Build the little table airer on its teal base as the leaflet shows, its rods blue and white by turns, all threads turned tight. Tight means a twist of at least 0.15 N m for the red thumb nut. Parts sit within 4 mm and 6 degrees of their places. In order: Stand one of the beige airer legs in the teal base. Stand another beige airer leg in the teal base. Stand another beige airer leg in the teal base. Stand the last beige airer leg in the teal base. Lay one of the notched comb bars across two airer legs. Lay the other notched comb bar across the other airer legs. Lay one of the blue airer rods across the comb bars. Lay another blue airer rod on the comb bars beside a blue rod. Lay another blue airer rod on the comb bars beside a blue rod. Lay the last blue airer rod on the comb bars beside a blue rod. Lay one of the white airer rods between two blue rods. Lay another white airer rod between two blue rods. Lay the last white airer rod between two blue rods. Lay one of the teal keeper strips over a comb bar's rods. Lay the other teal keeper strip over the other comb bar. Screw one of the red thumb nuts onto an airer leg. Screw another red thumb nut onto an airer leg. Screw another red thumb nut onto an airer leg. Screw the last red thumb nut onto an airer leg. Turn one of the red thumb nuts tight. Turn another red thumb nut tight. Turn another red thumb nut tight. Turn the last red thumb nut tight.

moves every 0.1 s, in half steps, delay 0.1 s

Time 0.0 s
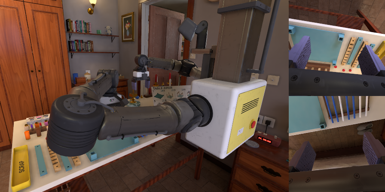C517 R494565495500600500581500559094e572531515 L461578402500600500419500441094e461542320

hold
R500498500 L500498500
R500490500e500490500 L500490500e500490500
R500478500e500478500 L500478500e500478500
R500468500e500468500 L500470500e500468500
R500462500e500462500 L500462500e500462500
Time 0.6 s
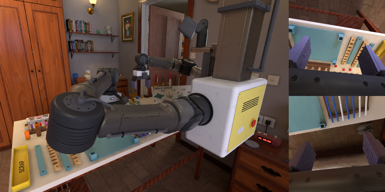C517 R494561495500600500581500559094e572527515 L461574402500600500419500441094e461537320

R500454500e499456498 L500452500e498460501
R500448500e499454498 L500448500e497460504
R500450500e499454498 L498452501e498458501
R500458500e499458498 L498458501e500458500
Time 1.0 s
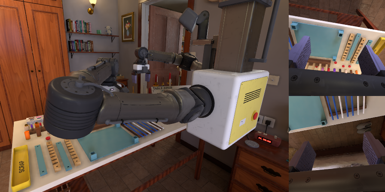C517 R494550495500600500581500559094e572517515 L461564402500600500419500441094e461528321

R500464500e500464500 L500462500e500462500
R500466500e500464500 L502466499e500464500
R500466500e500464500 L500466500e500462500
R500464500e500464500 L500464500e500462500
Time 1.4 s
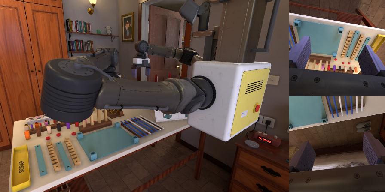C517 R494542495500600500581500559094e572508515 L461555402500600500419500441094e461520321

R500464500e500464500 L500464500e500464500
R500464500e500464500 L500464500e498464501
R500460500e500462500 L500462500e498462501
R500458500e500458500 L500458500e500460500
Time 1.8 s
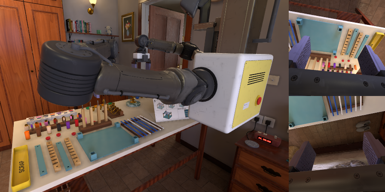C517 R494534495500600500581500559094e572500515 L461547402500600500419500441094e461512321

R500462500e500460500 L500460500e500460500
R500462500e500462500 L500462500e500460500
R500460500e500462500 L500462500e500460500
R500460500e500460500 L500462500e500460500
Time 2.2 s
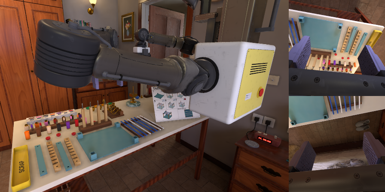C517 R494525495500600500581500559094e572491515 L461538402500600500419500441094e461503321

R500462500e500460500 L500460500e500460500
R500462500e500460500 L500460500e500460500
R500462500e500462500 L500462500e500462500
R500462500e500462500 L500462500e500462500
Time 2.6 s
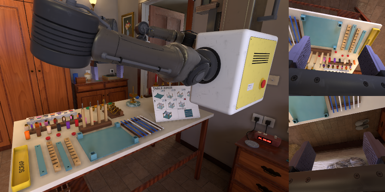C517 R494516495500600500581500559094e572483515 L461529402500600500419500441094e461494321

R500464500e500464500 L500464500e500462500
R500470500e499466503 L500472500e500462500
R500482500e499474503 L500482500e502468499
R500492500 L500490500e502482499
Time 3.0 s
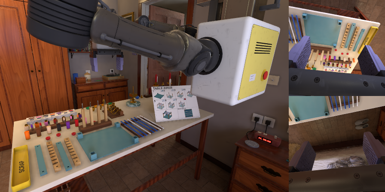C517 R494509495500600500581500559094e572475515 L461523402500600500419500441094e461486320

hold
R500498500
hold
hold
hold
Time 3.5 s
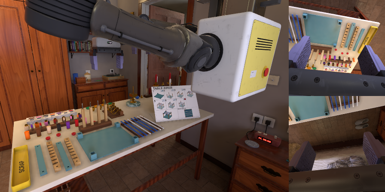C517 R494509495500600500581500559094e572475515 L461522402500600500419500441094e461486320

B506500504
B519500512
B535500522
B547500529
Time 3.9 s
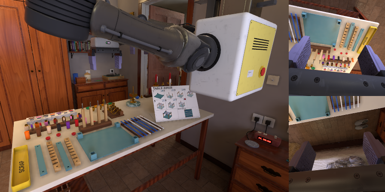C517 R486509498500600500578500562094e564475521 L457522403500600500422500438094e460486322

B554499533
B556497535
B553496533
B544496528
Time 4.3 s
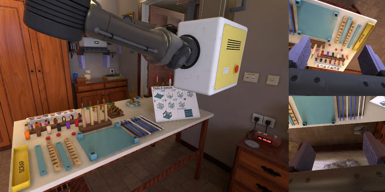C517 R463509507500600500572500570094e538475537 L443522410500600500428500430094e455486329

B531496520
B515498510
hold
hold
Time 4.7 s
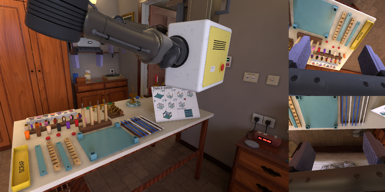C517 R454509510500600500569500572094e528475543 L439522412500600500431500428094e453486332

hold
hold
hold
L500500500
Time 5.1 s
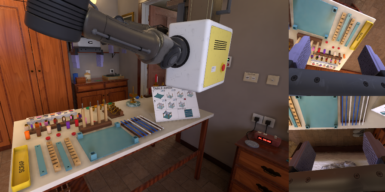C517 R455509509500600500569500572094e529475542 L439522411500600500431500428094e453486331

hold
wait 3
L498502501
L494506505504502498500
L487510511506506495500e490522503
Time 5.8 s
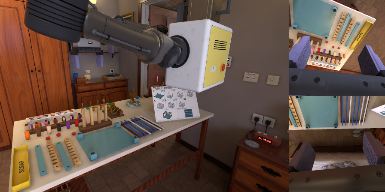C517 R455509509500600500569500572094e529475543 L439523412501600501430501428094e453486332

L479516515510508493500e484536508
L473524522512510492500e480542510
L470532529515514490500e477550516
L467538537517518489500
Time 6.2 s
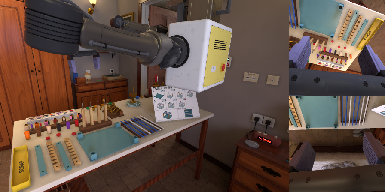C517 R455509509500600500569500572094e529475543 L433528417508599510425512435094e449496334

L463544546517520489500
L463552555519522488500e462568539
L463560565519526488500e463566550
L465564578518530491500e461568560
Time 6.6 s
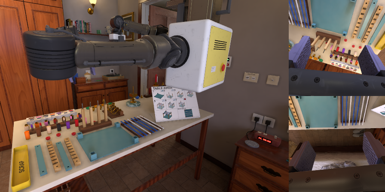C517 R455509509500600500569500572094e529475543 L425539428520596521417528451094e441511343

L471570589519532493500e461568573
L478574598518536496500e462562584
L486574606515540499500e463554595
L493574615513542503500e463544606
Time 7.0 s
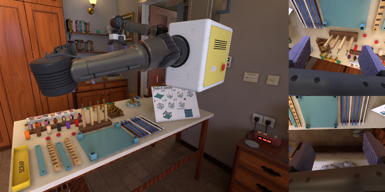C517 R455509509500600500569500572094e529475543 L419555450530592526409536480094e432525361

L500570621512544505500e468534615
L507566622509546509500e474524618
L512562617506548513500e480512620
L516554613505548515500e485502622
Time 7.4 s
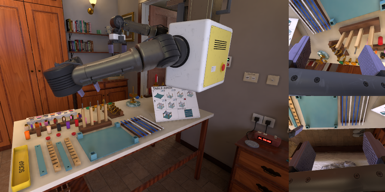C517 R455509509500600500569500572094e529475543 L421570476534592521406531515094e426530387

L518546607503548519500e492494618
L514538600502548521500e499486614
L513530592500546522500e505478607
L510524582499542525500e509474598
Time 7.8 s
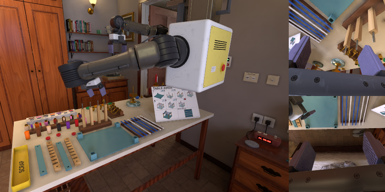C517 R455509509500600500569500572094e529475543 L424579498526596510414518549094e425528413

L507516572499540525500e513474588
L502508562498536523500e514472578
L499504552496532522500e516474568
L497500544496526520500e515474557
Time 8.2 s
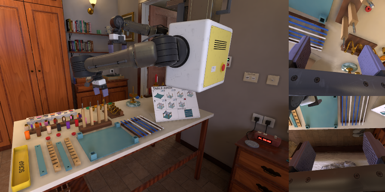C517 R455509509500600500569500572094e529475543 L424581512510599503429505571094e428522430

L498498537497522517500e513474545
L496496527497518513500e512482537
L497496517497512508500e509490522
L498498510e505496511
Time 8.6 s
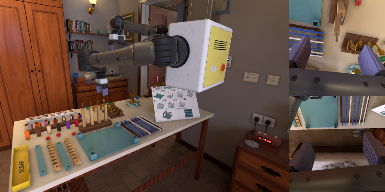C517 R455509509500600500569500572094e529475543 L424581519500600500440500580094e431518439

Le502498504
hold
hold
L499508498498500505460
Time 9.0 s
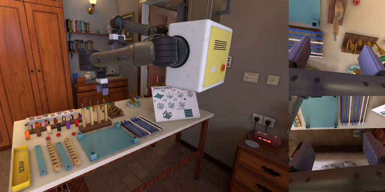C517 R455509509500600500569500572094e529475543 L424581519500600500440500580094e431518439

L499520498496500509460
L498536496491500513460
L498546496488500515500
L499540498490500512460
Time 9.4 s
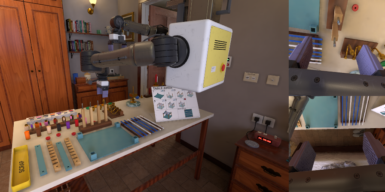C517 R455509509500600500569500572094e529475543 L423588518491599494440500580078e433520443

L499526498496500506460
L497512499499500503463
hold
hold
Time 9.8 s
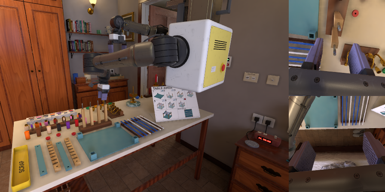C517 R455509509500600500569500572094e529475543 L423591518488599492440499580042e434522444

hold
hold
hold
L506508504
L511520508
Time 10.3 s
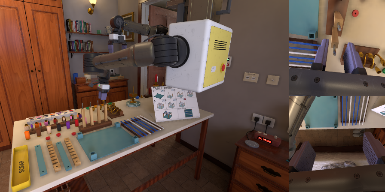C517 R455509509500600500569500572094e529475543 L423591518488599492440499580032e435522444

L516534510
L518544509502500499500
L513548507
L504546503
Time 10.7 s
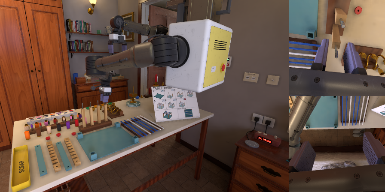C517 R455509509500600500569500572094e529475543 L427599520489599492440499580032e438528447

L501536502500500500500e512516510
L500526500e508508507
L498514501
hold
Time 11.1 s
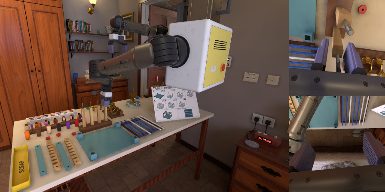C517 R455509509500600500569500572094e529475543 L427607521489599492440499580032e440530449

hold
L500498500500500500468
hold
hold
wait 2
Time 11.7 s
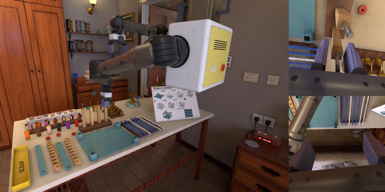C517 R455509509500600500569500572094e529475543 L427607521489599492440499580027e440530449

hold
hold
hold
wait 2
L500488500
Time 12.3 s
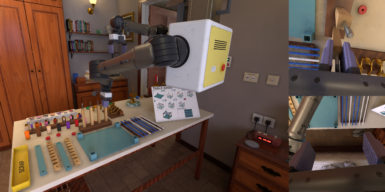C517 R455509509500600500569500572094e529475543 L427607521489599492440499580017e440530449

L502474499
L504456498
L513446494
L534456483
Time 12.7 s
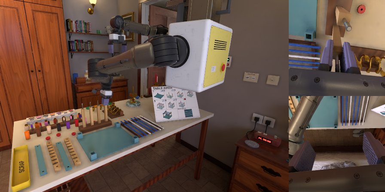C517 R455509509500600500569500572094e529475543 L427600520489599492440499580017e437526446

L555474472
L576488464499502498500e482486473
L583494461e486490476
L568498466e491498482
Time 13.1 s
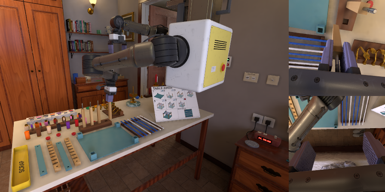C517 R455509509500600500569500572094e529475543 L441594514489599493441499580017e433523440

L550504475e496502491
L527512487
L509516496
L503512501
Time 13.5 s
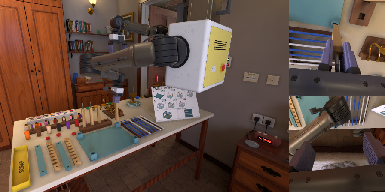C517 R455509509500600500569500572094e529475543 L450596509489599492441500580017e432524439

hold
L500500500
hold
L500502500
L500508500
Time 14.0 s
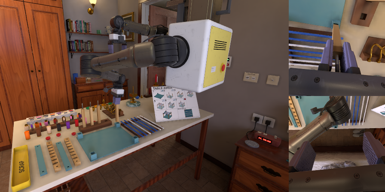C517 R455509509500600500569500572094e529475543 L450597509489599492441500580017e432524439

L498514501
L498516501501498502500
L500518500
L502524499500500500500
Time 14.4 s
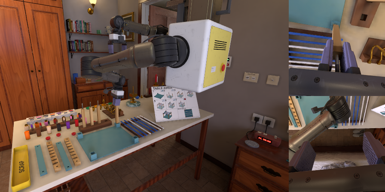C517 R455509509500600500569500572094e529475543 L450600509489599493440499580017e433526439

L500532500
L500530500
L500526500
L500514500
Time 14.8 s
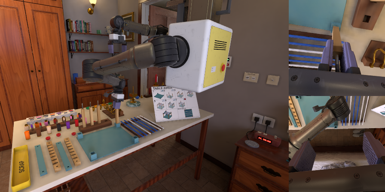C517 R455509509500600500569500572094e529475543 L450607509489599492440499580017e434530440

L500504500
hold
hold
L500502500500500500513
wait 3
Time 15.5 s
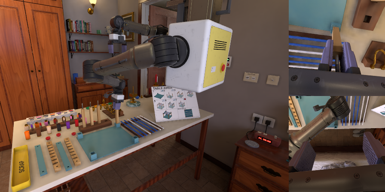C517 R455509509500600500569500572094e529475543 L450607509489599492440500580021e435530440

hold
hold
hold
hold
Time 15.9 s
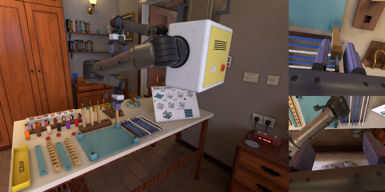C517 R455509509500600500569500572094e529475543 L450607509489599492440499580030e435530440

hold
hold
hold
hold
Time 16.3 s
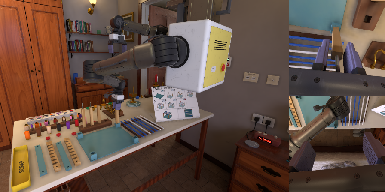C517 R455509509500600500569500572094e529475543 L450607509489599492440499580030e435530440

hold
L500488500
L500472500
L500444500
L496426500e485454492
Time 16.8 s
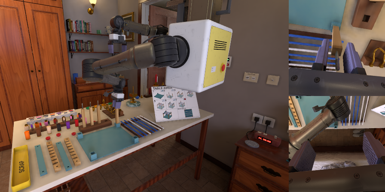C517 R455509509500600500569500572094e529475543 L450601509489599492440499580030e433527439

L480428501e485452492
L460442500500500500503
L431466501
L404484501
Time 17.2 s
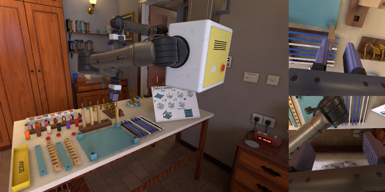C517 R455509509500600500569500572094e529475543 L441588510489599493440499580030e430519436

L391496501
L392502503500498500500
L408508504
L431514501
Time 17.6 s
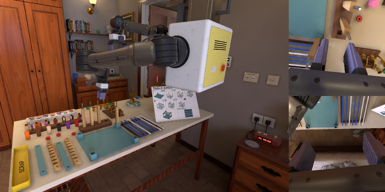C517 R455509509500600500569500572094e529475543 L418588510489599492439500580033e430519435

L460518500
L485518501
L496510502
L498504501
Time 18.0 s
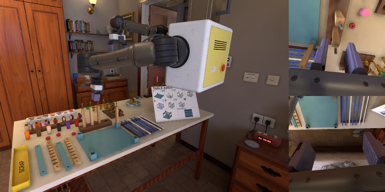C517 R455509509500600500569500572094e529475542 L413591510489599492440500580033e431522436

hold
hold
L506510504
L510520506
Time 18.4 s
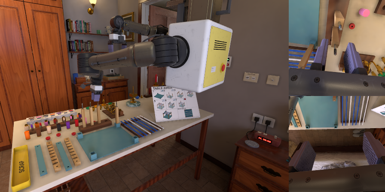C517 R455509509500600500569500572094e529475543 L413592510489599492440499580033e431522436

L513532509e510512515
L514542511500502500500e513516518
L509548509
L504546503
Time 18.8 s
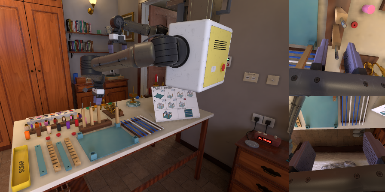C517 R455509509500600500569500572094e529475543 L416601512489599492440500580033e434526440

L503536501
L500526500
L500514500
hold
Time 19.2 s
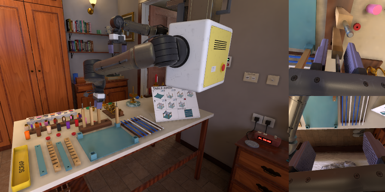C517 R455509509500600500569500572094e529475543 L416607512489599492440499580033e435530441

hold
L500500500500500500467
hold
hold
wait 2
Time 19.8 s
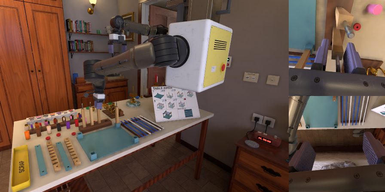C517 R455509509500600500569500572094e529475543 L416607512489599492440499580022e435530441

hold
hold
hold
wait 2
L500484500
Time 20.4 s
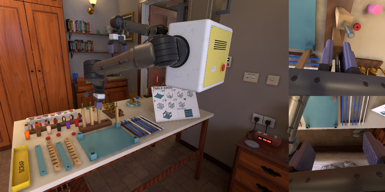C517 R455509509500600500569500572094e529475543 L416607512489599492440499580017e435530441

L499466498
L499450489
L502444472
L510462439e464466433
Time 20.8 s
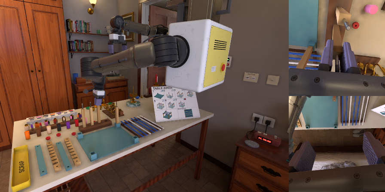C517 R455509509500600500569500572094e529475543 L416597509489599493440499580017e431524436

L516484407e461476410
L520498385e464480388
L522500375
L521500373
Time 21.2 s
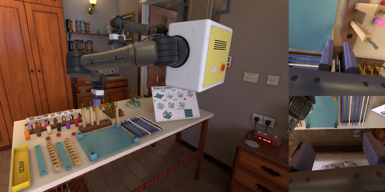C517 R455509509500600500569500572094e529475543 L420595486488599493440499580017e424520413

L521500373
L522500370
L523500372
L523500372e515486383
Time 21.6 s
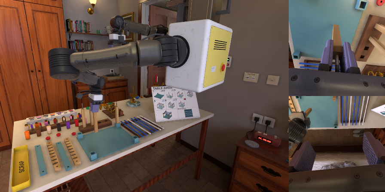C517 R455509509500600500569500572094e529475543 L425594459488599493440499580017e423517387

L521500373e523482385
L520500376
L522500379499502498500
L519500399
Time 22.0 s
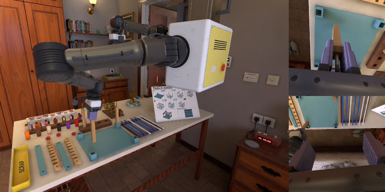C517 R455509509500600500569500572094e529475543 L430594431489599493441499581017e430514361

L513502424
L506512459
L503520483
L500514496
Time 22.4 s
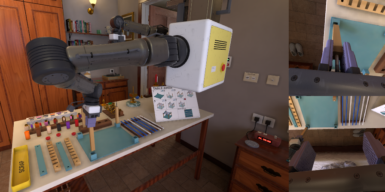C517 R455509509500600500569500572094e529475543 L432597420489599493441500581017e435513351

hold
hold
hold
L498506501
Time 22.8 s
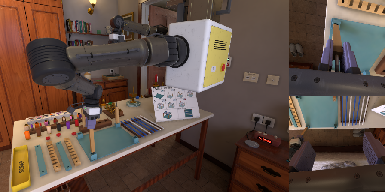C517 R455509509500600500569500572094e529475543 L432597420489599492441500581017e435513351

L498514501498498501500
L500518500
L501518502
L501522502
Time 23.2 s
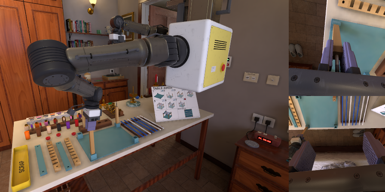C517 R455509509500600500569500572094e529475543 L432601420489599492440500580017e434514353

L500530500
L500530500
L500524500
L500514500
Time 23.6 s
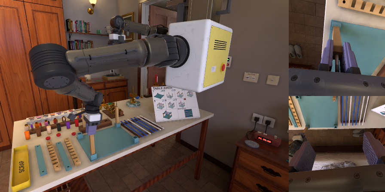C517 R455509509500600500569500572094e529475543 L432607420489599492440500580017e433517355

hold
hold
L500502500501500502513
hold
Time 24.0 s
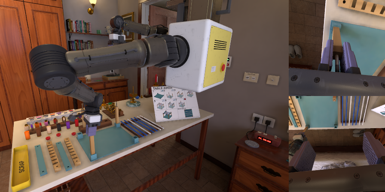C517 R455509509500600500569500572094e529475543 L432607420489599492440500580017e433517356

hold
hold
hold
hold
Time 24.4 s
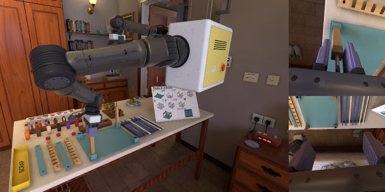C517 R455509509500600500569500572094e529475543 L432608420488599492440500580030e433517356

hold
hold
hold
hold
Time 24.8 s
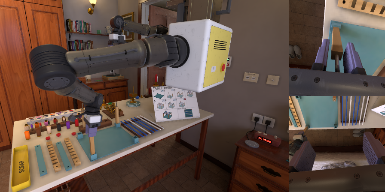C517 R455509509500600500569500572094e529475543 L432607420488599492440499580030e433517356

hold
hold
L500496500
L500484500
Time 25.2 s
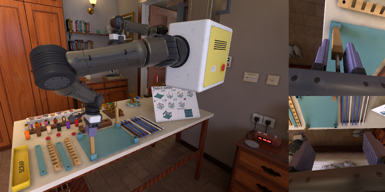C517 R455509509500600500569500572094e529475543 L432607420488599492440499580030e433517355

L500468500
L500440500
L498420505499500498503
L485428523
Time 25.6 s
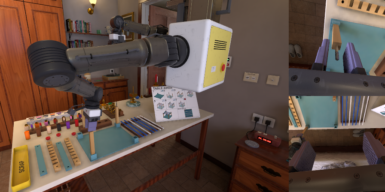C517 R455509509500600500569500572094e529475543 L432595421488599492440500580030e435513351

L472450547e480482528
L458474577
L446492598
L440500608
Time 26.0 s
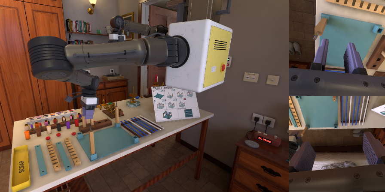C517 R455509509500600500569500572094e529475543 L423588436489599492440500580033e429512364

L440502608
L440502608e474506605
L439500611e480504613
L438500612501498502500e489506611
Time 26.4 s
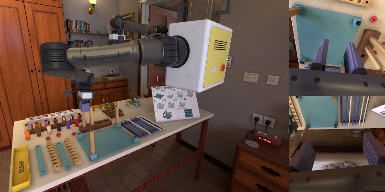C517 R455509509500600500569500572094e529475543 L409588460489599491440500580033e423513388

L438502609e497514614
L440502608e505514616
L442502603e513516614
L450500588e517514601
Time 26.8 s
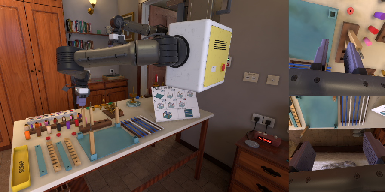C517 R455509509500600500569500572094e529475543 L396588484489599491440500580033e423516413

L463504565
L478512536
L491522513
hold
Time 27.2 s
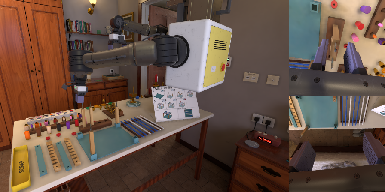C517 R455509509500600500569500572094e529475543 L391591493489599492440500580033e426519426

L499506498
hold
hold
L504508503
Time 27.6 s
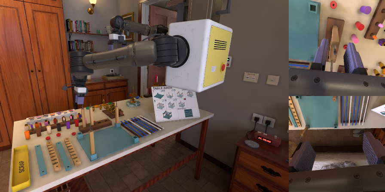C517 R455509509500600500569500572094e529475543 L391591493489599492440500580033e426520426

L508520507
L514534511
L514544511502500499500
L510548506
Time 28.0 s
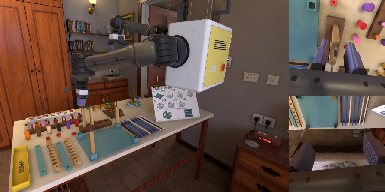C517 R455509509500600500569500572094e529475543 L393598495489599492440500580033e428524428

L503546501
L500536500
L500526500
L500512500
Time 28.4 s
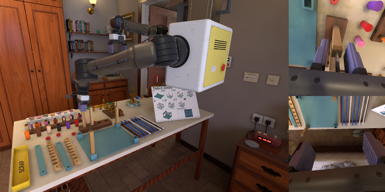C517 R455509509500600500569500572094e529475543 L394606495489599492440499580033e430529430

L500504500
hold
L500500500500500500467
hold
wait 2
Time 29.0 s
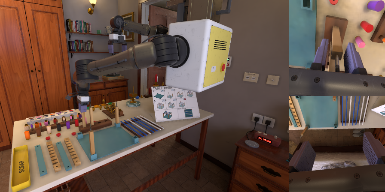C517 R455509509500600500569500572094e529475543 L394607495489599492440499580029e430529430

hold
hold
hold
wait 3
L500488500
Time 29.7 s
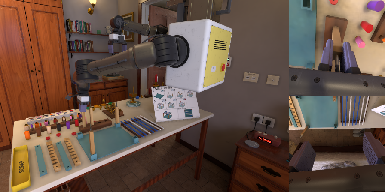C517 R455509509500600500569500572094e529475543 L394607495489599492440499580017e430529430

L500474500
L500456496e486468485
L499446485e480460474
L501456462
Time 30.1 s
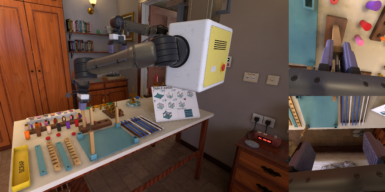C517 R455509509500600500569500572094e529475543 L394600495489599493440499580017e427523426

L503474436499502498500
L506488414
L507494407
L505498421
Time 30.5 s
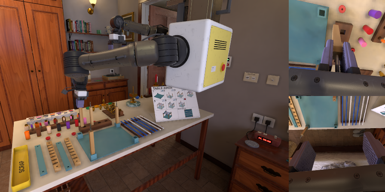C517 R455509509500600500569500572094e529475543 L395594480489599492440500580017e423519408

L503502445500502500500
L502512472
L499518489
L499512498
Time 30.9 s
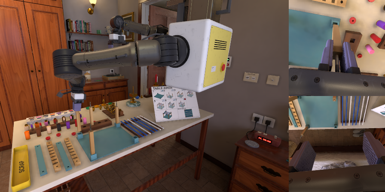C517 R455509509500600500569500572094e529475543 L396596469489599493441499581017e423519400

hold
hold
L501506502
L501514502500498500500
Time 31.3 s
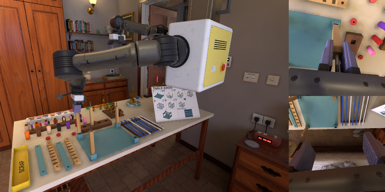C517 R455509509500600500569500572094e529475543 L395597469489599493441499581017e423520400

L501518502
L500518500e500502509
L500524500
L500530500
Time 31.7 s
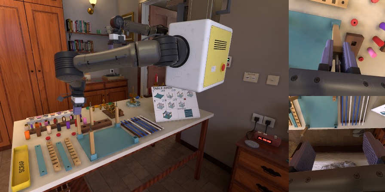C517 R455509509500600500569500572094e529475543 L395602469489599492440500580017e423521402

L500530500
L500524500
L500512500
L500504500
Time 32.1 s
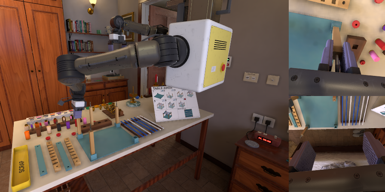C517 R455509509500600500569500572094e529475543 L395607469489599492440499580017e424524404

hold
hold
L500500500501500502513
hold
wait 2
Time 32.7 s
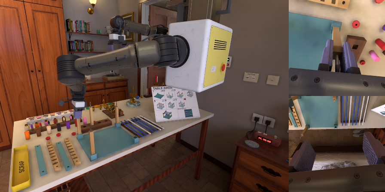C517 R455509509500600500569500572094e529475543 L396607469489599493440499580017e424524403

hold
hold
hold
hold
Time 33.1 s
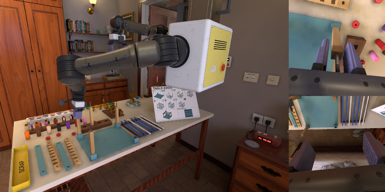C517 R455509509500600500569500572094e529475543 L395607469488599493440499580030e424524403

hold
hold
hold
L500484500
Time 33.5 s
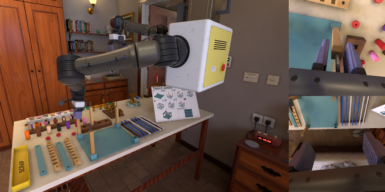C517 R455509509500600500569500572094e529475543 L395607469488599493440499580030e424524403

L500466500
L499438503
L501420511499500498503
L506432535
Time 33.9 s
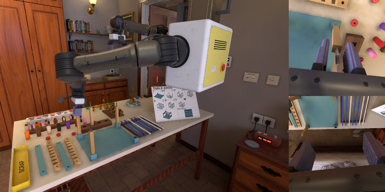C517 R455509509500600500569500572094e529475543 L396597470488599493440499580030e423518401

L512458563e500484554
L521482595e507494586
L523496614500500500503e517506606
L522502606e523512603
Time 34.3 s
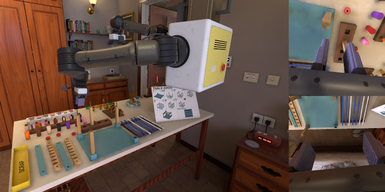C517 R455509509500600500569500572094e529475543 L399589486489599493440499580033e424517418

L517502583
L511508548
L505514522
L501512506
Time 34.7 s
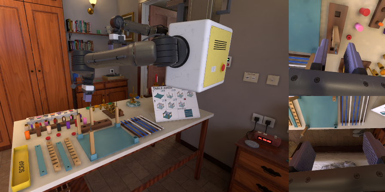C517 R455509509500600500569500572094e529475543 L402590501489599492440500580033e428520430

hold
hold
hold
L504508503
L509518504
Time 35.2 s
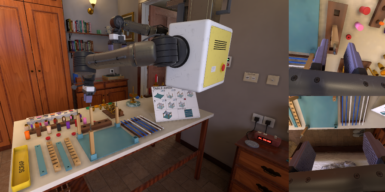C517 R455509509500600500569500572094e529475543 L402591502489599493440499580033e428520431

L515532508
L514544511498498501500
L510550506
L504546503500500500500
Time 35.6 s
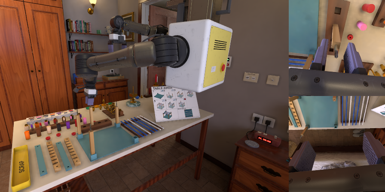C517 R455509509500600500569500572094e529475543 L405599504489599492440500580033e431525434

L500536500
L501526502
L500514500
hold
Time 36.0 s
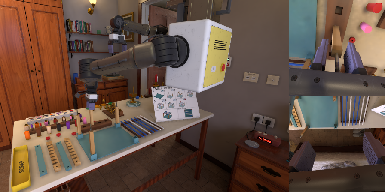C517 R455509509500600500569500572094e529475543 L405607504489599492440500580033e432529436

hold
L500500500500500500467
hold
hold
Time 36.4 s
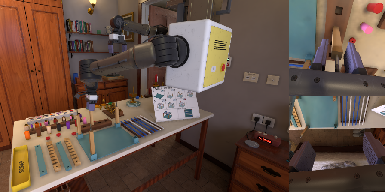C517 R455509509500600500569500572094e529475543 L405607504489599492440500580033e432529435

hold
hold
hold
hold
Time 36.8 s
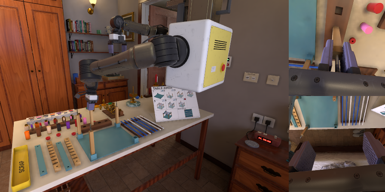C517 R455509509500600500569500572094e529475543 L405607504489599492440500580017e432529435

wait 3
L500484500
L502466499e489474492
L509450496
L522446487
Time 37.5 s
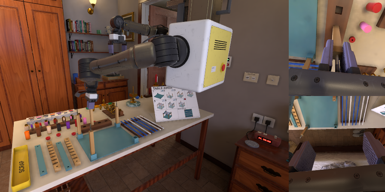C517 R455509509500600500569500572094e529475543 L405602504489599492440500580017e430525433

L553462471
L580484455
L600496445e481486445
L609500441e485486447
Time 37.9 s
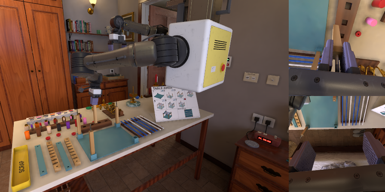C517 R455509509500600500569500572094e529475543 L419595496488599492440499580017e425520422

L611500440
L613500439
L613500439
L613500439
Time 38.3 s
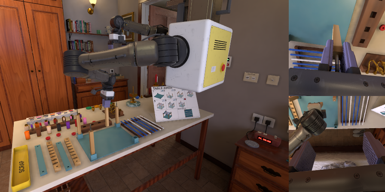C517 R455509509500600500569500572094e529475543 L443594483488599492440499580017e424520414

L613500439e501510493
L614500441500502500500
L612498442
L608500443
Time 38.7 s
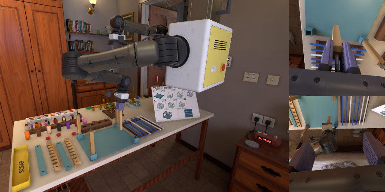C517 R455509509500600500569500572094e529475543 L467594470488599493440499580017e425524413

L589502451
L567502464
L538510478
L516520492
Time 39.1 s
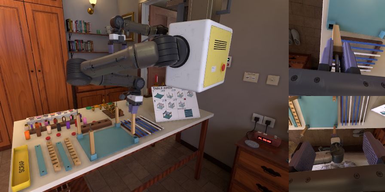C517 R455509509500600500569500572094e529475543 L485594461488599493441499580017e427530417

L504516498
hold
hold
hold
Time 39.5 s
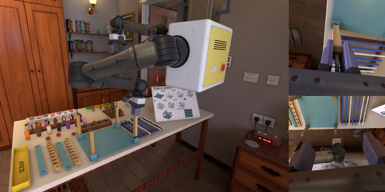C517 R455509509500600500569500572094e529475543 L486597460488599492441499580017e427532417

L500506500e500498504
L498514501
L498518501
L500518500
L502522499
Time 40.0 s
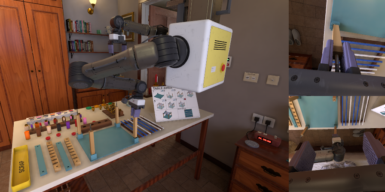C517 R455509509500600500569500572094e529475543 L486600460489599492441500580017e428533417

L500530500
L500530500
L500526500498500501500
L498514501
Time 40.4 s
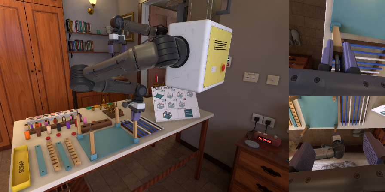C517 R455509509500600500569500572094e529475543 L486606460488599492440499580017e429536417

hold
hold
L500502500500500500513
hold
hold
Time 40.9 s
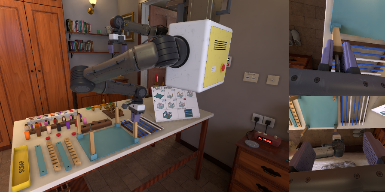C517 R455509509500600500569500572094e529475543 L486607460489599492440500580017e429536417

hold
hold
hold
hold
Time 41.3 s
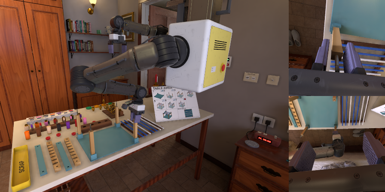C517 R455509509500600500569500572094e529475543 L486607460489599492440500580030e429537417

hold
hold
L500486500
L498468501
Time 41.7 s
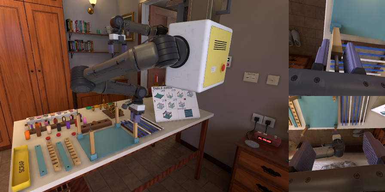C517 R455509509500600500569500572094e529475543 L486607460489599492441500580030e429536417

L490444498500496500500
L481424494503490501508
L466426490503482501500
L453444486503476501500e479450445
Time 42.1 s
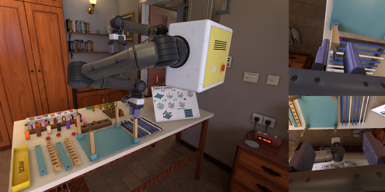C517 R455509509500600500569500572094e529475543 L483593460489599493436499577031e425527412

L437476482504470500500
L425508480506462499500
L410528476506454499500
L399532472506450499500
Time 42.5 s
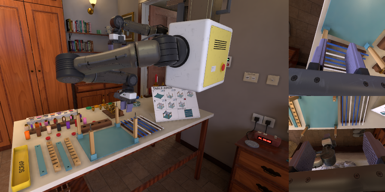C517 R455509509500600500569500572094e529475543 L468590455491599493419497558038e423523394

L392534472507446501500
L391534470507444501500
L394536471506446499500
L392534472508446498500e511494454
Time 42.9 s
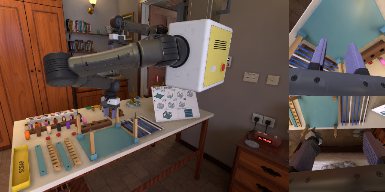C517 R455509509500600500569500572094e529475543 L445598449494600495402495520038e426522377

L392534472506446499500e509496464
L391534470506446499500e507498474
L396540472505448497500
L399548472504450498500
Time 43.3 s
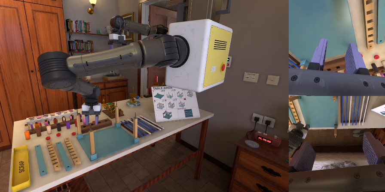C517 R455509509500600500569500572094e529475543 L421606442497600498402497479038e428522371

L412566477504456498500
L428584482504462498500
L444586486502470499500
L454576489502478499500
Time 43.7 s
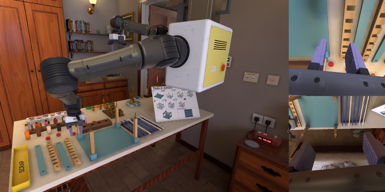C517 R455509509500600500569500572094e529475543 L402621437500600500414499449038e428529376

L472556494500486500500
L488536499500494500500
L499518503
hold
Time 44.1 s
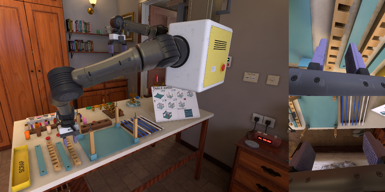C517 R455509509500600500569500572094e529475543 L397632436500600500419500441038e429535380

hold
hold
L500510500
L500524500e499506516
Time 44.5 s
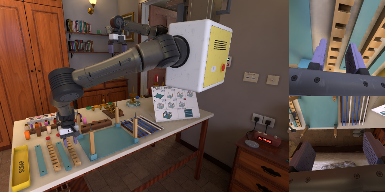C517 R455509509500600500569500572094e529475543 L397633436500600500419500441038e429535381

L501538502e502516521
L499544503
L502540499
L502526499
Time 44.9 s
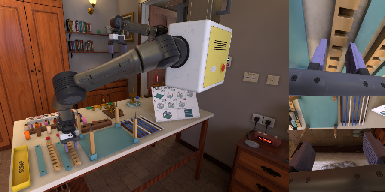C517 R455509509500600500569500572094e529475543 L397642436500600500419500441038e430540385

L500514500
hold
hold
L500500500500500500462
hold
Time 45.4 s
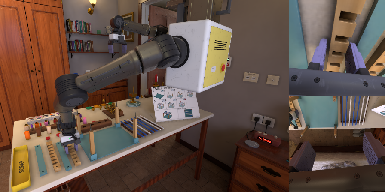C517 R455509509500600500569500572094e529475543 L397644436500600500419500441038e430541386

hold
hold
hold
hold
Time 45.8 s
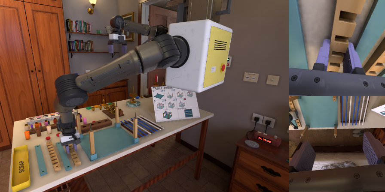C517 R455509509500600500569500572094e529475543 L397644436500600500419500441027e430541386

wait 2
L500486500
L500468500
L504438503
L509412509
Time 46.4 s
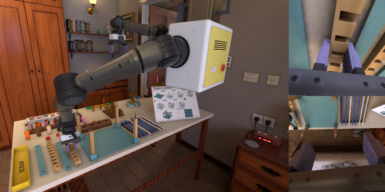C517 R455509509500600500569500572094e529475543 L397639436500600500419500441027e429537382

L515396512
L521388514e492440462
L524384517e495442464
L524384517e499450467
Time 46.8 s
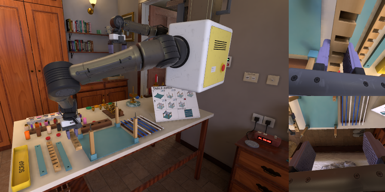C517 R455509509500600500569500572094e529475543 L401615439500600500419500441027e427524374

L523388515e500456473
L523396515e500460478
L528416520e499472489
L538442526e496480502
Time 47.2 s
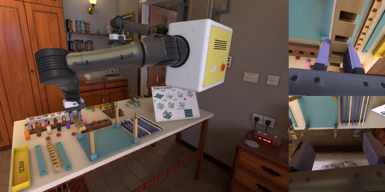C517 R455509509500600500569500572094e529475543 L406592442499600500419500441027e427516369

L559470542
L577490555
L592500563500498500500
L597502568
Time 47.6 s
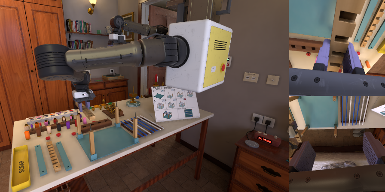C517 R455509509500600500569500572094e529475543 L420586452500600500419500441027e425516376

L598502567
L598500567e490516579
L598500567e493512589
L599502569e497516591
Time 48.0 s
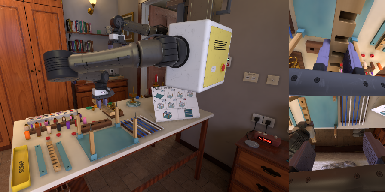C517 R455509509500600500569500572094e529475543 L442586467499600500420499441027e423520393

L597502568e504522597
L592502563e509522594
L575500552
L555504537
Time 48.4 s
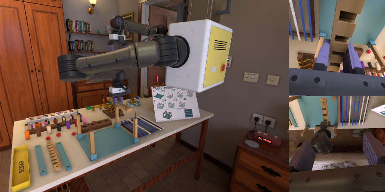C517 R455509509500600500569500572094e529475542 L463587481500600500419500441027e425524413

L530512521
L513518507
L503514501
hold
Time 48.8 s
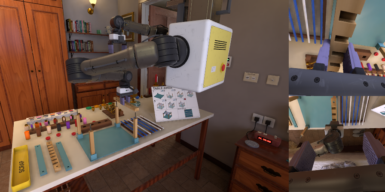C517 R455509509500600500569500572094e529475543 L469590485500600500420500441027e426527417

hold
hold
L497504499
L497510499
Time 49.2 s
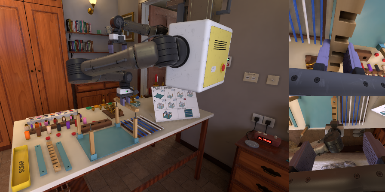C517 R455509509500600500569500572094e529475543 L468590485500600500419500441027e426528417

L500514500
L500514500
L500516500
L500520500
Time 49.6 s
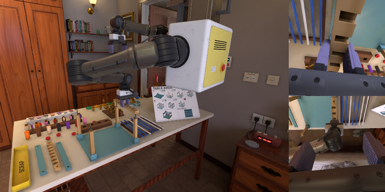C517 R455509509500600500569500572094e529475543 L468594485500600500420500441027e427529417

L500520500
L500516500
hold
hold
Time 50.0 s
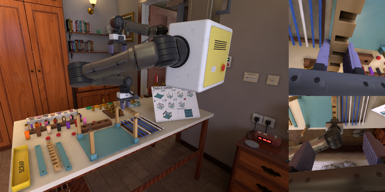C517 R455509509500600500569500572094e529475543 L468597485500600500419500441027e427531417

hold
L500508500
L500518500
L500522500
L500520500500500500511
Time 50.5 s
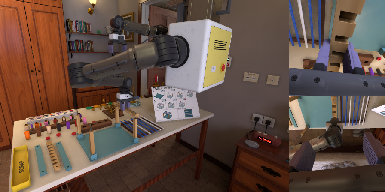C517 R455509509500600500569500572094e529475543 L468600485500600500420500441027e428533417

L500512500
L500504500
hold
hold
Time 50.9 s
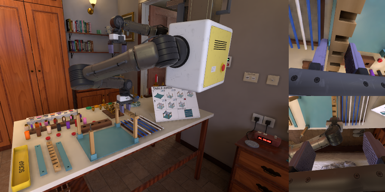C517 R455509509500600500569500572094e529475543 L468602485500600500420500441038e428534417

hold
L500486500e496486502
L497472499
L487460493
L475460481
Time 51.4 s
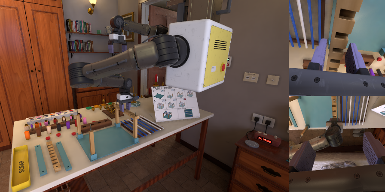C517 R455509509500600500569500572094e529475543 L468598485500600500420500441038e427530416

L447476466
L424498451
L413520443
L408536441e495488422
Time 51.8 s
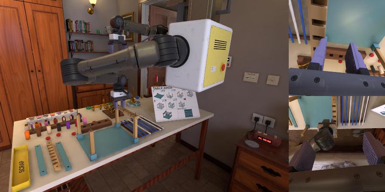C517 R455509509500600500569500572094e529475543 L455594477500600500420500441038e424526402

L407544439500498500500
L405542440
L407544439
L407542439
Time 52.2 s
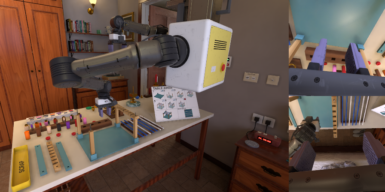C517 R455509509500600500569500572094e529475543 L434604463500600500420500440038e425526387

L407542439
L407542439e504496469
L408544441
L406542442
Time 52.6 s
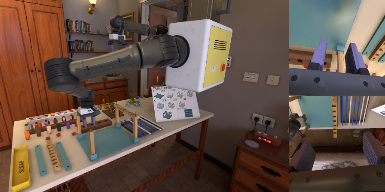C517 R455509509500600500569500572094e529475543 L414613450500600500420500440038e426526380

L407542439500498500500
L407542439
L408542441
L410542445
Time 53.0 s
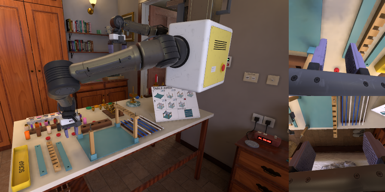C517 R455509509500600500569500572094e529475543 L393623436501600500421501439038e427530379

L422536452
L438530462
L464524478
L485522492e500512522
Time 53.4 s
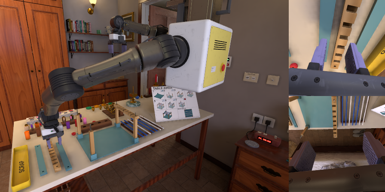C517 R455509509500600500569500572094e529475543 L378630426500600500421501439038e429537384

hold
L499504503
hold
L502500499
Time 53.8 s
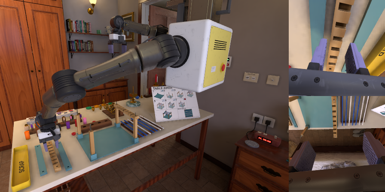C517 R455509509500600500569500572094e529475543 L377632426500600500421500439038e428537386

hold
L500502500
L500512500
L501522502
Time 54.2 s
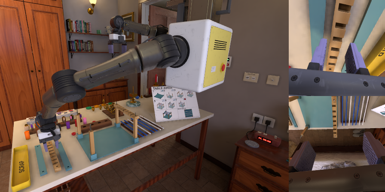C517 R455509509500600500569500572094e529475543 L377633425500600500421500439038e429538386

L501536502
L501544502
L500540500
L500528500
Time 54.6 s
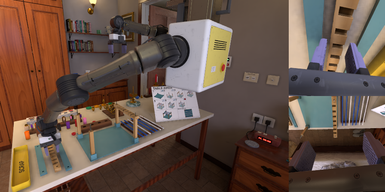C517 R455509509500600500569500572094e529475543 L377641426500600500421500439038e431544392

L498514501
hold
L500500500
L500500500500500500462
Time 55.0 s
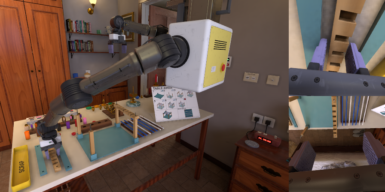C517 R455509509500600500569500572094e529475543 L377644426500600500421500439038e431546393

hold
hold
hold
hold
hold
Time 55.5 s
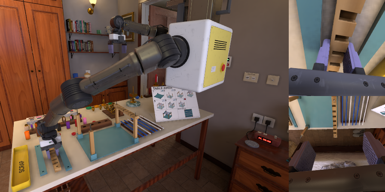C517 R455509509500600500569500572094e529475543 L377644426500600500421500439027e432546393

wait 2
L502484499
L502464499500502500500
L504436503500514500500
L510410506500530500500
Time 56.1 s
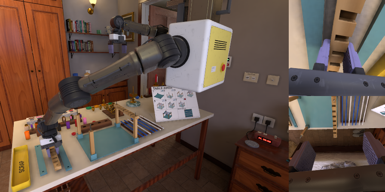C517 R455509509500600500569500572094e529475543 L377638426500600500419500441027e429540387

L521390510500548500500e482420437
L526380512499562498500
L528378515499566498500
L528380515499566498500
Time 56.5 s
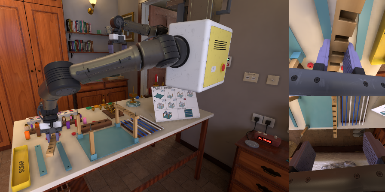C517 R455509509500600500569500572094e529475543 L382614428500600500403500476027e427524374

L525390514500562500500
L521404512502556499500
L524436512499558498500e504472480
L527468513499564498500e501484493
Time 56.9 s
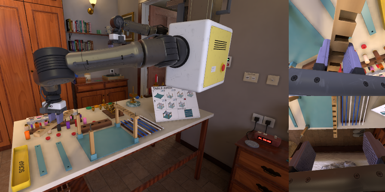C517 R455509509500600500569500572094e529475543 L387592431500600501402499521027e428515366

L528486515499566498500e498492501
L528494515500566500500e501494497
L528496515500568500500e500498500
L528498515500568500500e500498500
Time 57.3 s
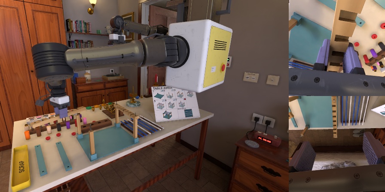C517 R455509509500600500569500572094e529475543 L393589434500600500425500566027e428514366

L528498515500568500500e500500500
L530496514500566500500e500500500
L530496514499566498500e499500503
L527498513499568498500e499500503
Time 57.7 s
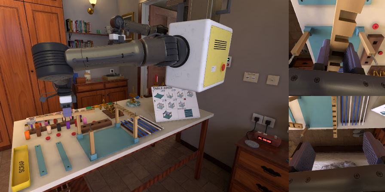C517 R455509509500600500569500572094e529475543 L400588437500600500467500595027e428514366

L527498513502568499500e497494504
L528496515500568500500e497494504
L528494515500568500500
L528496515500568500500
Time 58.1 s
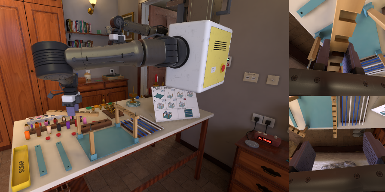C517 R455509509500600500569500572094e529475542 L406587441500600500519500598027e428513367

L527498513500568500500
L528496515500566500500
L525498514500562500500
L523500511500556500500
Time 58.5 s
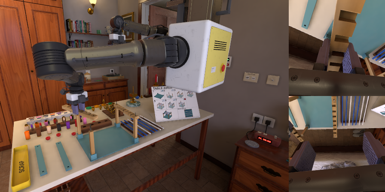C517 R455509509500600500569500572094e529475542 L412587444500600500565500576027e427514368

L514510506500536500500
L506518504499514498500
L503514501499504498500
hold
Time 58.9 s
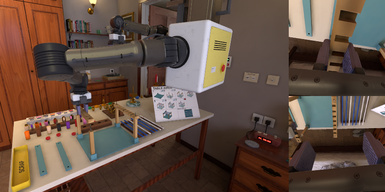C517 R455509509500600500569500572094e529475542 L414589445500600499580500560027e427515370

hold
hold
L498506501503500501500
L498512501
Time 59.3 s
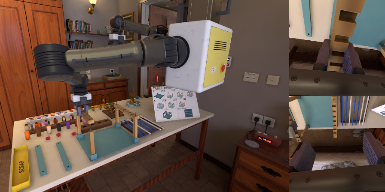C517 R455509509500600500569500572094e529475542 L414590445500600500581500559027e427515370

L499514498
L500514500
L500516500e498502510
L500520500e497498508
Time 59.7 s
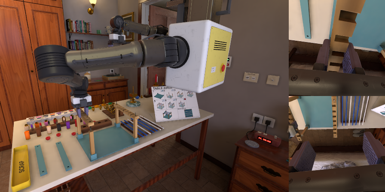C517 R455509509500600500569500572094e529475543 L414594445500600500581500559027e427516370

L498518501e499506507
L500516500e500510504
Le499500503
hold
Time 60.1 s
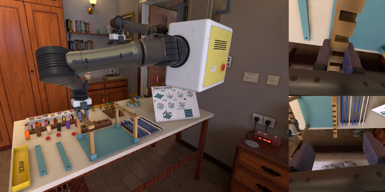C517 R455509509500600500569500572094e529475543 L414597445500600500580500559027e427517371

hold
hold
L500510500
L499518498
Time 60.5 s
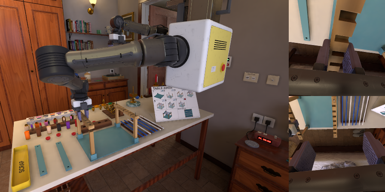C517 R455509509500600500569500572094e529475543 L414598445500600501580500559027e427517372

L500522500
L500520500500500500511
L500512500
hold
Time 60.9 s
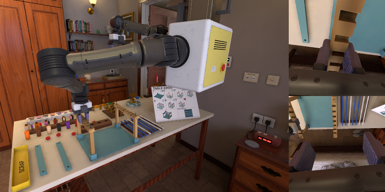C517 R455509509500600500569500572094e529475543 L414602445500600500580500559027e426519373

hold
hold
hold
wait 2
L500490500
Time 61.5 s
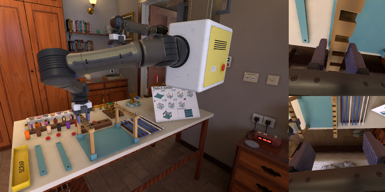C517 R455509509500600500569500572094e529475543 L414602445500600501580500559038e426519373

L500476500
L500458500
L500448500
L500456500
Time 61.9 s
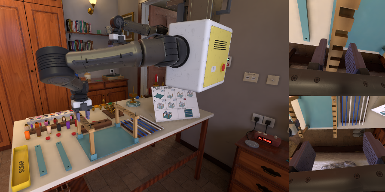C517 R455509509500600500569500572094e529475543 L414595445500600501580500559038e427516370

L500470500
L500486500
hold
hold
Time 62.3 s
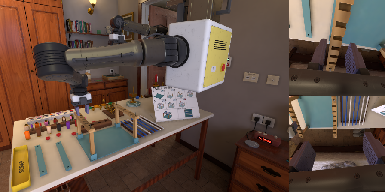C517 R455509509500600500569500572094e529475543 L414589445500600501580500559038e427514369

B500500501
B500500511
B500500528
B499500544
B499500551
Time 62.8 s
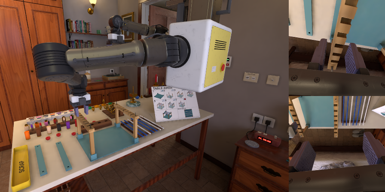C517 R451509503500600500565500576094e521475540 L414590437500600501577500564038e432514359

B500500547
B500500533
B500500514
hold
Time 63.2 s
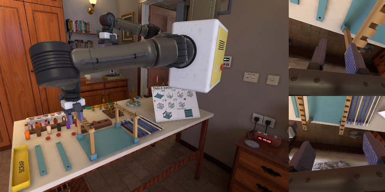C517 R444509489500600500555500583094e510475534 L415589418500600501569500573038e441514346

hold
hold
hold
R505514502500502500460
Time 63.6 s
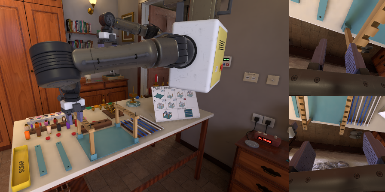C517 R444509489500600500555500583094e510475535 L415590419500600501569500573038e441514346

R511534504498504501460
R521562507497506504460
R531588509497508504500
R538606512496508504460
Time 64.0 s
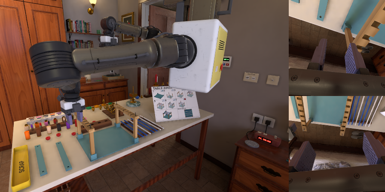C517 R447519490498600499558502581086e513482542 L415589419500600501569500573038e441514346

R540614513494510505460
R542618512496512504460
R542618512496510504460
R542618512494510505465e528560538
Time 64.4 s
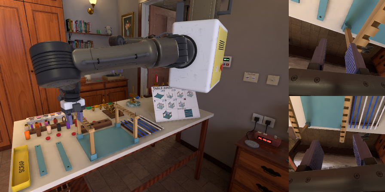C517 R456544493494600496564507576050e518496553 L415590419500600501569500573038e441514346

R542618512494510505500
R542616512496510504500
R542618512496512504500
R540618513496512504500
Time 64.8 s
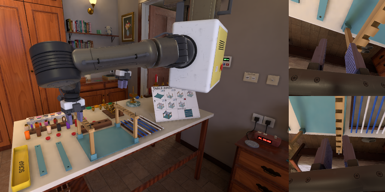C517 R465570496490599492570512571020e525510559 L415590419500600501569500573038e441514346

R540618513494510505500
R539618512494510505500
R537620511496510504500
R530620510496508502500
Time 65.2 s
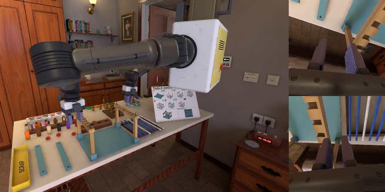C517 R474597498486598489575518564020e532527562 L415590419500600501569500573038e441514346

R524620508496506502500e522568491
R516616505e513564482
R508604503e506558477
R502574499e501542479
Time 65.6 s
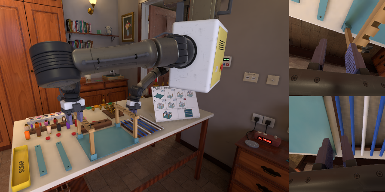C517 R479623500484598488577520561020e535542558 L415590419500600501569500573038e441514346

R500544500e500524487
R500520500e501510493
hold
R500500500
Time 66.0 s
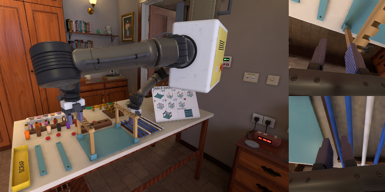C517 R479632500484598488577520561020e535545556 L415589419500600501569500573038e441514346

hold
R500500500
R497510499498500501500
R494522496
R493534495
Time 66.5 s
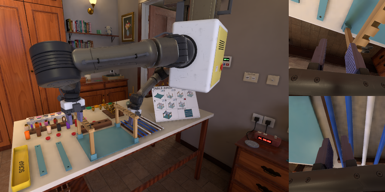C517 R479633500484598487577521561020e535547555 L415590419500600501569500573038e441514346

R490542494
R493538495
R496526496
R499514498
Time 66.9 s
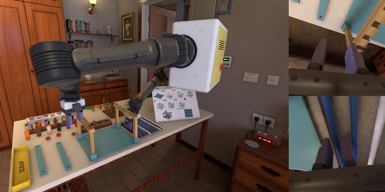C517 R477641498484598487577521561020e534551551 L415590419500600500569500573038e441514346

hold
hold
R498498501500502500480
hold
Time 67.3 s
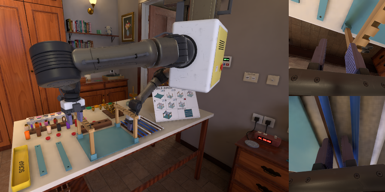C517 R477642498484598487577521561020e534552550 L415590419500600501569500573038e441514346

R500500500
hold
hold
hold
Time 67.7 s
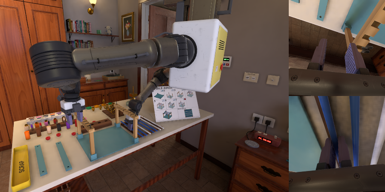C517 R477642498484598487577521560009e534552550 L415590419500600501569500573038e441514346

hold
hold
R500484500
R500464500
R499432503
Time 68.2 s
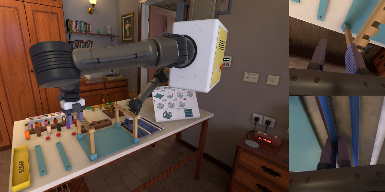C517 R477640498484598487577521560008e534550552 L415590419500600500569500573038e441514346

R498404501
R498386501
R495378498499504498500
R484374495498514496500e484428521
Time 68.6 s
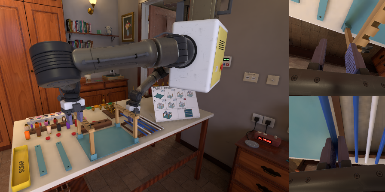C517 R477618498483598487578521560009e534537559 L415590419500600501569500573038e441514346

R471378492499526494500
R455394487497540490500
R439418481496554488500
R431448479496562488500
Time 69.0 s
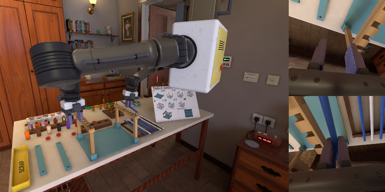C517 R469594496486598489591517539009e527525558 L415590419500600501569500573038e441514346

R427472479498564487500
R427486479498566487500
R427490479499568489500
R427494479500568491500
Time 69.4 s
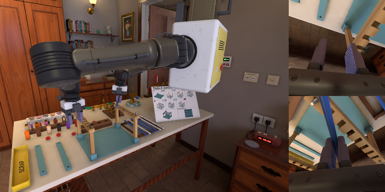C517 R453588491492599493599507490009e515525546 L415590419500600500569500573038e441514346

R427498479500568491500
R427504479503566492500
R429510480504566494500
R436526480504560494500
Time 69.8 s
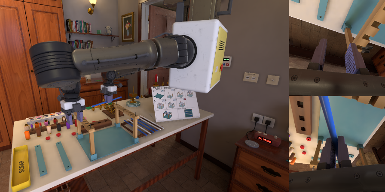C517 R437588487497600497581501442009e505527529 L415590419500600500569500573038e441514346

R445540485504548496500
R467542492504530498500
R486534498503512501500
R497520504
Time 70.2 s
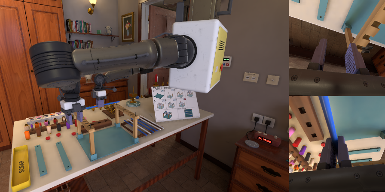C517 R427595484500600500560500420009e501531514 L415589418500600500569500573038e441514346

R501506502500500500500
R500500500
hold
hold
R500506500
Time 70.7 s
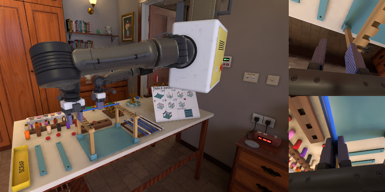C517 R427597484500600500559500419009e501531514 L415590419500600501569500573038e441514346

R500512500
R502514499
R500514500
R500514500
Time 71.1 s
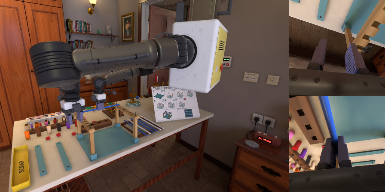C517 R427599484500600500559500420009e501533513 L415590419500600501569500573038e441514346

R500514500
R500508500
hold
hold
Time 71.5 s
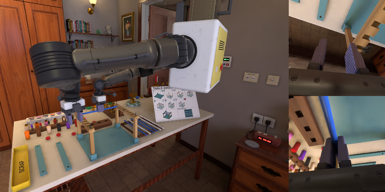C517 R427602484500600500559500420009e501534512 L415590419500600501569500573038e441514346

R500500500500500500510
hold
hold
hold
hold
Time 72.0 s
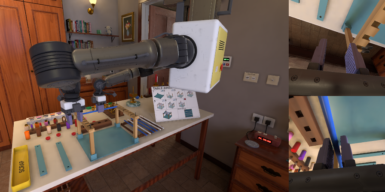C517 R427602484500600500559500420019e501534512 L415590419500600501569500573038e441514346

hold
hold
hold
R500486500
R501472502500502500500
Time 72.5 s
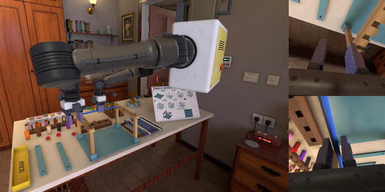C517 R427601484500600500559500420019e501533513 L415590419500600500569500573038e441514346

R512464505500510500500
R528464511500520500500
R553476520500540500500
R576490527499560498500
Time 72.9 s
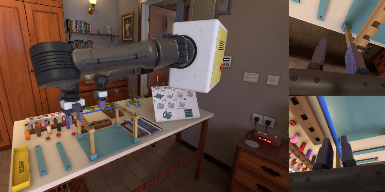C517 R434594486499600500545500411019e504530524 L415589419500600501569500573038e441514346

R598498534499576498500
R608498537499584498500
R613498537499588498500
R610498537499586498500
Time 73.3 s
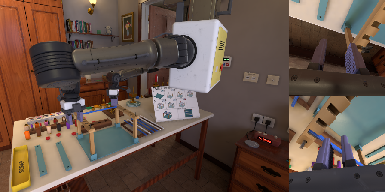C517 R456592494500600500486500401019e518532546 L415590419500600501569500573038e441514346

R599508533501578497500
R581522528501566497500
R562550520499550498500
R546578515500534500500
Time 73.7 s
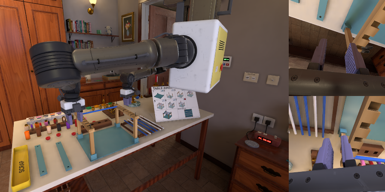C517 R474598500500600500440500420019e531537557 L415590419500600501569500573038e441514346

R537600511500528500500e533550499
R532612511500526500500
R530608510500522500500
R527596509500520500500
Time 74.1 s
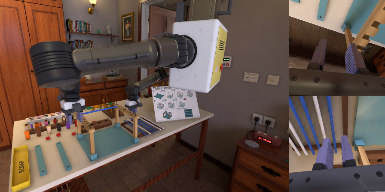C517 R481621503500600500425500433019e539550556 L415590419500600501569500573038e441514346

R516568505500512500500
R506540504500506500500
R501518502
hold
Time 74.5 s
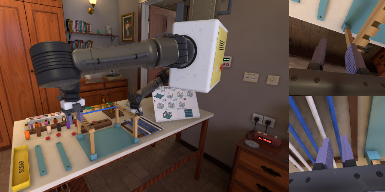C517 R484631504500600500421500439019e541555554 L415590419500600500569500573038e441514346

hold
hold
R498510501
R498524501
R499538498
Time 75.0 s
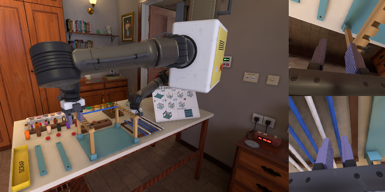C517 R483633504500600500421500438019e541556553 L415590419500600501569500573038e441514346

R499544498
R500538500
R500528500
R500514500
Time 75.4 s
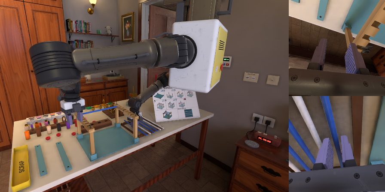C517 R483641504500600500421500438019e541560549 L415590419500600500569500573038e441514346

hold
hold
R500500500502498499481
hold
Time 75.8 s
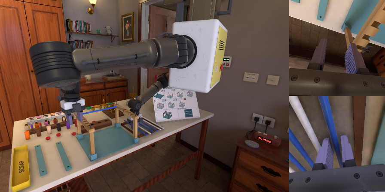C517 R483643504500600500422500438019e541560549 L415590419500600501569500573038e441514346

R500498500500500500500
hold
R500500500
hold
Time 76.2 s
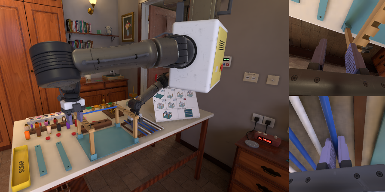C517 R483642504500600500422500438009e541560549 L415590419500600501569500573038e441514346

hold
hold
R500486500e497488508
R500468500e496480515
R493438499500496500500e493468521
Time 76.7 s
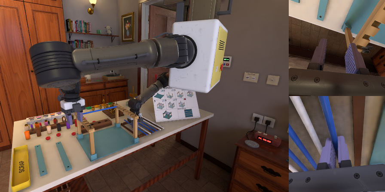C517 R483639504500600500422500438009e540558550 L415590419500600501569500573038e441514346

R491414496500492500500
R485394492500486500500
R480384488500482500500
R479382486500482500500
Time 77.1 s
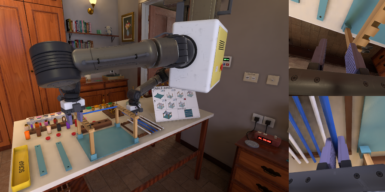C517 R480617502500600500428500431009e537548556 L415590419500600501569500573038e441514346

R479384486499482498500e471438514
R479390486499480498500e469438509
R477402485500480500500e468442503
R472432480500474500500e466460490
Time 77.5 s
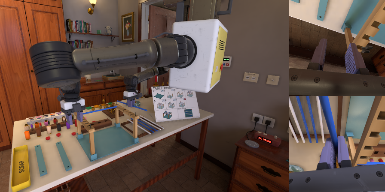C517 R476593499500600500439500421009e531535558 L415590419500600501569500573038e441514346

R465462475500466500500
R452488466500454500500
R439506459500444500500
R432512454500438500500
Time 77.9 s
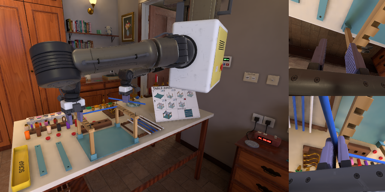C517 R466589491501600500469500405009e521531550 L415590419500600500569500573038e441514346

R429512453500436500500
R429512453501436502500
R430512454499434503500
R432510454498434501500
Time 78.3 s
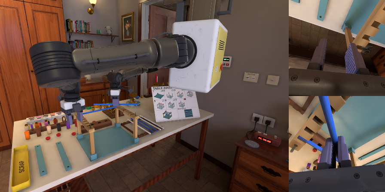C517 R450592481500600500518500402009e509530535 L415590419500600500569500573038e441514346

R433510455500438500500
R442510460501446502500
R455512469501456502500
R474518484501474502500
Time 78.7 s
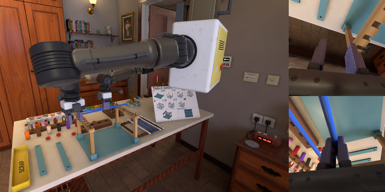C517 R438594472500600500556500417009e502530519 L415590419500600500569500573038e441514346

R490522494
R498514501498498501500
R500504500
R500500500500500500500
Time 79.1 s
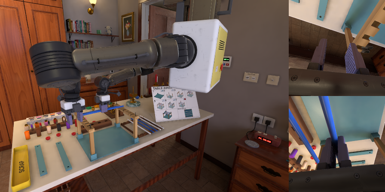C517 R436597471500600500560500420009e502532517 L415590419500600501569500573038e441514346

R500500500
hold
R501506502
R500512500
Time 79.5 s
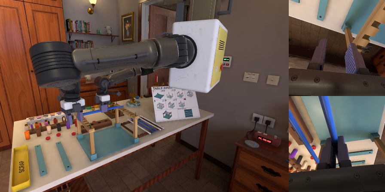C517 R436597471500600500560500420009e502532517 L415590419500600501569500573038e441514346

R500514500
R500514500
R502514499
R502514499
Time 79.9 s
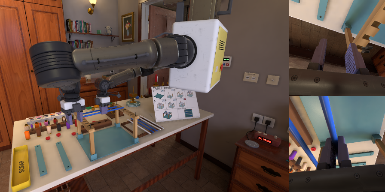C517 R437601471500600500560500420009e502533516 L415590419500600501569500573038e441514346

R500510500
hold
hold
R500500500500500500510
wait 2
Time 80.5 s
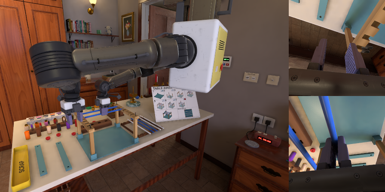C517 R437602471500600500560500420009e502534515 L415590419500600501569500573038e441514346

hold
hold
hold
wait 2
R500484500 L504494496500494500500
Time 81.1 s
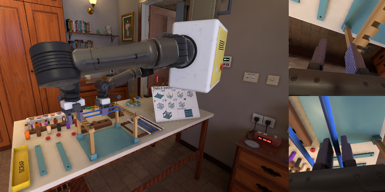C517 R437602471500600500560500420019e502534515 L415590419500600501569500573038e441514346

R503468501500502500500 L511484490500484500500
R514460511500512500500 L519470479500468500500
R531462522500524500500 L527456469500454500500
R558474540500542500500 L537444461499440498500
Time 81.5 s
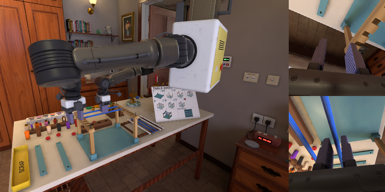C517 R439595473500600500554500416019e503530523 L418585415500600500555500584038e444512340

R582488557499560498500 L543436456499432498500
R598496570499570498500 L540440460500438500500
R601500572499574498500 L532452466500448500500
R597500568499572498500 L522466478499464498500
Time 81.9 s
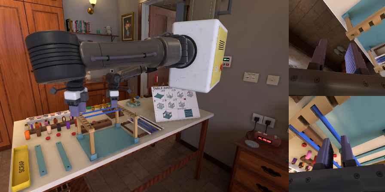C517 R457592486500600500512500401019e516531545 L426572407499600501512500599038e452508329

R590504562501568497500 L513480487499478498500
R573522551501554497500 L505492493
R557544538500542500500 L501498497500498500500
R554570536500540500500
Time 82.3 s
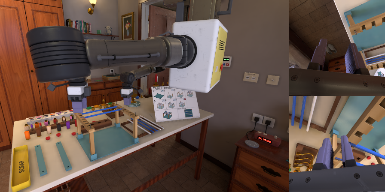C517 R474595498500600500467500406019e531535558 L429568404500600500497500600038e454507327

R558590540500542500500
R563600545500546500500
R562600543499546498500
R556592539500540500500
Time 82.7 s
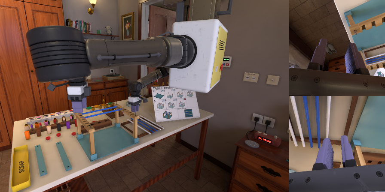C517 R487615507500600500437500422019e546547562 L429568404500600500497500600038e454507327

R546578533502534499500e550532506
R531556522500522500500e530520501
R514536511500510500500
R504518503500504500500
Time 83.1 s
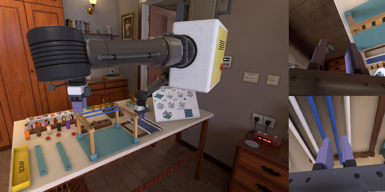C517 R496630513500600499422500437019e553552562 L429568404500600500497500600038e454507327

hold
hold
hold
hold
R500510500
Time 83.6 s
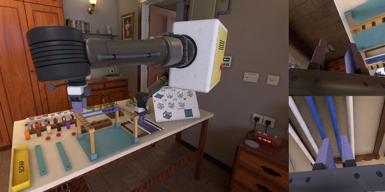C517 R496631513500600500421500438019e553553562 L429568404500600500497500600038e454507327

R500522500
R500536500
R499544498501500502500
R500540500
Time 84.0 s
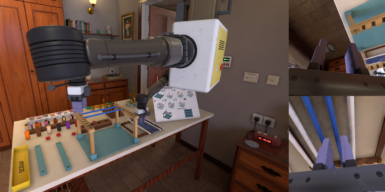C517 R496637514500600500421500438019e553556559 L429568404500600500497500600038e454507327

R500528500
R501514502
hold
R500500500
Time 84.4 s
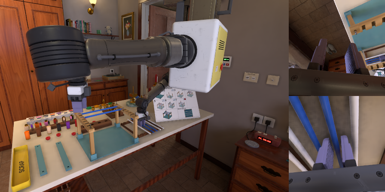C517 R496642514500600500421500438019e553558558 L429568404500600500497500600038e454507327

R500500500500500500481
hold
hold
hold
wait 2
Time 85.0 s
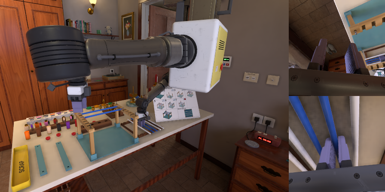C517 R496642514500600500421500438009e553558558 L429568404500600500497500600038e454507327

hold
hold
R500486500
R499468498500498500500
R492442493500494500500e488470517
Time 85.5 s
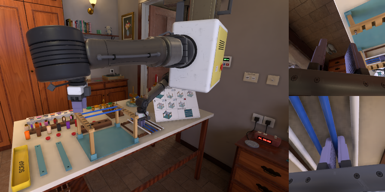C517 R496640513500600500422500438009e553557559 L429568404500600500497500600038e454507327

R484418486500488500500
R475400477500480500500
R470394468499474498500
R466390463499472498500
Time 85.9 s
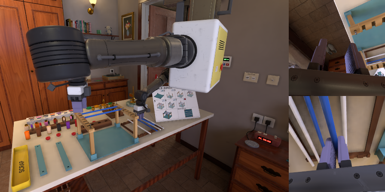C517 R492622509499600500429500429009e547547562 L429568404500600500497500600038e454507327

R466390463500472500500e449444501
R467392465500470500500e447440497
R468398467500472500500
R469420464500474500500
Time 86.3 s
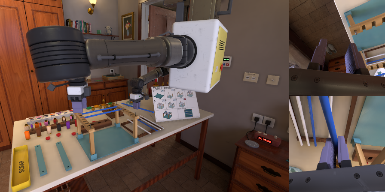C517 R485597502500600500447500415009e537535562 L429568404500600500497500600038e454507327

R468448462499472498500
R457478454499464498500
R447500444500454500500
R436512431501444502500
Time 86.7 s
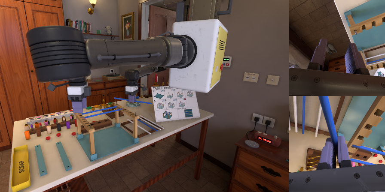C517 R476588492501600500470500405009e525532554 L429568404500600500497500600038e454507327

R428514424501438502500
R427512421500436500500
R427512421498436501500
R427514422499438503500
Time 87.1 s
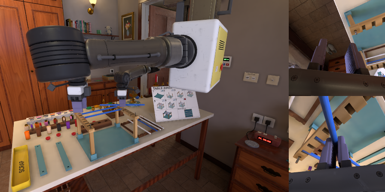C517 R461591475501600500516500401009e510531535 L429568404500600500497500600038e454507327

R432514427499440503500
R443510439501450502500
R458510456500464500500
R478516478500480500500
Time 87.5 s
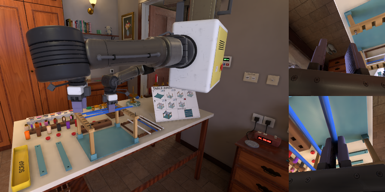C517 R448593461500600500555500416009e502531518 L429568404500600500497500600038e454507327

R492522493
R497516499
hold
hold
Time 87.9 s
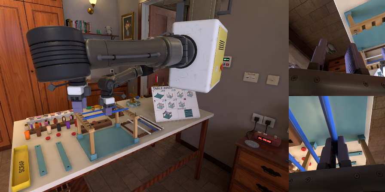C517 R445597459500600500559500419009e502533515 L429568404500600500497500600038e454507327

hold
R501506502
R501512502
R502514499
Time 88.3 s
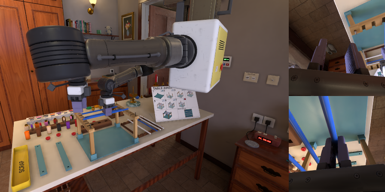C517 R446598459500600500559500419009e502533515 L429568404500600500497500600038e454507327

R500514500
R500514500
R500514500
R500508500
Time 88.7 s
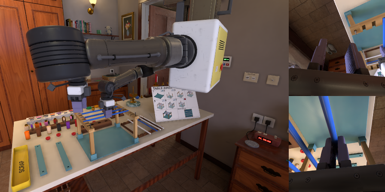C517 R446601459500600500559500419009e502535514 L429568404500600500497500600038e454507327

hold
hold
R500500500500500500510
hold
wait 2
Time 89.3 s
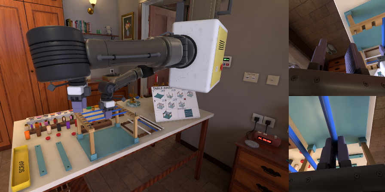C517 R446602459500600500559500419011e502535514 L429568404500600500497500600038e454507327

hold
hold
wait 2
R500488500
R502472504
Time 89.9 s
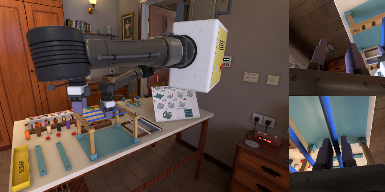C517 R446601459500600500559500419019e502535514 L429568404500600500497500600038e454507327

R508460512500506500500
R521460523500516500500
R542472544500534500500
R561484563500548500500
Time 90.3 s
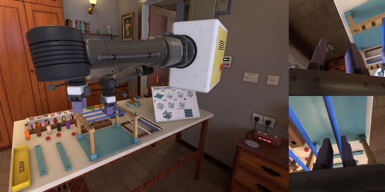C517 R449593462500600500552500414019e504531524 L429568404500600500497500600038e454507327

R575494579500558500500
R581500585499562498500
R583502586499564498500
R582504582500562500500
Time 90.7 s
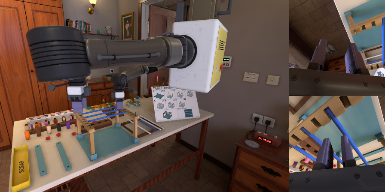C517 R465592480500600500510500401019e517532545 L429568404500600500497500600038e454507327

R568512569500552500500
R556526557499542498500
R551548553499540498500
R552568554500540500500
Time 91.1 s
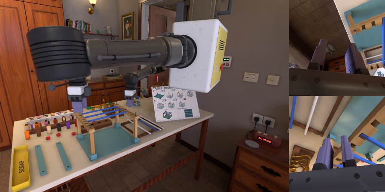C517 R479596494499600500472500404019e532536558 L429568404500600500497500600038e454507327

R556582557500542500500e569536530
R559584560499544498500
R559584560501546497500
R556582559502544499500
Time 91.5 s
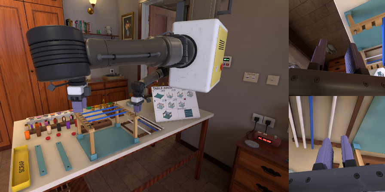C517 R492614507500600499442500418019e548545564 L429568404500600500497500600038e454507327

R548572552501538502500
R539560543500530500500
R524544526500520500500
R510528511
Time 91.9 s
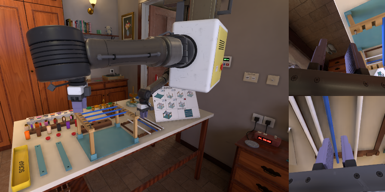C517 R502629518500600500423500436019e560551566 L429568404500600500497500600038e454507327

R504514503500502500500
hold
hold
hold
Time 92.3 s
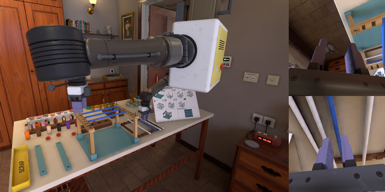C517 R502631519500600500421500438019e560552566 L429568404500600500497500600038e454507327

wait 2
R499510498
R499524498
R499538498e493514490
R500544500e492516488
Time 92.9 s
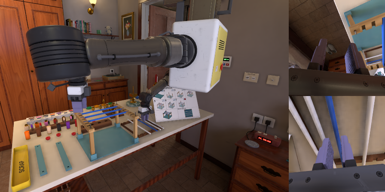C517 R502635518500600500422500438019e559554564 L429568404500600500497500600038e454507327

R500538500e496516488
R500528500e497512490
R500514500
hold
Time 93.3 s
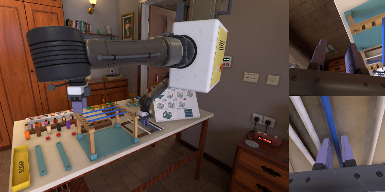C517 R502642518500600500422500438019e559556562 L429568404500600500497500600038e454507327

hold
R500500500501500502481
hold
R500500500500500500500
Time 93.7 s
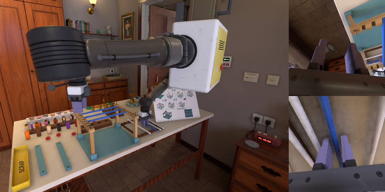C517 R502642518499600500422500438019e559556562 L429568404500600500497500600038e454508327

hold
hold
R500500500
hold
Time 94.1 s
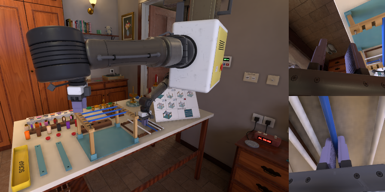C517 R502642518500600500422500438009e559556562 L429568404500600500497500600038e454508327

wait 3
R500486500
R499466498
R492440488500492500500
R483418475500484500500
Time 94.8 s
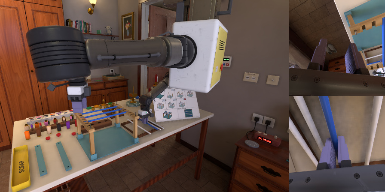C517 R502635517500600500423500436009e559553564 L429568404500600500497500600038e454508327

R471402461500476500500e460458509
R466396450499470498500e445454503
R464394446499468498500e440454497
R463394445500466500500
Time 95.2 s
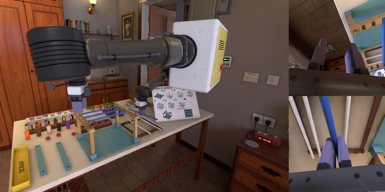C517 R495613507500600500438500421009e548544565 L429568404500600500497500600038e454507327

R463396445500466500500
R459404440500464500500
R450428427500454500500
R440454412500446500500
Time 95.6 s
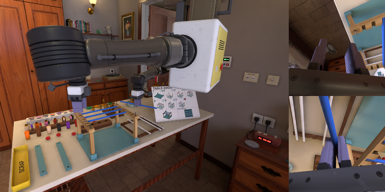C517 R486592494499600500464500407009e533535559 L429568404500600500497500600038e454507327

R435478401500442500500e406480424
R433494397500438500500
R433502397500436500500
R431504398498436501500
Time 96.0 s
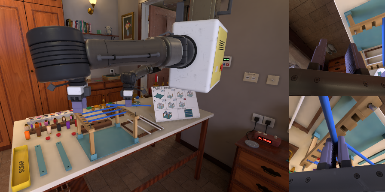C517 R471590471500600500511500401009e513532540 L429568404500600500497500600038e454508327

R432506400498438501500
R436508404499442503500
R446514420499452503500
R461522441500464500500
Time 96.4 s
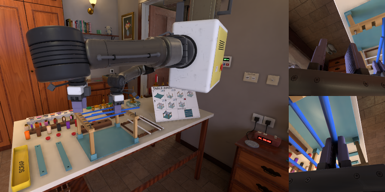C517 R458592450500600500552500414009e502531518 L429568404500600500497500600038e454507327

R478528469500480500500
R491526491499492503500
R498518501 L501500502
R501506502500500500500
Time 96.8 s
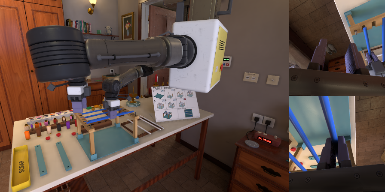C517 R455597446499600500560500420009e501533512 L429568404500600500497500600038e454507327

R500500500
hold
hold
R501506502
R501512502
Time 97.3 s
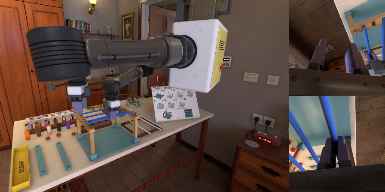C517 R455597446500600500560500420009e501534512 L429568404500600500497500600038e454507327

R501514502
R500514500
R500514500
R500514500
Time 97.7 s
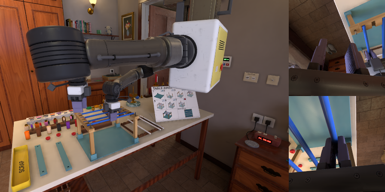C517 R455600446500600500560500420009e501535511 L429568404500600500497500600038e454507327

R500510500
hold
hold
hold
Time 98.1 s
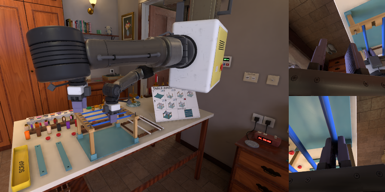C517 R455602446500600500560500420009e502536511 L429568404500600500497500600038e454507327

R500500500500500500510
hold
hold
hold
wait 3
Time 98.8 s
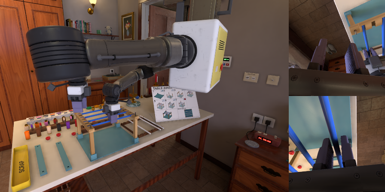C517 R455602446500600500560500420019e502536511 L429568404500600500497500600038e454507327

hold
R500486500
R501472502500502500500
R505464511500508500500
R512464523500516500500
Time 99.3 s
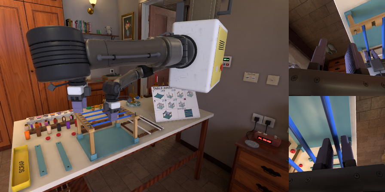C517 R455597447500600500557500418019e501534513 L429568404500600500497500600038e454507327

R524476544500532500500
R538490566500548500500
R550496587499560498500
R556498597499568498500
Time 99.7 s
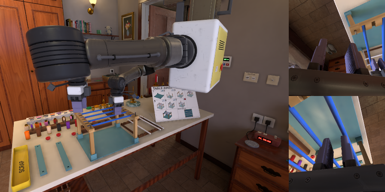C517 R463593461499600500527500404019e507533529 L429568404500600500497500600038e454507327

R557498601500572500500
R557498601502572499500
R553498592501566497500
R544502579499556498500
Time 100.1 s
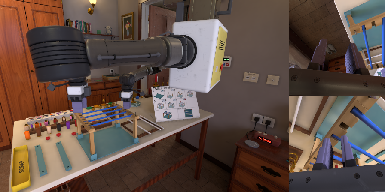C517 R475592483500600500475500403019e521535549 L429568404500600500497500600038e454507327

R535520561500544500500
R529540548500536500500
R527568545499534498500
R526588547502534499500
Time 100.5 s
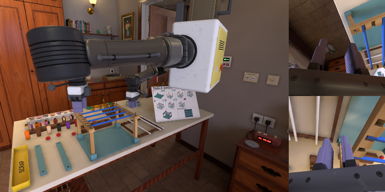C517 R482601495500600499447499415019e533540557 L429568404500600500497500600038e454507327

R527600549502534499500
R529600548500534500500e549542509
R525590546500532500500
R522576538500526500500
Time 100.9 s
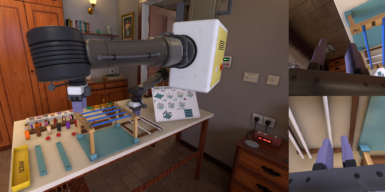C517 R488622505500600500427500432019e544550559 L429568404500600500497500600038e454507327

R513556522500516500500
R505536511501508502500
R500516504
hold
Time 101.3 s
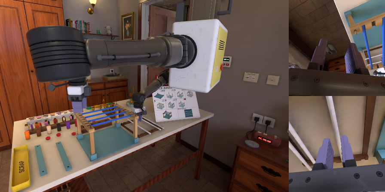C517 R490631509500600500421500438019e547554558 L429568404500600500497500600038e454507327

R500500500500500500500
hold
hold
R499510498
R499522498
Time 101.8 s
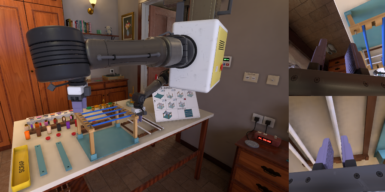C517 R490632509500600500421500438019e547554558 L429568404500600500497500600038e454507327

R500536500
R500544500
R500540500
R502528499
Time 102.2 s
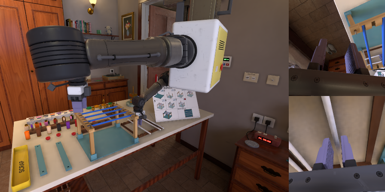C517 R490641508500600500421500438019e547559554 L429568404500600500497500600038e454507327

R500514500
hold
hold
R501500502500500500481
hold
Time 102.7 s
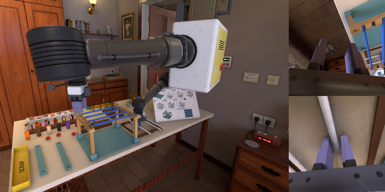C517 R490642508500600500421500438019e547559554 L429568404500600500497500600038e454507327

hold
hold
hold
hold
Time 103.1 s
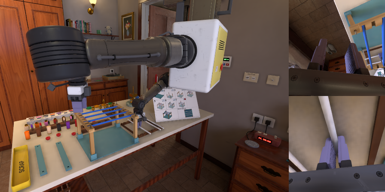C517 R490642509500600500421500438009e547559554 L429568404500600500497500600038e454507327

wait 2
R500486500
R499468498500498500500e495480512
R491440496500494500500e489468519
R483416493500488500500e481458521
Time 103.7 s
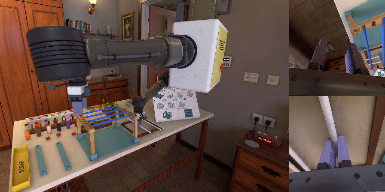C517 R490637508500600500422500437009e546555556 L429568404500600500497500600038e454507327

R473400487500482500500
R467390483500476500500
R464386482499474498500
R466386481499474498500
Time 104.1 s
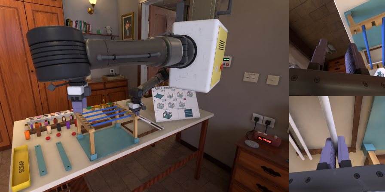C517 R484615505499600500432500426009e540544560 L429568404500600500497500600038e454507327

R466392481500474500500
R467400483500474500500e462440501
R469424482500476500500
R466452481500474500500
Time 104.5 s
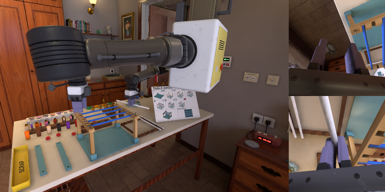C517 R476592501499600500448500414009e531532559 L429568404500600500497500600038e454507327

R451482473500462500500
R433500464500450500500
R420508457500442500500
R415512455500438500500
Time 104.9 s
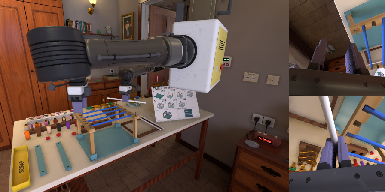C517 R464589495500600500478500402009e520530550 L429568404500600500497500600038e454507327

R415514455501436502500
R415514455499434503500
R415512455499436503500
R419512458501440502500
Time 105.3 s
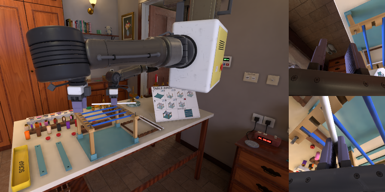C517 R446592485500600500527499404009e507529532 L429568404500600500497500600038e454507327

R433512464501448502500
R449512474501460502500
R471518488500478500500
R489522496500492500500
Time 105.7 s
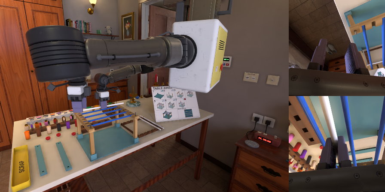C517 R432594478500600500558500419009e501530517 L429568404500600500497500600038e454507327

R498516501
hold
hold
hold
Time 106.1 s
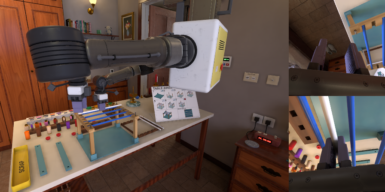C517 R432597477500600500559500420009e501531516 L429568404500600500497500600038e454507327

R500506500
R501512502
R502514499
R500514500
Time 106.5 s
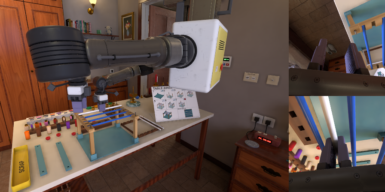C517 R432599477500600500559500419009e501532515 L429568404500600500497500600038e454507327

R500516500
R500514500
R500508500
hold
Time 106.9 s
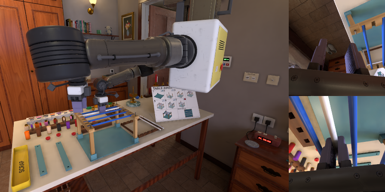C517 R432602477500600500559500419009e502534514 L429568404500600500497500600038e454507327

hold
hold
R500500500500500500510
hold
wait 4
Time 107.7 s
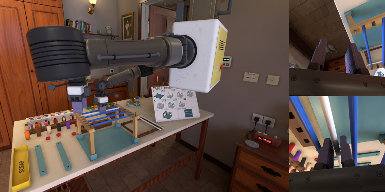C517 R432602477500600500559500419019e502534514 L429568404500600500497500600038e454507327

hold
hold
R500486500
R503472501
R511462508500506500500
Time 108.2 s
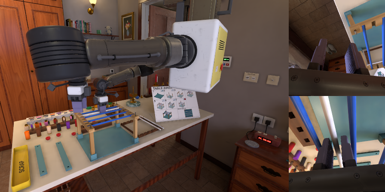C517 R432599477500600500559500420019e502532516 L429568404500600500497500600038e454507327

R526462516500516500500
R552472532500530500500
R576486545500542500500
R593496556499552498500
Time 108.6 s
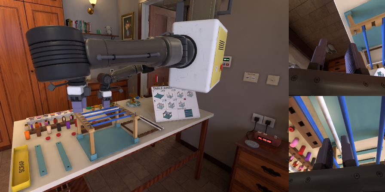C517 R443592484499600500541500409019e507529531 L429568404500600500497500600038e454507327

R599502560499558498500
R602504561499560498500
R604510560499558498500
R600526557501556497500
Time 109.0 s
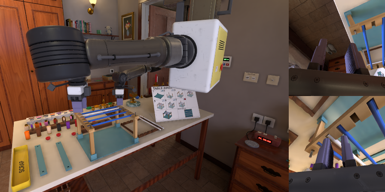C517 R464593497499600500499500400019e523531552 L429568404500600500497500600038e454507327

R595544555501554497500
R588562550499550498500
R582572548500548500500
R580576547500546500500
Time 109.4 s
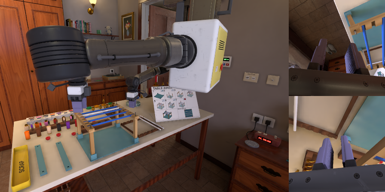C517 R484605509500600500461500408019e541538563 L429568404500600500497500600038e454507327

R579576545500544500500
R579576545500544500500
R576574545500544500500e575528516
R566562538500538500500
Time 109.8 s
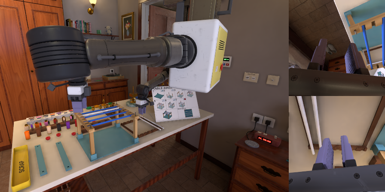C517 R501622519500600500432500427019e559546568 L429568404500600500497500600038e454507327

R551550530500530500500
R530538519500518500500
R513526507500508500500
R504514503
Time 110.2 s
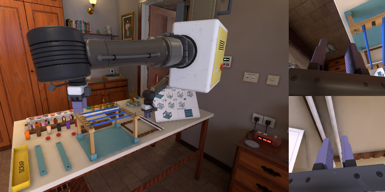C517 R509631523500600500422500438019e567549569 L429568404500600500497500600038e454507327

hold
hold
hold
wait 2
R500510500
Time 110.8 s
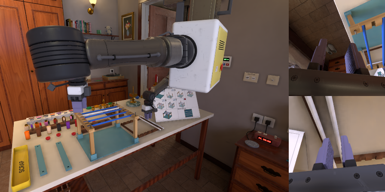C517 R509631523500600500421500438019e567550569 L429568404500600500497500600038e454507327

R500522500
R499536498
R498544501
R500540500
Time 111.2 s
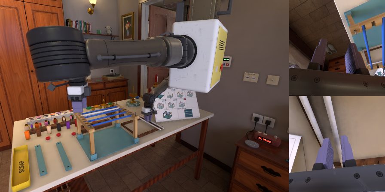C517 R508638523500600500422500438019e566553567 L429568404500600500497500600038e454507327

R500528500
R500514500
hold
hold
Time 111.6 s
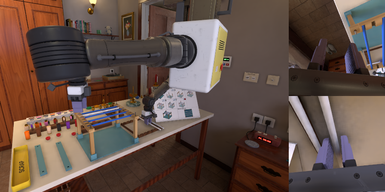C517 R509642523500600500421500438019e566555565 L429568404500600500497500600038e454507327

R500500500500500500481
hold
hold
hold
hold
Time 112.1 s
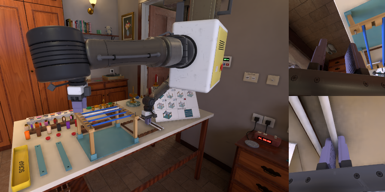C517 R509642523500600500421500438009e566555565 L429568404500600500497500600038e454507327

hold
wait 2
R500486500
R499466498500498500500e495480512
R487442491500492500500
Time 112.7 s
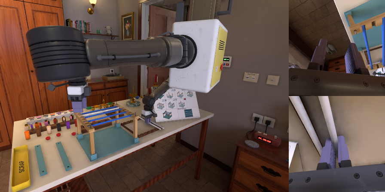C517 R509639523500600500422500438009e566553566 L429568404500600500497500600038e454508327

R475422481500484500500
R459408467500476500500
R450402458499468498500
R445400454501466497500e431456497
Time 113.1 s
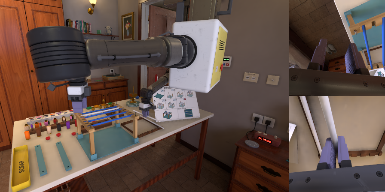C517 R501620516500600500434500425009e558546568 L429568404500600500497500600038e454508327

R445398454500466500500e428450494
R445398454500464500500
R448402454500464500500
R452414457500468500500
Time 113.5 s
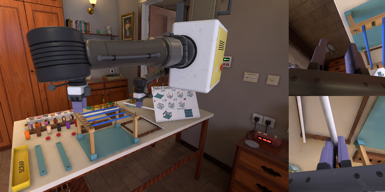C517 R489598506500600500457500410009e542535566 L429568404500600500497500600038e454508327

R453432461500470500500
R450462458500468500500
R439492450500462500500
R423508436500452500500
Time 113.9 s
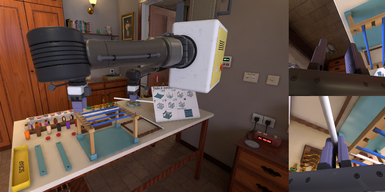C517 R477588496500600500481500402009e529530558 L429568404500600500497500600038e454508327

R413512425500444500500
R409514421498442501500
R407514421498440501500
R410514422501440502500
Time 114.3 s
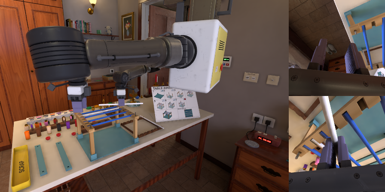C517 R458591479501600500525500403009e512531539 L429568404500600500497500600038e454508327

R414514427499444503500
R430512441499454503500
R450512458501466502500
R470518477501482502500
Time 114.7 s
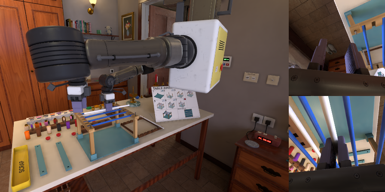C517 R443594466500600500557500418009e502531519 L429568404500600500497500600038e454508327

R489522492500494500500
R498516501
hold
hold
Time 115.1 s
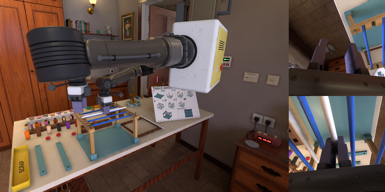C517 R441597465500600500560500420009e502532516 L429568404500600500497500600038e454508327

hold
R501506502
R501512502
R501514502
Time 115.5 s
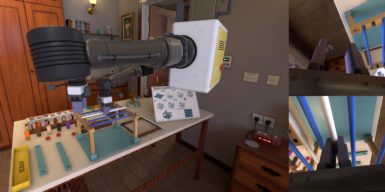C517 R441598465500600500559500420009e502533516 L429568404500600500497500600038e454508327

R500514500
R500516500
R502514499
R500508500
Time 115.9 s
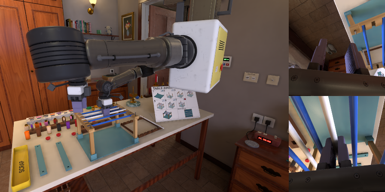C517 R441602465500600500559500420009e502535515 L429568404500600500497500600038e454508327

hold
R500500500500500500500
hold
hold
R500500500500500500510
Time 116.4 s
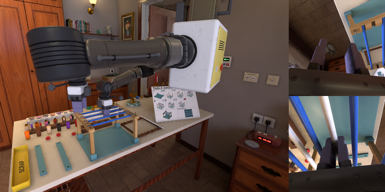C517 R441602465500600500559500420009e502535515 L429568404500600500497500600038e454508327

hold
hold
hold
hold
hold
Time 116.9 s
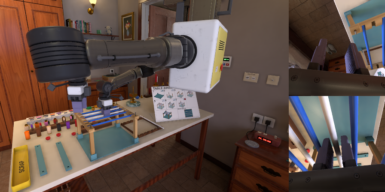C517 R441602465500600500560500420019e502535515 L429568404500600500497500600038e454508327

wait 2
R500486500
R502470504500502500500
R513460512500508500500
R528462524500516500500
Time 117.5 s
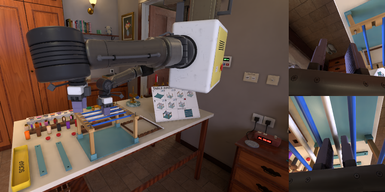C517 R442596466500600500557500418019e502532519 L429568404500600500497500600038e454508327

R552474546500530500500
R574486563500544500500
R589496574500552500500
R593502579499556498500
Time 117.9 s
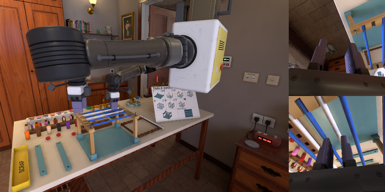C517 R457592479499600500531501405019e511531538 L429568404500600500497500600038e454508327

R594508580499556498500
R594514580499556498500
R592532577501554497500e583516572
R588550572501552497500e587522562
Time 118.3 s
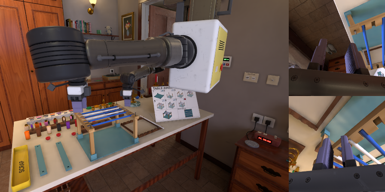C517 R477596496500600500489500401019e529533557 L429568404500600501497499600038e454508327

R581564569500548500500
R580570565500546500500
R577572564500546500500
R577572564500546500500
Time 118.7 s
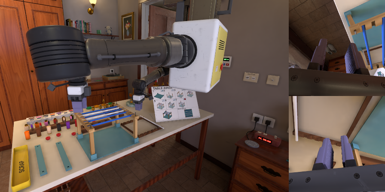C517 R494610511500600500454500411019e549541567 L429568404500600500497500600038e454507327

R578572566500546500500
R574568563500544500500e586518520
R565560554500538500500e570510514
R552548546500530500500
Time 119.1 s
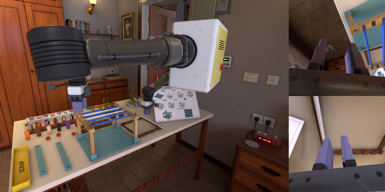C517 R511625524500600500428500431019e568545572 L429568404500600500497500600038e454507327

R532536529500520500500
R513526513
R502514504502502499500
R500504500
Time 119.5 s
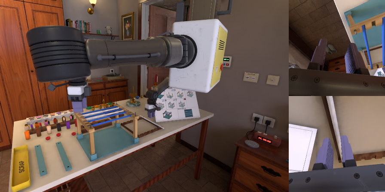C517 R515631529500600500422500438019e573547572 L429568404500600500497500600038e454507327

R499500498500500500500
hold
R500502500
R500510500
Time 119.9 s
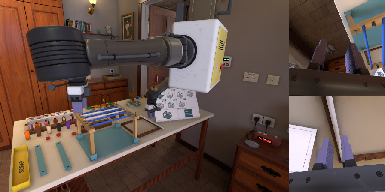C517 R515631528500600500422500438019e573547571 L429568404500600500497500600038e454507327

R499522498
R501536497
R500544500
R500540500
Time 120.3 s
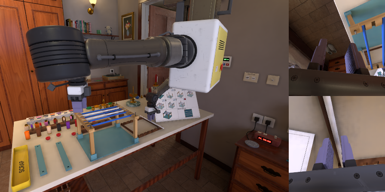C517 R515639528500600500421500438019e572551569 L429568404500600500497500600038e454507327

R500528500
R500514500
hold
hold
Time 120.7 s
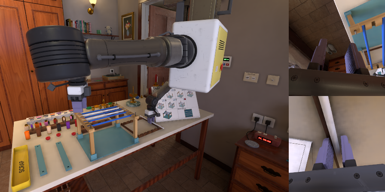C517 R515643528500600500422500438019e572553568 L429568404500600500497500600038e454507327

R500500500500500500481
hold
hold
hold
hold
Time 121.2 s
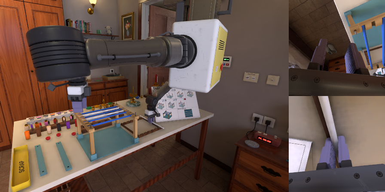C517 R515643528500600500422500438009e572553568 L429568404500600500497500600038e454507327

hold
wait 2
R500486500
R497468499
R488446490500494500500e491474513
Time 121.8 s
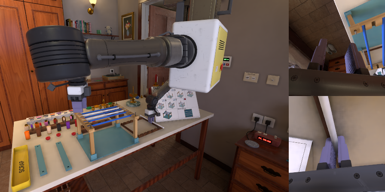C517 R515639528500600500422500438009e572552569 L429568404500600500497500600038e454507327

R478430475500484500500e478470513
R463420458500476500500e459470507
R453414446499468498500
R447410439499464498500
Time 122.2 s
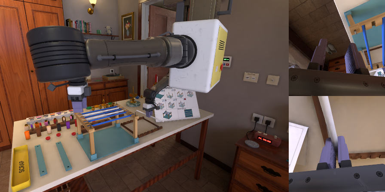C517 R508622520500600500434500425009e564545570 L429568404500600500497500600038e454507327

R446410437500464500500
R447412439500464500500
R447412439500464500500e419460482
R444416437498462501500e416458475
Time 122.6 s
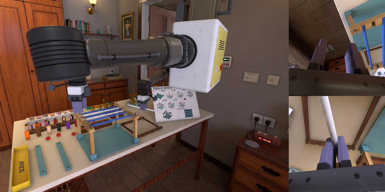C517 R496602506500600500457500410009e547538567 L429568404500600500497500600038e454507327

R439426432500460500500
R432452422500456500500
R425478412500450500500
R422496407500448500500
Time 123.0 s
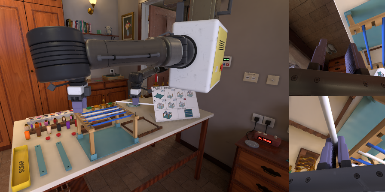C517 R481591489500600500490500401009e527533556 L429568404500600500497500600038e454508327

R423504409498448501500
R421508410498446501500
R421508410499446503500
R422508412501448502500
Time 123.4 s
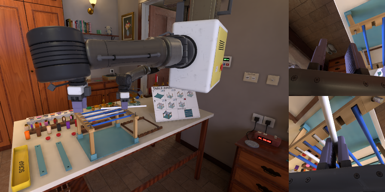C517 R464593469500600500530500405009e510533535 L429568404500600500497500600038e454508327

R427508418501452502500
R442508433498462501500
R458510452498472501500
R475516477501484502500
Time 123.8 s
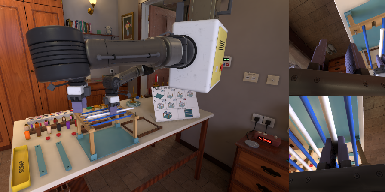C517 R452594453500600500557499418009e502532516 L429568404500600500497500600038e454508327

R490522494501494502500
R498516501
hold
R500500500500500500500
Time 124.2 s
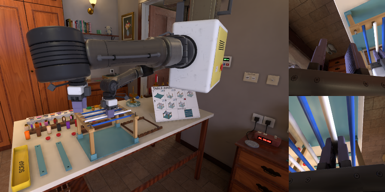C517 R450597452500600500559500420009e501533514 L429568404500600500497500600038e454508327

hold
hold
R501506502
R502512504
R501514502
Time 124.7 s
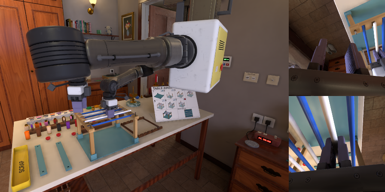C517 R450598453500600500560500420009e502534514 L429568404500600500497500600038e454508327

R500514500
R500514500
R500514500
R500510500
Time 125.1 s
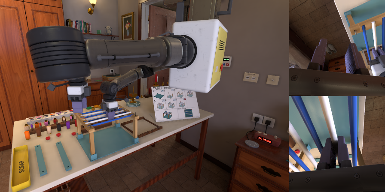C517 R451601453500600500560500420009e502536513 L429568404500600500497500600038e454508327

hold
hold
R500500500500500500510
hold
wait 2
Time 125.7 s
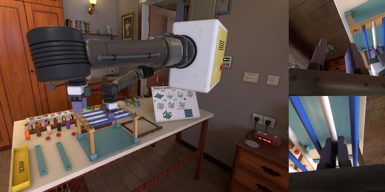C517 R451602453500600500560500420011e502536513 L429568404500600500497500600038e454508327

hold
hold
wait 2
R500486500 L495508503500490500500
R501470502 L487520506500480500500
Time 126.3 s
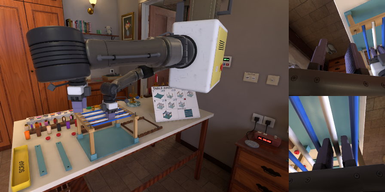C517 R451602453500600500560500420019e502535513 L429568404500600500496500600038e454508327

R509460513 L476538514500462500500
R521458528 L464556522500444500500
R539466555 L456572529500430500500e463516547
R556476575 L449580532500420500500
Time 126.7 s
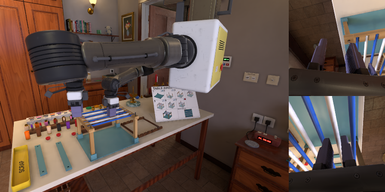C517 R454593457499600500560500420019e504531523 L423578408500600500463500593038e448511335

R567480589 L445584534500416500500
R572480594 L446586531500414500500
R573480596 L446586531501414502500
R573480596 L445586532501412502500
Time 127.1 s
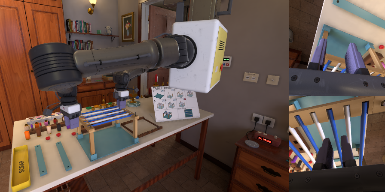C517 R468588476499600500560500420019e516527546 L411597415501600500415500552038e441519348

R573480597e576472589 L445586534500412500500
R575480596e582468584 L445586534500414500500
R573480596 L446584531499416503500
R573482596 L448582530499418503500
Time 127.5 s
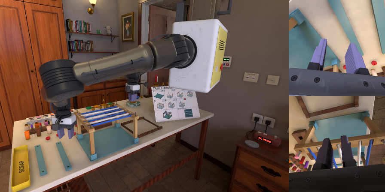C517 R484584497499600500559500420019e534521565 L399616422501600500401501489038e437531364

R574482595 L455570527501428502500e497546573
R573480596 L466556522500444500500
R572480594 L479540511500466500500
R572480594 L491528504501484502500
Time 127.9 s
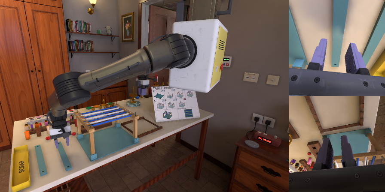C517 R500579519499600500560500420019e559516578 L390630427501600500418500443038e437540378

R572478594 L497514499
R572478594e622470519 L498504501
R572480594e621474509 L498500501500500500500
R572480594e621478500
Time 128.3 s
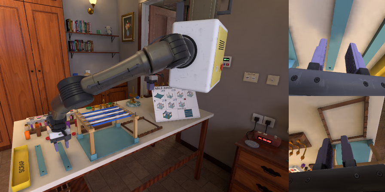C517 R516574539499600500560500420019e587510583 L389633427500600500420500440038e437541379

R572480594
R571480592
R565482586
R556482577
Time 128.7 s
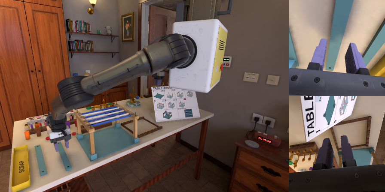C517 R531570560499600500560500420019e611507580 L389633427500600500420500440038e437541379

R541488555
R525494532
R510496515
R502498504
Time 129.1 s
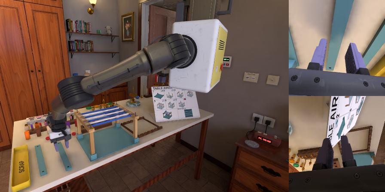C517 R539568571500600500560500420019e620506577 L389633427500600500420500440038e437541379

R500500500
hold
hold
L501510502
L499522503
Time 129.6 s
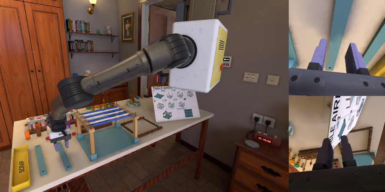C517 R539568571500600500560500420019e620506577 L389633427500600500420500440038e437542379

L499538503
L501546502
L502540499
L502528499
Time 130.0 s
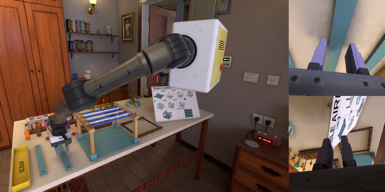C517 R539568571500600500560500420019e620506577 L389641428500600500420500440038e439548385

L498514501
hold
hold
L501500497500500500462
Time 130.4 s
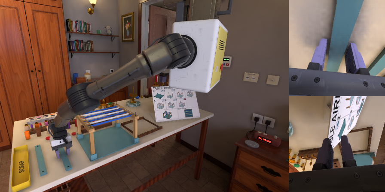C517 R539568571500600500560500420019e620506577 L389644428500600500420500440038e440549386

hold
hold
hold
hold
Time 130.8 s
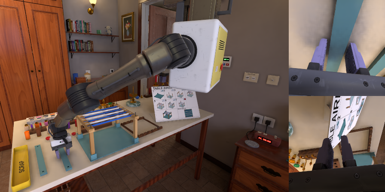C517 R539568571500600500560500420019e620506577 L389644428500600500420500440035e440549386

hold
hold
hold
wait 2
L500486500
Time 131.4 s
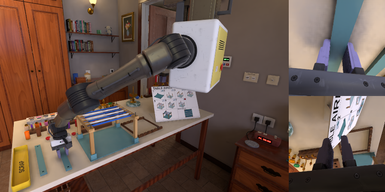C517 R539568571500600500560500420019e620506577 L389644428500600500420500440027e440549386

L501468502
L505440506
L515416512e478440453
L525400519e478432453
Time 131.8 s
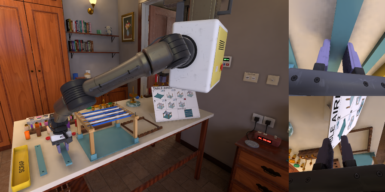C517 R539568571500600500560500420019e620506577 L391632429499600500420500440027e437540378

L534392523e484436454
L539390528e489442461
L539390528e491446469
L539390529e494450474
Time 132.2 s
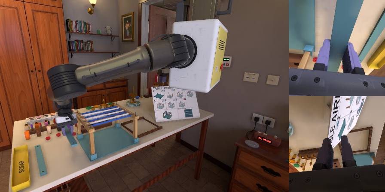C517 R539568571500600500560500420019e620506577 L399608435499600500420500440027e434527369

L542394530e494454483
L550408537e495464494
L561430546e493474508
L574460554e492490524
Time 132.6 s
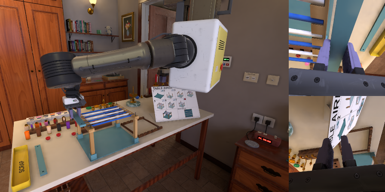C517 R539568571500600500560500420019e620506577 L410588442499600500420500440027e433519367

L584486561e492504538
L594500567e491508549
L598502570
L596500571
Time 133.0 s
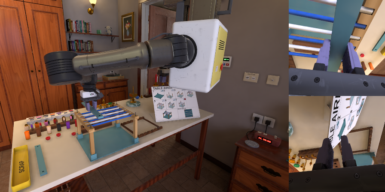C517 R539568571500600500560500420019e620506577 L429587457500600500420500440027e431520377

L596502571
L598502570502502499500e499516579
L598502570e503514586
L595502569e508518588
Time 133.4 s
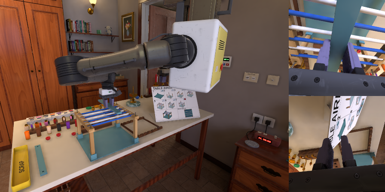C517 R539568571500600500560500420019e620506577 L451587472500600501420500441027e431524394

L590502564e513518588
L575502552
L556504539
L529512521
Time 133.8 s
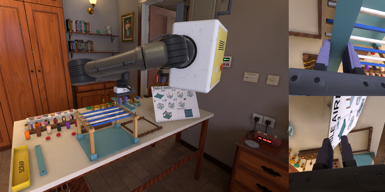C517 R539568571500600500560500420019e620507577 L467588484500600501420500441027e433528410

L511518508
L502514499
hold
L498500501
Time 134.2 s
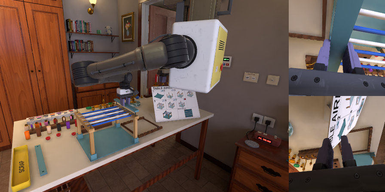C517 R539568571500600500560500420019e620507577 L469590485500600501420500441027e434530412

hold
hold
hold
L500506500
L500512500
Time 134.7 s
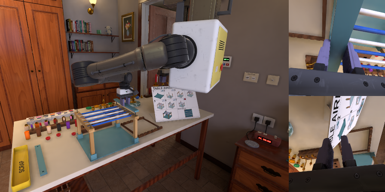C517 R539568571500600500560500420019e620507577 L469591485500600501420500441027e434530412

L500514500
L500514500
L500516500
L500520500
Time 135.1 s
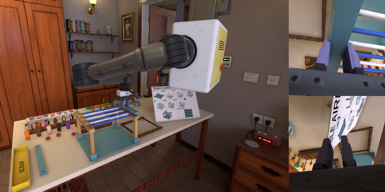C517 R539568571500600500560500420019e620507577 L469594485500600501420501441027e435532412

L500520500
L500516500
L500508500
hold
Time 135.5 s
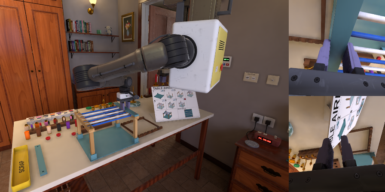C517 R539568571500600500560500420019e620507577 L469598485500600501420500441027e436534412

L500500500
hold
L500500500500500500511
hold
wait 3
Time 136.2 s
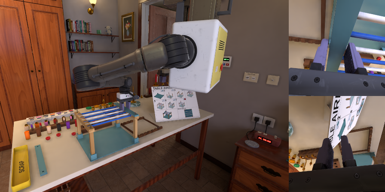C517 R539568571500600500560500420019e620507577 L469598485500600501420500441038e436534412

hold
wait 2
L500488500
L500474500
L500454500
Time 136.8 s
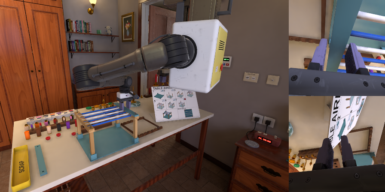C517 R539568571500600500560500420019e620507577 L469595485500600501420501441038e435532412

L500442500e490462503
L500450500e492466502
L497468499
L500486500
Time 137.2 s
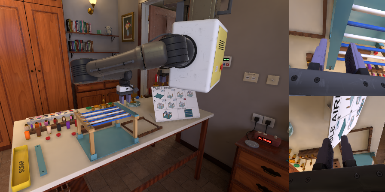C517 R539568571500600500560500420019e620506577 L468585485500600501420500441038e433526412

hold
hold
L500500500
B501500500
B506498502
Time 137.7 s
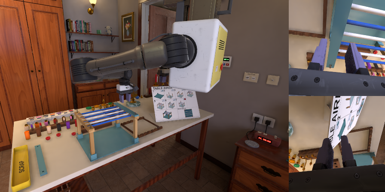C517 R539568571500600500560500420019e619506577 L469584485500600501420500441038e433526412

B516494506
B528490510
B539486513
B547482516
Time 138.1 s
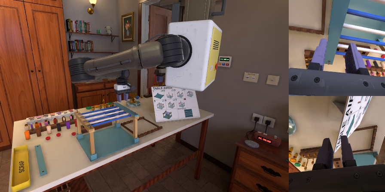C517 R529568579500600500562500421019e609506588 L460584492500600501421500438038e427526418

B553479518
B557477520
L498498501 B558476521
B557476520
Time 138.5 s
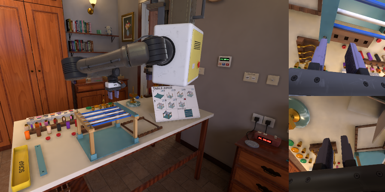C517 R505568599500600500566500425019e584506612 L442584508500600501425500434038e413526431

B554476519
B548477518
B541479515
B532484511
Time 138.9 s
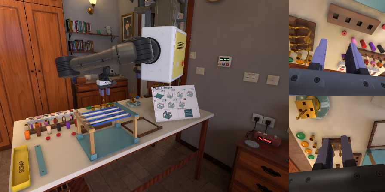C517 R483567616500600500570500429019e562506634 L425584522500600501429501430038e401526444

B522489508
B510494504
hold
hold
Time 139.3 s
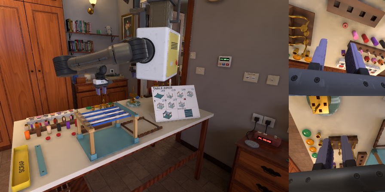C517 R477568621500600500571500430019e555506640 L421584525500600501430501429038e397526447

hold
hold
hold
hold
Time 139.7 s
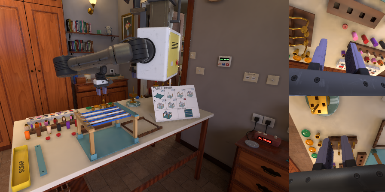C517 R477568620500600500571500430019e556506639 L421584525500600501430501429038e397526447

L498500496
L494500487
L484502472
L470504444500502500500
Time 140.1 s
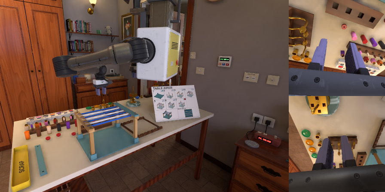C517 R477568621500600500571500430019e556506639 L419584522500600501430501429038e397526444

L455504420500504500500
L447504403500504500500
L443504395500504500500e511478389
L441504391
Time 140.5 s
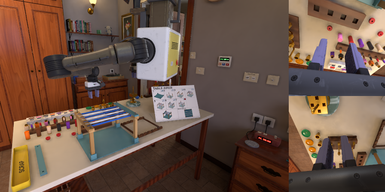C517 R477568620500600500571500430019e556506639 L408585502500600501428501431038e398523422

L439504392498504501500
L442506393
L442508393499504498500
L440514394499504498500
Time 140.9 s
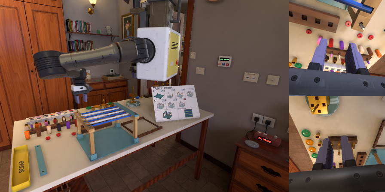C517 R477568620500600500571500430019e556506639 L395586478500600501426501433038e406519399

L441526395498504501500e537486430
L447546403e533496445
L451562411500502500500e529506459
L452574414500504500500e523512470
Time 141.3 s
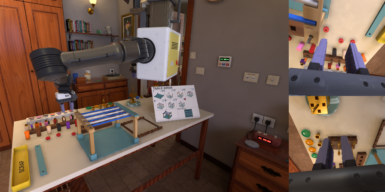C517 R477568620500600500571500430019e556506639 L383596456501600500424501435038e413519387

L453578416
L454578418498502501500
L455578420500504500500
L455578420
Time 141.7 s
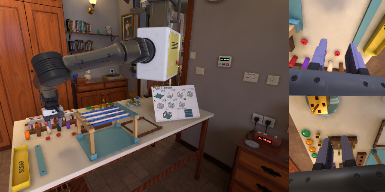C517 R477568620500600500571500430019e556506639 L373613438501600500422501437038e416523384

L455578420499502503500
L460570429499502503500
L466558441500502500500
L478544462500502500500e492520520
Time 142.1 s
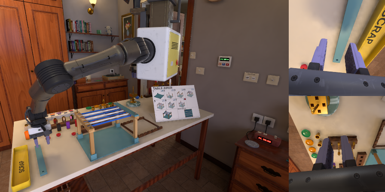C517 R477568620500600500571500430019e556506639 L364629422501600500421501438038e417530386

L490530485
L496514497
hold
hold
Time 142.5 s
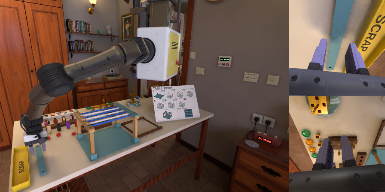C517 R477568620500600500571500430019e556506639 L363633420500600500421500439038e416532388

L500510500
L500524500
L501538502
L501544502
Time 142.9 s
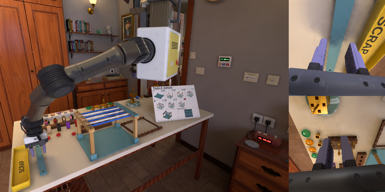C517 R477568620500600500571500430019e556506639 L363637419500600500421500439038e415535391

L501538502
L500528500
L499514498
hold
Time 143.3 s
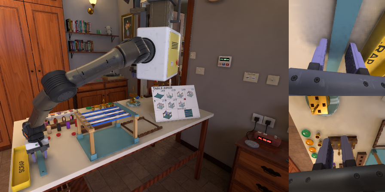C517 R477568620500600500571500430019e556506639 L363644420500600500421500439038e415540394

L500500500
L500500500500500500462
hold
hold
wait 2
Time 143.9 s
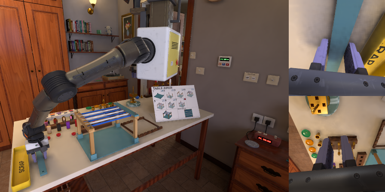C517 R477568620500600500571500430019e556506639 L363644420500600500421500439028e415540394

hold
hold
hold
L500486500
L501470502
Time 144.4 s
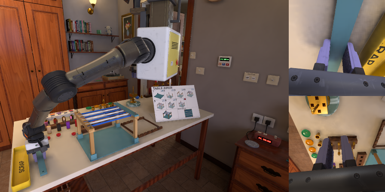C517 R477568621500600500571500430019e556506639 L363643420500600500421500439027e415539393

L513450507
L530434514
L552424523
L568420533
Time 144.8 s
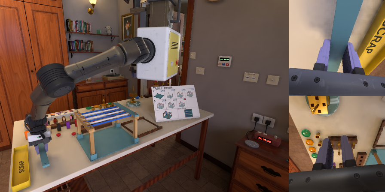C517 R477568620500600500571500430019e556506639 L370629423500600500421500439027e418529384

L575420538500502500500e523448453
L576418540
L578418539
L578418539
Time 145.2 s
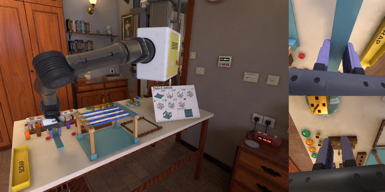C517 R477568620500600500571500430019e556506639 L386611431499600500421499439027e424519374

L578418539
L576420540501502497500
L578428539
L578440539
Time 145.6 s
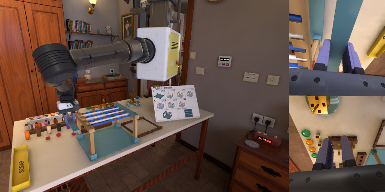C517 R477568620500600500571500430019e556506639 L403594440500600500420500440027e429515369

L564458533500502500500
L546476524
L524498512
L509514504
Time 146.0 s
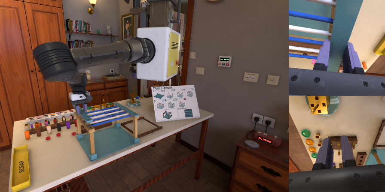C517 R477568620500600500571500430019e556506639 L414588445499600500420500441027e428514369

L503514501
hold
hold
hold
L500506500
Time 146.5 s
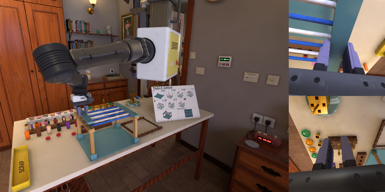C517 R477568620500600500571500430019e556506639 L414590445500600500420500441027e428515370

L500512500
L500516500
L498516501
L500518500
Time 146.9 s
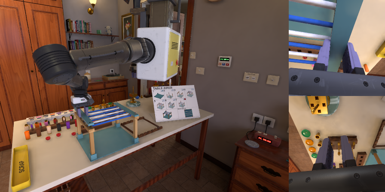C517 R477568620500600500571500430019e556506639 L414593445500600500420500441027e427516370

L500520500
L500520500
L500516500e494500505
L500508500
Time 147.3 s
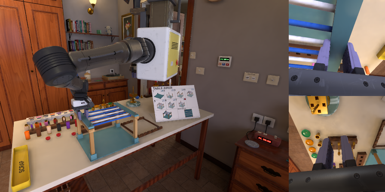C517 R477568620500600500571500430019e556506639 L414597445500600500420500441027e426517372

hold
hold
L500502500500500500511
hold
hold
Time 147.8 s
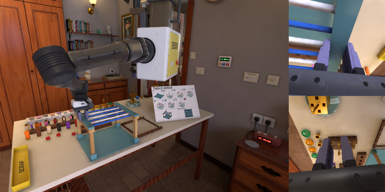C517 R477568620500600500571500430019e556506639 L414598445500600500420500441027e426517372

hold
hold
hold
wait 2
L500484500
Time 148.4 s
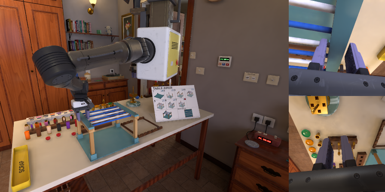C517 R477568620500600500571500430019e556506639 L414598445500600500420500441038e426517372

L496468502
L480466505500492500500
L459472512500480500500
L425480524500466500500
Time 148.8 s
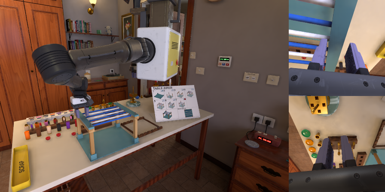C517 R477568620500600500571500430019e556506639 L411592446500600500422500437038e426515372

L402492531500456500500
L397516531500454500500
L403542531500456500500e454518556
L407564529501458502500
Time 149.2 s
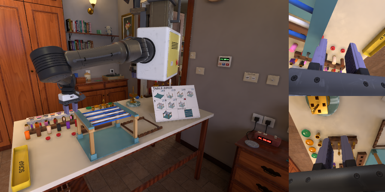C517 R477568620500600500571500430019e556506639 L391593452501600500446500416038e416519382

L405576530501458502500
L407584529500458500500
L407586529498458501500
L409586528499458503500
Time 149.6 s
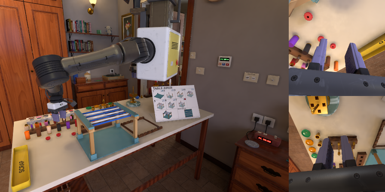C517 R477568620500600500571500430019e556506639 L370609459501600500476500403038e408529399

L409584528499458503500
L418574523501462502500e482548598
L432564521501470502500
L456548511499480503500
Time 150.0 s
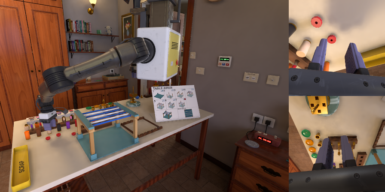C517 R477568621500600500571500430019e556506639 L351626465501600501506501400038e404540421

L482536504
L493518499498498501500
hold
hold
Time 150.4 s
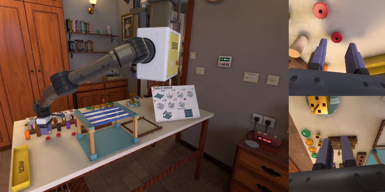C517 R477568620500600500571500430019e556506639 L347632466501600500513500401038e404543427

hold
hold
hold
L500512500
L501524502
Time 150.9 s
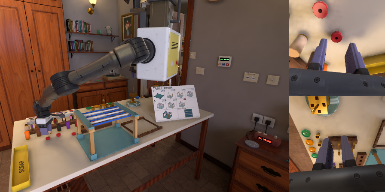C517 R477568620500600500571500430019e556506639 L347632465500600500512500401038e405544427

L503538501
L503546501
L500540500
L498528501501500502500
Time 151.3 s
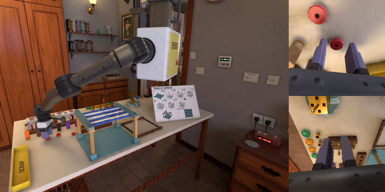C517 R477568620500600500571500430019e556506639 L347641466500600500512500401038e407550434

L500514500
hold
L500500500
L498500501500500500462
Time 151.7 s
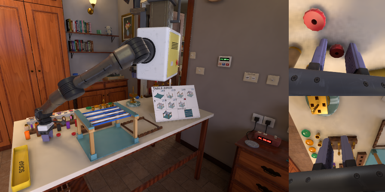C517 R477568620500600500571500430019e556506639 L347644466500600500512500401038e407551435

hold
L500500500
hold
hold
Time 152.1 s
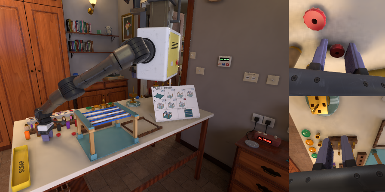C517 R477568620500600500571500430019e556506639 L347644466500600500512500401027e407551435

hold
hold
hold
L500488500
L503472501500498500500
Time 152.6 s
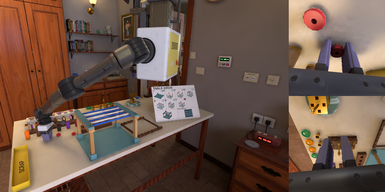C517 R477568620500600500571500430019e556506639 L347643466500600500512500401024e407551434

L511450499500492500500
L523432502502482499500e484448428
L544420503502468499500
L563414504499456498500
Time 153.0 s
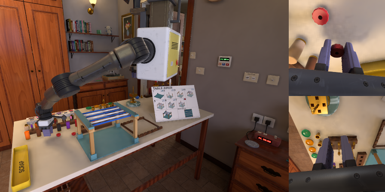C517 R477568620500600500571500430019e556506639 L351631466499600500522501403024e405540419

L572410504499450498500
L574408505501450497500
L572406504502448499500e511454436
L572408504500448500500e510454448
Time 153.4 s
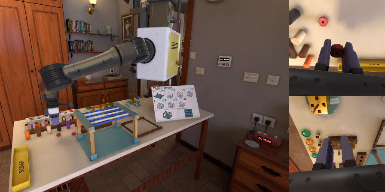C517 R477568620500600500571500430019e556506639 L366611467500600500556501417024e406529403

L572408506499448498500e511458454
L573412508501446497500
L578428508501444497500
L581448506499442498500
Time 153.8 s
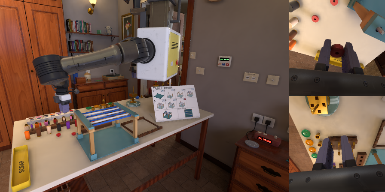C517 R477568620500600500571500430019e556506639 L382592469499600500584501445024e409522394

L570474505500450500500
L552496505500462500500
L529512504499478498500
L510518502
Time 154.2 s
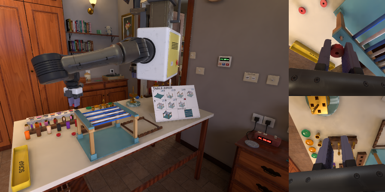C517 R477568620500600500571500430019e556506639 L395588470499600500597501476024e411523392

L503514501
L500506500
hold
hold
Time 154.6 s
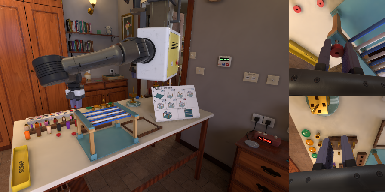C517 R477568620500600500571500430019e556506639 L396590470500600500597500477024e411524392

L500504500
L500510500
L500514500
L500514500
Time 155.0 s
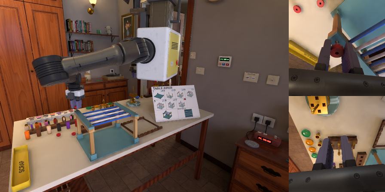C517 R477568620500600500571500430019e556506639 L396591470500600500597500477024e411525392

L500512500
L500512500
hold
hold
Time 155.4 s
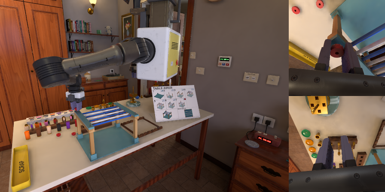C517 R477568620500600500571500430019e556506639 L396594470500600500597500477024e411526393

L500502500501548502500e496490502
L500502500500598500500
L500502500502616499500
L500502500502616499500e496488502
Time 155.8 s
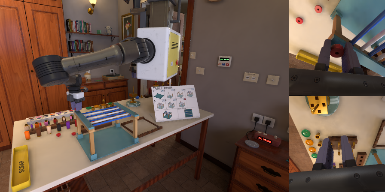C517 R477568620500600500571500430019e556506639 L396594470500600500576500436024e410524393

L500502500500616500500
L500502500500616500500
L502504499500616500500e496490504
L502504499500616500500
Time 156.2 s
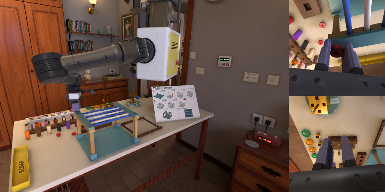C517 R477568620500600500571500430019e556506639 L396594470500600500499500400024e409521393

L502504499500618500500
L502504499500618500500e495488507
L500504500500616500500
L500504500497616499500
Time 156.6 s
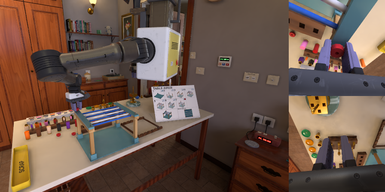C517 R477568620500600500571500430019e556506639 L396594470500600500422500438024e408518394

L502504499498616501500e494486505
L501504497500616500500
L501504497500616500500
L500504500498616501500
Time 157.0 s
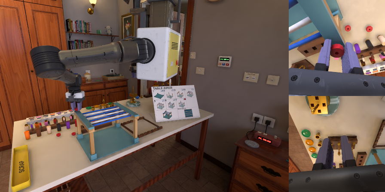C517 R477568620500600500571500430019e556506639 L396594470500600500402500520024e407516395

L500504500498616501500e494488510
L499504498498616501500
L499504498500616500500
L502504499500616500500e495486507
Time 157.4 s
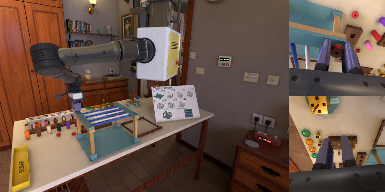C517 R477568620500600500571500430019e556506639 L396594470500600500454500589024e406514396

L502504499498616501500
L500504500498616501500
L499504498500616500500
L501504497500618500500
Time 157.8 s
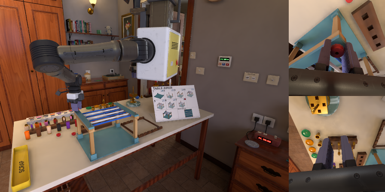C517 R477568620500600500571500430019e556506639 L396594470500600500539500592024e405511397

L502504499498618501500e495486507
L500504500498608501510
L499504498498568501509
hold
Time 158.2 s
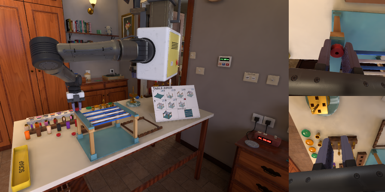C517 R477568620500600500571500430019e556506639 L396594470500600500594500535024e405509398

hold
hold
L500502500500500500500
hold
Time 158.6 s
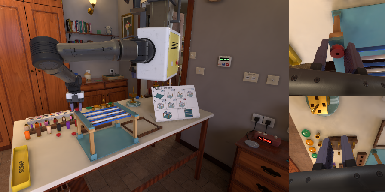C517 R477568620500600500571500430019e556506639 L396595470500600500595500531033e405509398

hold
L500484500
L498468501500496500505
L490460503500484500500
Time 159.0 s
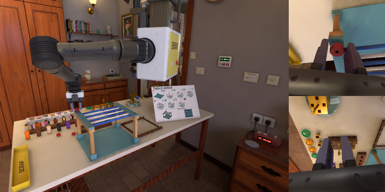C517 R477568620500600500571500430019e556506639 L396591470500600500595500532033e405507397

L479464504500466500500
L463476507500442500500e495484507
L451492509500422500500
L447514511500414500500
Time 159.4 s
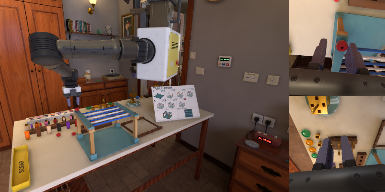C517 R477568620500600500571500430019e556507639 L388586471500600500574500567038e405505399

L449540510500414500500
L446568509500414500500
L445588510501412502500
L445596510499410503500e485552555
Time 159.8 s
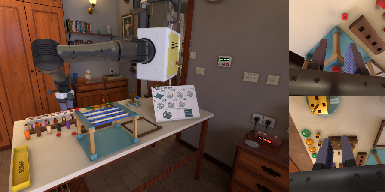C517 R477568620500600500571500430019e556507639 L376599473500600500516500599038e402514406

L445596510498408501500e488554557
L443596511500408500500e495562556
L445594510501410502500e498566559
L453582508501422502500e503560555
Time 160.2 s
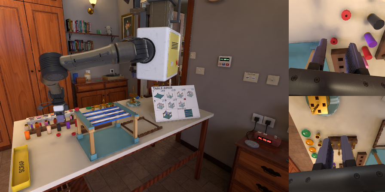C517 R477568620500600500571500430019e556506639 L364620475501600500449500586038e400527419

L461570506501436502500e505552551
L475552504499458503500
L487534502499480503500
L496516500
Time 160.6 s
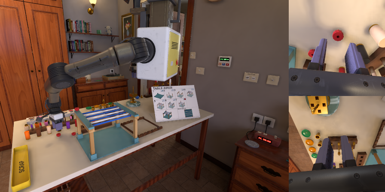C517 R477568621500600500571500430019e556506639 L358632476500600500423500564038e401536428

L498506501500500500500
hold
hold
L500510500
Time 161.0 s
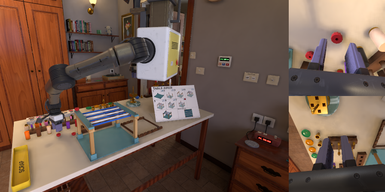C517 R477568620500600500571500430019e556506639 L358633476500600500423500564038e401536428

L500522500
L501536502
L501544502
L502540499
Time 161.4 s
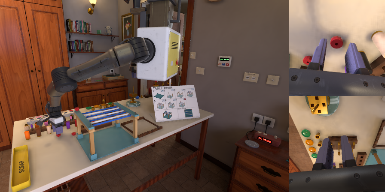C517 R477568620500600500571500430019e556506639 L358640477500600500423500564038e403542432

L502528499
L497514499
hold
hold
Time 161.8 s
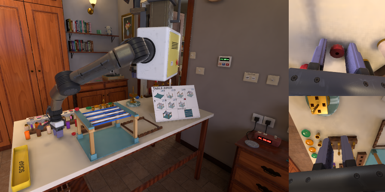C517 R477568620500600500571500430019e556506639 L358644476500600500423500564038e404545434

L500500500500500500462
hold
hold
hold
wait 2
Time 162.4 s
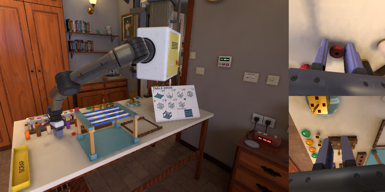C517 R477568620500600500571500430019e556506639 L358644476500600500423500564025e404545434

hold
hold
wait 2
L500484500
L503468501500498500500
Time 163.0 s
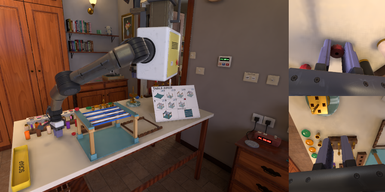C517 R477568621500600500571500430019e556506639 L358643477500600500423500564024e404544433

L513450504500488500500e483454471
L530436510500474500500
L549422518500456500500
L568416524502442499500
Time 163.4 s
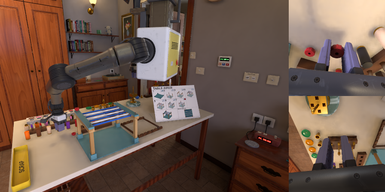C517 R477568620500600500571500430019e556506639 L364629479499600500412499548024e400533425

L578412526501434497500
L581412527499430498500
L585418531499424498500e495456478
L593428534500420500500e499476485
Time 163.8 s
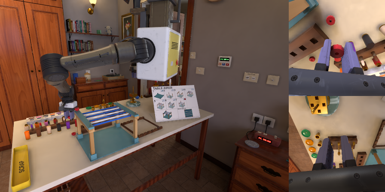C517 R477568620500600500571500430019e556506639 L382610485499600500400499497024e399522417

L598446536500416500500e505510488
L601462537501412497500e504522500
L603472536501410497500
L601472537500410500500
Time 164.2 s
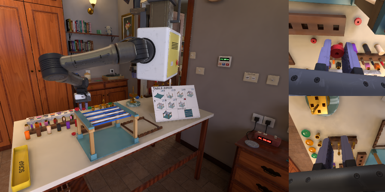C517 R477568620500600500571500430019e556506639 L403600493500600500422500437024e400524417

L601474537500410500500
L601472537500410500500e498528541
L604472537502410499500e500532549
L604472537502408499500e504538561
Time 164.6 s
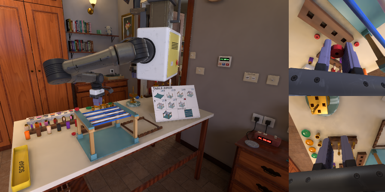C517 R477568620500600500571500430019e556506639 L426594501499600500479500402024e400531425

L601474537499410498500
L593476534500416500500
L577480529500430500500
L557486520500448500500
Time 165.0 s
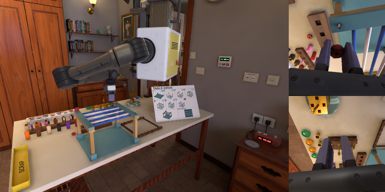C517 R477568621500600500571500430019e556506639 L446588508500600500540500408024e402541439

L532500511500468500500
L513514504502486499500
L504516500
L500508500
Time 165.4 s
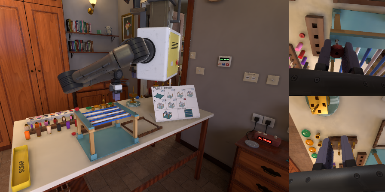C517 R477568620500600500571500430019e556506639 L451590510500600500553500415024e404545443

hold
hold
L500506500
L499510498
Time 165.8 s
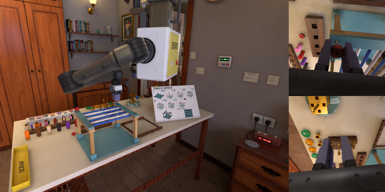C517 R477568620500600500571500430019e556506639 L450591510500600500553500415024e404545442

L499512498
L500514500e500500500
L500514500
L500510500
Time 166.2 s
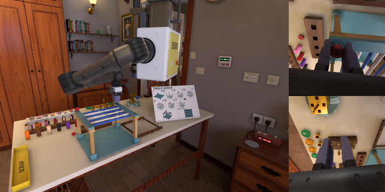C517 R477568620500600500571500430019e556506639 L450593510500600500553500415024e404546442

L500506500
hold
hold
L500504500500550500500
L500504500500600500500
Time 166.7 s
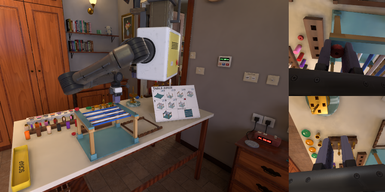C517 R477568620500600500571500430019e556506639 L450594510500600500540500408024e404545442

L500504500498616501500e479452521
L500504500498618501500
L500504500500620500500
L499504498500620500500e486454521
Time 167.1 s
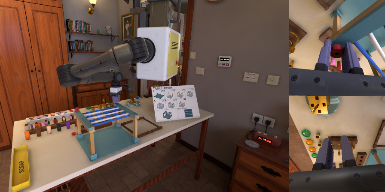C517 R477568620500600500571500430019e556506639 L450594510500600500454500411024e400535447

L499504498500620500500
L500504500498620501500
L500504500498620501500e490452530
L500504500500618500500
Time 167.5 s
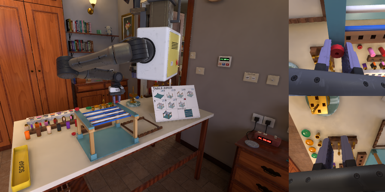C517 R477568620500600500571500430019e556506639 L450594510500600500402500481024e397525452

L499504498500620500500
L499504498501620502500e498450532
L500504500501620502500
L500504500498620501500
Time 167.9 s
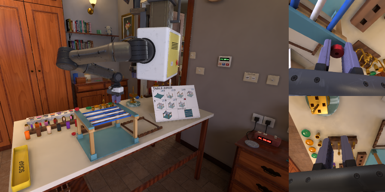C517 R477568620500600500571500430019e556506639 L450594510500600500424500565024e397514458

L500504500500620500500
L500504500501618502500e506454535
L500504500501620502500
L500504500500620500500
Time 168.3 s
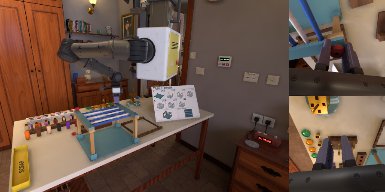C517 R477568620500600500571500430019e556506639 L450594510500600500503500600024e398504466

L500504500500620500500
L500504500500620500500e518446545
L500504500500620500500
L500504500500618500500
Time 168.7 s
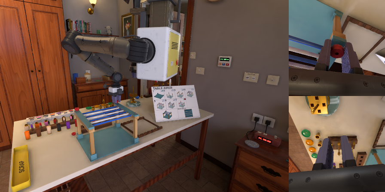C517 R477568620500600500571500430019e556506639 L450594510500600500580500560024e402492475

L499504498500618500500
L499504498500620500500
L500504500501620502500
L500504500501612502510
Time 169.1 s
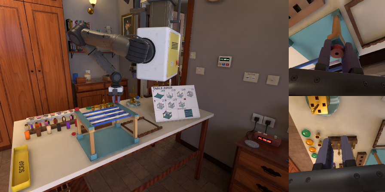C517 R477568620500600500571500430019e556506639 L450594510501600500597500475024e409482485

L500504500500570500509
hold
hold
hold
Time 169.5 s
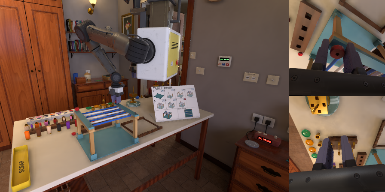C517 R477568620500600500571500430019e556506639 L450595510501600500585499447033e413478490

hold
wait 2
L500484500e496492488
L499470498e488486472
L490460489501492502500e478484451
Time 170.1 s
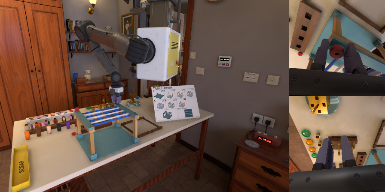C517 R477568621500600500571500430019e556506639 L451592510501600500585500447033e412477487

L481458476500478500500e465490426
L464466455500458500500e443514383
L447476435500438500500e435536344
L436480418500424500500e451524332
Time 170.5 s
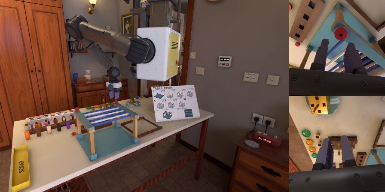C517 R477568621500600500571500430019e556506639 L445584503500600501595500468033e401478462

L430478410500416500500e478500336
L427476407500412500500
L426476405499412498500
L427478407499412498500
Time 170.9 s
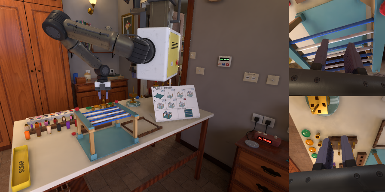C517 R477568620500600500571500430019e556506639 L429579483500600501595500532033e400477426

L426478410498412501500e541518336
L426476410498412501500e557554324
L427476407500412500500e574578326
L427478407500412500500e581582354
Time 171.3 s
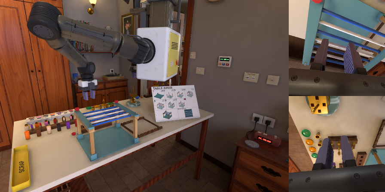C517 R477568620500600500571500430019e556506639 L413574463500600501554499584033e412487388

L426478410498414501500e579576389
L433480420498424501500e565562425
L445484431498436501500e549544451
L461488454498456501500e531522469
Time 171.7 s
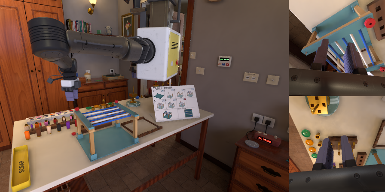C517 R477568620500600500571500430019e556506639 L398569444500600501496499600033e428500369

L476492474498474501500
L487496488
L496498497500498500500
L500500500
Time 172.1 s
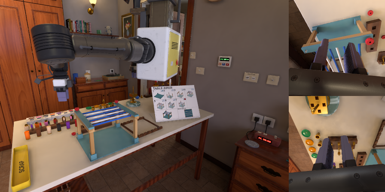C517 R477568620500600500571500430019e556506639 L394568438500600500478500598033e430502367

hold
B500501501
B498501507
B495502520
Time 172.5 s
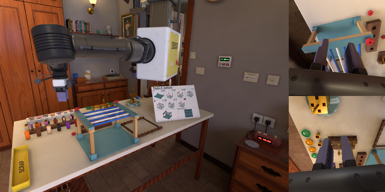C517 R476568620500600500572500430019e555506639 L394568437500600500478500597033e431502366

B493504535
B490506548
B488508558
B486509565
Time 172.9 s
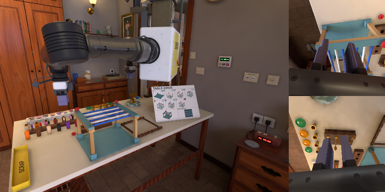C517 R462568609500600500581500441019e537506638 L406568417500600500465500594033e451502351

B485510570
B486512572
B488512571
B489512566
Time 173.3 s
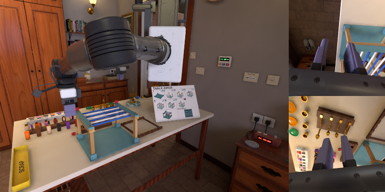C517 R442568585500600500592500460019e508506631 L428568386500600500445500584033e487502332

B490511558
B492509548
B495507535
B498504522
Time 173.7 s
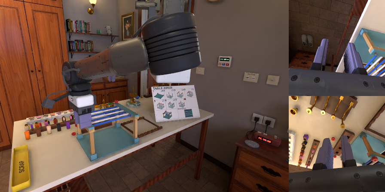C517 R430568567500600500597500474019e489506622 L447568367500600500433500575033e513502323

hold
hold
hold
hold
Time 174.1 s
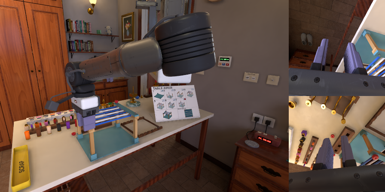C517 R429568565500600500597500475019e487506621 L448568366500600500432500574033e515502323

hold
hold
R500502500500498500519
R495510494500494500500
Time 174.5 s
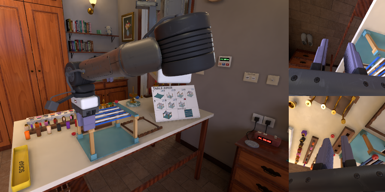C517 R429568565500600500597500476019e487506621 L449568366500600500432500574033e515502323

R490524485500486500500
R480546470500472500500
R470566459500460500500
R464582446500448500500
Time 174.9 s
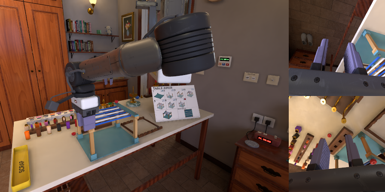C517 R425577559500600500600500496038e478509617 L449568366500600500432500574033e515502323

R461592441500442500500
R458598438500440500500e416538444
R458598438501438502500e419540438
R458598438501438502500e427544434
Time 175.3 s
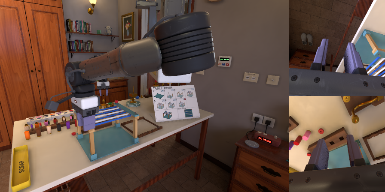C517 R416598546500600500592500540038e460518605 L449568366500600500432500574033e515501323

R458598438500440500500e433550429
R458596438498440501500e439552423
R459594440498440501500
R464582446501446502500
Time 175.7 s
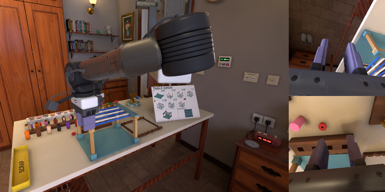C517 R407620532501600500564500577038e446529588 L449568366500600500432500574033e515501323

R470568457501458502500
R480550474500474500500
R490534489500488500500
R497516499
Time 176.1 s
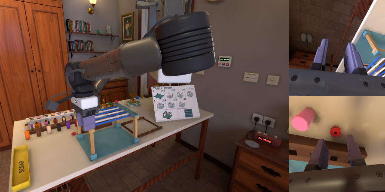C517 R402632525501600500545500589038e442536577 L449568366500600500432500574033e515501323

R500504500
hold
hold
R500510500
R500522500
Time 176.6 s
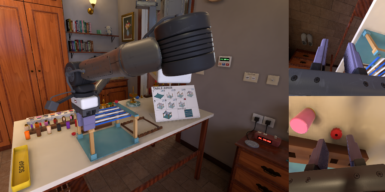C517 R402633525500600500545500589038e442537577 L449568366500600500432500574033e515501323

R499536498
R499544498500498500500
R499540498
R500528500
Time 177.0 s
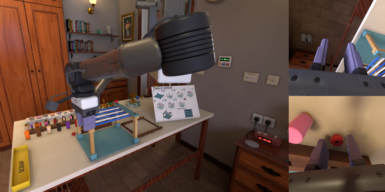C517 R402641525500600500545500589038e442543573 L449568366500600500432500574033e515501323

hold
R500504500
R500500500501500502462
R500500500
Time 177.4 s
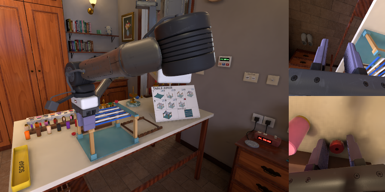C517 R402644525500600500545500589038e442544572 L449568366500600500432500574033e515501323

hold
hold
hold
hold
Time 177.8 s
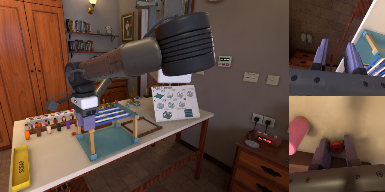C517 R402643525500600501545500589025e442544572 L449568366500600500432500574033e515501323

hold
hold
R500486500
R499468498
R501444493500496500500
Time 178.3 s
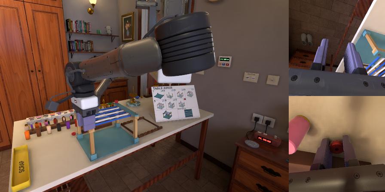C517 R402641525500600501545500590024e442542574 L449568366500600500432500574033e515501323

R506424481499490498500
R513418455499478498500
R519420430500466500500e477456489
R523418417500460500500e470454475
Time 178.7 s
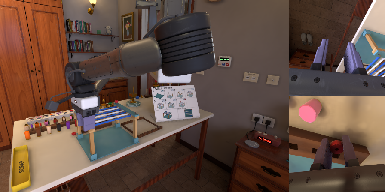C517 R404625518500600500533500594024e439532575 L449568366500600500432500574033e515502323

R522416415499458498500
R523418417499458498500
R523418417500458500500
R523418417500458500500
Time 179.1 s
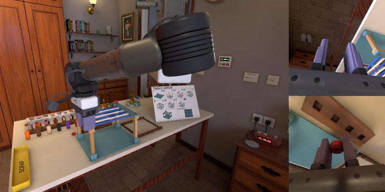C517 R409607500500600500502500600024e433523568 L449568366500600500432500574033e515502323

R523424417500458500500
R525444411500456500500
R526464404500452500500
R530480395499448498500
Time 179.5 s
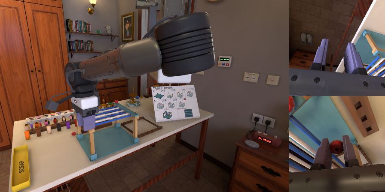C517 R415592481499600500469500595024e427517554 L449568366500600500432500574033e515502323

R531488388499444498500
R532492385500442500500e487496390
R531492384500442500500
R531490384500442500500
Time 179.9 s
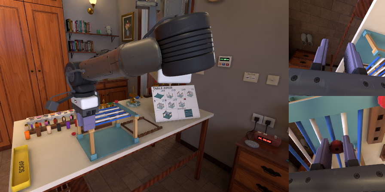C517 R422590456500600500432500573024e424517530 L449568366500600500432500574033e515501323

R532490385500442500500
R532492390498444501500
R529492398498448501500
R524494419498458501500
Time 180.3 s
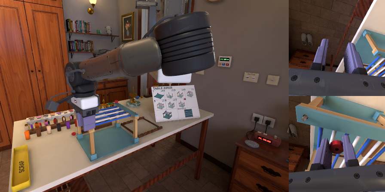C517 R429588431500600500407500537024e428517507 L449568366500600500432500574033e515501323

R516500443500470500500
R509510469500484500500
R503518487
R499514498
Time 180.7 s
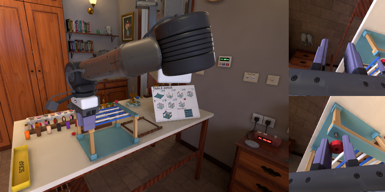C517 R432588420500600500402500519024e431519499 L449568366500600500432500574033e515501323

R500504500500500500500
R500500500
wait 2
R501506502
R501512502
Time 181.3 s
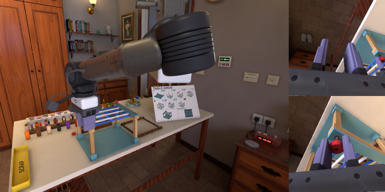C517 R432590420500600500402500519024e431520499 L449568366500600500432500574033e515501323

R501514502
R500512500
R500512500
R500512500
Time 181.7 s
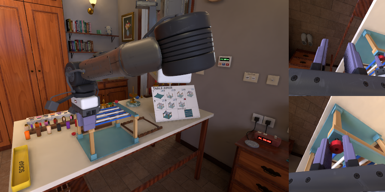C517 R432593421500600500402500519024e432522498 L449568366500600500432500574033e515501323

hold
R500502500
hold
hold
R500502500500548500500
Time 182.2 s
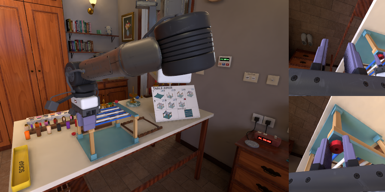C517 R432594421500600500402500519024e432522498 L449568366500600500432500574033e515501323

R500502500500598500500
R500502500500616500500
R500502500500618500500
R500502500500620500500
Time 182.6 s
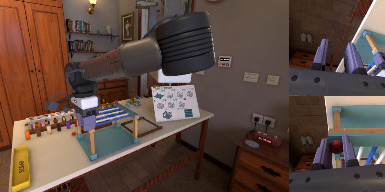C517 R432594421500600500445500583024e432524499 L449568366500600500432500574033e515501323

R500502500500620500500
R500502500500618500500
R500502500500618500500
R500502500500618500500
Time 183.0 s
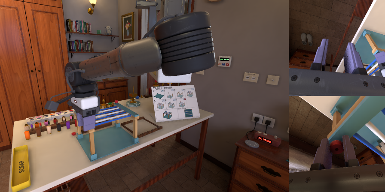C517 R432594420500600500530500595024e432526499 L449568366500600500432500574033e515501323

R501502502500618500500
R501502502500618500500
R500502500500618500500
R500502500500618500500
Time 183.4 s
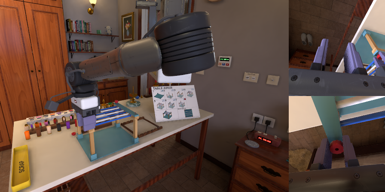C517 R432594421500600500593500537024e433528500 L449568366500600500432500574033e515501323

R500502500500618500500
R500502500500618500500
R500502500500618500500
R500502500500618500500
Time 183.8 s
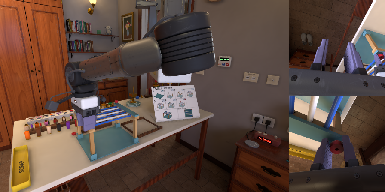C517 R432594420500600500587500450024e434532501 L449568366500600500432500574033e515501323

R500502500500618500500
R500502500500618500500
R500504500500618500500
R500504500500618500500
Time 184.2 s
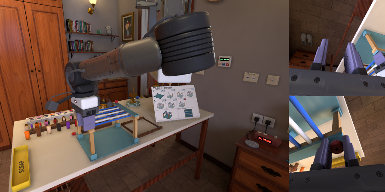C517 R432594420500600500516500401024e435536501 L449568366500600500432500574033e515501323

R500504500500618500500e511532504
R501504502500616500500
R501504502500616500500
R500504500500618500500
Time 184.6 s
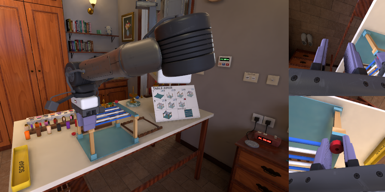C517 R432594421500600500434500425024e437542502 L449568366500600500432500574033e515502323

R500504500500610500510
R500504500500568500509
R500504500500524500500
hold
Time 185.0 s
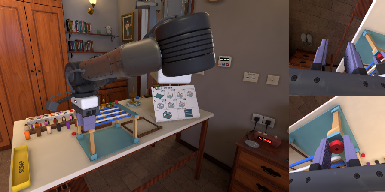C517 R432595421500600500405500469034e439546502 L449568366500600500432500574033e515502323

hold
hold
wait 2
R500484500
R499470503500498500505
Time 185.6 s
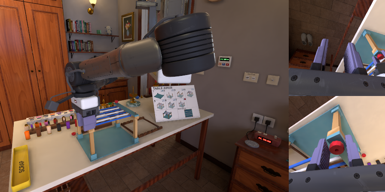C517 R432593421500600500405500469033e438545502 L449568366500600500432500574033e515502323

R493466508500488500500
R485468519500474500500
R469478536500452500500
R458492550500430500500
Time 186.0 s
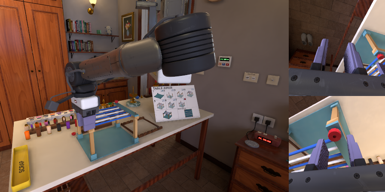C517 R429587425500600500414500450038e435541507 L449568366500600500432500574033e515502323

R451498558500418500500
R450498561500412500500
R448498562500412500500
R446498563500412500500
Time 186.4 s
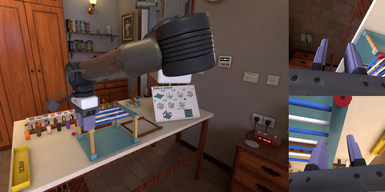C517 R418586438500600499461499408038e430535519 L449568366500600500432500574033e515502323

R446498563500410500500
R448498562500410500500
R448498562500412500500
R447498560501412502500
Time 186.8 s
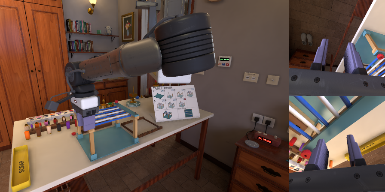C517 R406586451500600499527499404038e427530530 L449568366500600500432500574033e515502323

R447498560501410502500
R448498562500410500500
R448498562500412500500
R448500562500412500500
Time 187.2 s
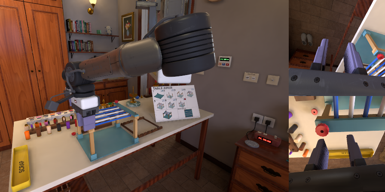C517 R394585465500600500581500442038e426526539 L449568366500600500432500574033e515502323

R452498556500418500500
R458502550500426500500
R466522539500442500500
R475550530500458500500
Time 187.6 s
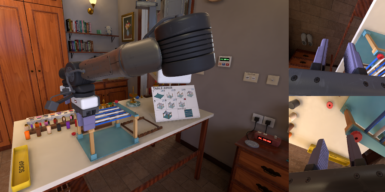C517 R385587476500600500600500492038e427525544 L448568366500600500432500574033e515502323

R484582521500468500500
R486606516501474502500
R492618511501482502500
R496620504
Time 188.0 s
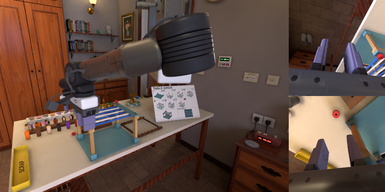C517 R382609480500600500599500513038e429535540 L449568366500600500432500574033e515502323

R498614501500498500500
R502600499
R502572499
R499544498
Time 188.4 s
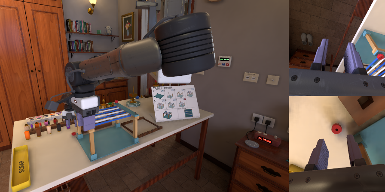C517 R382630480501600500599499514038e434547531 L449568366500600500432500574033e515502323

R499518498
R500504500
hold
hold
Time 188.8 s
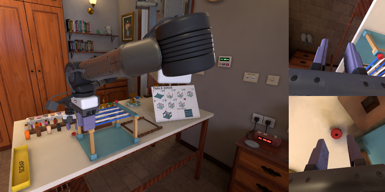C517 R381632480500600500599499513038e435548529 L449568366500600500432500574033e515502323

R499510498
R500524500501500502500
R502538499
R500544500
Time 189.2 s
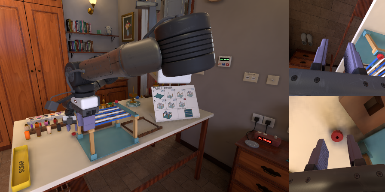C517 R381637480500600501599500513038e436551525 L449568366500600500432500574033e515502323

R499540498
R500528500
R500514500
hold
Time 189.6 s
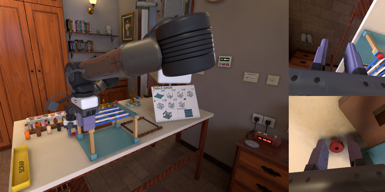C517 R381644480500600500599500513038e439554518 L449568366500600500432500574033e515502323

hold
R499500503500500500462
hold
R500500500
hold
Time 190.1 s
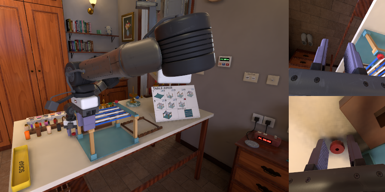C517 R381644480500600500599500514038e439554518 L449568366500600500432500574033e515502323

hold
hold
hold
hold
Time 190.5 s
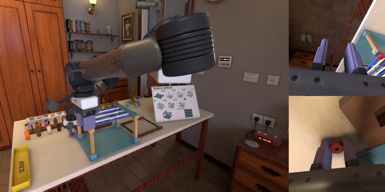C517 R381644480500600500599500513024e439554518 L449568366500600500432500574033e515502323

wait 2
R500486500
R500468500
R498440501
R498416501
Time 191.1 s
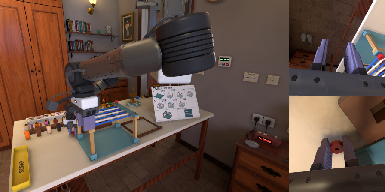C517 R381639480499600501599500513024e436550526 L449568366500600500432500574033e515502323

R498396501
R500384500
R500380500
R500382500
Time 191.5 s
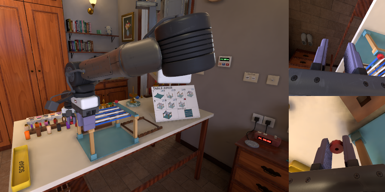C517 R381615480499600500599501514024e430537539 L449568366500600500432500574033e515502323

R500390500
R500404500
R501432497
R502458499
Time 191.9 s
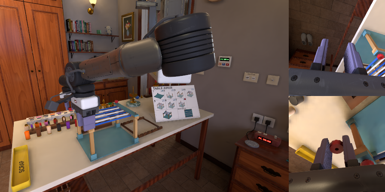C517 R381593480499600500599501513024e427526545 L449568366500600500432500574033e515502323

R502480499
hold
hold
hold
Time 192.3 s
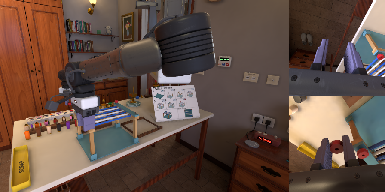C517 R381589480500600500599500513024e427525545 L449568366500600500432500574033e515502323

B499501497
B497505490
R500502500 B494510479
B490515468
B487520458
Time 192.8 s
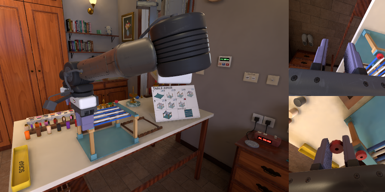C517 R384589484500600500600500509024e434525548 L446568367500600500436500577033e509502320

B484524449
B479528441
B475530434
B472532429
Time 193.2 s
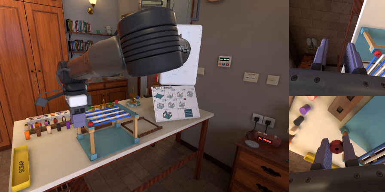C517 R396589498500600500600500493024e458525553 L438568372500600500449500586033e492502316

B468532425
B465531423
B464530422
B462527423
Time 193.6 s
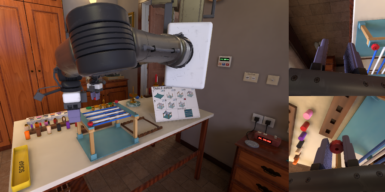C517 R420590515500600500595500470024e494525554 L433568383501600500470500595033e472502316

B462523426
B464519430
B466516436
B469513443
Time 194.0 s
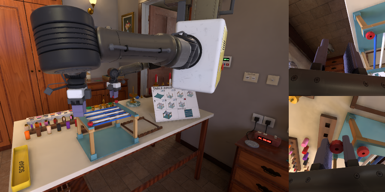C517 R451590528500600500586500449024e531525550 L433568397500600500492500600033e457502322

B473509451
B479506460
B484504470
B490502481
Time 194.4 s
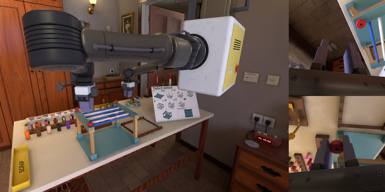C517 R473590534500600500578500438024e553525546 L437568406500600500506500600033e451502329

hold
hold
hold
hold
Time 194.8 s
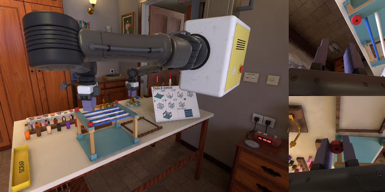C517 R476589535500600500577500436024e555525545 L438568408500600500508500600033e451502330

hold
hold
hold
R500486500
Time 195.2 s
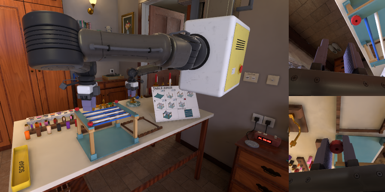C517 R476590535500600500577500436024e555525545 L438568408500600500508500600033e451502330

R501472497500498500500
R500466491500488500500
R504470480500476500500
R506482459500454500500
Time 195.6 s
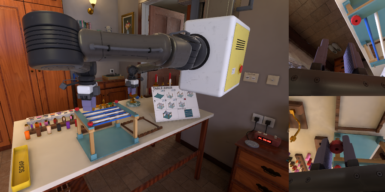C517 R476583532500600501583501444024e556522546 L438568408500600500508500600033e451502330

R509496442499432498500
R509506428499418498500
R509506424500414500500
R511506423500412500500
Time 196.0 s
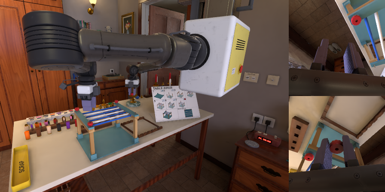C517 R478583518500600501600500499024e554521545 L438568408500600500508500600033e451502330

R511504423499410498500
R509504424499410498500
R509504424497410499500
R511506423498410501500
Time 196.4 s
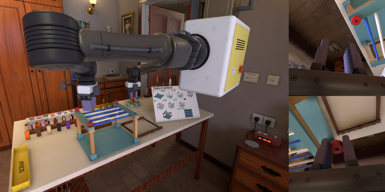C517 R481584501500600500578500562024e549521542 L438568408500600500508500600033e451502330

R510506421500410500500
R510504421500410500500
R511504423500410500500
R512504425500410500500
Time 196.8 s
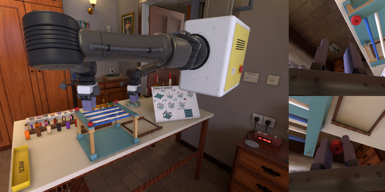C517 R483585484500600500520500598024e543521537 L438568408500600500508500600033e451502330

R511504423499410498500
R509504424499412498500
R510506426500416500500
R508506440500430500500
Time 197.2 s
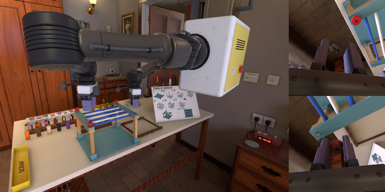C517 R486586467500600500455500589024e535520529 L438568408500600500508500600033e451502330

R505506457500448500500
R504512476498470501500
R502518490
R502514499500498500500
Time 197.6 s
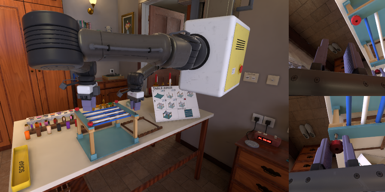C517 R487589461500600500434500575024e533521525 L438568408500600500508500600033e451502330

hold
R498500501
hold
R500502500
R500506500
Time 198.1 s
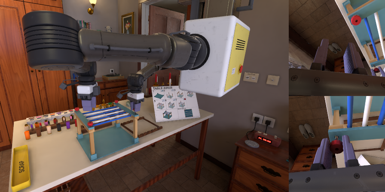C517 R487590461500600500434500575024e533522525 L438568408500600500508500600033e451502330

R500510500
R500512500
R500514500
R500514500
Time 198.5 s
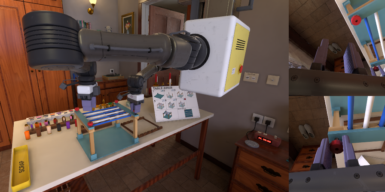C517 R486592461500600500434500575024e533523524 L438568408500600500508500600033e451502330

R500512500
hold
R498502501
hold
R500502500
R500502500500508500500
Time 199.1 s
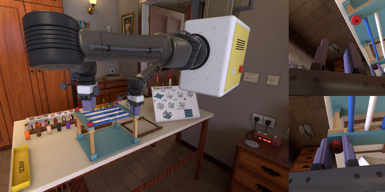C517 R486594461500600500434500575024e533524524 L438568408500600500508500600033e451502330

R500502500500550500500
R500502500500594500500
R500502500500614500500
R500502500500620500500
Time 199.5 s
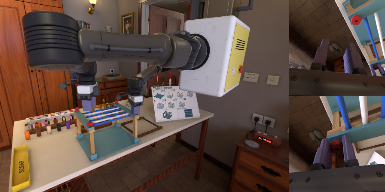C517 R486594461500600500475500597024e534527524 L438568408500600500508500600033e451502330

R500502500500620500500
R500502500500620500500
R500502500500620500500
R500502500500620500500
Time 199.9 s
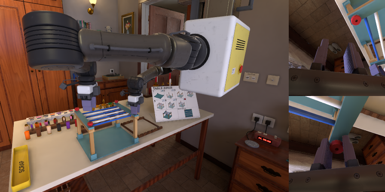C517 R486594461500600500560500580024e536533524 L438568408500600500508500600033e451502330

R500502500500620500500
R500502500500620500500e515540495
R500502500500620500500
R500504500500620500500
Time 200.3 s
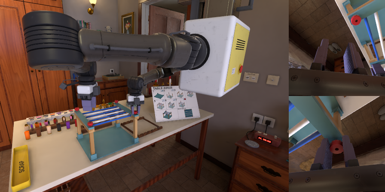C517 R486594461500600500600500503024e538540523 L438568408500600500508500600033e451502330

R500504500500620500500
R500504500500620500500
R500504500501620502500
R500504500501618502500
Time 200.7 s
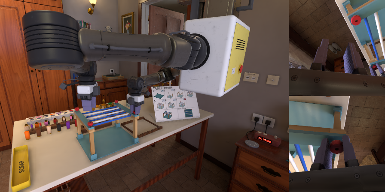C517 R486594461500600500565500424024e541548521 L438568408500600500508500600033e451502330

R500504500501618502500e518546482
R500504500500620500500
R500504500501620502500
R500504500501620502500
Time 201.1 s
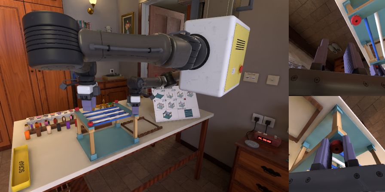C517 R486594461500600500481500402024e545557517 L438568408500600500508500600033e451502330

R500504500500620500500
R500504500500620500500e520548463
R500504500501618502500
R500504500501614502500e515536468
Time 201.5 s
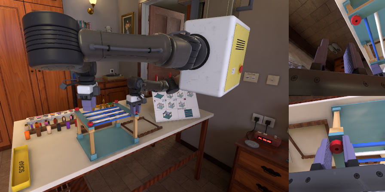C517 R486594461500600500411500454024e549566510 L438568408500600500508500600033e451502330

R500504500500612500500e511524477
R500504500500612500510
R500504500500576500509
R499504498500530500500
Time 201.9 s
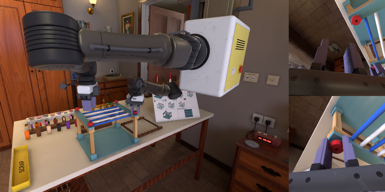C517 R486594461500600500405500532024e551572504 L438568408500600500508500600033e451502330

hold
hold
hold
hold
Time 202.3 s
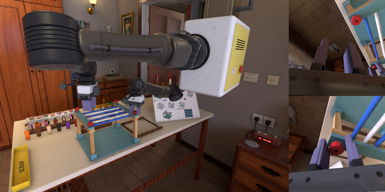C517 R486595461500600500407500538033e551572504 L438568408500600500508500600033e451502330

hold
R500498500501450502500e477446556 L496502506500486500503
R500498500501402502500e458402590 L491504513500468500500
R497498508500384500500 L481506530500442500500
R501500502499382498500 L474510538500416500500
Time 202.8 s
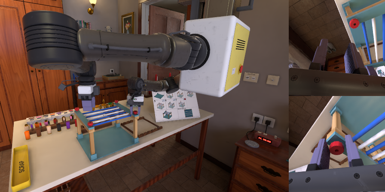C517 R486594461499600501402500480033e545558516 L435568411500600500484500599036e449501333

R503500496499382498500 L473514540500400500500
R500498500500382500500 L471514544500394500500e474490551
R499498503500382500500 L468512547500390500500e475490553
R500500500500382500500 L466512548500388500500e477496552
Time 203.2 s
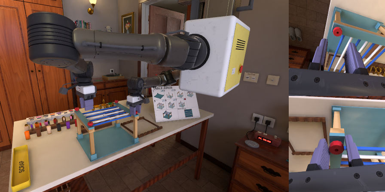C517 R486594461500600500454500411033e542549521 L429571421500600500418500558036e443500344

R500500500499382498500 L468514547500390500500e479500555
R500500500499382498500 L470514547498390501500e481500552
R500500500498382501500 L468512547500390500500e483500555
R500498500498382501500 L468512547500390500500
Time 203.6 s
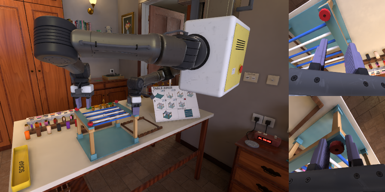C517 R486594461500600500541500409033e538541523 L422574431501600500403501478036e438500356

R500500500500382500500 L470514547500388500500
R500498500500382500500 L470514547501388502500
R500500500500382500500 L468512547499390503500e490502556
R500500500500382500500 L468514547500390500500e492502555
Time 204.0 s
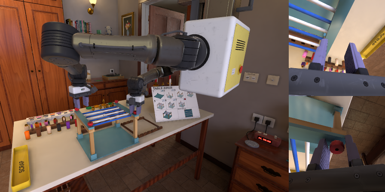C517 R486594461500600500597500475033e536533524 L415577442500600500452500412036e436501369

R498500501500382500500 L468514547500388500500e494506559
R500500500500382500500 L469514545500388500500e496508558
R502498499500382500500 L470512547501390502500
R500498500500382500500 L468512547501390502500
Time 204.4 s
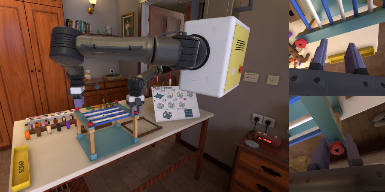C517 R486594461500600500580500560033e534527524 L408580452500600500534500406036e435503381

R498500501500382500500 L468514547500390500500
R500500500499382498500 L470514547500390500500e505512563
R500498500500382500500 L470514547501390502500e506510566
R500500500500382500500 L469512545501394502500e509514563
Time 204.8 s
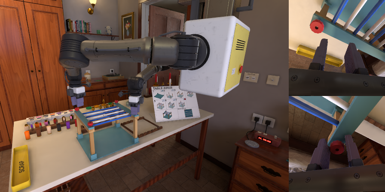C517 R486594461500600500503500600033e532522523 L401583463500600500593500462036e435506395

R500500500500382500500 L472512539500408500500e512514559
R500500500500390500500 L479510530500426500500e511514548
R500498500500432500500 L488514520501454502500e507518528
R500500500500476500500 L495520507499482503500e504518513
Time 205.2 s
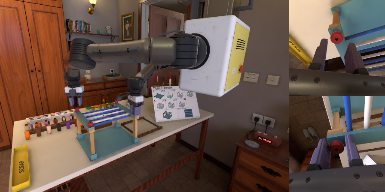C517 R486594461500600500435500576033e531518523 L396586470500600500599500517036e438510405

L500514500498496501500e503510505
L500502500500500500500e501498502
hold
hold
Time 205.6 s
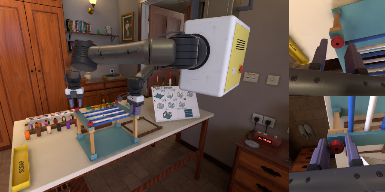C517 R486594461500600500433500575033e531518523 L396588469500600500598500519036e438511406

L501514502
L501524502
L501528502
L500526500
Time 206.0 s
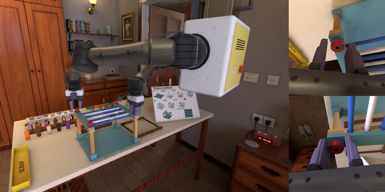C517 R486594461500600500434500575033e531518523 L396592470500600500598500519036e439514408

L500516500
hold
hold
R500500500500500500486 L500500500500500500483
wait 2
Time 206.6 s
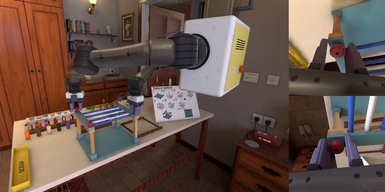C517 R486594461500600500434500575033e531518523 L396594470500600500598500519036e439515408

hold
hold
hold
hold
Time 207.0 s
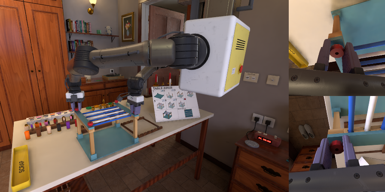C517 R486594461500600500434500575025e531518523 L396594470500600500598500519025e439515408

R500500500500500500493
R500500500500500500504 L500500500500500500493
L500500500500500500504
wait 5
R500500500500550500500 L500500500500548500500
R500500500500600500500 L500500500500596500500
R500500500500616500500 L500500500500612500500e500504496
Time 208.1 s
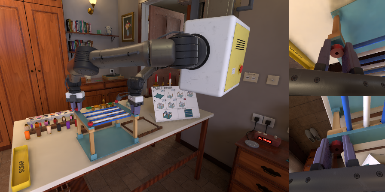C517 R486594461500600500465500594025e531520523 L396594470500600500599500484025e439516408

R500500500500618500500 L500500500500616500500
R500500500500618500500 L500500500499616498500e501504502
R500500500500618500500 L500500500499616498500
R500502500500620500500 L500500500500616500500
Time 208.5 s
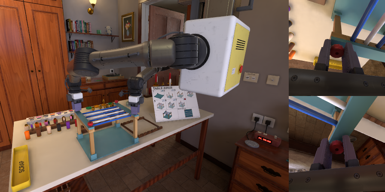C517 R486594461500600500551500586025e533524524 L396594470500600500551500414025e439517407

R499502498500620500500 L499500498500616500500e499502498
R499502498500618500500 L500500500499614498500
R500502500500618500500 L500500500497614499500
R500502500500618500500 L502500499498616501500e500502500
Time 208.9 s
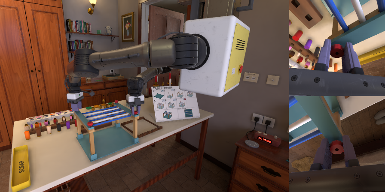C517 R486594461500600500599499514025e534530524 L396594470500600500467500406025e439518407

R500502500500618500500 L499500498500616500500
R499502498501618502500 L499500498500616500500
R500502500501618502500 L500500500498616501500e500502500
R500502500500618500500 L500500500498616501500
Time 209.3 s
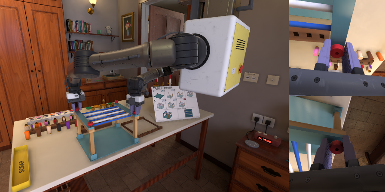C517 R486594461500600500572500431025e537536524 L396594470500600500406500466025e439519406

R498502501500618500500 L500500500498614501500e501498502
R499502498501618502500e516540492 L499500498500616500500
R499502498501618502500 L498500501500616500500
R500502500500618500500 L500500500500614500500
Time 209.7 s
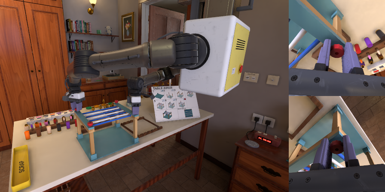C517 R486594461500600500492500400025e540544522 L396594470500600500413500550025e439519406

R500502500500620500500 L500500500500616500500e500500500
R500502500500620500500 L500500500500616500500
R500502500500618500500 L500500500500616500500
R499502498500616500500 L500500500500616500500
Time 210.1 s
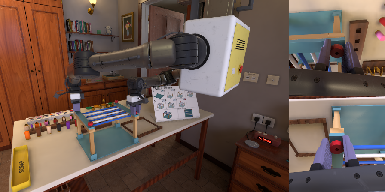C517 R486594461500600500417500445025e543553519 L396594470500600500483500599025e439520406

R499502498500618500500 L500500500500616500500e500498500
R499502498500618500500 L500500500500616500500
R500502500500610500510 L500500500500608500510
R500502500500568500508 L499500498500566500508
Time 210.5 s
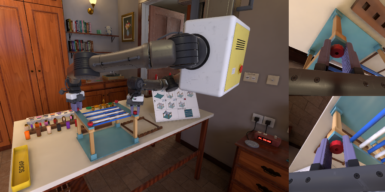C517 R486594461500600500404500528025e547561514 L396594470500600500563500578025e439521406

R500502500500524500500
L500500500500504500500
hold
hold
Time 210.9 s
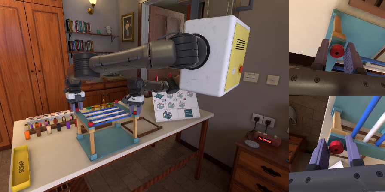C517 R486595461500600500408500538033e547563513 L396594470500600500571500570033e439521405

hold
hold
R499500498500450500500 L500500500500450500500e499494503
R499500498500400500500 L500500500500402500500
R499498503500384500500 L498498501500386500500
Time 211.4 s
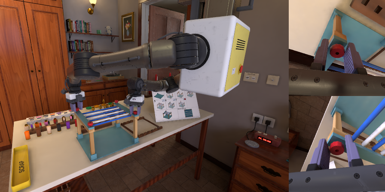C517 R486595460500600500400500502033e545559516 L396594470500600500541500591033e439520406

R501498502500382500500 L500500500500384500500e499496503
R502500499498382501500 L500502500500384500500
R500500500498382501500 L500500500500384500500
R500500500500382500500 L500498500500384500500e499496503
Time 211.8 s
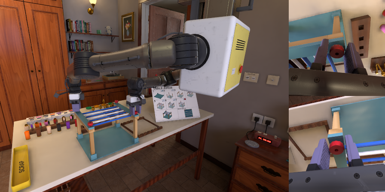C517 R486595461500600500436500423033e542550521 L396594470500600500456500590033e439520406

R500500500500382500500 L500500500500384500500
R500498500500382500500 L500500500500386500500
R500498500500382500500 L502500499500386500500e499494503
R499500498500382500500 L500500500500384500500
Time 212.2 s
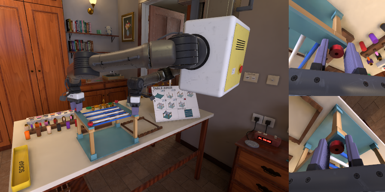C517 R487594461500600500520500402033e539541523 L396594470500600500403500524033e439519406

R498500501500382500500 L498500501500384500500
R501500502500382500500 L500502500500384500500e501494502
R500500500500382500500 L503500501500384500500
R500500500499382498500 L500498500500384500500
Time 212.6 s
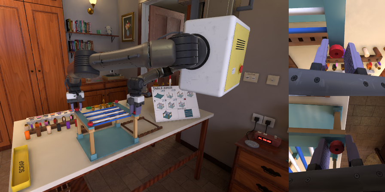C517 R486595461500600500589500455033e536534524 L396594470500600500420500440033e439518407

R500498500499384498500 L500500500500386500500
R500498500500382500500 L500500500500386500500e501492502
R500500500500382500500 L500500500500384500500
R500500500500382500500 L500498500500384500500
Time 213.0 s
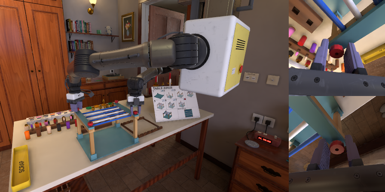C517 R486594461500600500591500541033e534527524 L396594470500600500494500400033e439518407

R500500500500382500500 L500500500500386500500e501492502
R500500500499382498500 L500500500500386500500
R498500501500382500500 L500500500500384500500
R500500500500382500500 L500500500500384500500
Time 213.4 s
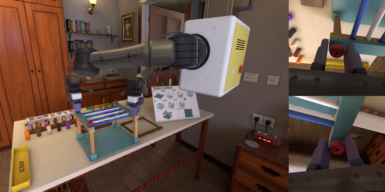C517 R486595461500600500525500597033e532522523 L396594470500600500573500431033e439517408

R502500499500382500500 L500500500500384500500e500492504
R500500500500382500500 L500500500500384500500
R498500501500390500486 L500500500500392500486
R500498500500432500500 L499500498500434500500
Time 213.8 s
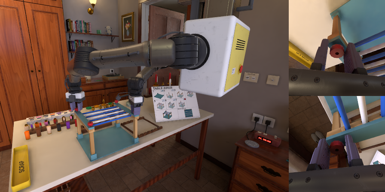C517 R486594461500600500442500581033e530518523 L396594470501600500599499510033e439516408

R500500500500476500500 L499500498500478500500
R500500500 L500500500
hold
hold
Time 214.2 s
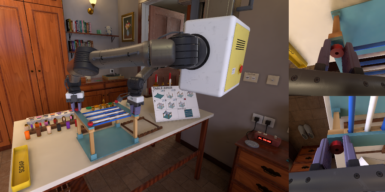C517 R486594461500600500433500575025e530518522 L396594470501600500598499520025e439516408

L500500500500500500493
R500500500500500500493 L500500500500500500504
R500500500500500500504
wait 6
R500500500500550500500 L500500500500548500500
R500500500500600500500 L500500500500596500500e500502500
R500500500500618500500 L500500500500614500500
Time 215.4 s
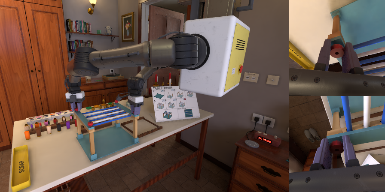C517 R486594461500600501465499594025e531519523 L396594470500600500599500485025e439516408

R500500500500618500500 L500500500500616500500
R500500500500618500500 L500500500500616500500e500502500
R500500500498618501500 L500500500500616500500
R500500500498618501500 L500500500500616500500
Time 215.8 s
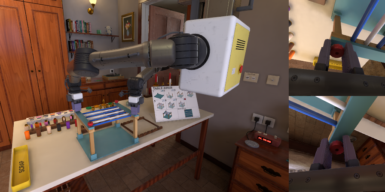C517 R486595461500600500551499586025e532524524 L396594470500600500551500414025e439517407

R499500498500618500500 L500500500500616500500e500502500
R499500498500618500500 L500500500500614500500
R499500498499620503500 L500500500499616498500
R500500500499618503500e515536504 L500500500499616498500
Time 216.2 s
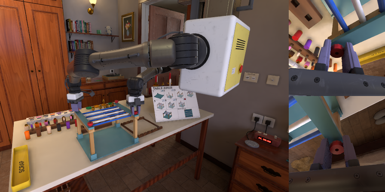C517 R486595461501600500599499513025e534529524 L396594470500600500467500406025e439518407

R500500500500618500500 L500500500500616500500e500500500
R497500499500618500500 L500500500500616500500
R497500499501618502500 L500500500500616500500
R500500500501618502500 L500500500500614500500e500498500
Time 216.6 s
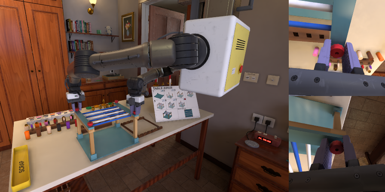C517 R486595461501600500573500431025e537536523 L396595470500600500406500465025e439519407

R500500500501618502500 L499500498500616500500
R500500500501618502500 L500500500500616500500
R498500501501618502500 L500500500500616500500
R498500501500618500500 L500500500500616500500e500500500
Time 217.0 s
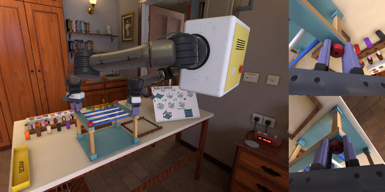C517 R486595461500600500492500400025e540544522 L396595470500600500413500550025e439520406

R500500500500618500500 L499500498500616500500
R500502500500618500500 L500500500500616500500
R499502498500618500500 L500500500500616500500
R499500498500618500500 L500500500500614500500e500498500
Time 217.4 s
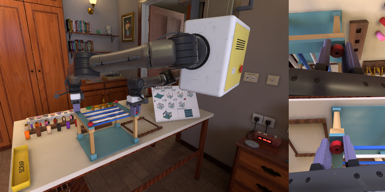C517 R486595461500600500417500444025e543552519 L396595470500600500483500599025e439521406

R499502498500618500500 L499500498500616500500
R500502500500618500500 L500500500500616500500
R500502500500610500510 L500500500500608500510
R500502500500570500508 L500500500500566500508e499498503
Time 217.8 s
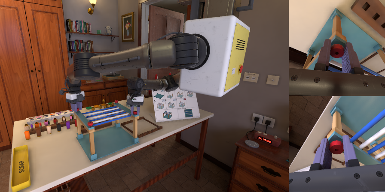C517 R486595461500600500404500528025e547561514 L396595470500600500563500578025e439521405

L500500500500524500500
hold
L500500500
hold
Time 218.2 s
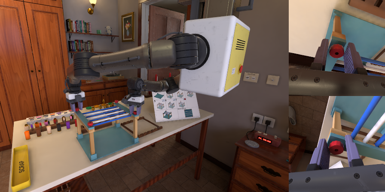C517 R486595461500600500408500538033e547562513 L396595470500600500571500571033e439521406

hold
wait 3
R500498500500450500500 L500500500500450500500
R500498500500402500500 L500500500500402500500
R498498501500384500500 L498500501500386500500e501494502
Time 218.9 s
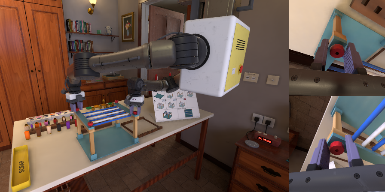C517 R486595461500600500400500503033e545558516 L396595470500600500541500591033e439521406

R500500500500382500500 L500500500500384500500
R500500500500382500500 L500500500500384500500
R500500500500382500500 L500500500500384500500
R500500500500382500500 L500500500500384500500e499494503
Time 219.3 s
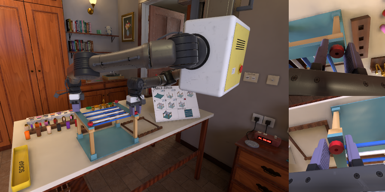C517 R486595461500600500436500423033e542549521 L396595470500600500456500590033e439521406

R500500500500382500500 L500500500500386500500
R500500500500382500500 L500498500500386500500
R500498500499382498500 L500500500500384500500e500494504
R500498500499382498500 L500500500500384500500
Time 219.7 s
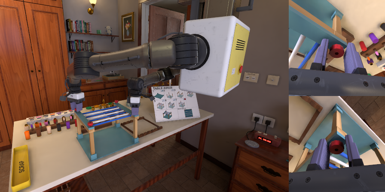C517 R486595461500600500520500402033e538541523 L396595470500600500403500524033e439519406

R500500500498382501500 L500498500500384500500
R500500500498382501500 L502502499500384500500
R500500500500382500500 L500502500500384500500e502492504
R500500500500382500500 L500500500500384500500
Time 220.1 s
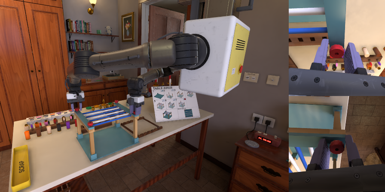C517 R486595460500600500589500454033e536533524 L396595470500600500420500441033e439519407

R500500500500382500500 L498498501500384500500
R500500500500382500500 L500500500500384500500
R500500500500382500500 L502500499500384500500e499494503
R500498500500382500500 L500500500500384500500
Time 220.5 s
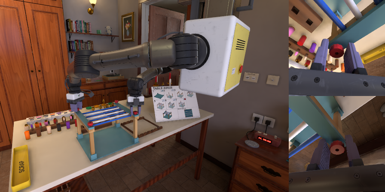C517 R486595461500600500591500541033e534527524 L396595470500600500495500400033e439518407

R500498500500382500500 L500500500500386500500
R500500500500382500500 L500500500500384500500e501494502
R500500500500382500500 L500500500500384500500
R500500500502382499500 L498498501501384502500
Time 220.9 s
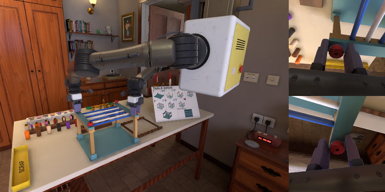C517 R486595461500600500526500597033e532522523 L396595470501600500573499432033e439517408

R500500500500380500500 L500500500500384500500e499494503
R500500500500382500500 L499500498500386500500
R500500500500390500486 L500500500500392500486
R500500500500432500500 L500500500500432500500
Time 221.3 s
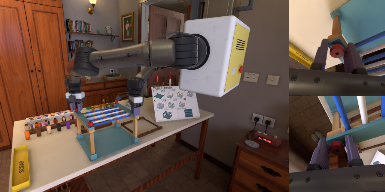C517 R486595461500600500442500581033e530518522 L396595470500600500599499511033e439516408

R500500500500476500500
hold
L500500500500500500500
hold
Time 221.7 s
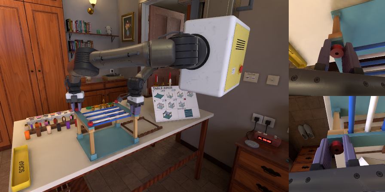C517 R486595461500600500434500575025e530518522 L396595470500600500598500521025e439517408

L500500500500500500493
R500500500500500500493 L500500500500500500504
R500500500500500500504
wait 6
R500500500500550500500 L500500500500550500500e501494502
R500500500500600500500 L500500500500598500500
R500500500500618500500 L500500500500614500500
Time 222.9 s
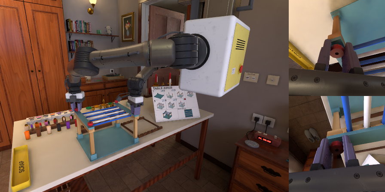C517 R486595461500600500465500594025e531519523 L396595470500600500599500485025e439516408

R500500500500618500500 L500500500500614500500
R500500500500618500500 L500500500500616500500e501500497
R500500500500618500500 L500500500500616500500
R500500500500618500500 L500500500499616498500
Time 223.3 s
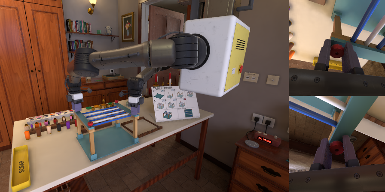C517 R486595461500600500551499586025e532524523 L396595470500600500552500414025e439517407

R500500500500618500500 L500500500500616500500
R500500500500618500500 L500500500500616500500e500502500
R499500498500618500500 L500500500500616500500
R499500498501618502500e512532501 L500500500498616501500
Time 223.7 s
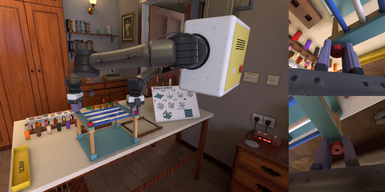C517 R486595461501600500599499513025e534529524 L396595470500600500467500406025e439519407

R500500500501618502500 L499500498498614501500
R500500500501618502500 L499500498499616498500e501500502
R498500501501618502500 L499500498499616498500
R497500499501618502500 L500500500498616501500
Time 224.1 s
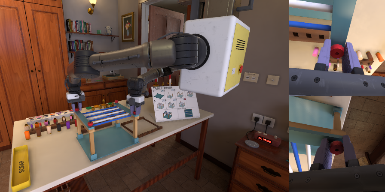C517 R486595461500600500573500431025e537536524 L396595470501600500406500465025e439519407

R498500501501618502500 L500500500500616500500e500502500
R500500500501618502500 L500500500500616500500
R500500500500618500500 L500500500500616500500
R500500500500618500500 L500500500500614500500e500500500
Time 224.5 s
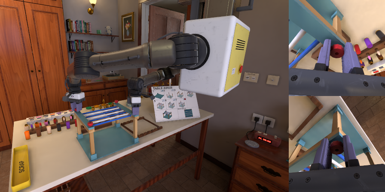C517 R486595461500600500491500400025e540543523 L396595470500600500413500550025e439520406

R500500500500618500500 L500500500500614500500
R499500498500618500500 L500500500500616500500
R499500498500618500500 L500500500500616500500e498504501
R499500498500618500500 L500500500500616500500
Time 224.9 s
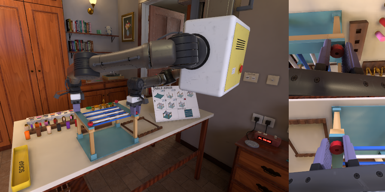C517 R486595461500600500417500445025e543551520 L396595470500600500482500598025e439521406

R500500500500618500500 L500500500500616500500
R500502500501618502500 L500500500500616500500e500500500
R500502500501610502510 L500500500500608500510
R498500501500568500508 L500500500500566500508
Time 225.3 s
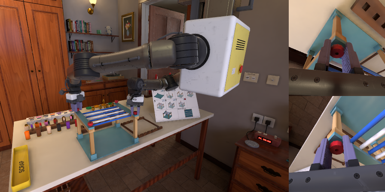C517 R486595461500600500404500528025e546560515 L396595470500600501563500578025e439521406

R498500501500524500500 L499500498499524498500
hold
hold
hold
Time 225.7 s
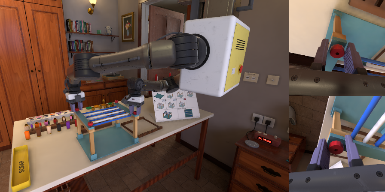C517 R486595461500600500408500538033e547561514 L396595470501600500571499570033e439521406

hold
hold
R500500500500450500500 L500500500501450502500
R500500500500400500500 L500500500501402502500e496494502
R500500500500384500500 L498500501500386500500
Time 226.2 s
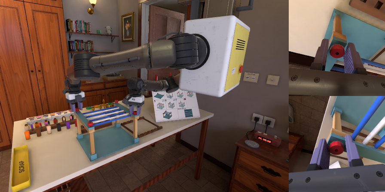C517 R486595460500600500401500513033e545557517 L396595470500600501550500586033e439521405

R500500500500384500500 L499498503500386500500
R500500500500382500500 L502500499500384500500e499496503
R500500500500382500500 L502502499500384500500
R500500500500382500500 L500500500500384500500
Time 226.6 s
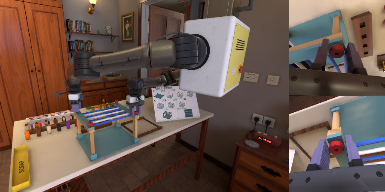C517 R486595461499600500428500431033e541548521 L396595470500600500466500594033e439520406

R500500500499382498500 L500500500500384500500e500496504
R500498500499382498500 L500500500500386500500
R499498498498382501500 L498498501500384500500
R500500500498382501500 L500500500500384500500e501494502
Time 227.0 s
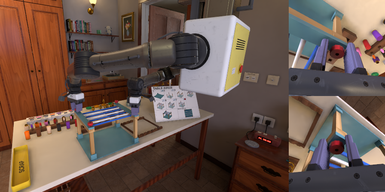C517 R486595461500600500509500400033e538540523 L396595470500600500406500535033e439520406

R500500500500382500500 L502500499500384500500
R500500500500382500500 L500498500500384500500
R500500500500382500500 L500500500500386500500
R500500500500382500500 L501502502500384500500e501492506
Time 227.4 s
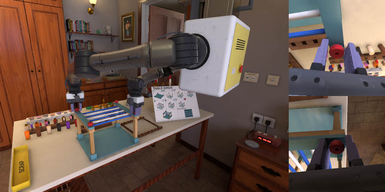C517 R486595460500600499583500444033e536533524 L396595470500600499414500450033e439520407

R500500500500382500500 L500500500500384500500
R500498500500382500500 L498498501500384500500
R500498500500382500500 L499500498500384500500
R500500500500382500500 L502502499500386500500e500494500
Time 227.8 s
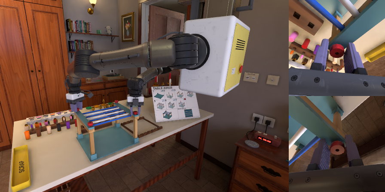C517 R486595461500600500595500530033e533527524 L396595470501600500484500401033e439519407

R500500500500382500500 L500500500500386500500
R500500500500382500500 L498498501500384500500
R500500500500382500500 L500500500500384500500e500494500
R500500500500382500500 L502500499501384502500
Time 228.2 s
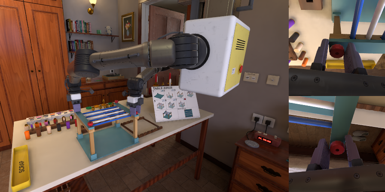C517 R486595461500600500536500593033e532522523 L396595470501600500565499424033e439518408

R498500501502382499500 L500500500501384502500
R500500500502382499500 L499500498500386500500e499494503
R500500500500390500486 L500500500499394498486
R501500502500432500500 L501500502500432500500
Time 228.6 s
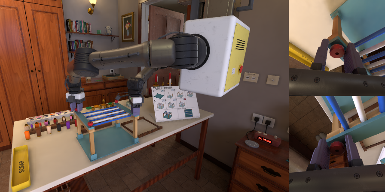C517 R486595461500600501450499586033e530518522 L396595470500600500600500501033e439516408

R500498500500476500500
L499500498
L499500498500500500500
hold
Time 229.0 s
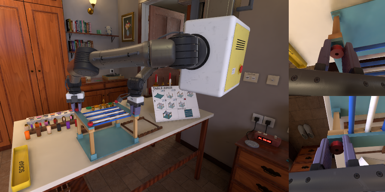C517 R486595461500600500433500575024e530517522 L396595470500600500598500520025e439516408

L500500500500500500493
R500500500500500500494 L500500500500500500504
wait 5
R500500500500550500500 L500500500500550500500
R500500500500600500500 L500500500500598500500e500504500
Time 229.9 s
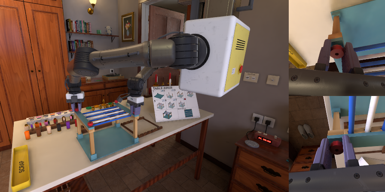C517 R486595461500600501445500584024e530518522 L396595470500600501600500506024e439517408

R500500500500618500500 L500500500500614500500
R500500500500618500500 L500500500500614500500
R500500500500618500500 L500500500500616500500e500502500
R500500500500618500500 L500500500500616500500
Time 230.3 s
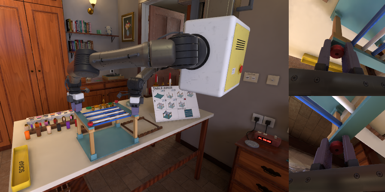C517 R486595461501600501531499595024e531522523 L396595470500600500569500428024e439518407

R500500500500618500500 L500500500500616500500
R500500500500618500500 L500500500500616500500e500502500
R499502498501618502500e513532503 L500500500500616500500
R500502500501618502500 L500500500500616500500
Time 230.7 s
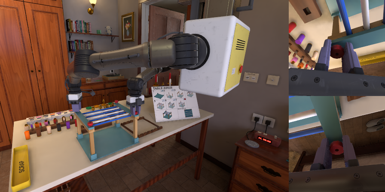C517 R486595461501600500593499536024e533528524 L396595470500600500488500401024e439518407

R500502500498620501500 L500500500500614500500
R500502500498620501500 L500500500500616500500
R500502500500620500500 L499500498500616500500e499500498
R499502498500622500500 L499500498500616500500
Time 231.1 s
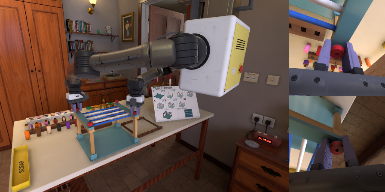C517 R487595461500600499587500450026e536534524 L396595470500600500417500445025e439519407

R497502499500622500500 L500500500498618501500
R498502501500620500500 L500500500498618501500e499504503
R501502502502620499500 L498500501500618500500
R501502502502622499500 L500500500500618500500e498502501
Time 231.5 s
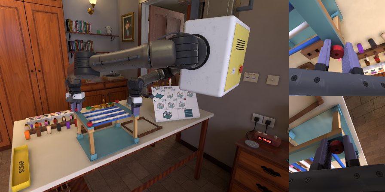C517 R486595461500600500515500401025e539541523 L396595470500600500404500528025e439520406

R500500500500620500500 L500500500500618500500
R500500500500620500500 L501500502500618500500
R500502500500622500500 L501500502500618500500e500498500
R500502500500620500504 L500500500500618500500
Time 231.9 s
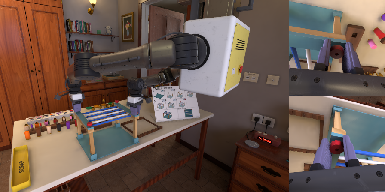C517 R486595461500600500432500427026e542549521 L396595470500600500461500592026e439521406

R499502498500620500500 L500500500500618500500
R499502498500620500500 L500500500500618500500e501502497
R499502498501620502500 L499500498500618500500
R499502498501614502500 L499500498500610500500
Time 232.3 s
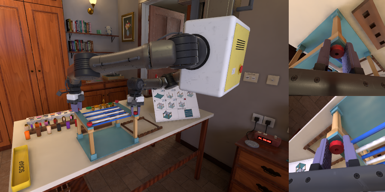C517 R486595461500600500400500508026e546558516 L396595470500600500546500589025e439521406

R499500498500570500500 L500502500500568500500
R499500498500524500500 L500502500500526500500
R498500501
hold
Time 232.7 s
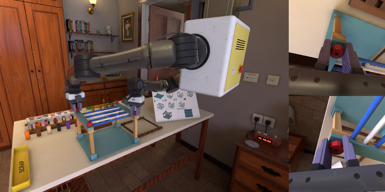C517 R486595461500600500407500537024e547561514 L396595470500600500570500571025e439522406

R500500500500502500510 L500500500500502500510
R500500500500502500509 L500500500500500500508
hold
hold
hold
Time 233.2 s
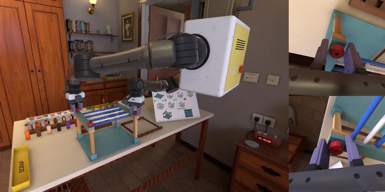C517 R486595461500600500408500538033e547561514 L396595470500600500570500571033e439522406

L500500500
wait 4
R500486500 L500486500e496486500
R498470501500496500503 L501472497500498500503
R494462505500484500500 L501462493500484500500
R490466512500464500500 L507462487500464500500
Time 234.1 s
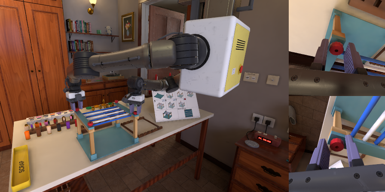C517 R486591461500600500407500536033e545559515 L396591469500600500569500573033e438518403

R485480523500434500500 L517472480500436500500
R479494533500410500500 L521484471500412500500e489478456
R473498536500398500500 L523494466500398500500e491480455
R473498536500392500500 L525500465500394500500e493488454
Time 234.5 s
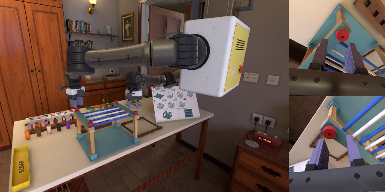C517 R482588466500600500402500482036e542549521 L400586465499600500522500598036e436513394

R474500538500390500500 L525502465500394500500e495488458
R474500538500390500500 L527502464499394498500
R472498539500390500500 L526498467502394499500
R472498539500390500500 L525500465500394500500
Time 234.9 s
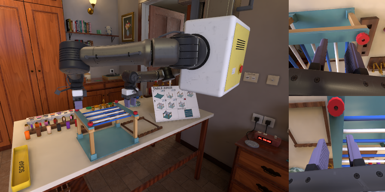C517 R476587474500600500447500415036e540540525 L406586457499600500445500583036e435512384

R474498538498390501500 L525500465500392500500e498490465
R473498536498390501500 L523500466500392500500
R473498536500390500500 L523500466500394500500
R473498536500388500500 L525500465502394499500
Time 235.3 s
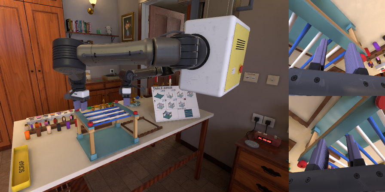C517 R470587483500600499527499404036e538533527 L411586449499600500402499517036e435510376

R474500538500388500500 L527500464502394499500e503494461
R472498539501390502500 L525502465499394498500e504494467
R472498539500390500500 L524500468499394498500e504496469
R472498539500390500500 L525500465500392500500e505496466
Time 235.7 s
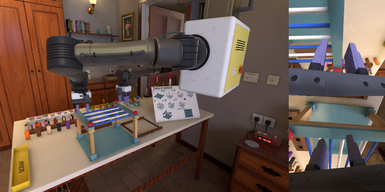C517 R464587491500600500590500456036e536527527 L417586442500600499419500441036e436509367

R473500536500390500500 L525502465500394500500
R475498535500390500500 L525500465500394500500
R473498536500388500500 L525500465500392500500
R472498539500388500500 L525500465500394500500e509498464
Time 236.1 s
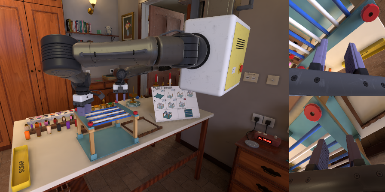C517 R458586499501600500593499537036e534524525 L422586434500600499487499401036e438510359

R473500536500390500500 L525500465500394500500e510494462
R473500536500392500500 L526500467500394500500
R478498531500406500500 L526500467500394500500
R483500524501426502500 L524500468500398500500
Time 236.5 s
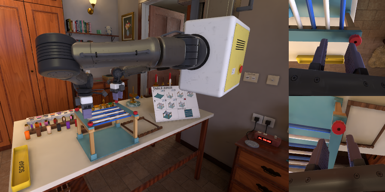C517 R452586507501600500537500593036e530523521 L428586427500600500562500422036e440510351

R490510516500456500500 L521500471502412499500
R496516506500480500500 L516502479502430499500e510498475
R498512501 L509510487500458500500e504496489
L504516494500484500500
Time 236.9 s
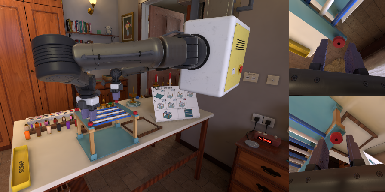C517 R451588510500600500509500600036e529525519 L432586421500600501596500471036e442510345

L502512499500496500500
hold
hold
R499512498 L498512501
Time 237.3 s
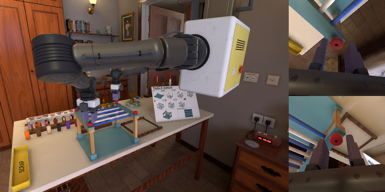C517 R450589510500600500509500600036e529525519 L432588421500600501597500474036e442511345

R499522498 L498524501
R501526497 L500528500
R500524500 L502524499
R500514500 L500516500
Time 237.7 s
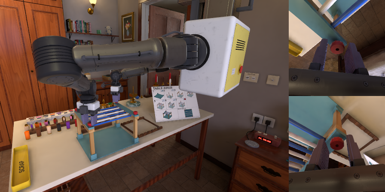C517 R450593509500600500509500600036e529527517 L432593421500600500597500474036e442513347

hold
hold
R500500500500500500483 L500498500500500500483
hold
L500500500
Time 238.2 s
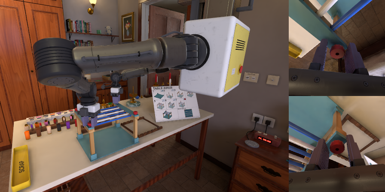C517 R450594509500600500509500600036e529528517 L432594421500600500597500474036e442513347

hold
hold
hold
hold
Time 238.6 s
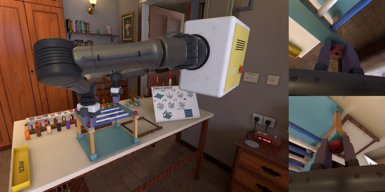C517 R450594509500600500509500600024e529528517 L432595421500600500597500474024e442513347

R500500500500500500494 L500500500500500500493
L500500500500500500504
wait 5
R500500500501548502500 L500500500500548500500
R500500500501598502500 L500500500500598500500
R498500501500614500500 L500500500500614500500e498494505
R498500501500616500500 L500500500500616500500
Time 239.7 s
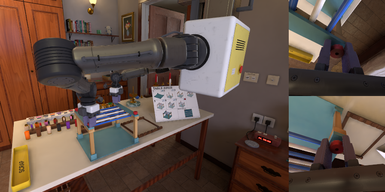C517 R450594509500600500553500585024e529528517 L432595421500600500574500433024e442512348

R500500500500616500500 L500500500500616500500
R500500500500616500500 L500500500500616500500e497492504
R500500500500616500500 L500500500500616500500
R500500500500616500500 L500500500498616501500
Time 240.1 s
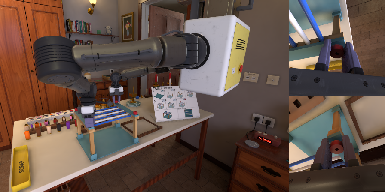C517 R450594509500600500599500513024e529529517 L432595421500600500496500400024e441511348

R502500499500616500500 L500500500498616501500e497490504
R502500499500616500500 L499500498500616500500
R500500500500616500500 L499500498500618500500
R500500500500616500500 L501500497500618500500
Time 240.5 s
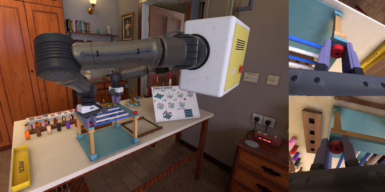C517 R450594510500600500573500432024e530529517 L432595421500600500421501439024e441510349

R500500500500616500500e503512496 L500500500498616501500e498492505
R499500498500616500500 L500500500498616501500
R499500498500618500500 L500500500500616500500
R501500497500616500500 L499500498500616500500e498494505
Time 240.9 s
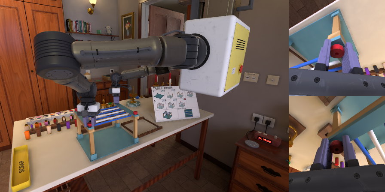C517 R450594510500600501494501400024e530531516 L432595421500600500403500523024e441509349

R502500499498616501500 L499500498500616500500
R500500500498616501500 L500500500500616500500
R499500498498616501500 L500500500500616500500e497490504
R499500498500616500500 L500500500500618500500
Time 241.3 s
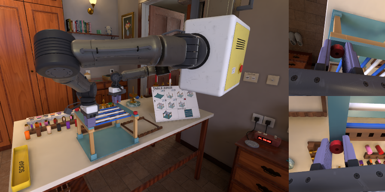C517 R450594510500600500419500441024e530533516 L432595421500600500456500590024e440507350

R499500498498616501500 L500500500500616500500
R499500498498616501500 L499500498500616500500
R499502498498616501500 L499500498500616500500
R499502498498616501500 L499500498500616500500
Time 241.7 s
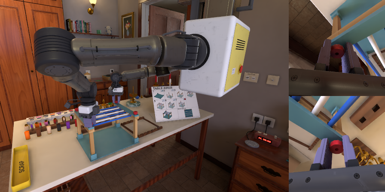C517 R450594509500600500403500524024e530534516 L432595421500600500541500591024e440507350

R500502500500616500500 L500500500500616500500
R500502500500608500510 L500500500498608501510
R500500500500568500509 L500500500498568501509
L500500500500524500500
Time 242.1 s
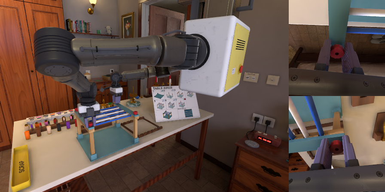C517 R450594509500600500451500587024e531535515 L432595421500600500594500533024e440507350

hold
hold
R500500500
hold
hold
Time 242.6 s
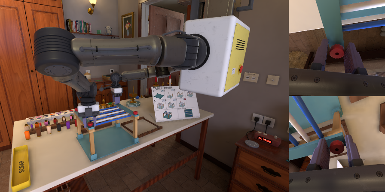C517 R450594509500600500454500589033e531535515 L432595421500600500596500529033e440507350

R500500500500452500500 L500500500500452500500
R500500500500404500500 L500500500500402500500
R500500500500386500500 L500500500500386500500e501502497
R500500500500384500500 L500500500500384500500
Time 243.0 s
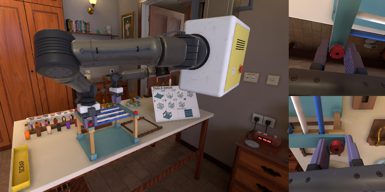C517 R450594509500600500413500550033e531534516 L432595421500600500564500577033e440508350

R500500500500384500500 L498500501500384500500
R500500500500384500500 L500502500500384500500
R500500500500384500500 L500500500500384500500e501502497
R500500500500384500500 L500500500500384500500
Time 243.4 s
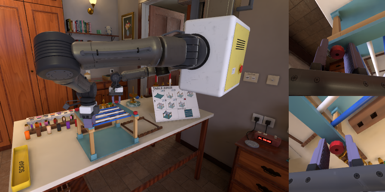C517 R450595509500600500406500465033e530532516 L432595421500600500482500598033e441509349

R500500500500384500500 L500500500500384500500
R500500500500384500500 L502500499500384500500e501502497
R500500500500386500500 L500500500500384500500
R498500501500384500500 L498498501500384500500
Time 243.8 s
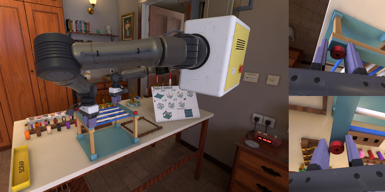C517 R450595509500600500467500406033e530531516 L432595421500600500412500548033e441510349

R500500500500384500500 L500500500500384500500
R500500500500384500500 L500500500500384500500e500502500
R500500500500384500500 L500502500500384500500
R500500500500384500500 L500500500500384500500
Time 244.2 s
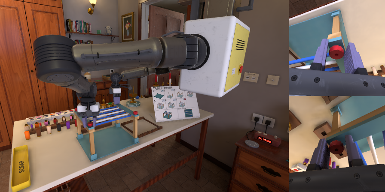C517 R450595509500600500552500415033e530530517 L432595421500600500407500463033e441512348

R500498500500386500500 L502500499500384500500
R501500502500386500500 L500500500500384500500e501500497
R500500500500384500500 L500500500500384500500
R500500500500384500500 L498500501500384500500
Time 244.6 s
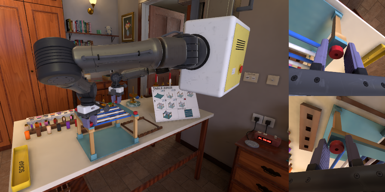C517 R450594509500600500599500485033e530529517 L432595421500600500469500405033e442513348

R500500500500384500500 L500500500500384500500
R500500500500384500500 L502500499500384500500e501500497
R500500500500384500500 L500500500500384500500
R500500500500384500500 L500500500500384500500
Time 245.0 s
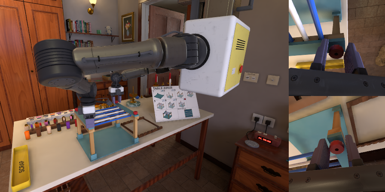C517 R450595509500600500574500567033e529528517 L432595421500600500554500416033e442514347

R500500500502384499500 L500500500500384500500
R500500500502394499486 L500500500500394500486
R500500500500434500500 L500500500500434500500e500500500
R500500500500476500500 L500500500500476500500
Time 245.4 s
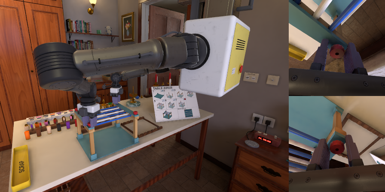C517 R450594509500600500512500599028e529528517 L432595421501600500596499472031e442515347

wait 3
R500500500500500500494 L500500500500500500494
hold
hold
R500500500500550500500 L500500500500550500500
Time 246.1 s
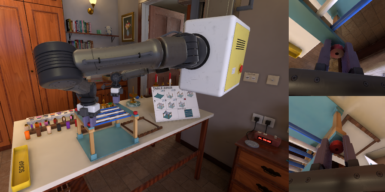C517 R450594509500600500510500600024e529527517 L432595421501600500597499474024e442515347

R500500500500598500500 L500500500500598500500
R500500500500614500500 L500500500500614500500e497492504
R500500500500616500500 L500500500500616500500
R500500500500616500500 L502500499500616500500
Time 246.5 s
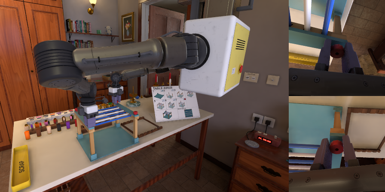C517 R450594509500600501578500562024e529528517 L432595421500600500548500412024e442514347

R500500500500616500500 L502500499500616500500e499496503
R500500500498616501500e502512499 L502500499500616500500
R500500500498616501500 L499500498500616500500
R500500500500616500500 L499500498500616500500e497490504
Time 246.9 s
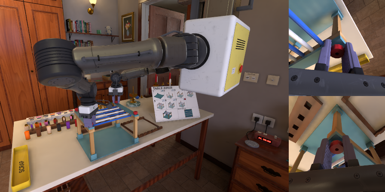C517 R450594509500600500598500479024e530530517 L432595421500600500463500407024e442513347

R500502500500616500500 L499500498500616500500
R500502500500616500500 L499500498498616501500
R500502500500616500500 L502500499498616501500
R500502500500616500500 L499500498498616501500e497490504
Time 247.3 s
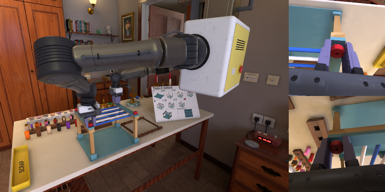C517 R450595510500600500546500411024e530531516 L432595421500600500405500469024e441512348

R502502499500616500500 L499500498498616501500
R502502499500616500500 L499502498498616501500
R499502498500616500500 L500502500500616500500
R499502498500616500500 L499502498500616500500e498494505
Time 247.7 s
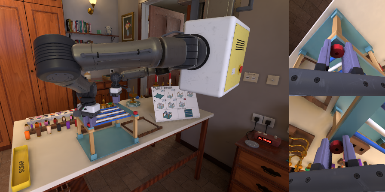C517 R450595510500600501461501408024e530532516 L432595421500600500415500553024e441511349

R501502497498616501500 L499502498500616500500
R501502497498616501500 L500502500498616501500
R499502498500614500500 L500502500498616501500e496492506
R499502498500616500500 L500502500500616500500
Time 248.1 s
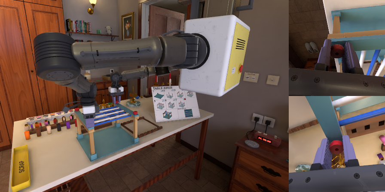C517 R450595510500600500404500471024e530533516 L432595421500600500487500599024e441509349

R499502498498616501500 L499502498500616500500
R502502499498616501500 L500502500500616500500e497490504
R501502497500616500500 L500502500498616501500
R499502498500616500500 L500502500498616501500
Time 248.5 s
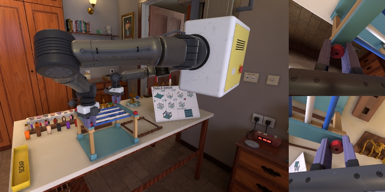C517 R450595510500600500416500555024e530534516 L432595421500600500568500573024e440508350

R499502498500608500510 L500502500500608500510
R500502500500566500509 L500502500500568500509
R500502500500524500500
L500500500500504500500
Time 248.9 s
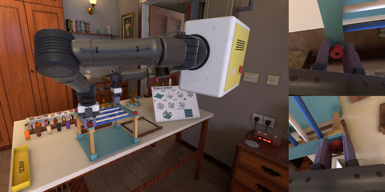C517 R450595509500600500455500589024e530535515 L432595421500600500595500530033e440508350

hold
hold
hold
hold
R500498500500450500500 L500500500500450500500e499496503
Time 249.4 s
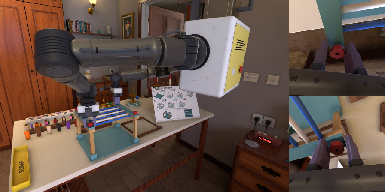C517 R450595509500600500455500589033e530535515 L432595421500600500596499530033e440508350

R500498500500402500500 L500500500500402500500
R500500500500386500500 L500500500500386500500
R502502499498384501500 L500502500500384500500
R500500500498384501500 L500500500500384500500e500502500
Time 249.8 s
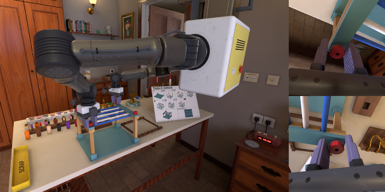C517 R450595509500600500405500530033e530534516 L432595421500600500545499589033e441509350

R500500500500384500500 L500500500500384500500
R498498501500384500500 L498498501500384500500
R500500500500384500500 L500500500498384501500
R500500500500384500500 L500500500498384501500e500502500
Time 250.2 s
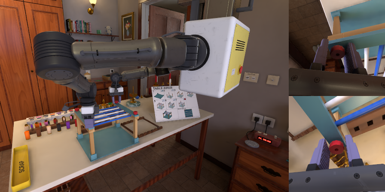C517 R450595509500600500416500446033e530533516 L432595421500600500460500592033e441510349

R500500500500384500500 L502502499500384500500
R499500498500384500500 L500500500500384500500
R500500500500384500500 L500500500500384500500
R500500500500384500500 L500500500500384500500e501500497
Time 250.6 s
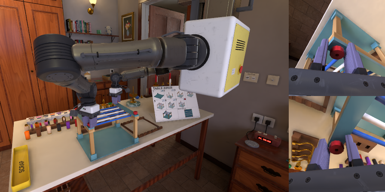C517 R450595509500600500489500401033e530531516 L432595421500600500404500528033e441511348

R500500500500384500500 L500500500500384500500
R500500500500384500500 L498500501501386502500
R500500500500386500500 L500502500500386500500
R500500500498386501500 L502500499500384500500e500500500
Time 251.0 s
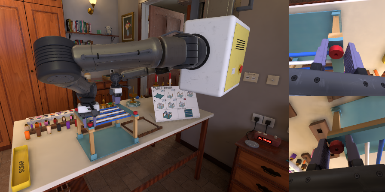C517 R450595509500600501569500428033e529530516 L432595421500600500417500444033e441513348

R500500500500384500500 L500500500500384500500
R501500502500384500500 L499498503500384500500
R500500500499384498500 L502500499500384500500
R500500500500384500500 L502500499501384502500
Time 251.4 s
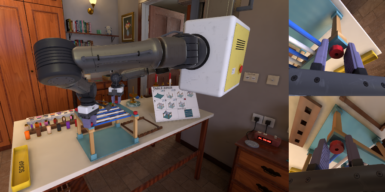C517 R450595510500600500600500507033e529529517 L432595421500600500490500400033e442513348

R499500498500384500500 L499502498500384500500e501502497
R501500502500384500500 L500500500500384500500
R500500500500384500500 L500500500500384500500
R500500500500384500500 L500500500500384500500
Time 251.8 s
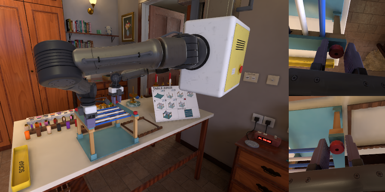C517 R450595509500600500558500581033e529528517 L432595421500600500571500429033e442515347

R499500498500392500486 L500500500500392500486e500500500
R500500500500434500500 L500500500501432502500
R500500500500476500500
hold
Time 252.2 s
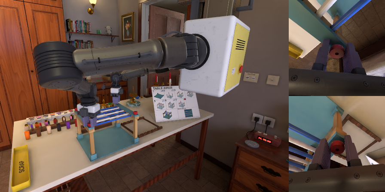C517 R450595509500600500510500600025e529528517 L432595421500600500597500474024e442515347

hold
hold
R500500500500502500493 L500500500500500500494
R500500500500500500504
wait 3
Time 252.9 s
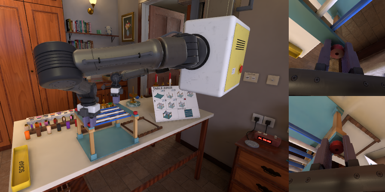C517 R450595509500600500510500600024e529528517 L432595421500600500596500474024e442515347

hold
R500500500500550500500 L500500500499548498500
R500500500500598500500 L500500500499598498500
R500500500500614500500 L500500500500614500500
R500500500500616500500 L502500499500616500500e497490504
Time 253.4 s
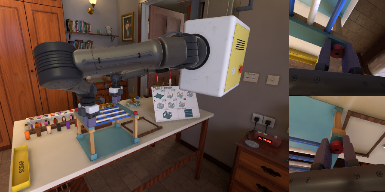C517 R450595509500600500563500578024e529528517 L432595421500600500566500425024e442515347

R500500500500616500500 L502500499499616498500
R500500500500616500500 L502500499499616498500
R500500500500616500500 L502500499500616500500
R500502500500616500500 L501500497498616501500e497490504
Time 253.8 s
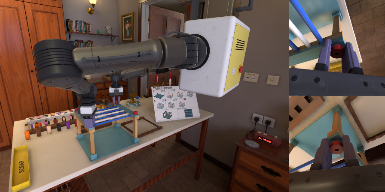C517 R450595509500600500600500501024e529529517 L432595421500600501484501401024e442514347

R500502500500616500500 L499500498497616499500
R502502499500616500500 L499500498497616499500
R502502499500616500500 L501500497498616501500
R500502500498616501500 L501500497498616501500e498494505
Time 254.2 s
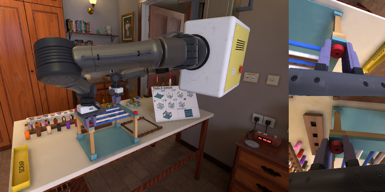C517 R450595510500600501565501424024e529530517 L432595421500600500414500449024e441512348

R500502500498616501500e503514496 L499500498498616501500
R499502498500616500500 L499500498500616500500
R501502497500616500500 L499500498500616500500e497490504
R501502497500614500500 L499500498499614503500
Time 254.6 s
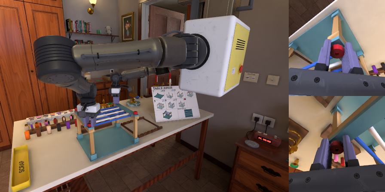C517 R450595510500600501482501402024e530532516 L432595421501600500406500534024e441511349

R500502500500616500500 L500500500499616503500
R499502498498616501500 L500500500500616500500
R499502498498616501500 L497500499500616500500e498494505
R500502500498616501500 L497500499500616500500
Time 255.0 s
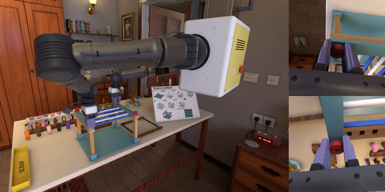C517 R450595509500600500413500451024e530533516 L432595421500600500466500594024e441510349

R500502500500616500500 L500500500500616500500
R500502500500616500500 L500502500501616502500e497490504
R500502500500616500500 L500502500500616500500
R502502499500616500500 L500500500500616500500
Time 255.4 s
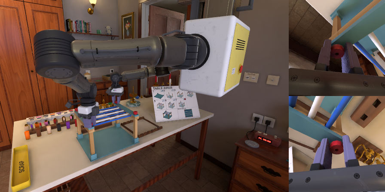C517 R450595510500600500407500536024e530534516 L432595421500600500551500586024e440508350

R502502499500614500500 L500502500500616500500
R500502500498606501510 L500502500500608500510
R499502498500568500509 L500500500500566500509e498496505
R502502499500524500500 L500500500500524500500
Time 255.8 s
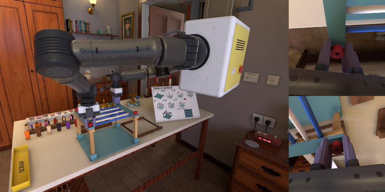C517 R450595509500600500454500589024e531535515 L432595421500600500595500531024e440508350

hold
hold
hold
R498498501
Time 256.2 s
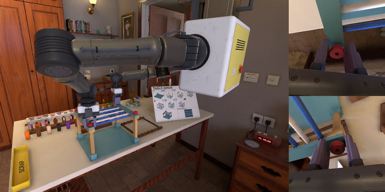C517 R450595509500600500455500589033e531536515 L432595421500600500596500529033e440507350

hold
hold
hold
R500500500500452500500 L500500500500452500500
R500500500500402500500 L500500500500406500500
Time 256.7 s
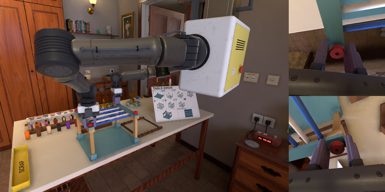C517 R450595509500600500451500587033e531535515 L432595421500600500594500534033e440508350

R500500500500386500500 L500502500500390500500e500500500
R500500500500384500500 L500502500500390500500
R500500500500384500500 L500500500500390500500
R500500500500384500500 L500500500500388500500
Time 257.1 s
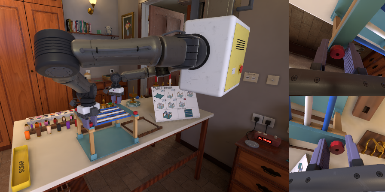C517 R450595509500600500402500519033e530533516 L432596421500600500539500592033e441509350

R500500500500384500500 L500500500500388500500
R500500500500384500500 L500500500500390500500e501502497
R500500500500384500500 L500500500500390500500
R500500500500384500500 L501500502500390500500
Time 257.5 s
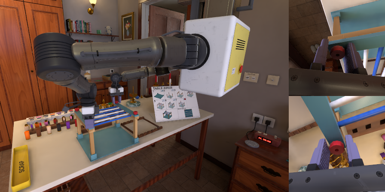C517 R450595509500600500423500437033e530532516 L432595421500600500457500590033e441510349

R499500498500384500500 L500500500500388500500e500502500
R500500500500384500500 L500500500500388500500
R500500500500384500500 L500500500500390500500
R500498500500386500500 L500500500500390500500
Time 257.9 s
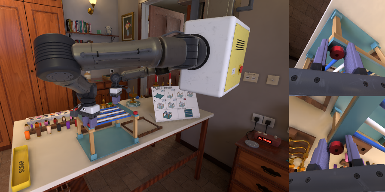C517 R450595509500600500499500400033e530531516 L432595421500600500404500528033e441511349

R500500500500384500500 L500500500500388500500e500500500
R500500500500384500500 L500500500500388500500
R500500500500384500500 L500500500500390500500
R500500500500384500500 L500500500500390500500
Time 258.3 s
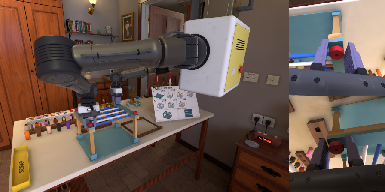C517 R450595509500600500576500436033e529530517 L432595421500600500415500447033e441512348

R500500500500384500500 L500500500500390500500
R500500500500384500500 L500500500500388500500e501502497
R500500500499386498500 L500500500500388500500
R500500500499386498500 L500500500500390500500
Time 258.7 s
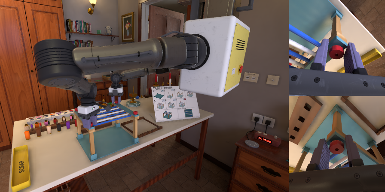C517 R450595509500600500598500518033e529529517 L432595421500600500483500401033e442514348

R498500501500384500500 L501500497500390500500e501500497
R500500500500384500500 L500500500500398500500
R500500500500384500500 L500500500500436500500
R500500500500392500486 L500500500500476500486
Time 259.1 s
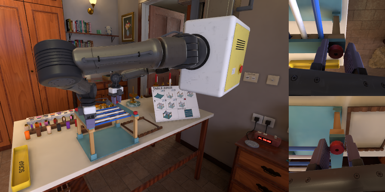C517 R450595509500600500549500587033e529528517 L432595421501600500556499417033e442514347

R500500500500432500500
hold
hold
hold
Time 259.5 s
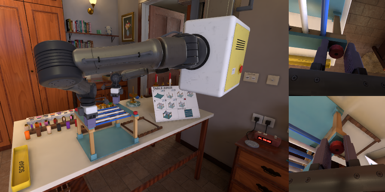C517 R450595509500600500510500599025e529528517 L432595421501600500560499420030e442514347

hold
R500500500500500500493
R500500500500500500504
L500500500500502500494
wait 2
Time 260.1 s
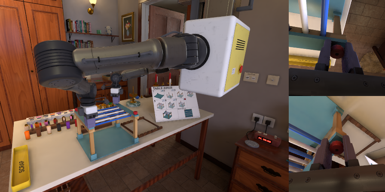C517 R450595509500600500511500599025e529528517 L432595421501600500559499419024e442514347

hold
hold
R500500500500548500500 L500500500500540500500
R500500500500598500500 L500500500500582500500
R500500500500614500500 L500500500500598500500
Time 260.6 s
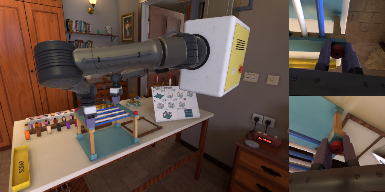C517 R450595509500600500545500589025e529528517 L432595421500600500532499405024e442514347

R500500500500616500500 L500500500500598500500e497490504
R500500500500616500500 L500500500500598500500
R500500500500616500500 L500500500500600500500
R500500500500616500500 L502500499500600500500
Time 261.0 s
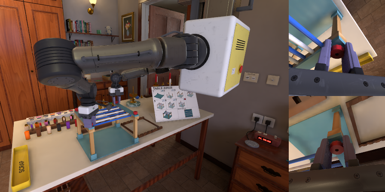C517 R450595509500600500597500523025e529529517 L432595421500600500459500409024e441513348

R500500500500616500500 L502500499500598500500
R500500500500616500500 L499500498499598498500e497490504
R500500500500616500500 L499500498499598498500
R500500500500616500500 L499500498500600500500
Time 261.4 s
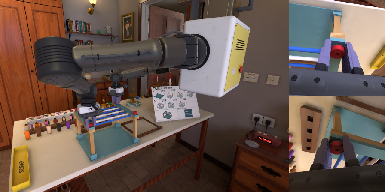C517 R450595509500600500580500440025e529529517 L432595421500600500408500461024e441512348

R500500500500616500500 L502502499498600501500
R499500498500616500500e503512496 L500502500498598501500e498492505
R499502498500618500500 L499502498500598500500
R499502498500618500500 L499502498500600500500
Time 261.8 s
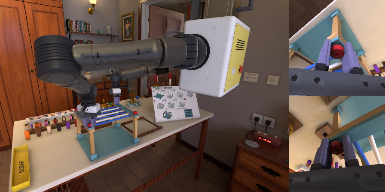C517 R450595509500600500505500400024e530531516 L432596421500600500406500533024e441511349

R500502500500618500500 L499502498498600501500
R502502499500620500500 L500502500498602501500e496490506
R502502499500618500500 L500502500500602500500
R499500498500616500500 L500502500500602500500
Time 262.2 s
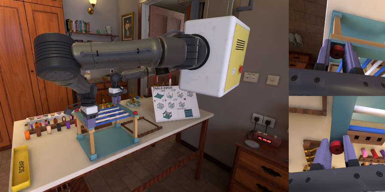C517 R450595509500600500426500432026e530532516 L432596421500600500454500589026e441510349

R499500498500618500500 L500500500500602500500
R499500498500618500500 L500500500500600500500
R500500500500618500500 L500500500500600500500e498494505
R500502500500618500500 L500500500500602500500
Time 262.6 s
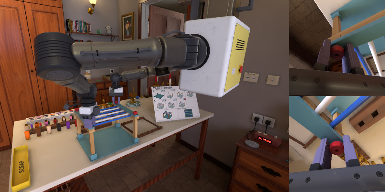C517 R450595509500600499401500514026e530533515 L432596421500600500526500596026e441509350

R500502500500618500500 L500500500500602500500
R500502500500618500500 L502500499500600500500e497490504
R500502500500610500500 L502500499500594500500
R502500499500568500500 L500500500500560500500
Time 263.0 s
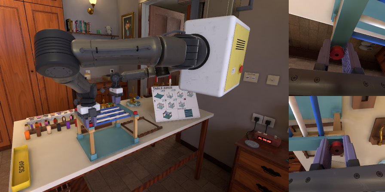C517 R450595509500600500445500584025e531535515 L432596421500600500584500554025e440508351

R502500499500526500500 L499500498500522500500
hold
hold
R499500498500502500510 L500500500500502500510
R499500498500502500508 L500500500498502501509
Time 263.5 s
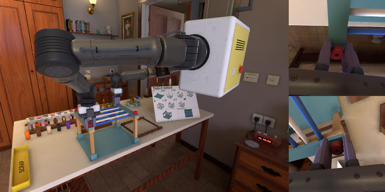C517 R450595510499600500455500589025e531535516 L432596421500600500589499546024e440508351

hold
hold
L499500498500500500500
hold
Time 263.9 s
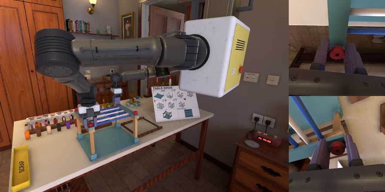C517 R450595509499600500455500589033e531535515 L432596421500600500589500546033e440508351

hold
hold
R501488502 L500486500
R503472501500498500500 L500466500
R505452502500494500500 L502446495500492500500
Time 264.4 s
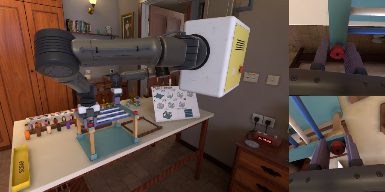C517 R450594509499600500455500589033e531534517 L432593420500600500589500546033e441506349

R511442504499488498537 L504434485500482500537
R521448507499478498500 L506442477500472500500
R529464508500470500500 L506456472500466500500
R531472509500468500500 L509462469500464500500
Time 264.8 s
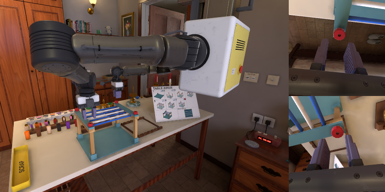C517 R454583510500600500444500583033e535530525 L433581417500600500580500559036e444504340

R531474509500468500500 L507462470500464500500
R531474509500468500500 L505462470500464500500
R532474511500466500500 L508464471499466498500
R531474509499466498500 L505470475499470498500
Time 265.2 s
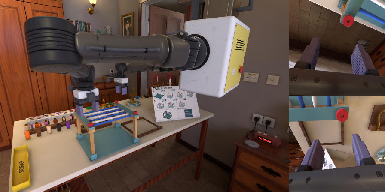C517 R461577512499600500425499567065e541528533 L435572410500600500561500579070e449503332

R531474509499468498500 L504478480500478500500
R530474510500468500500 L502488490500488500500
R530474510500468500500
R524478508500474500500
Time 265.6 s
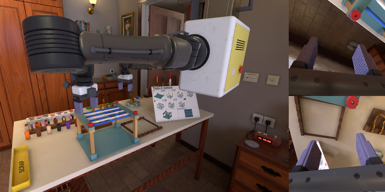C517 R467571515500600500411500546070e547525539 L436568407500600500549500587070e452503328

R518484504500482500500
R510492502499490498500
hold
hold
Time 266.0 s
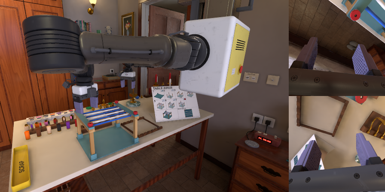C517 R471568516500600500406500534070e548523541 L435568407500600500550500587070e452503328

hold
hold
hold
hold
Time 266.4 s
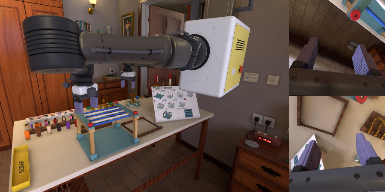C517 R471568516500600500406500535070e548523541 L435568407500600500550500587070e451503329

hold
hold
hold
hold
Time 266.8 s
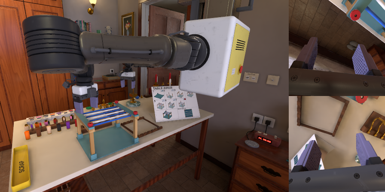C517 R471568515500600500406500535070e548524541 L435568407500600500550500587070e451503329

done
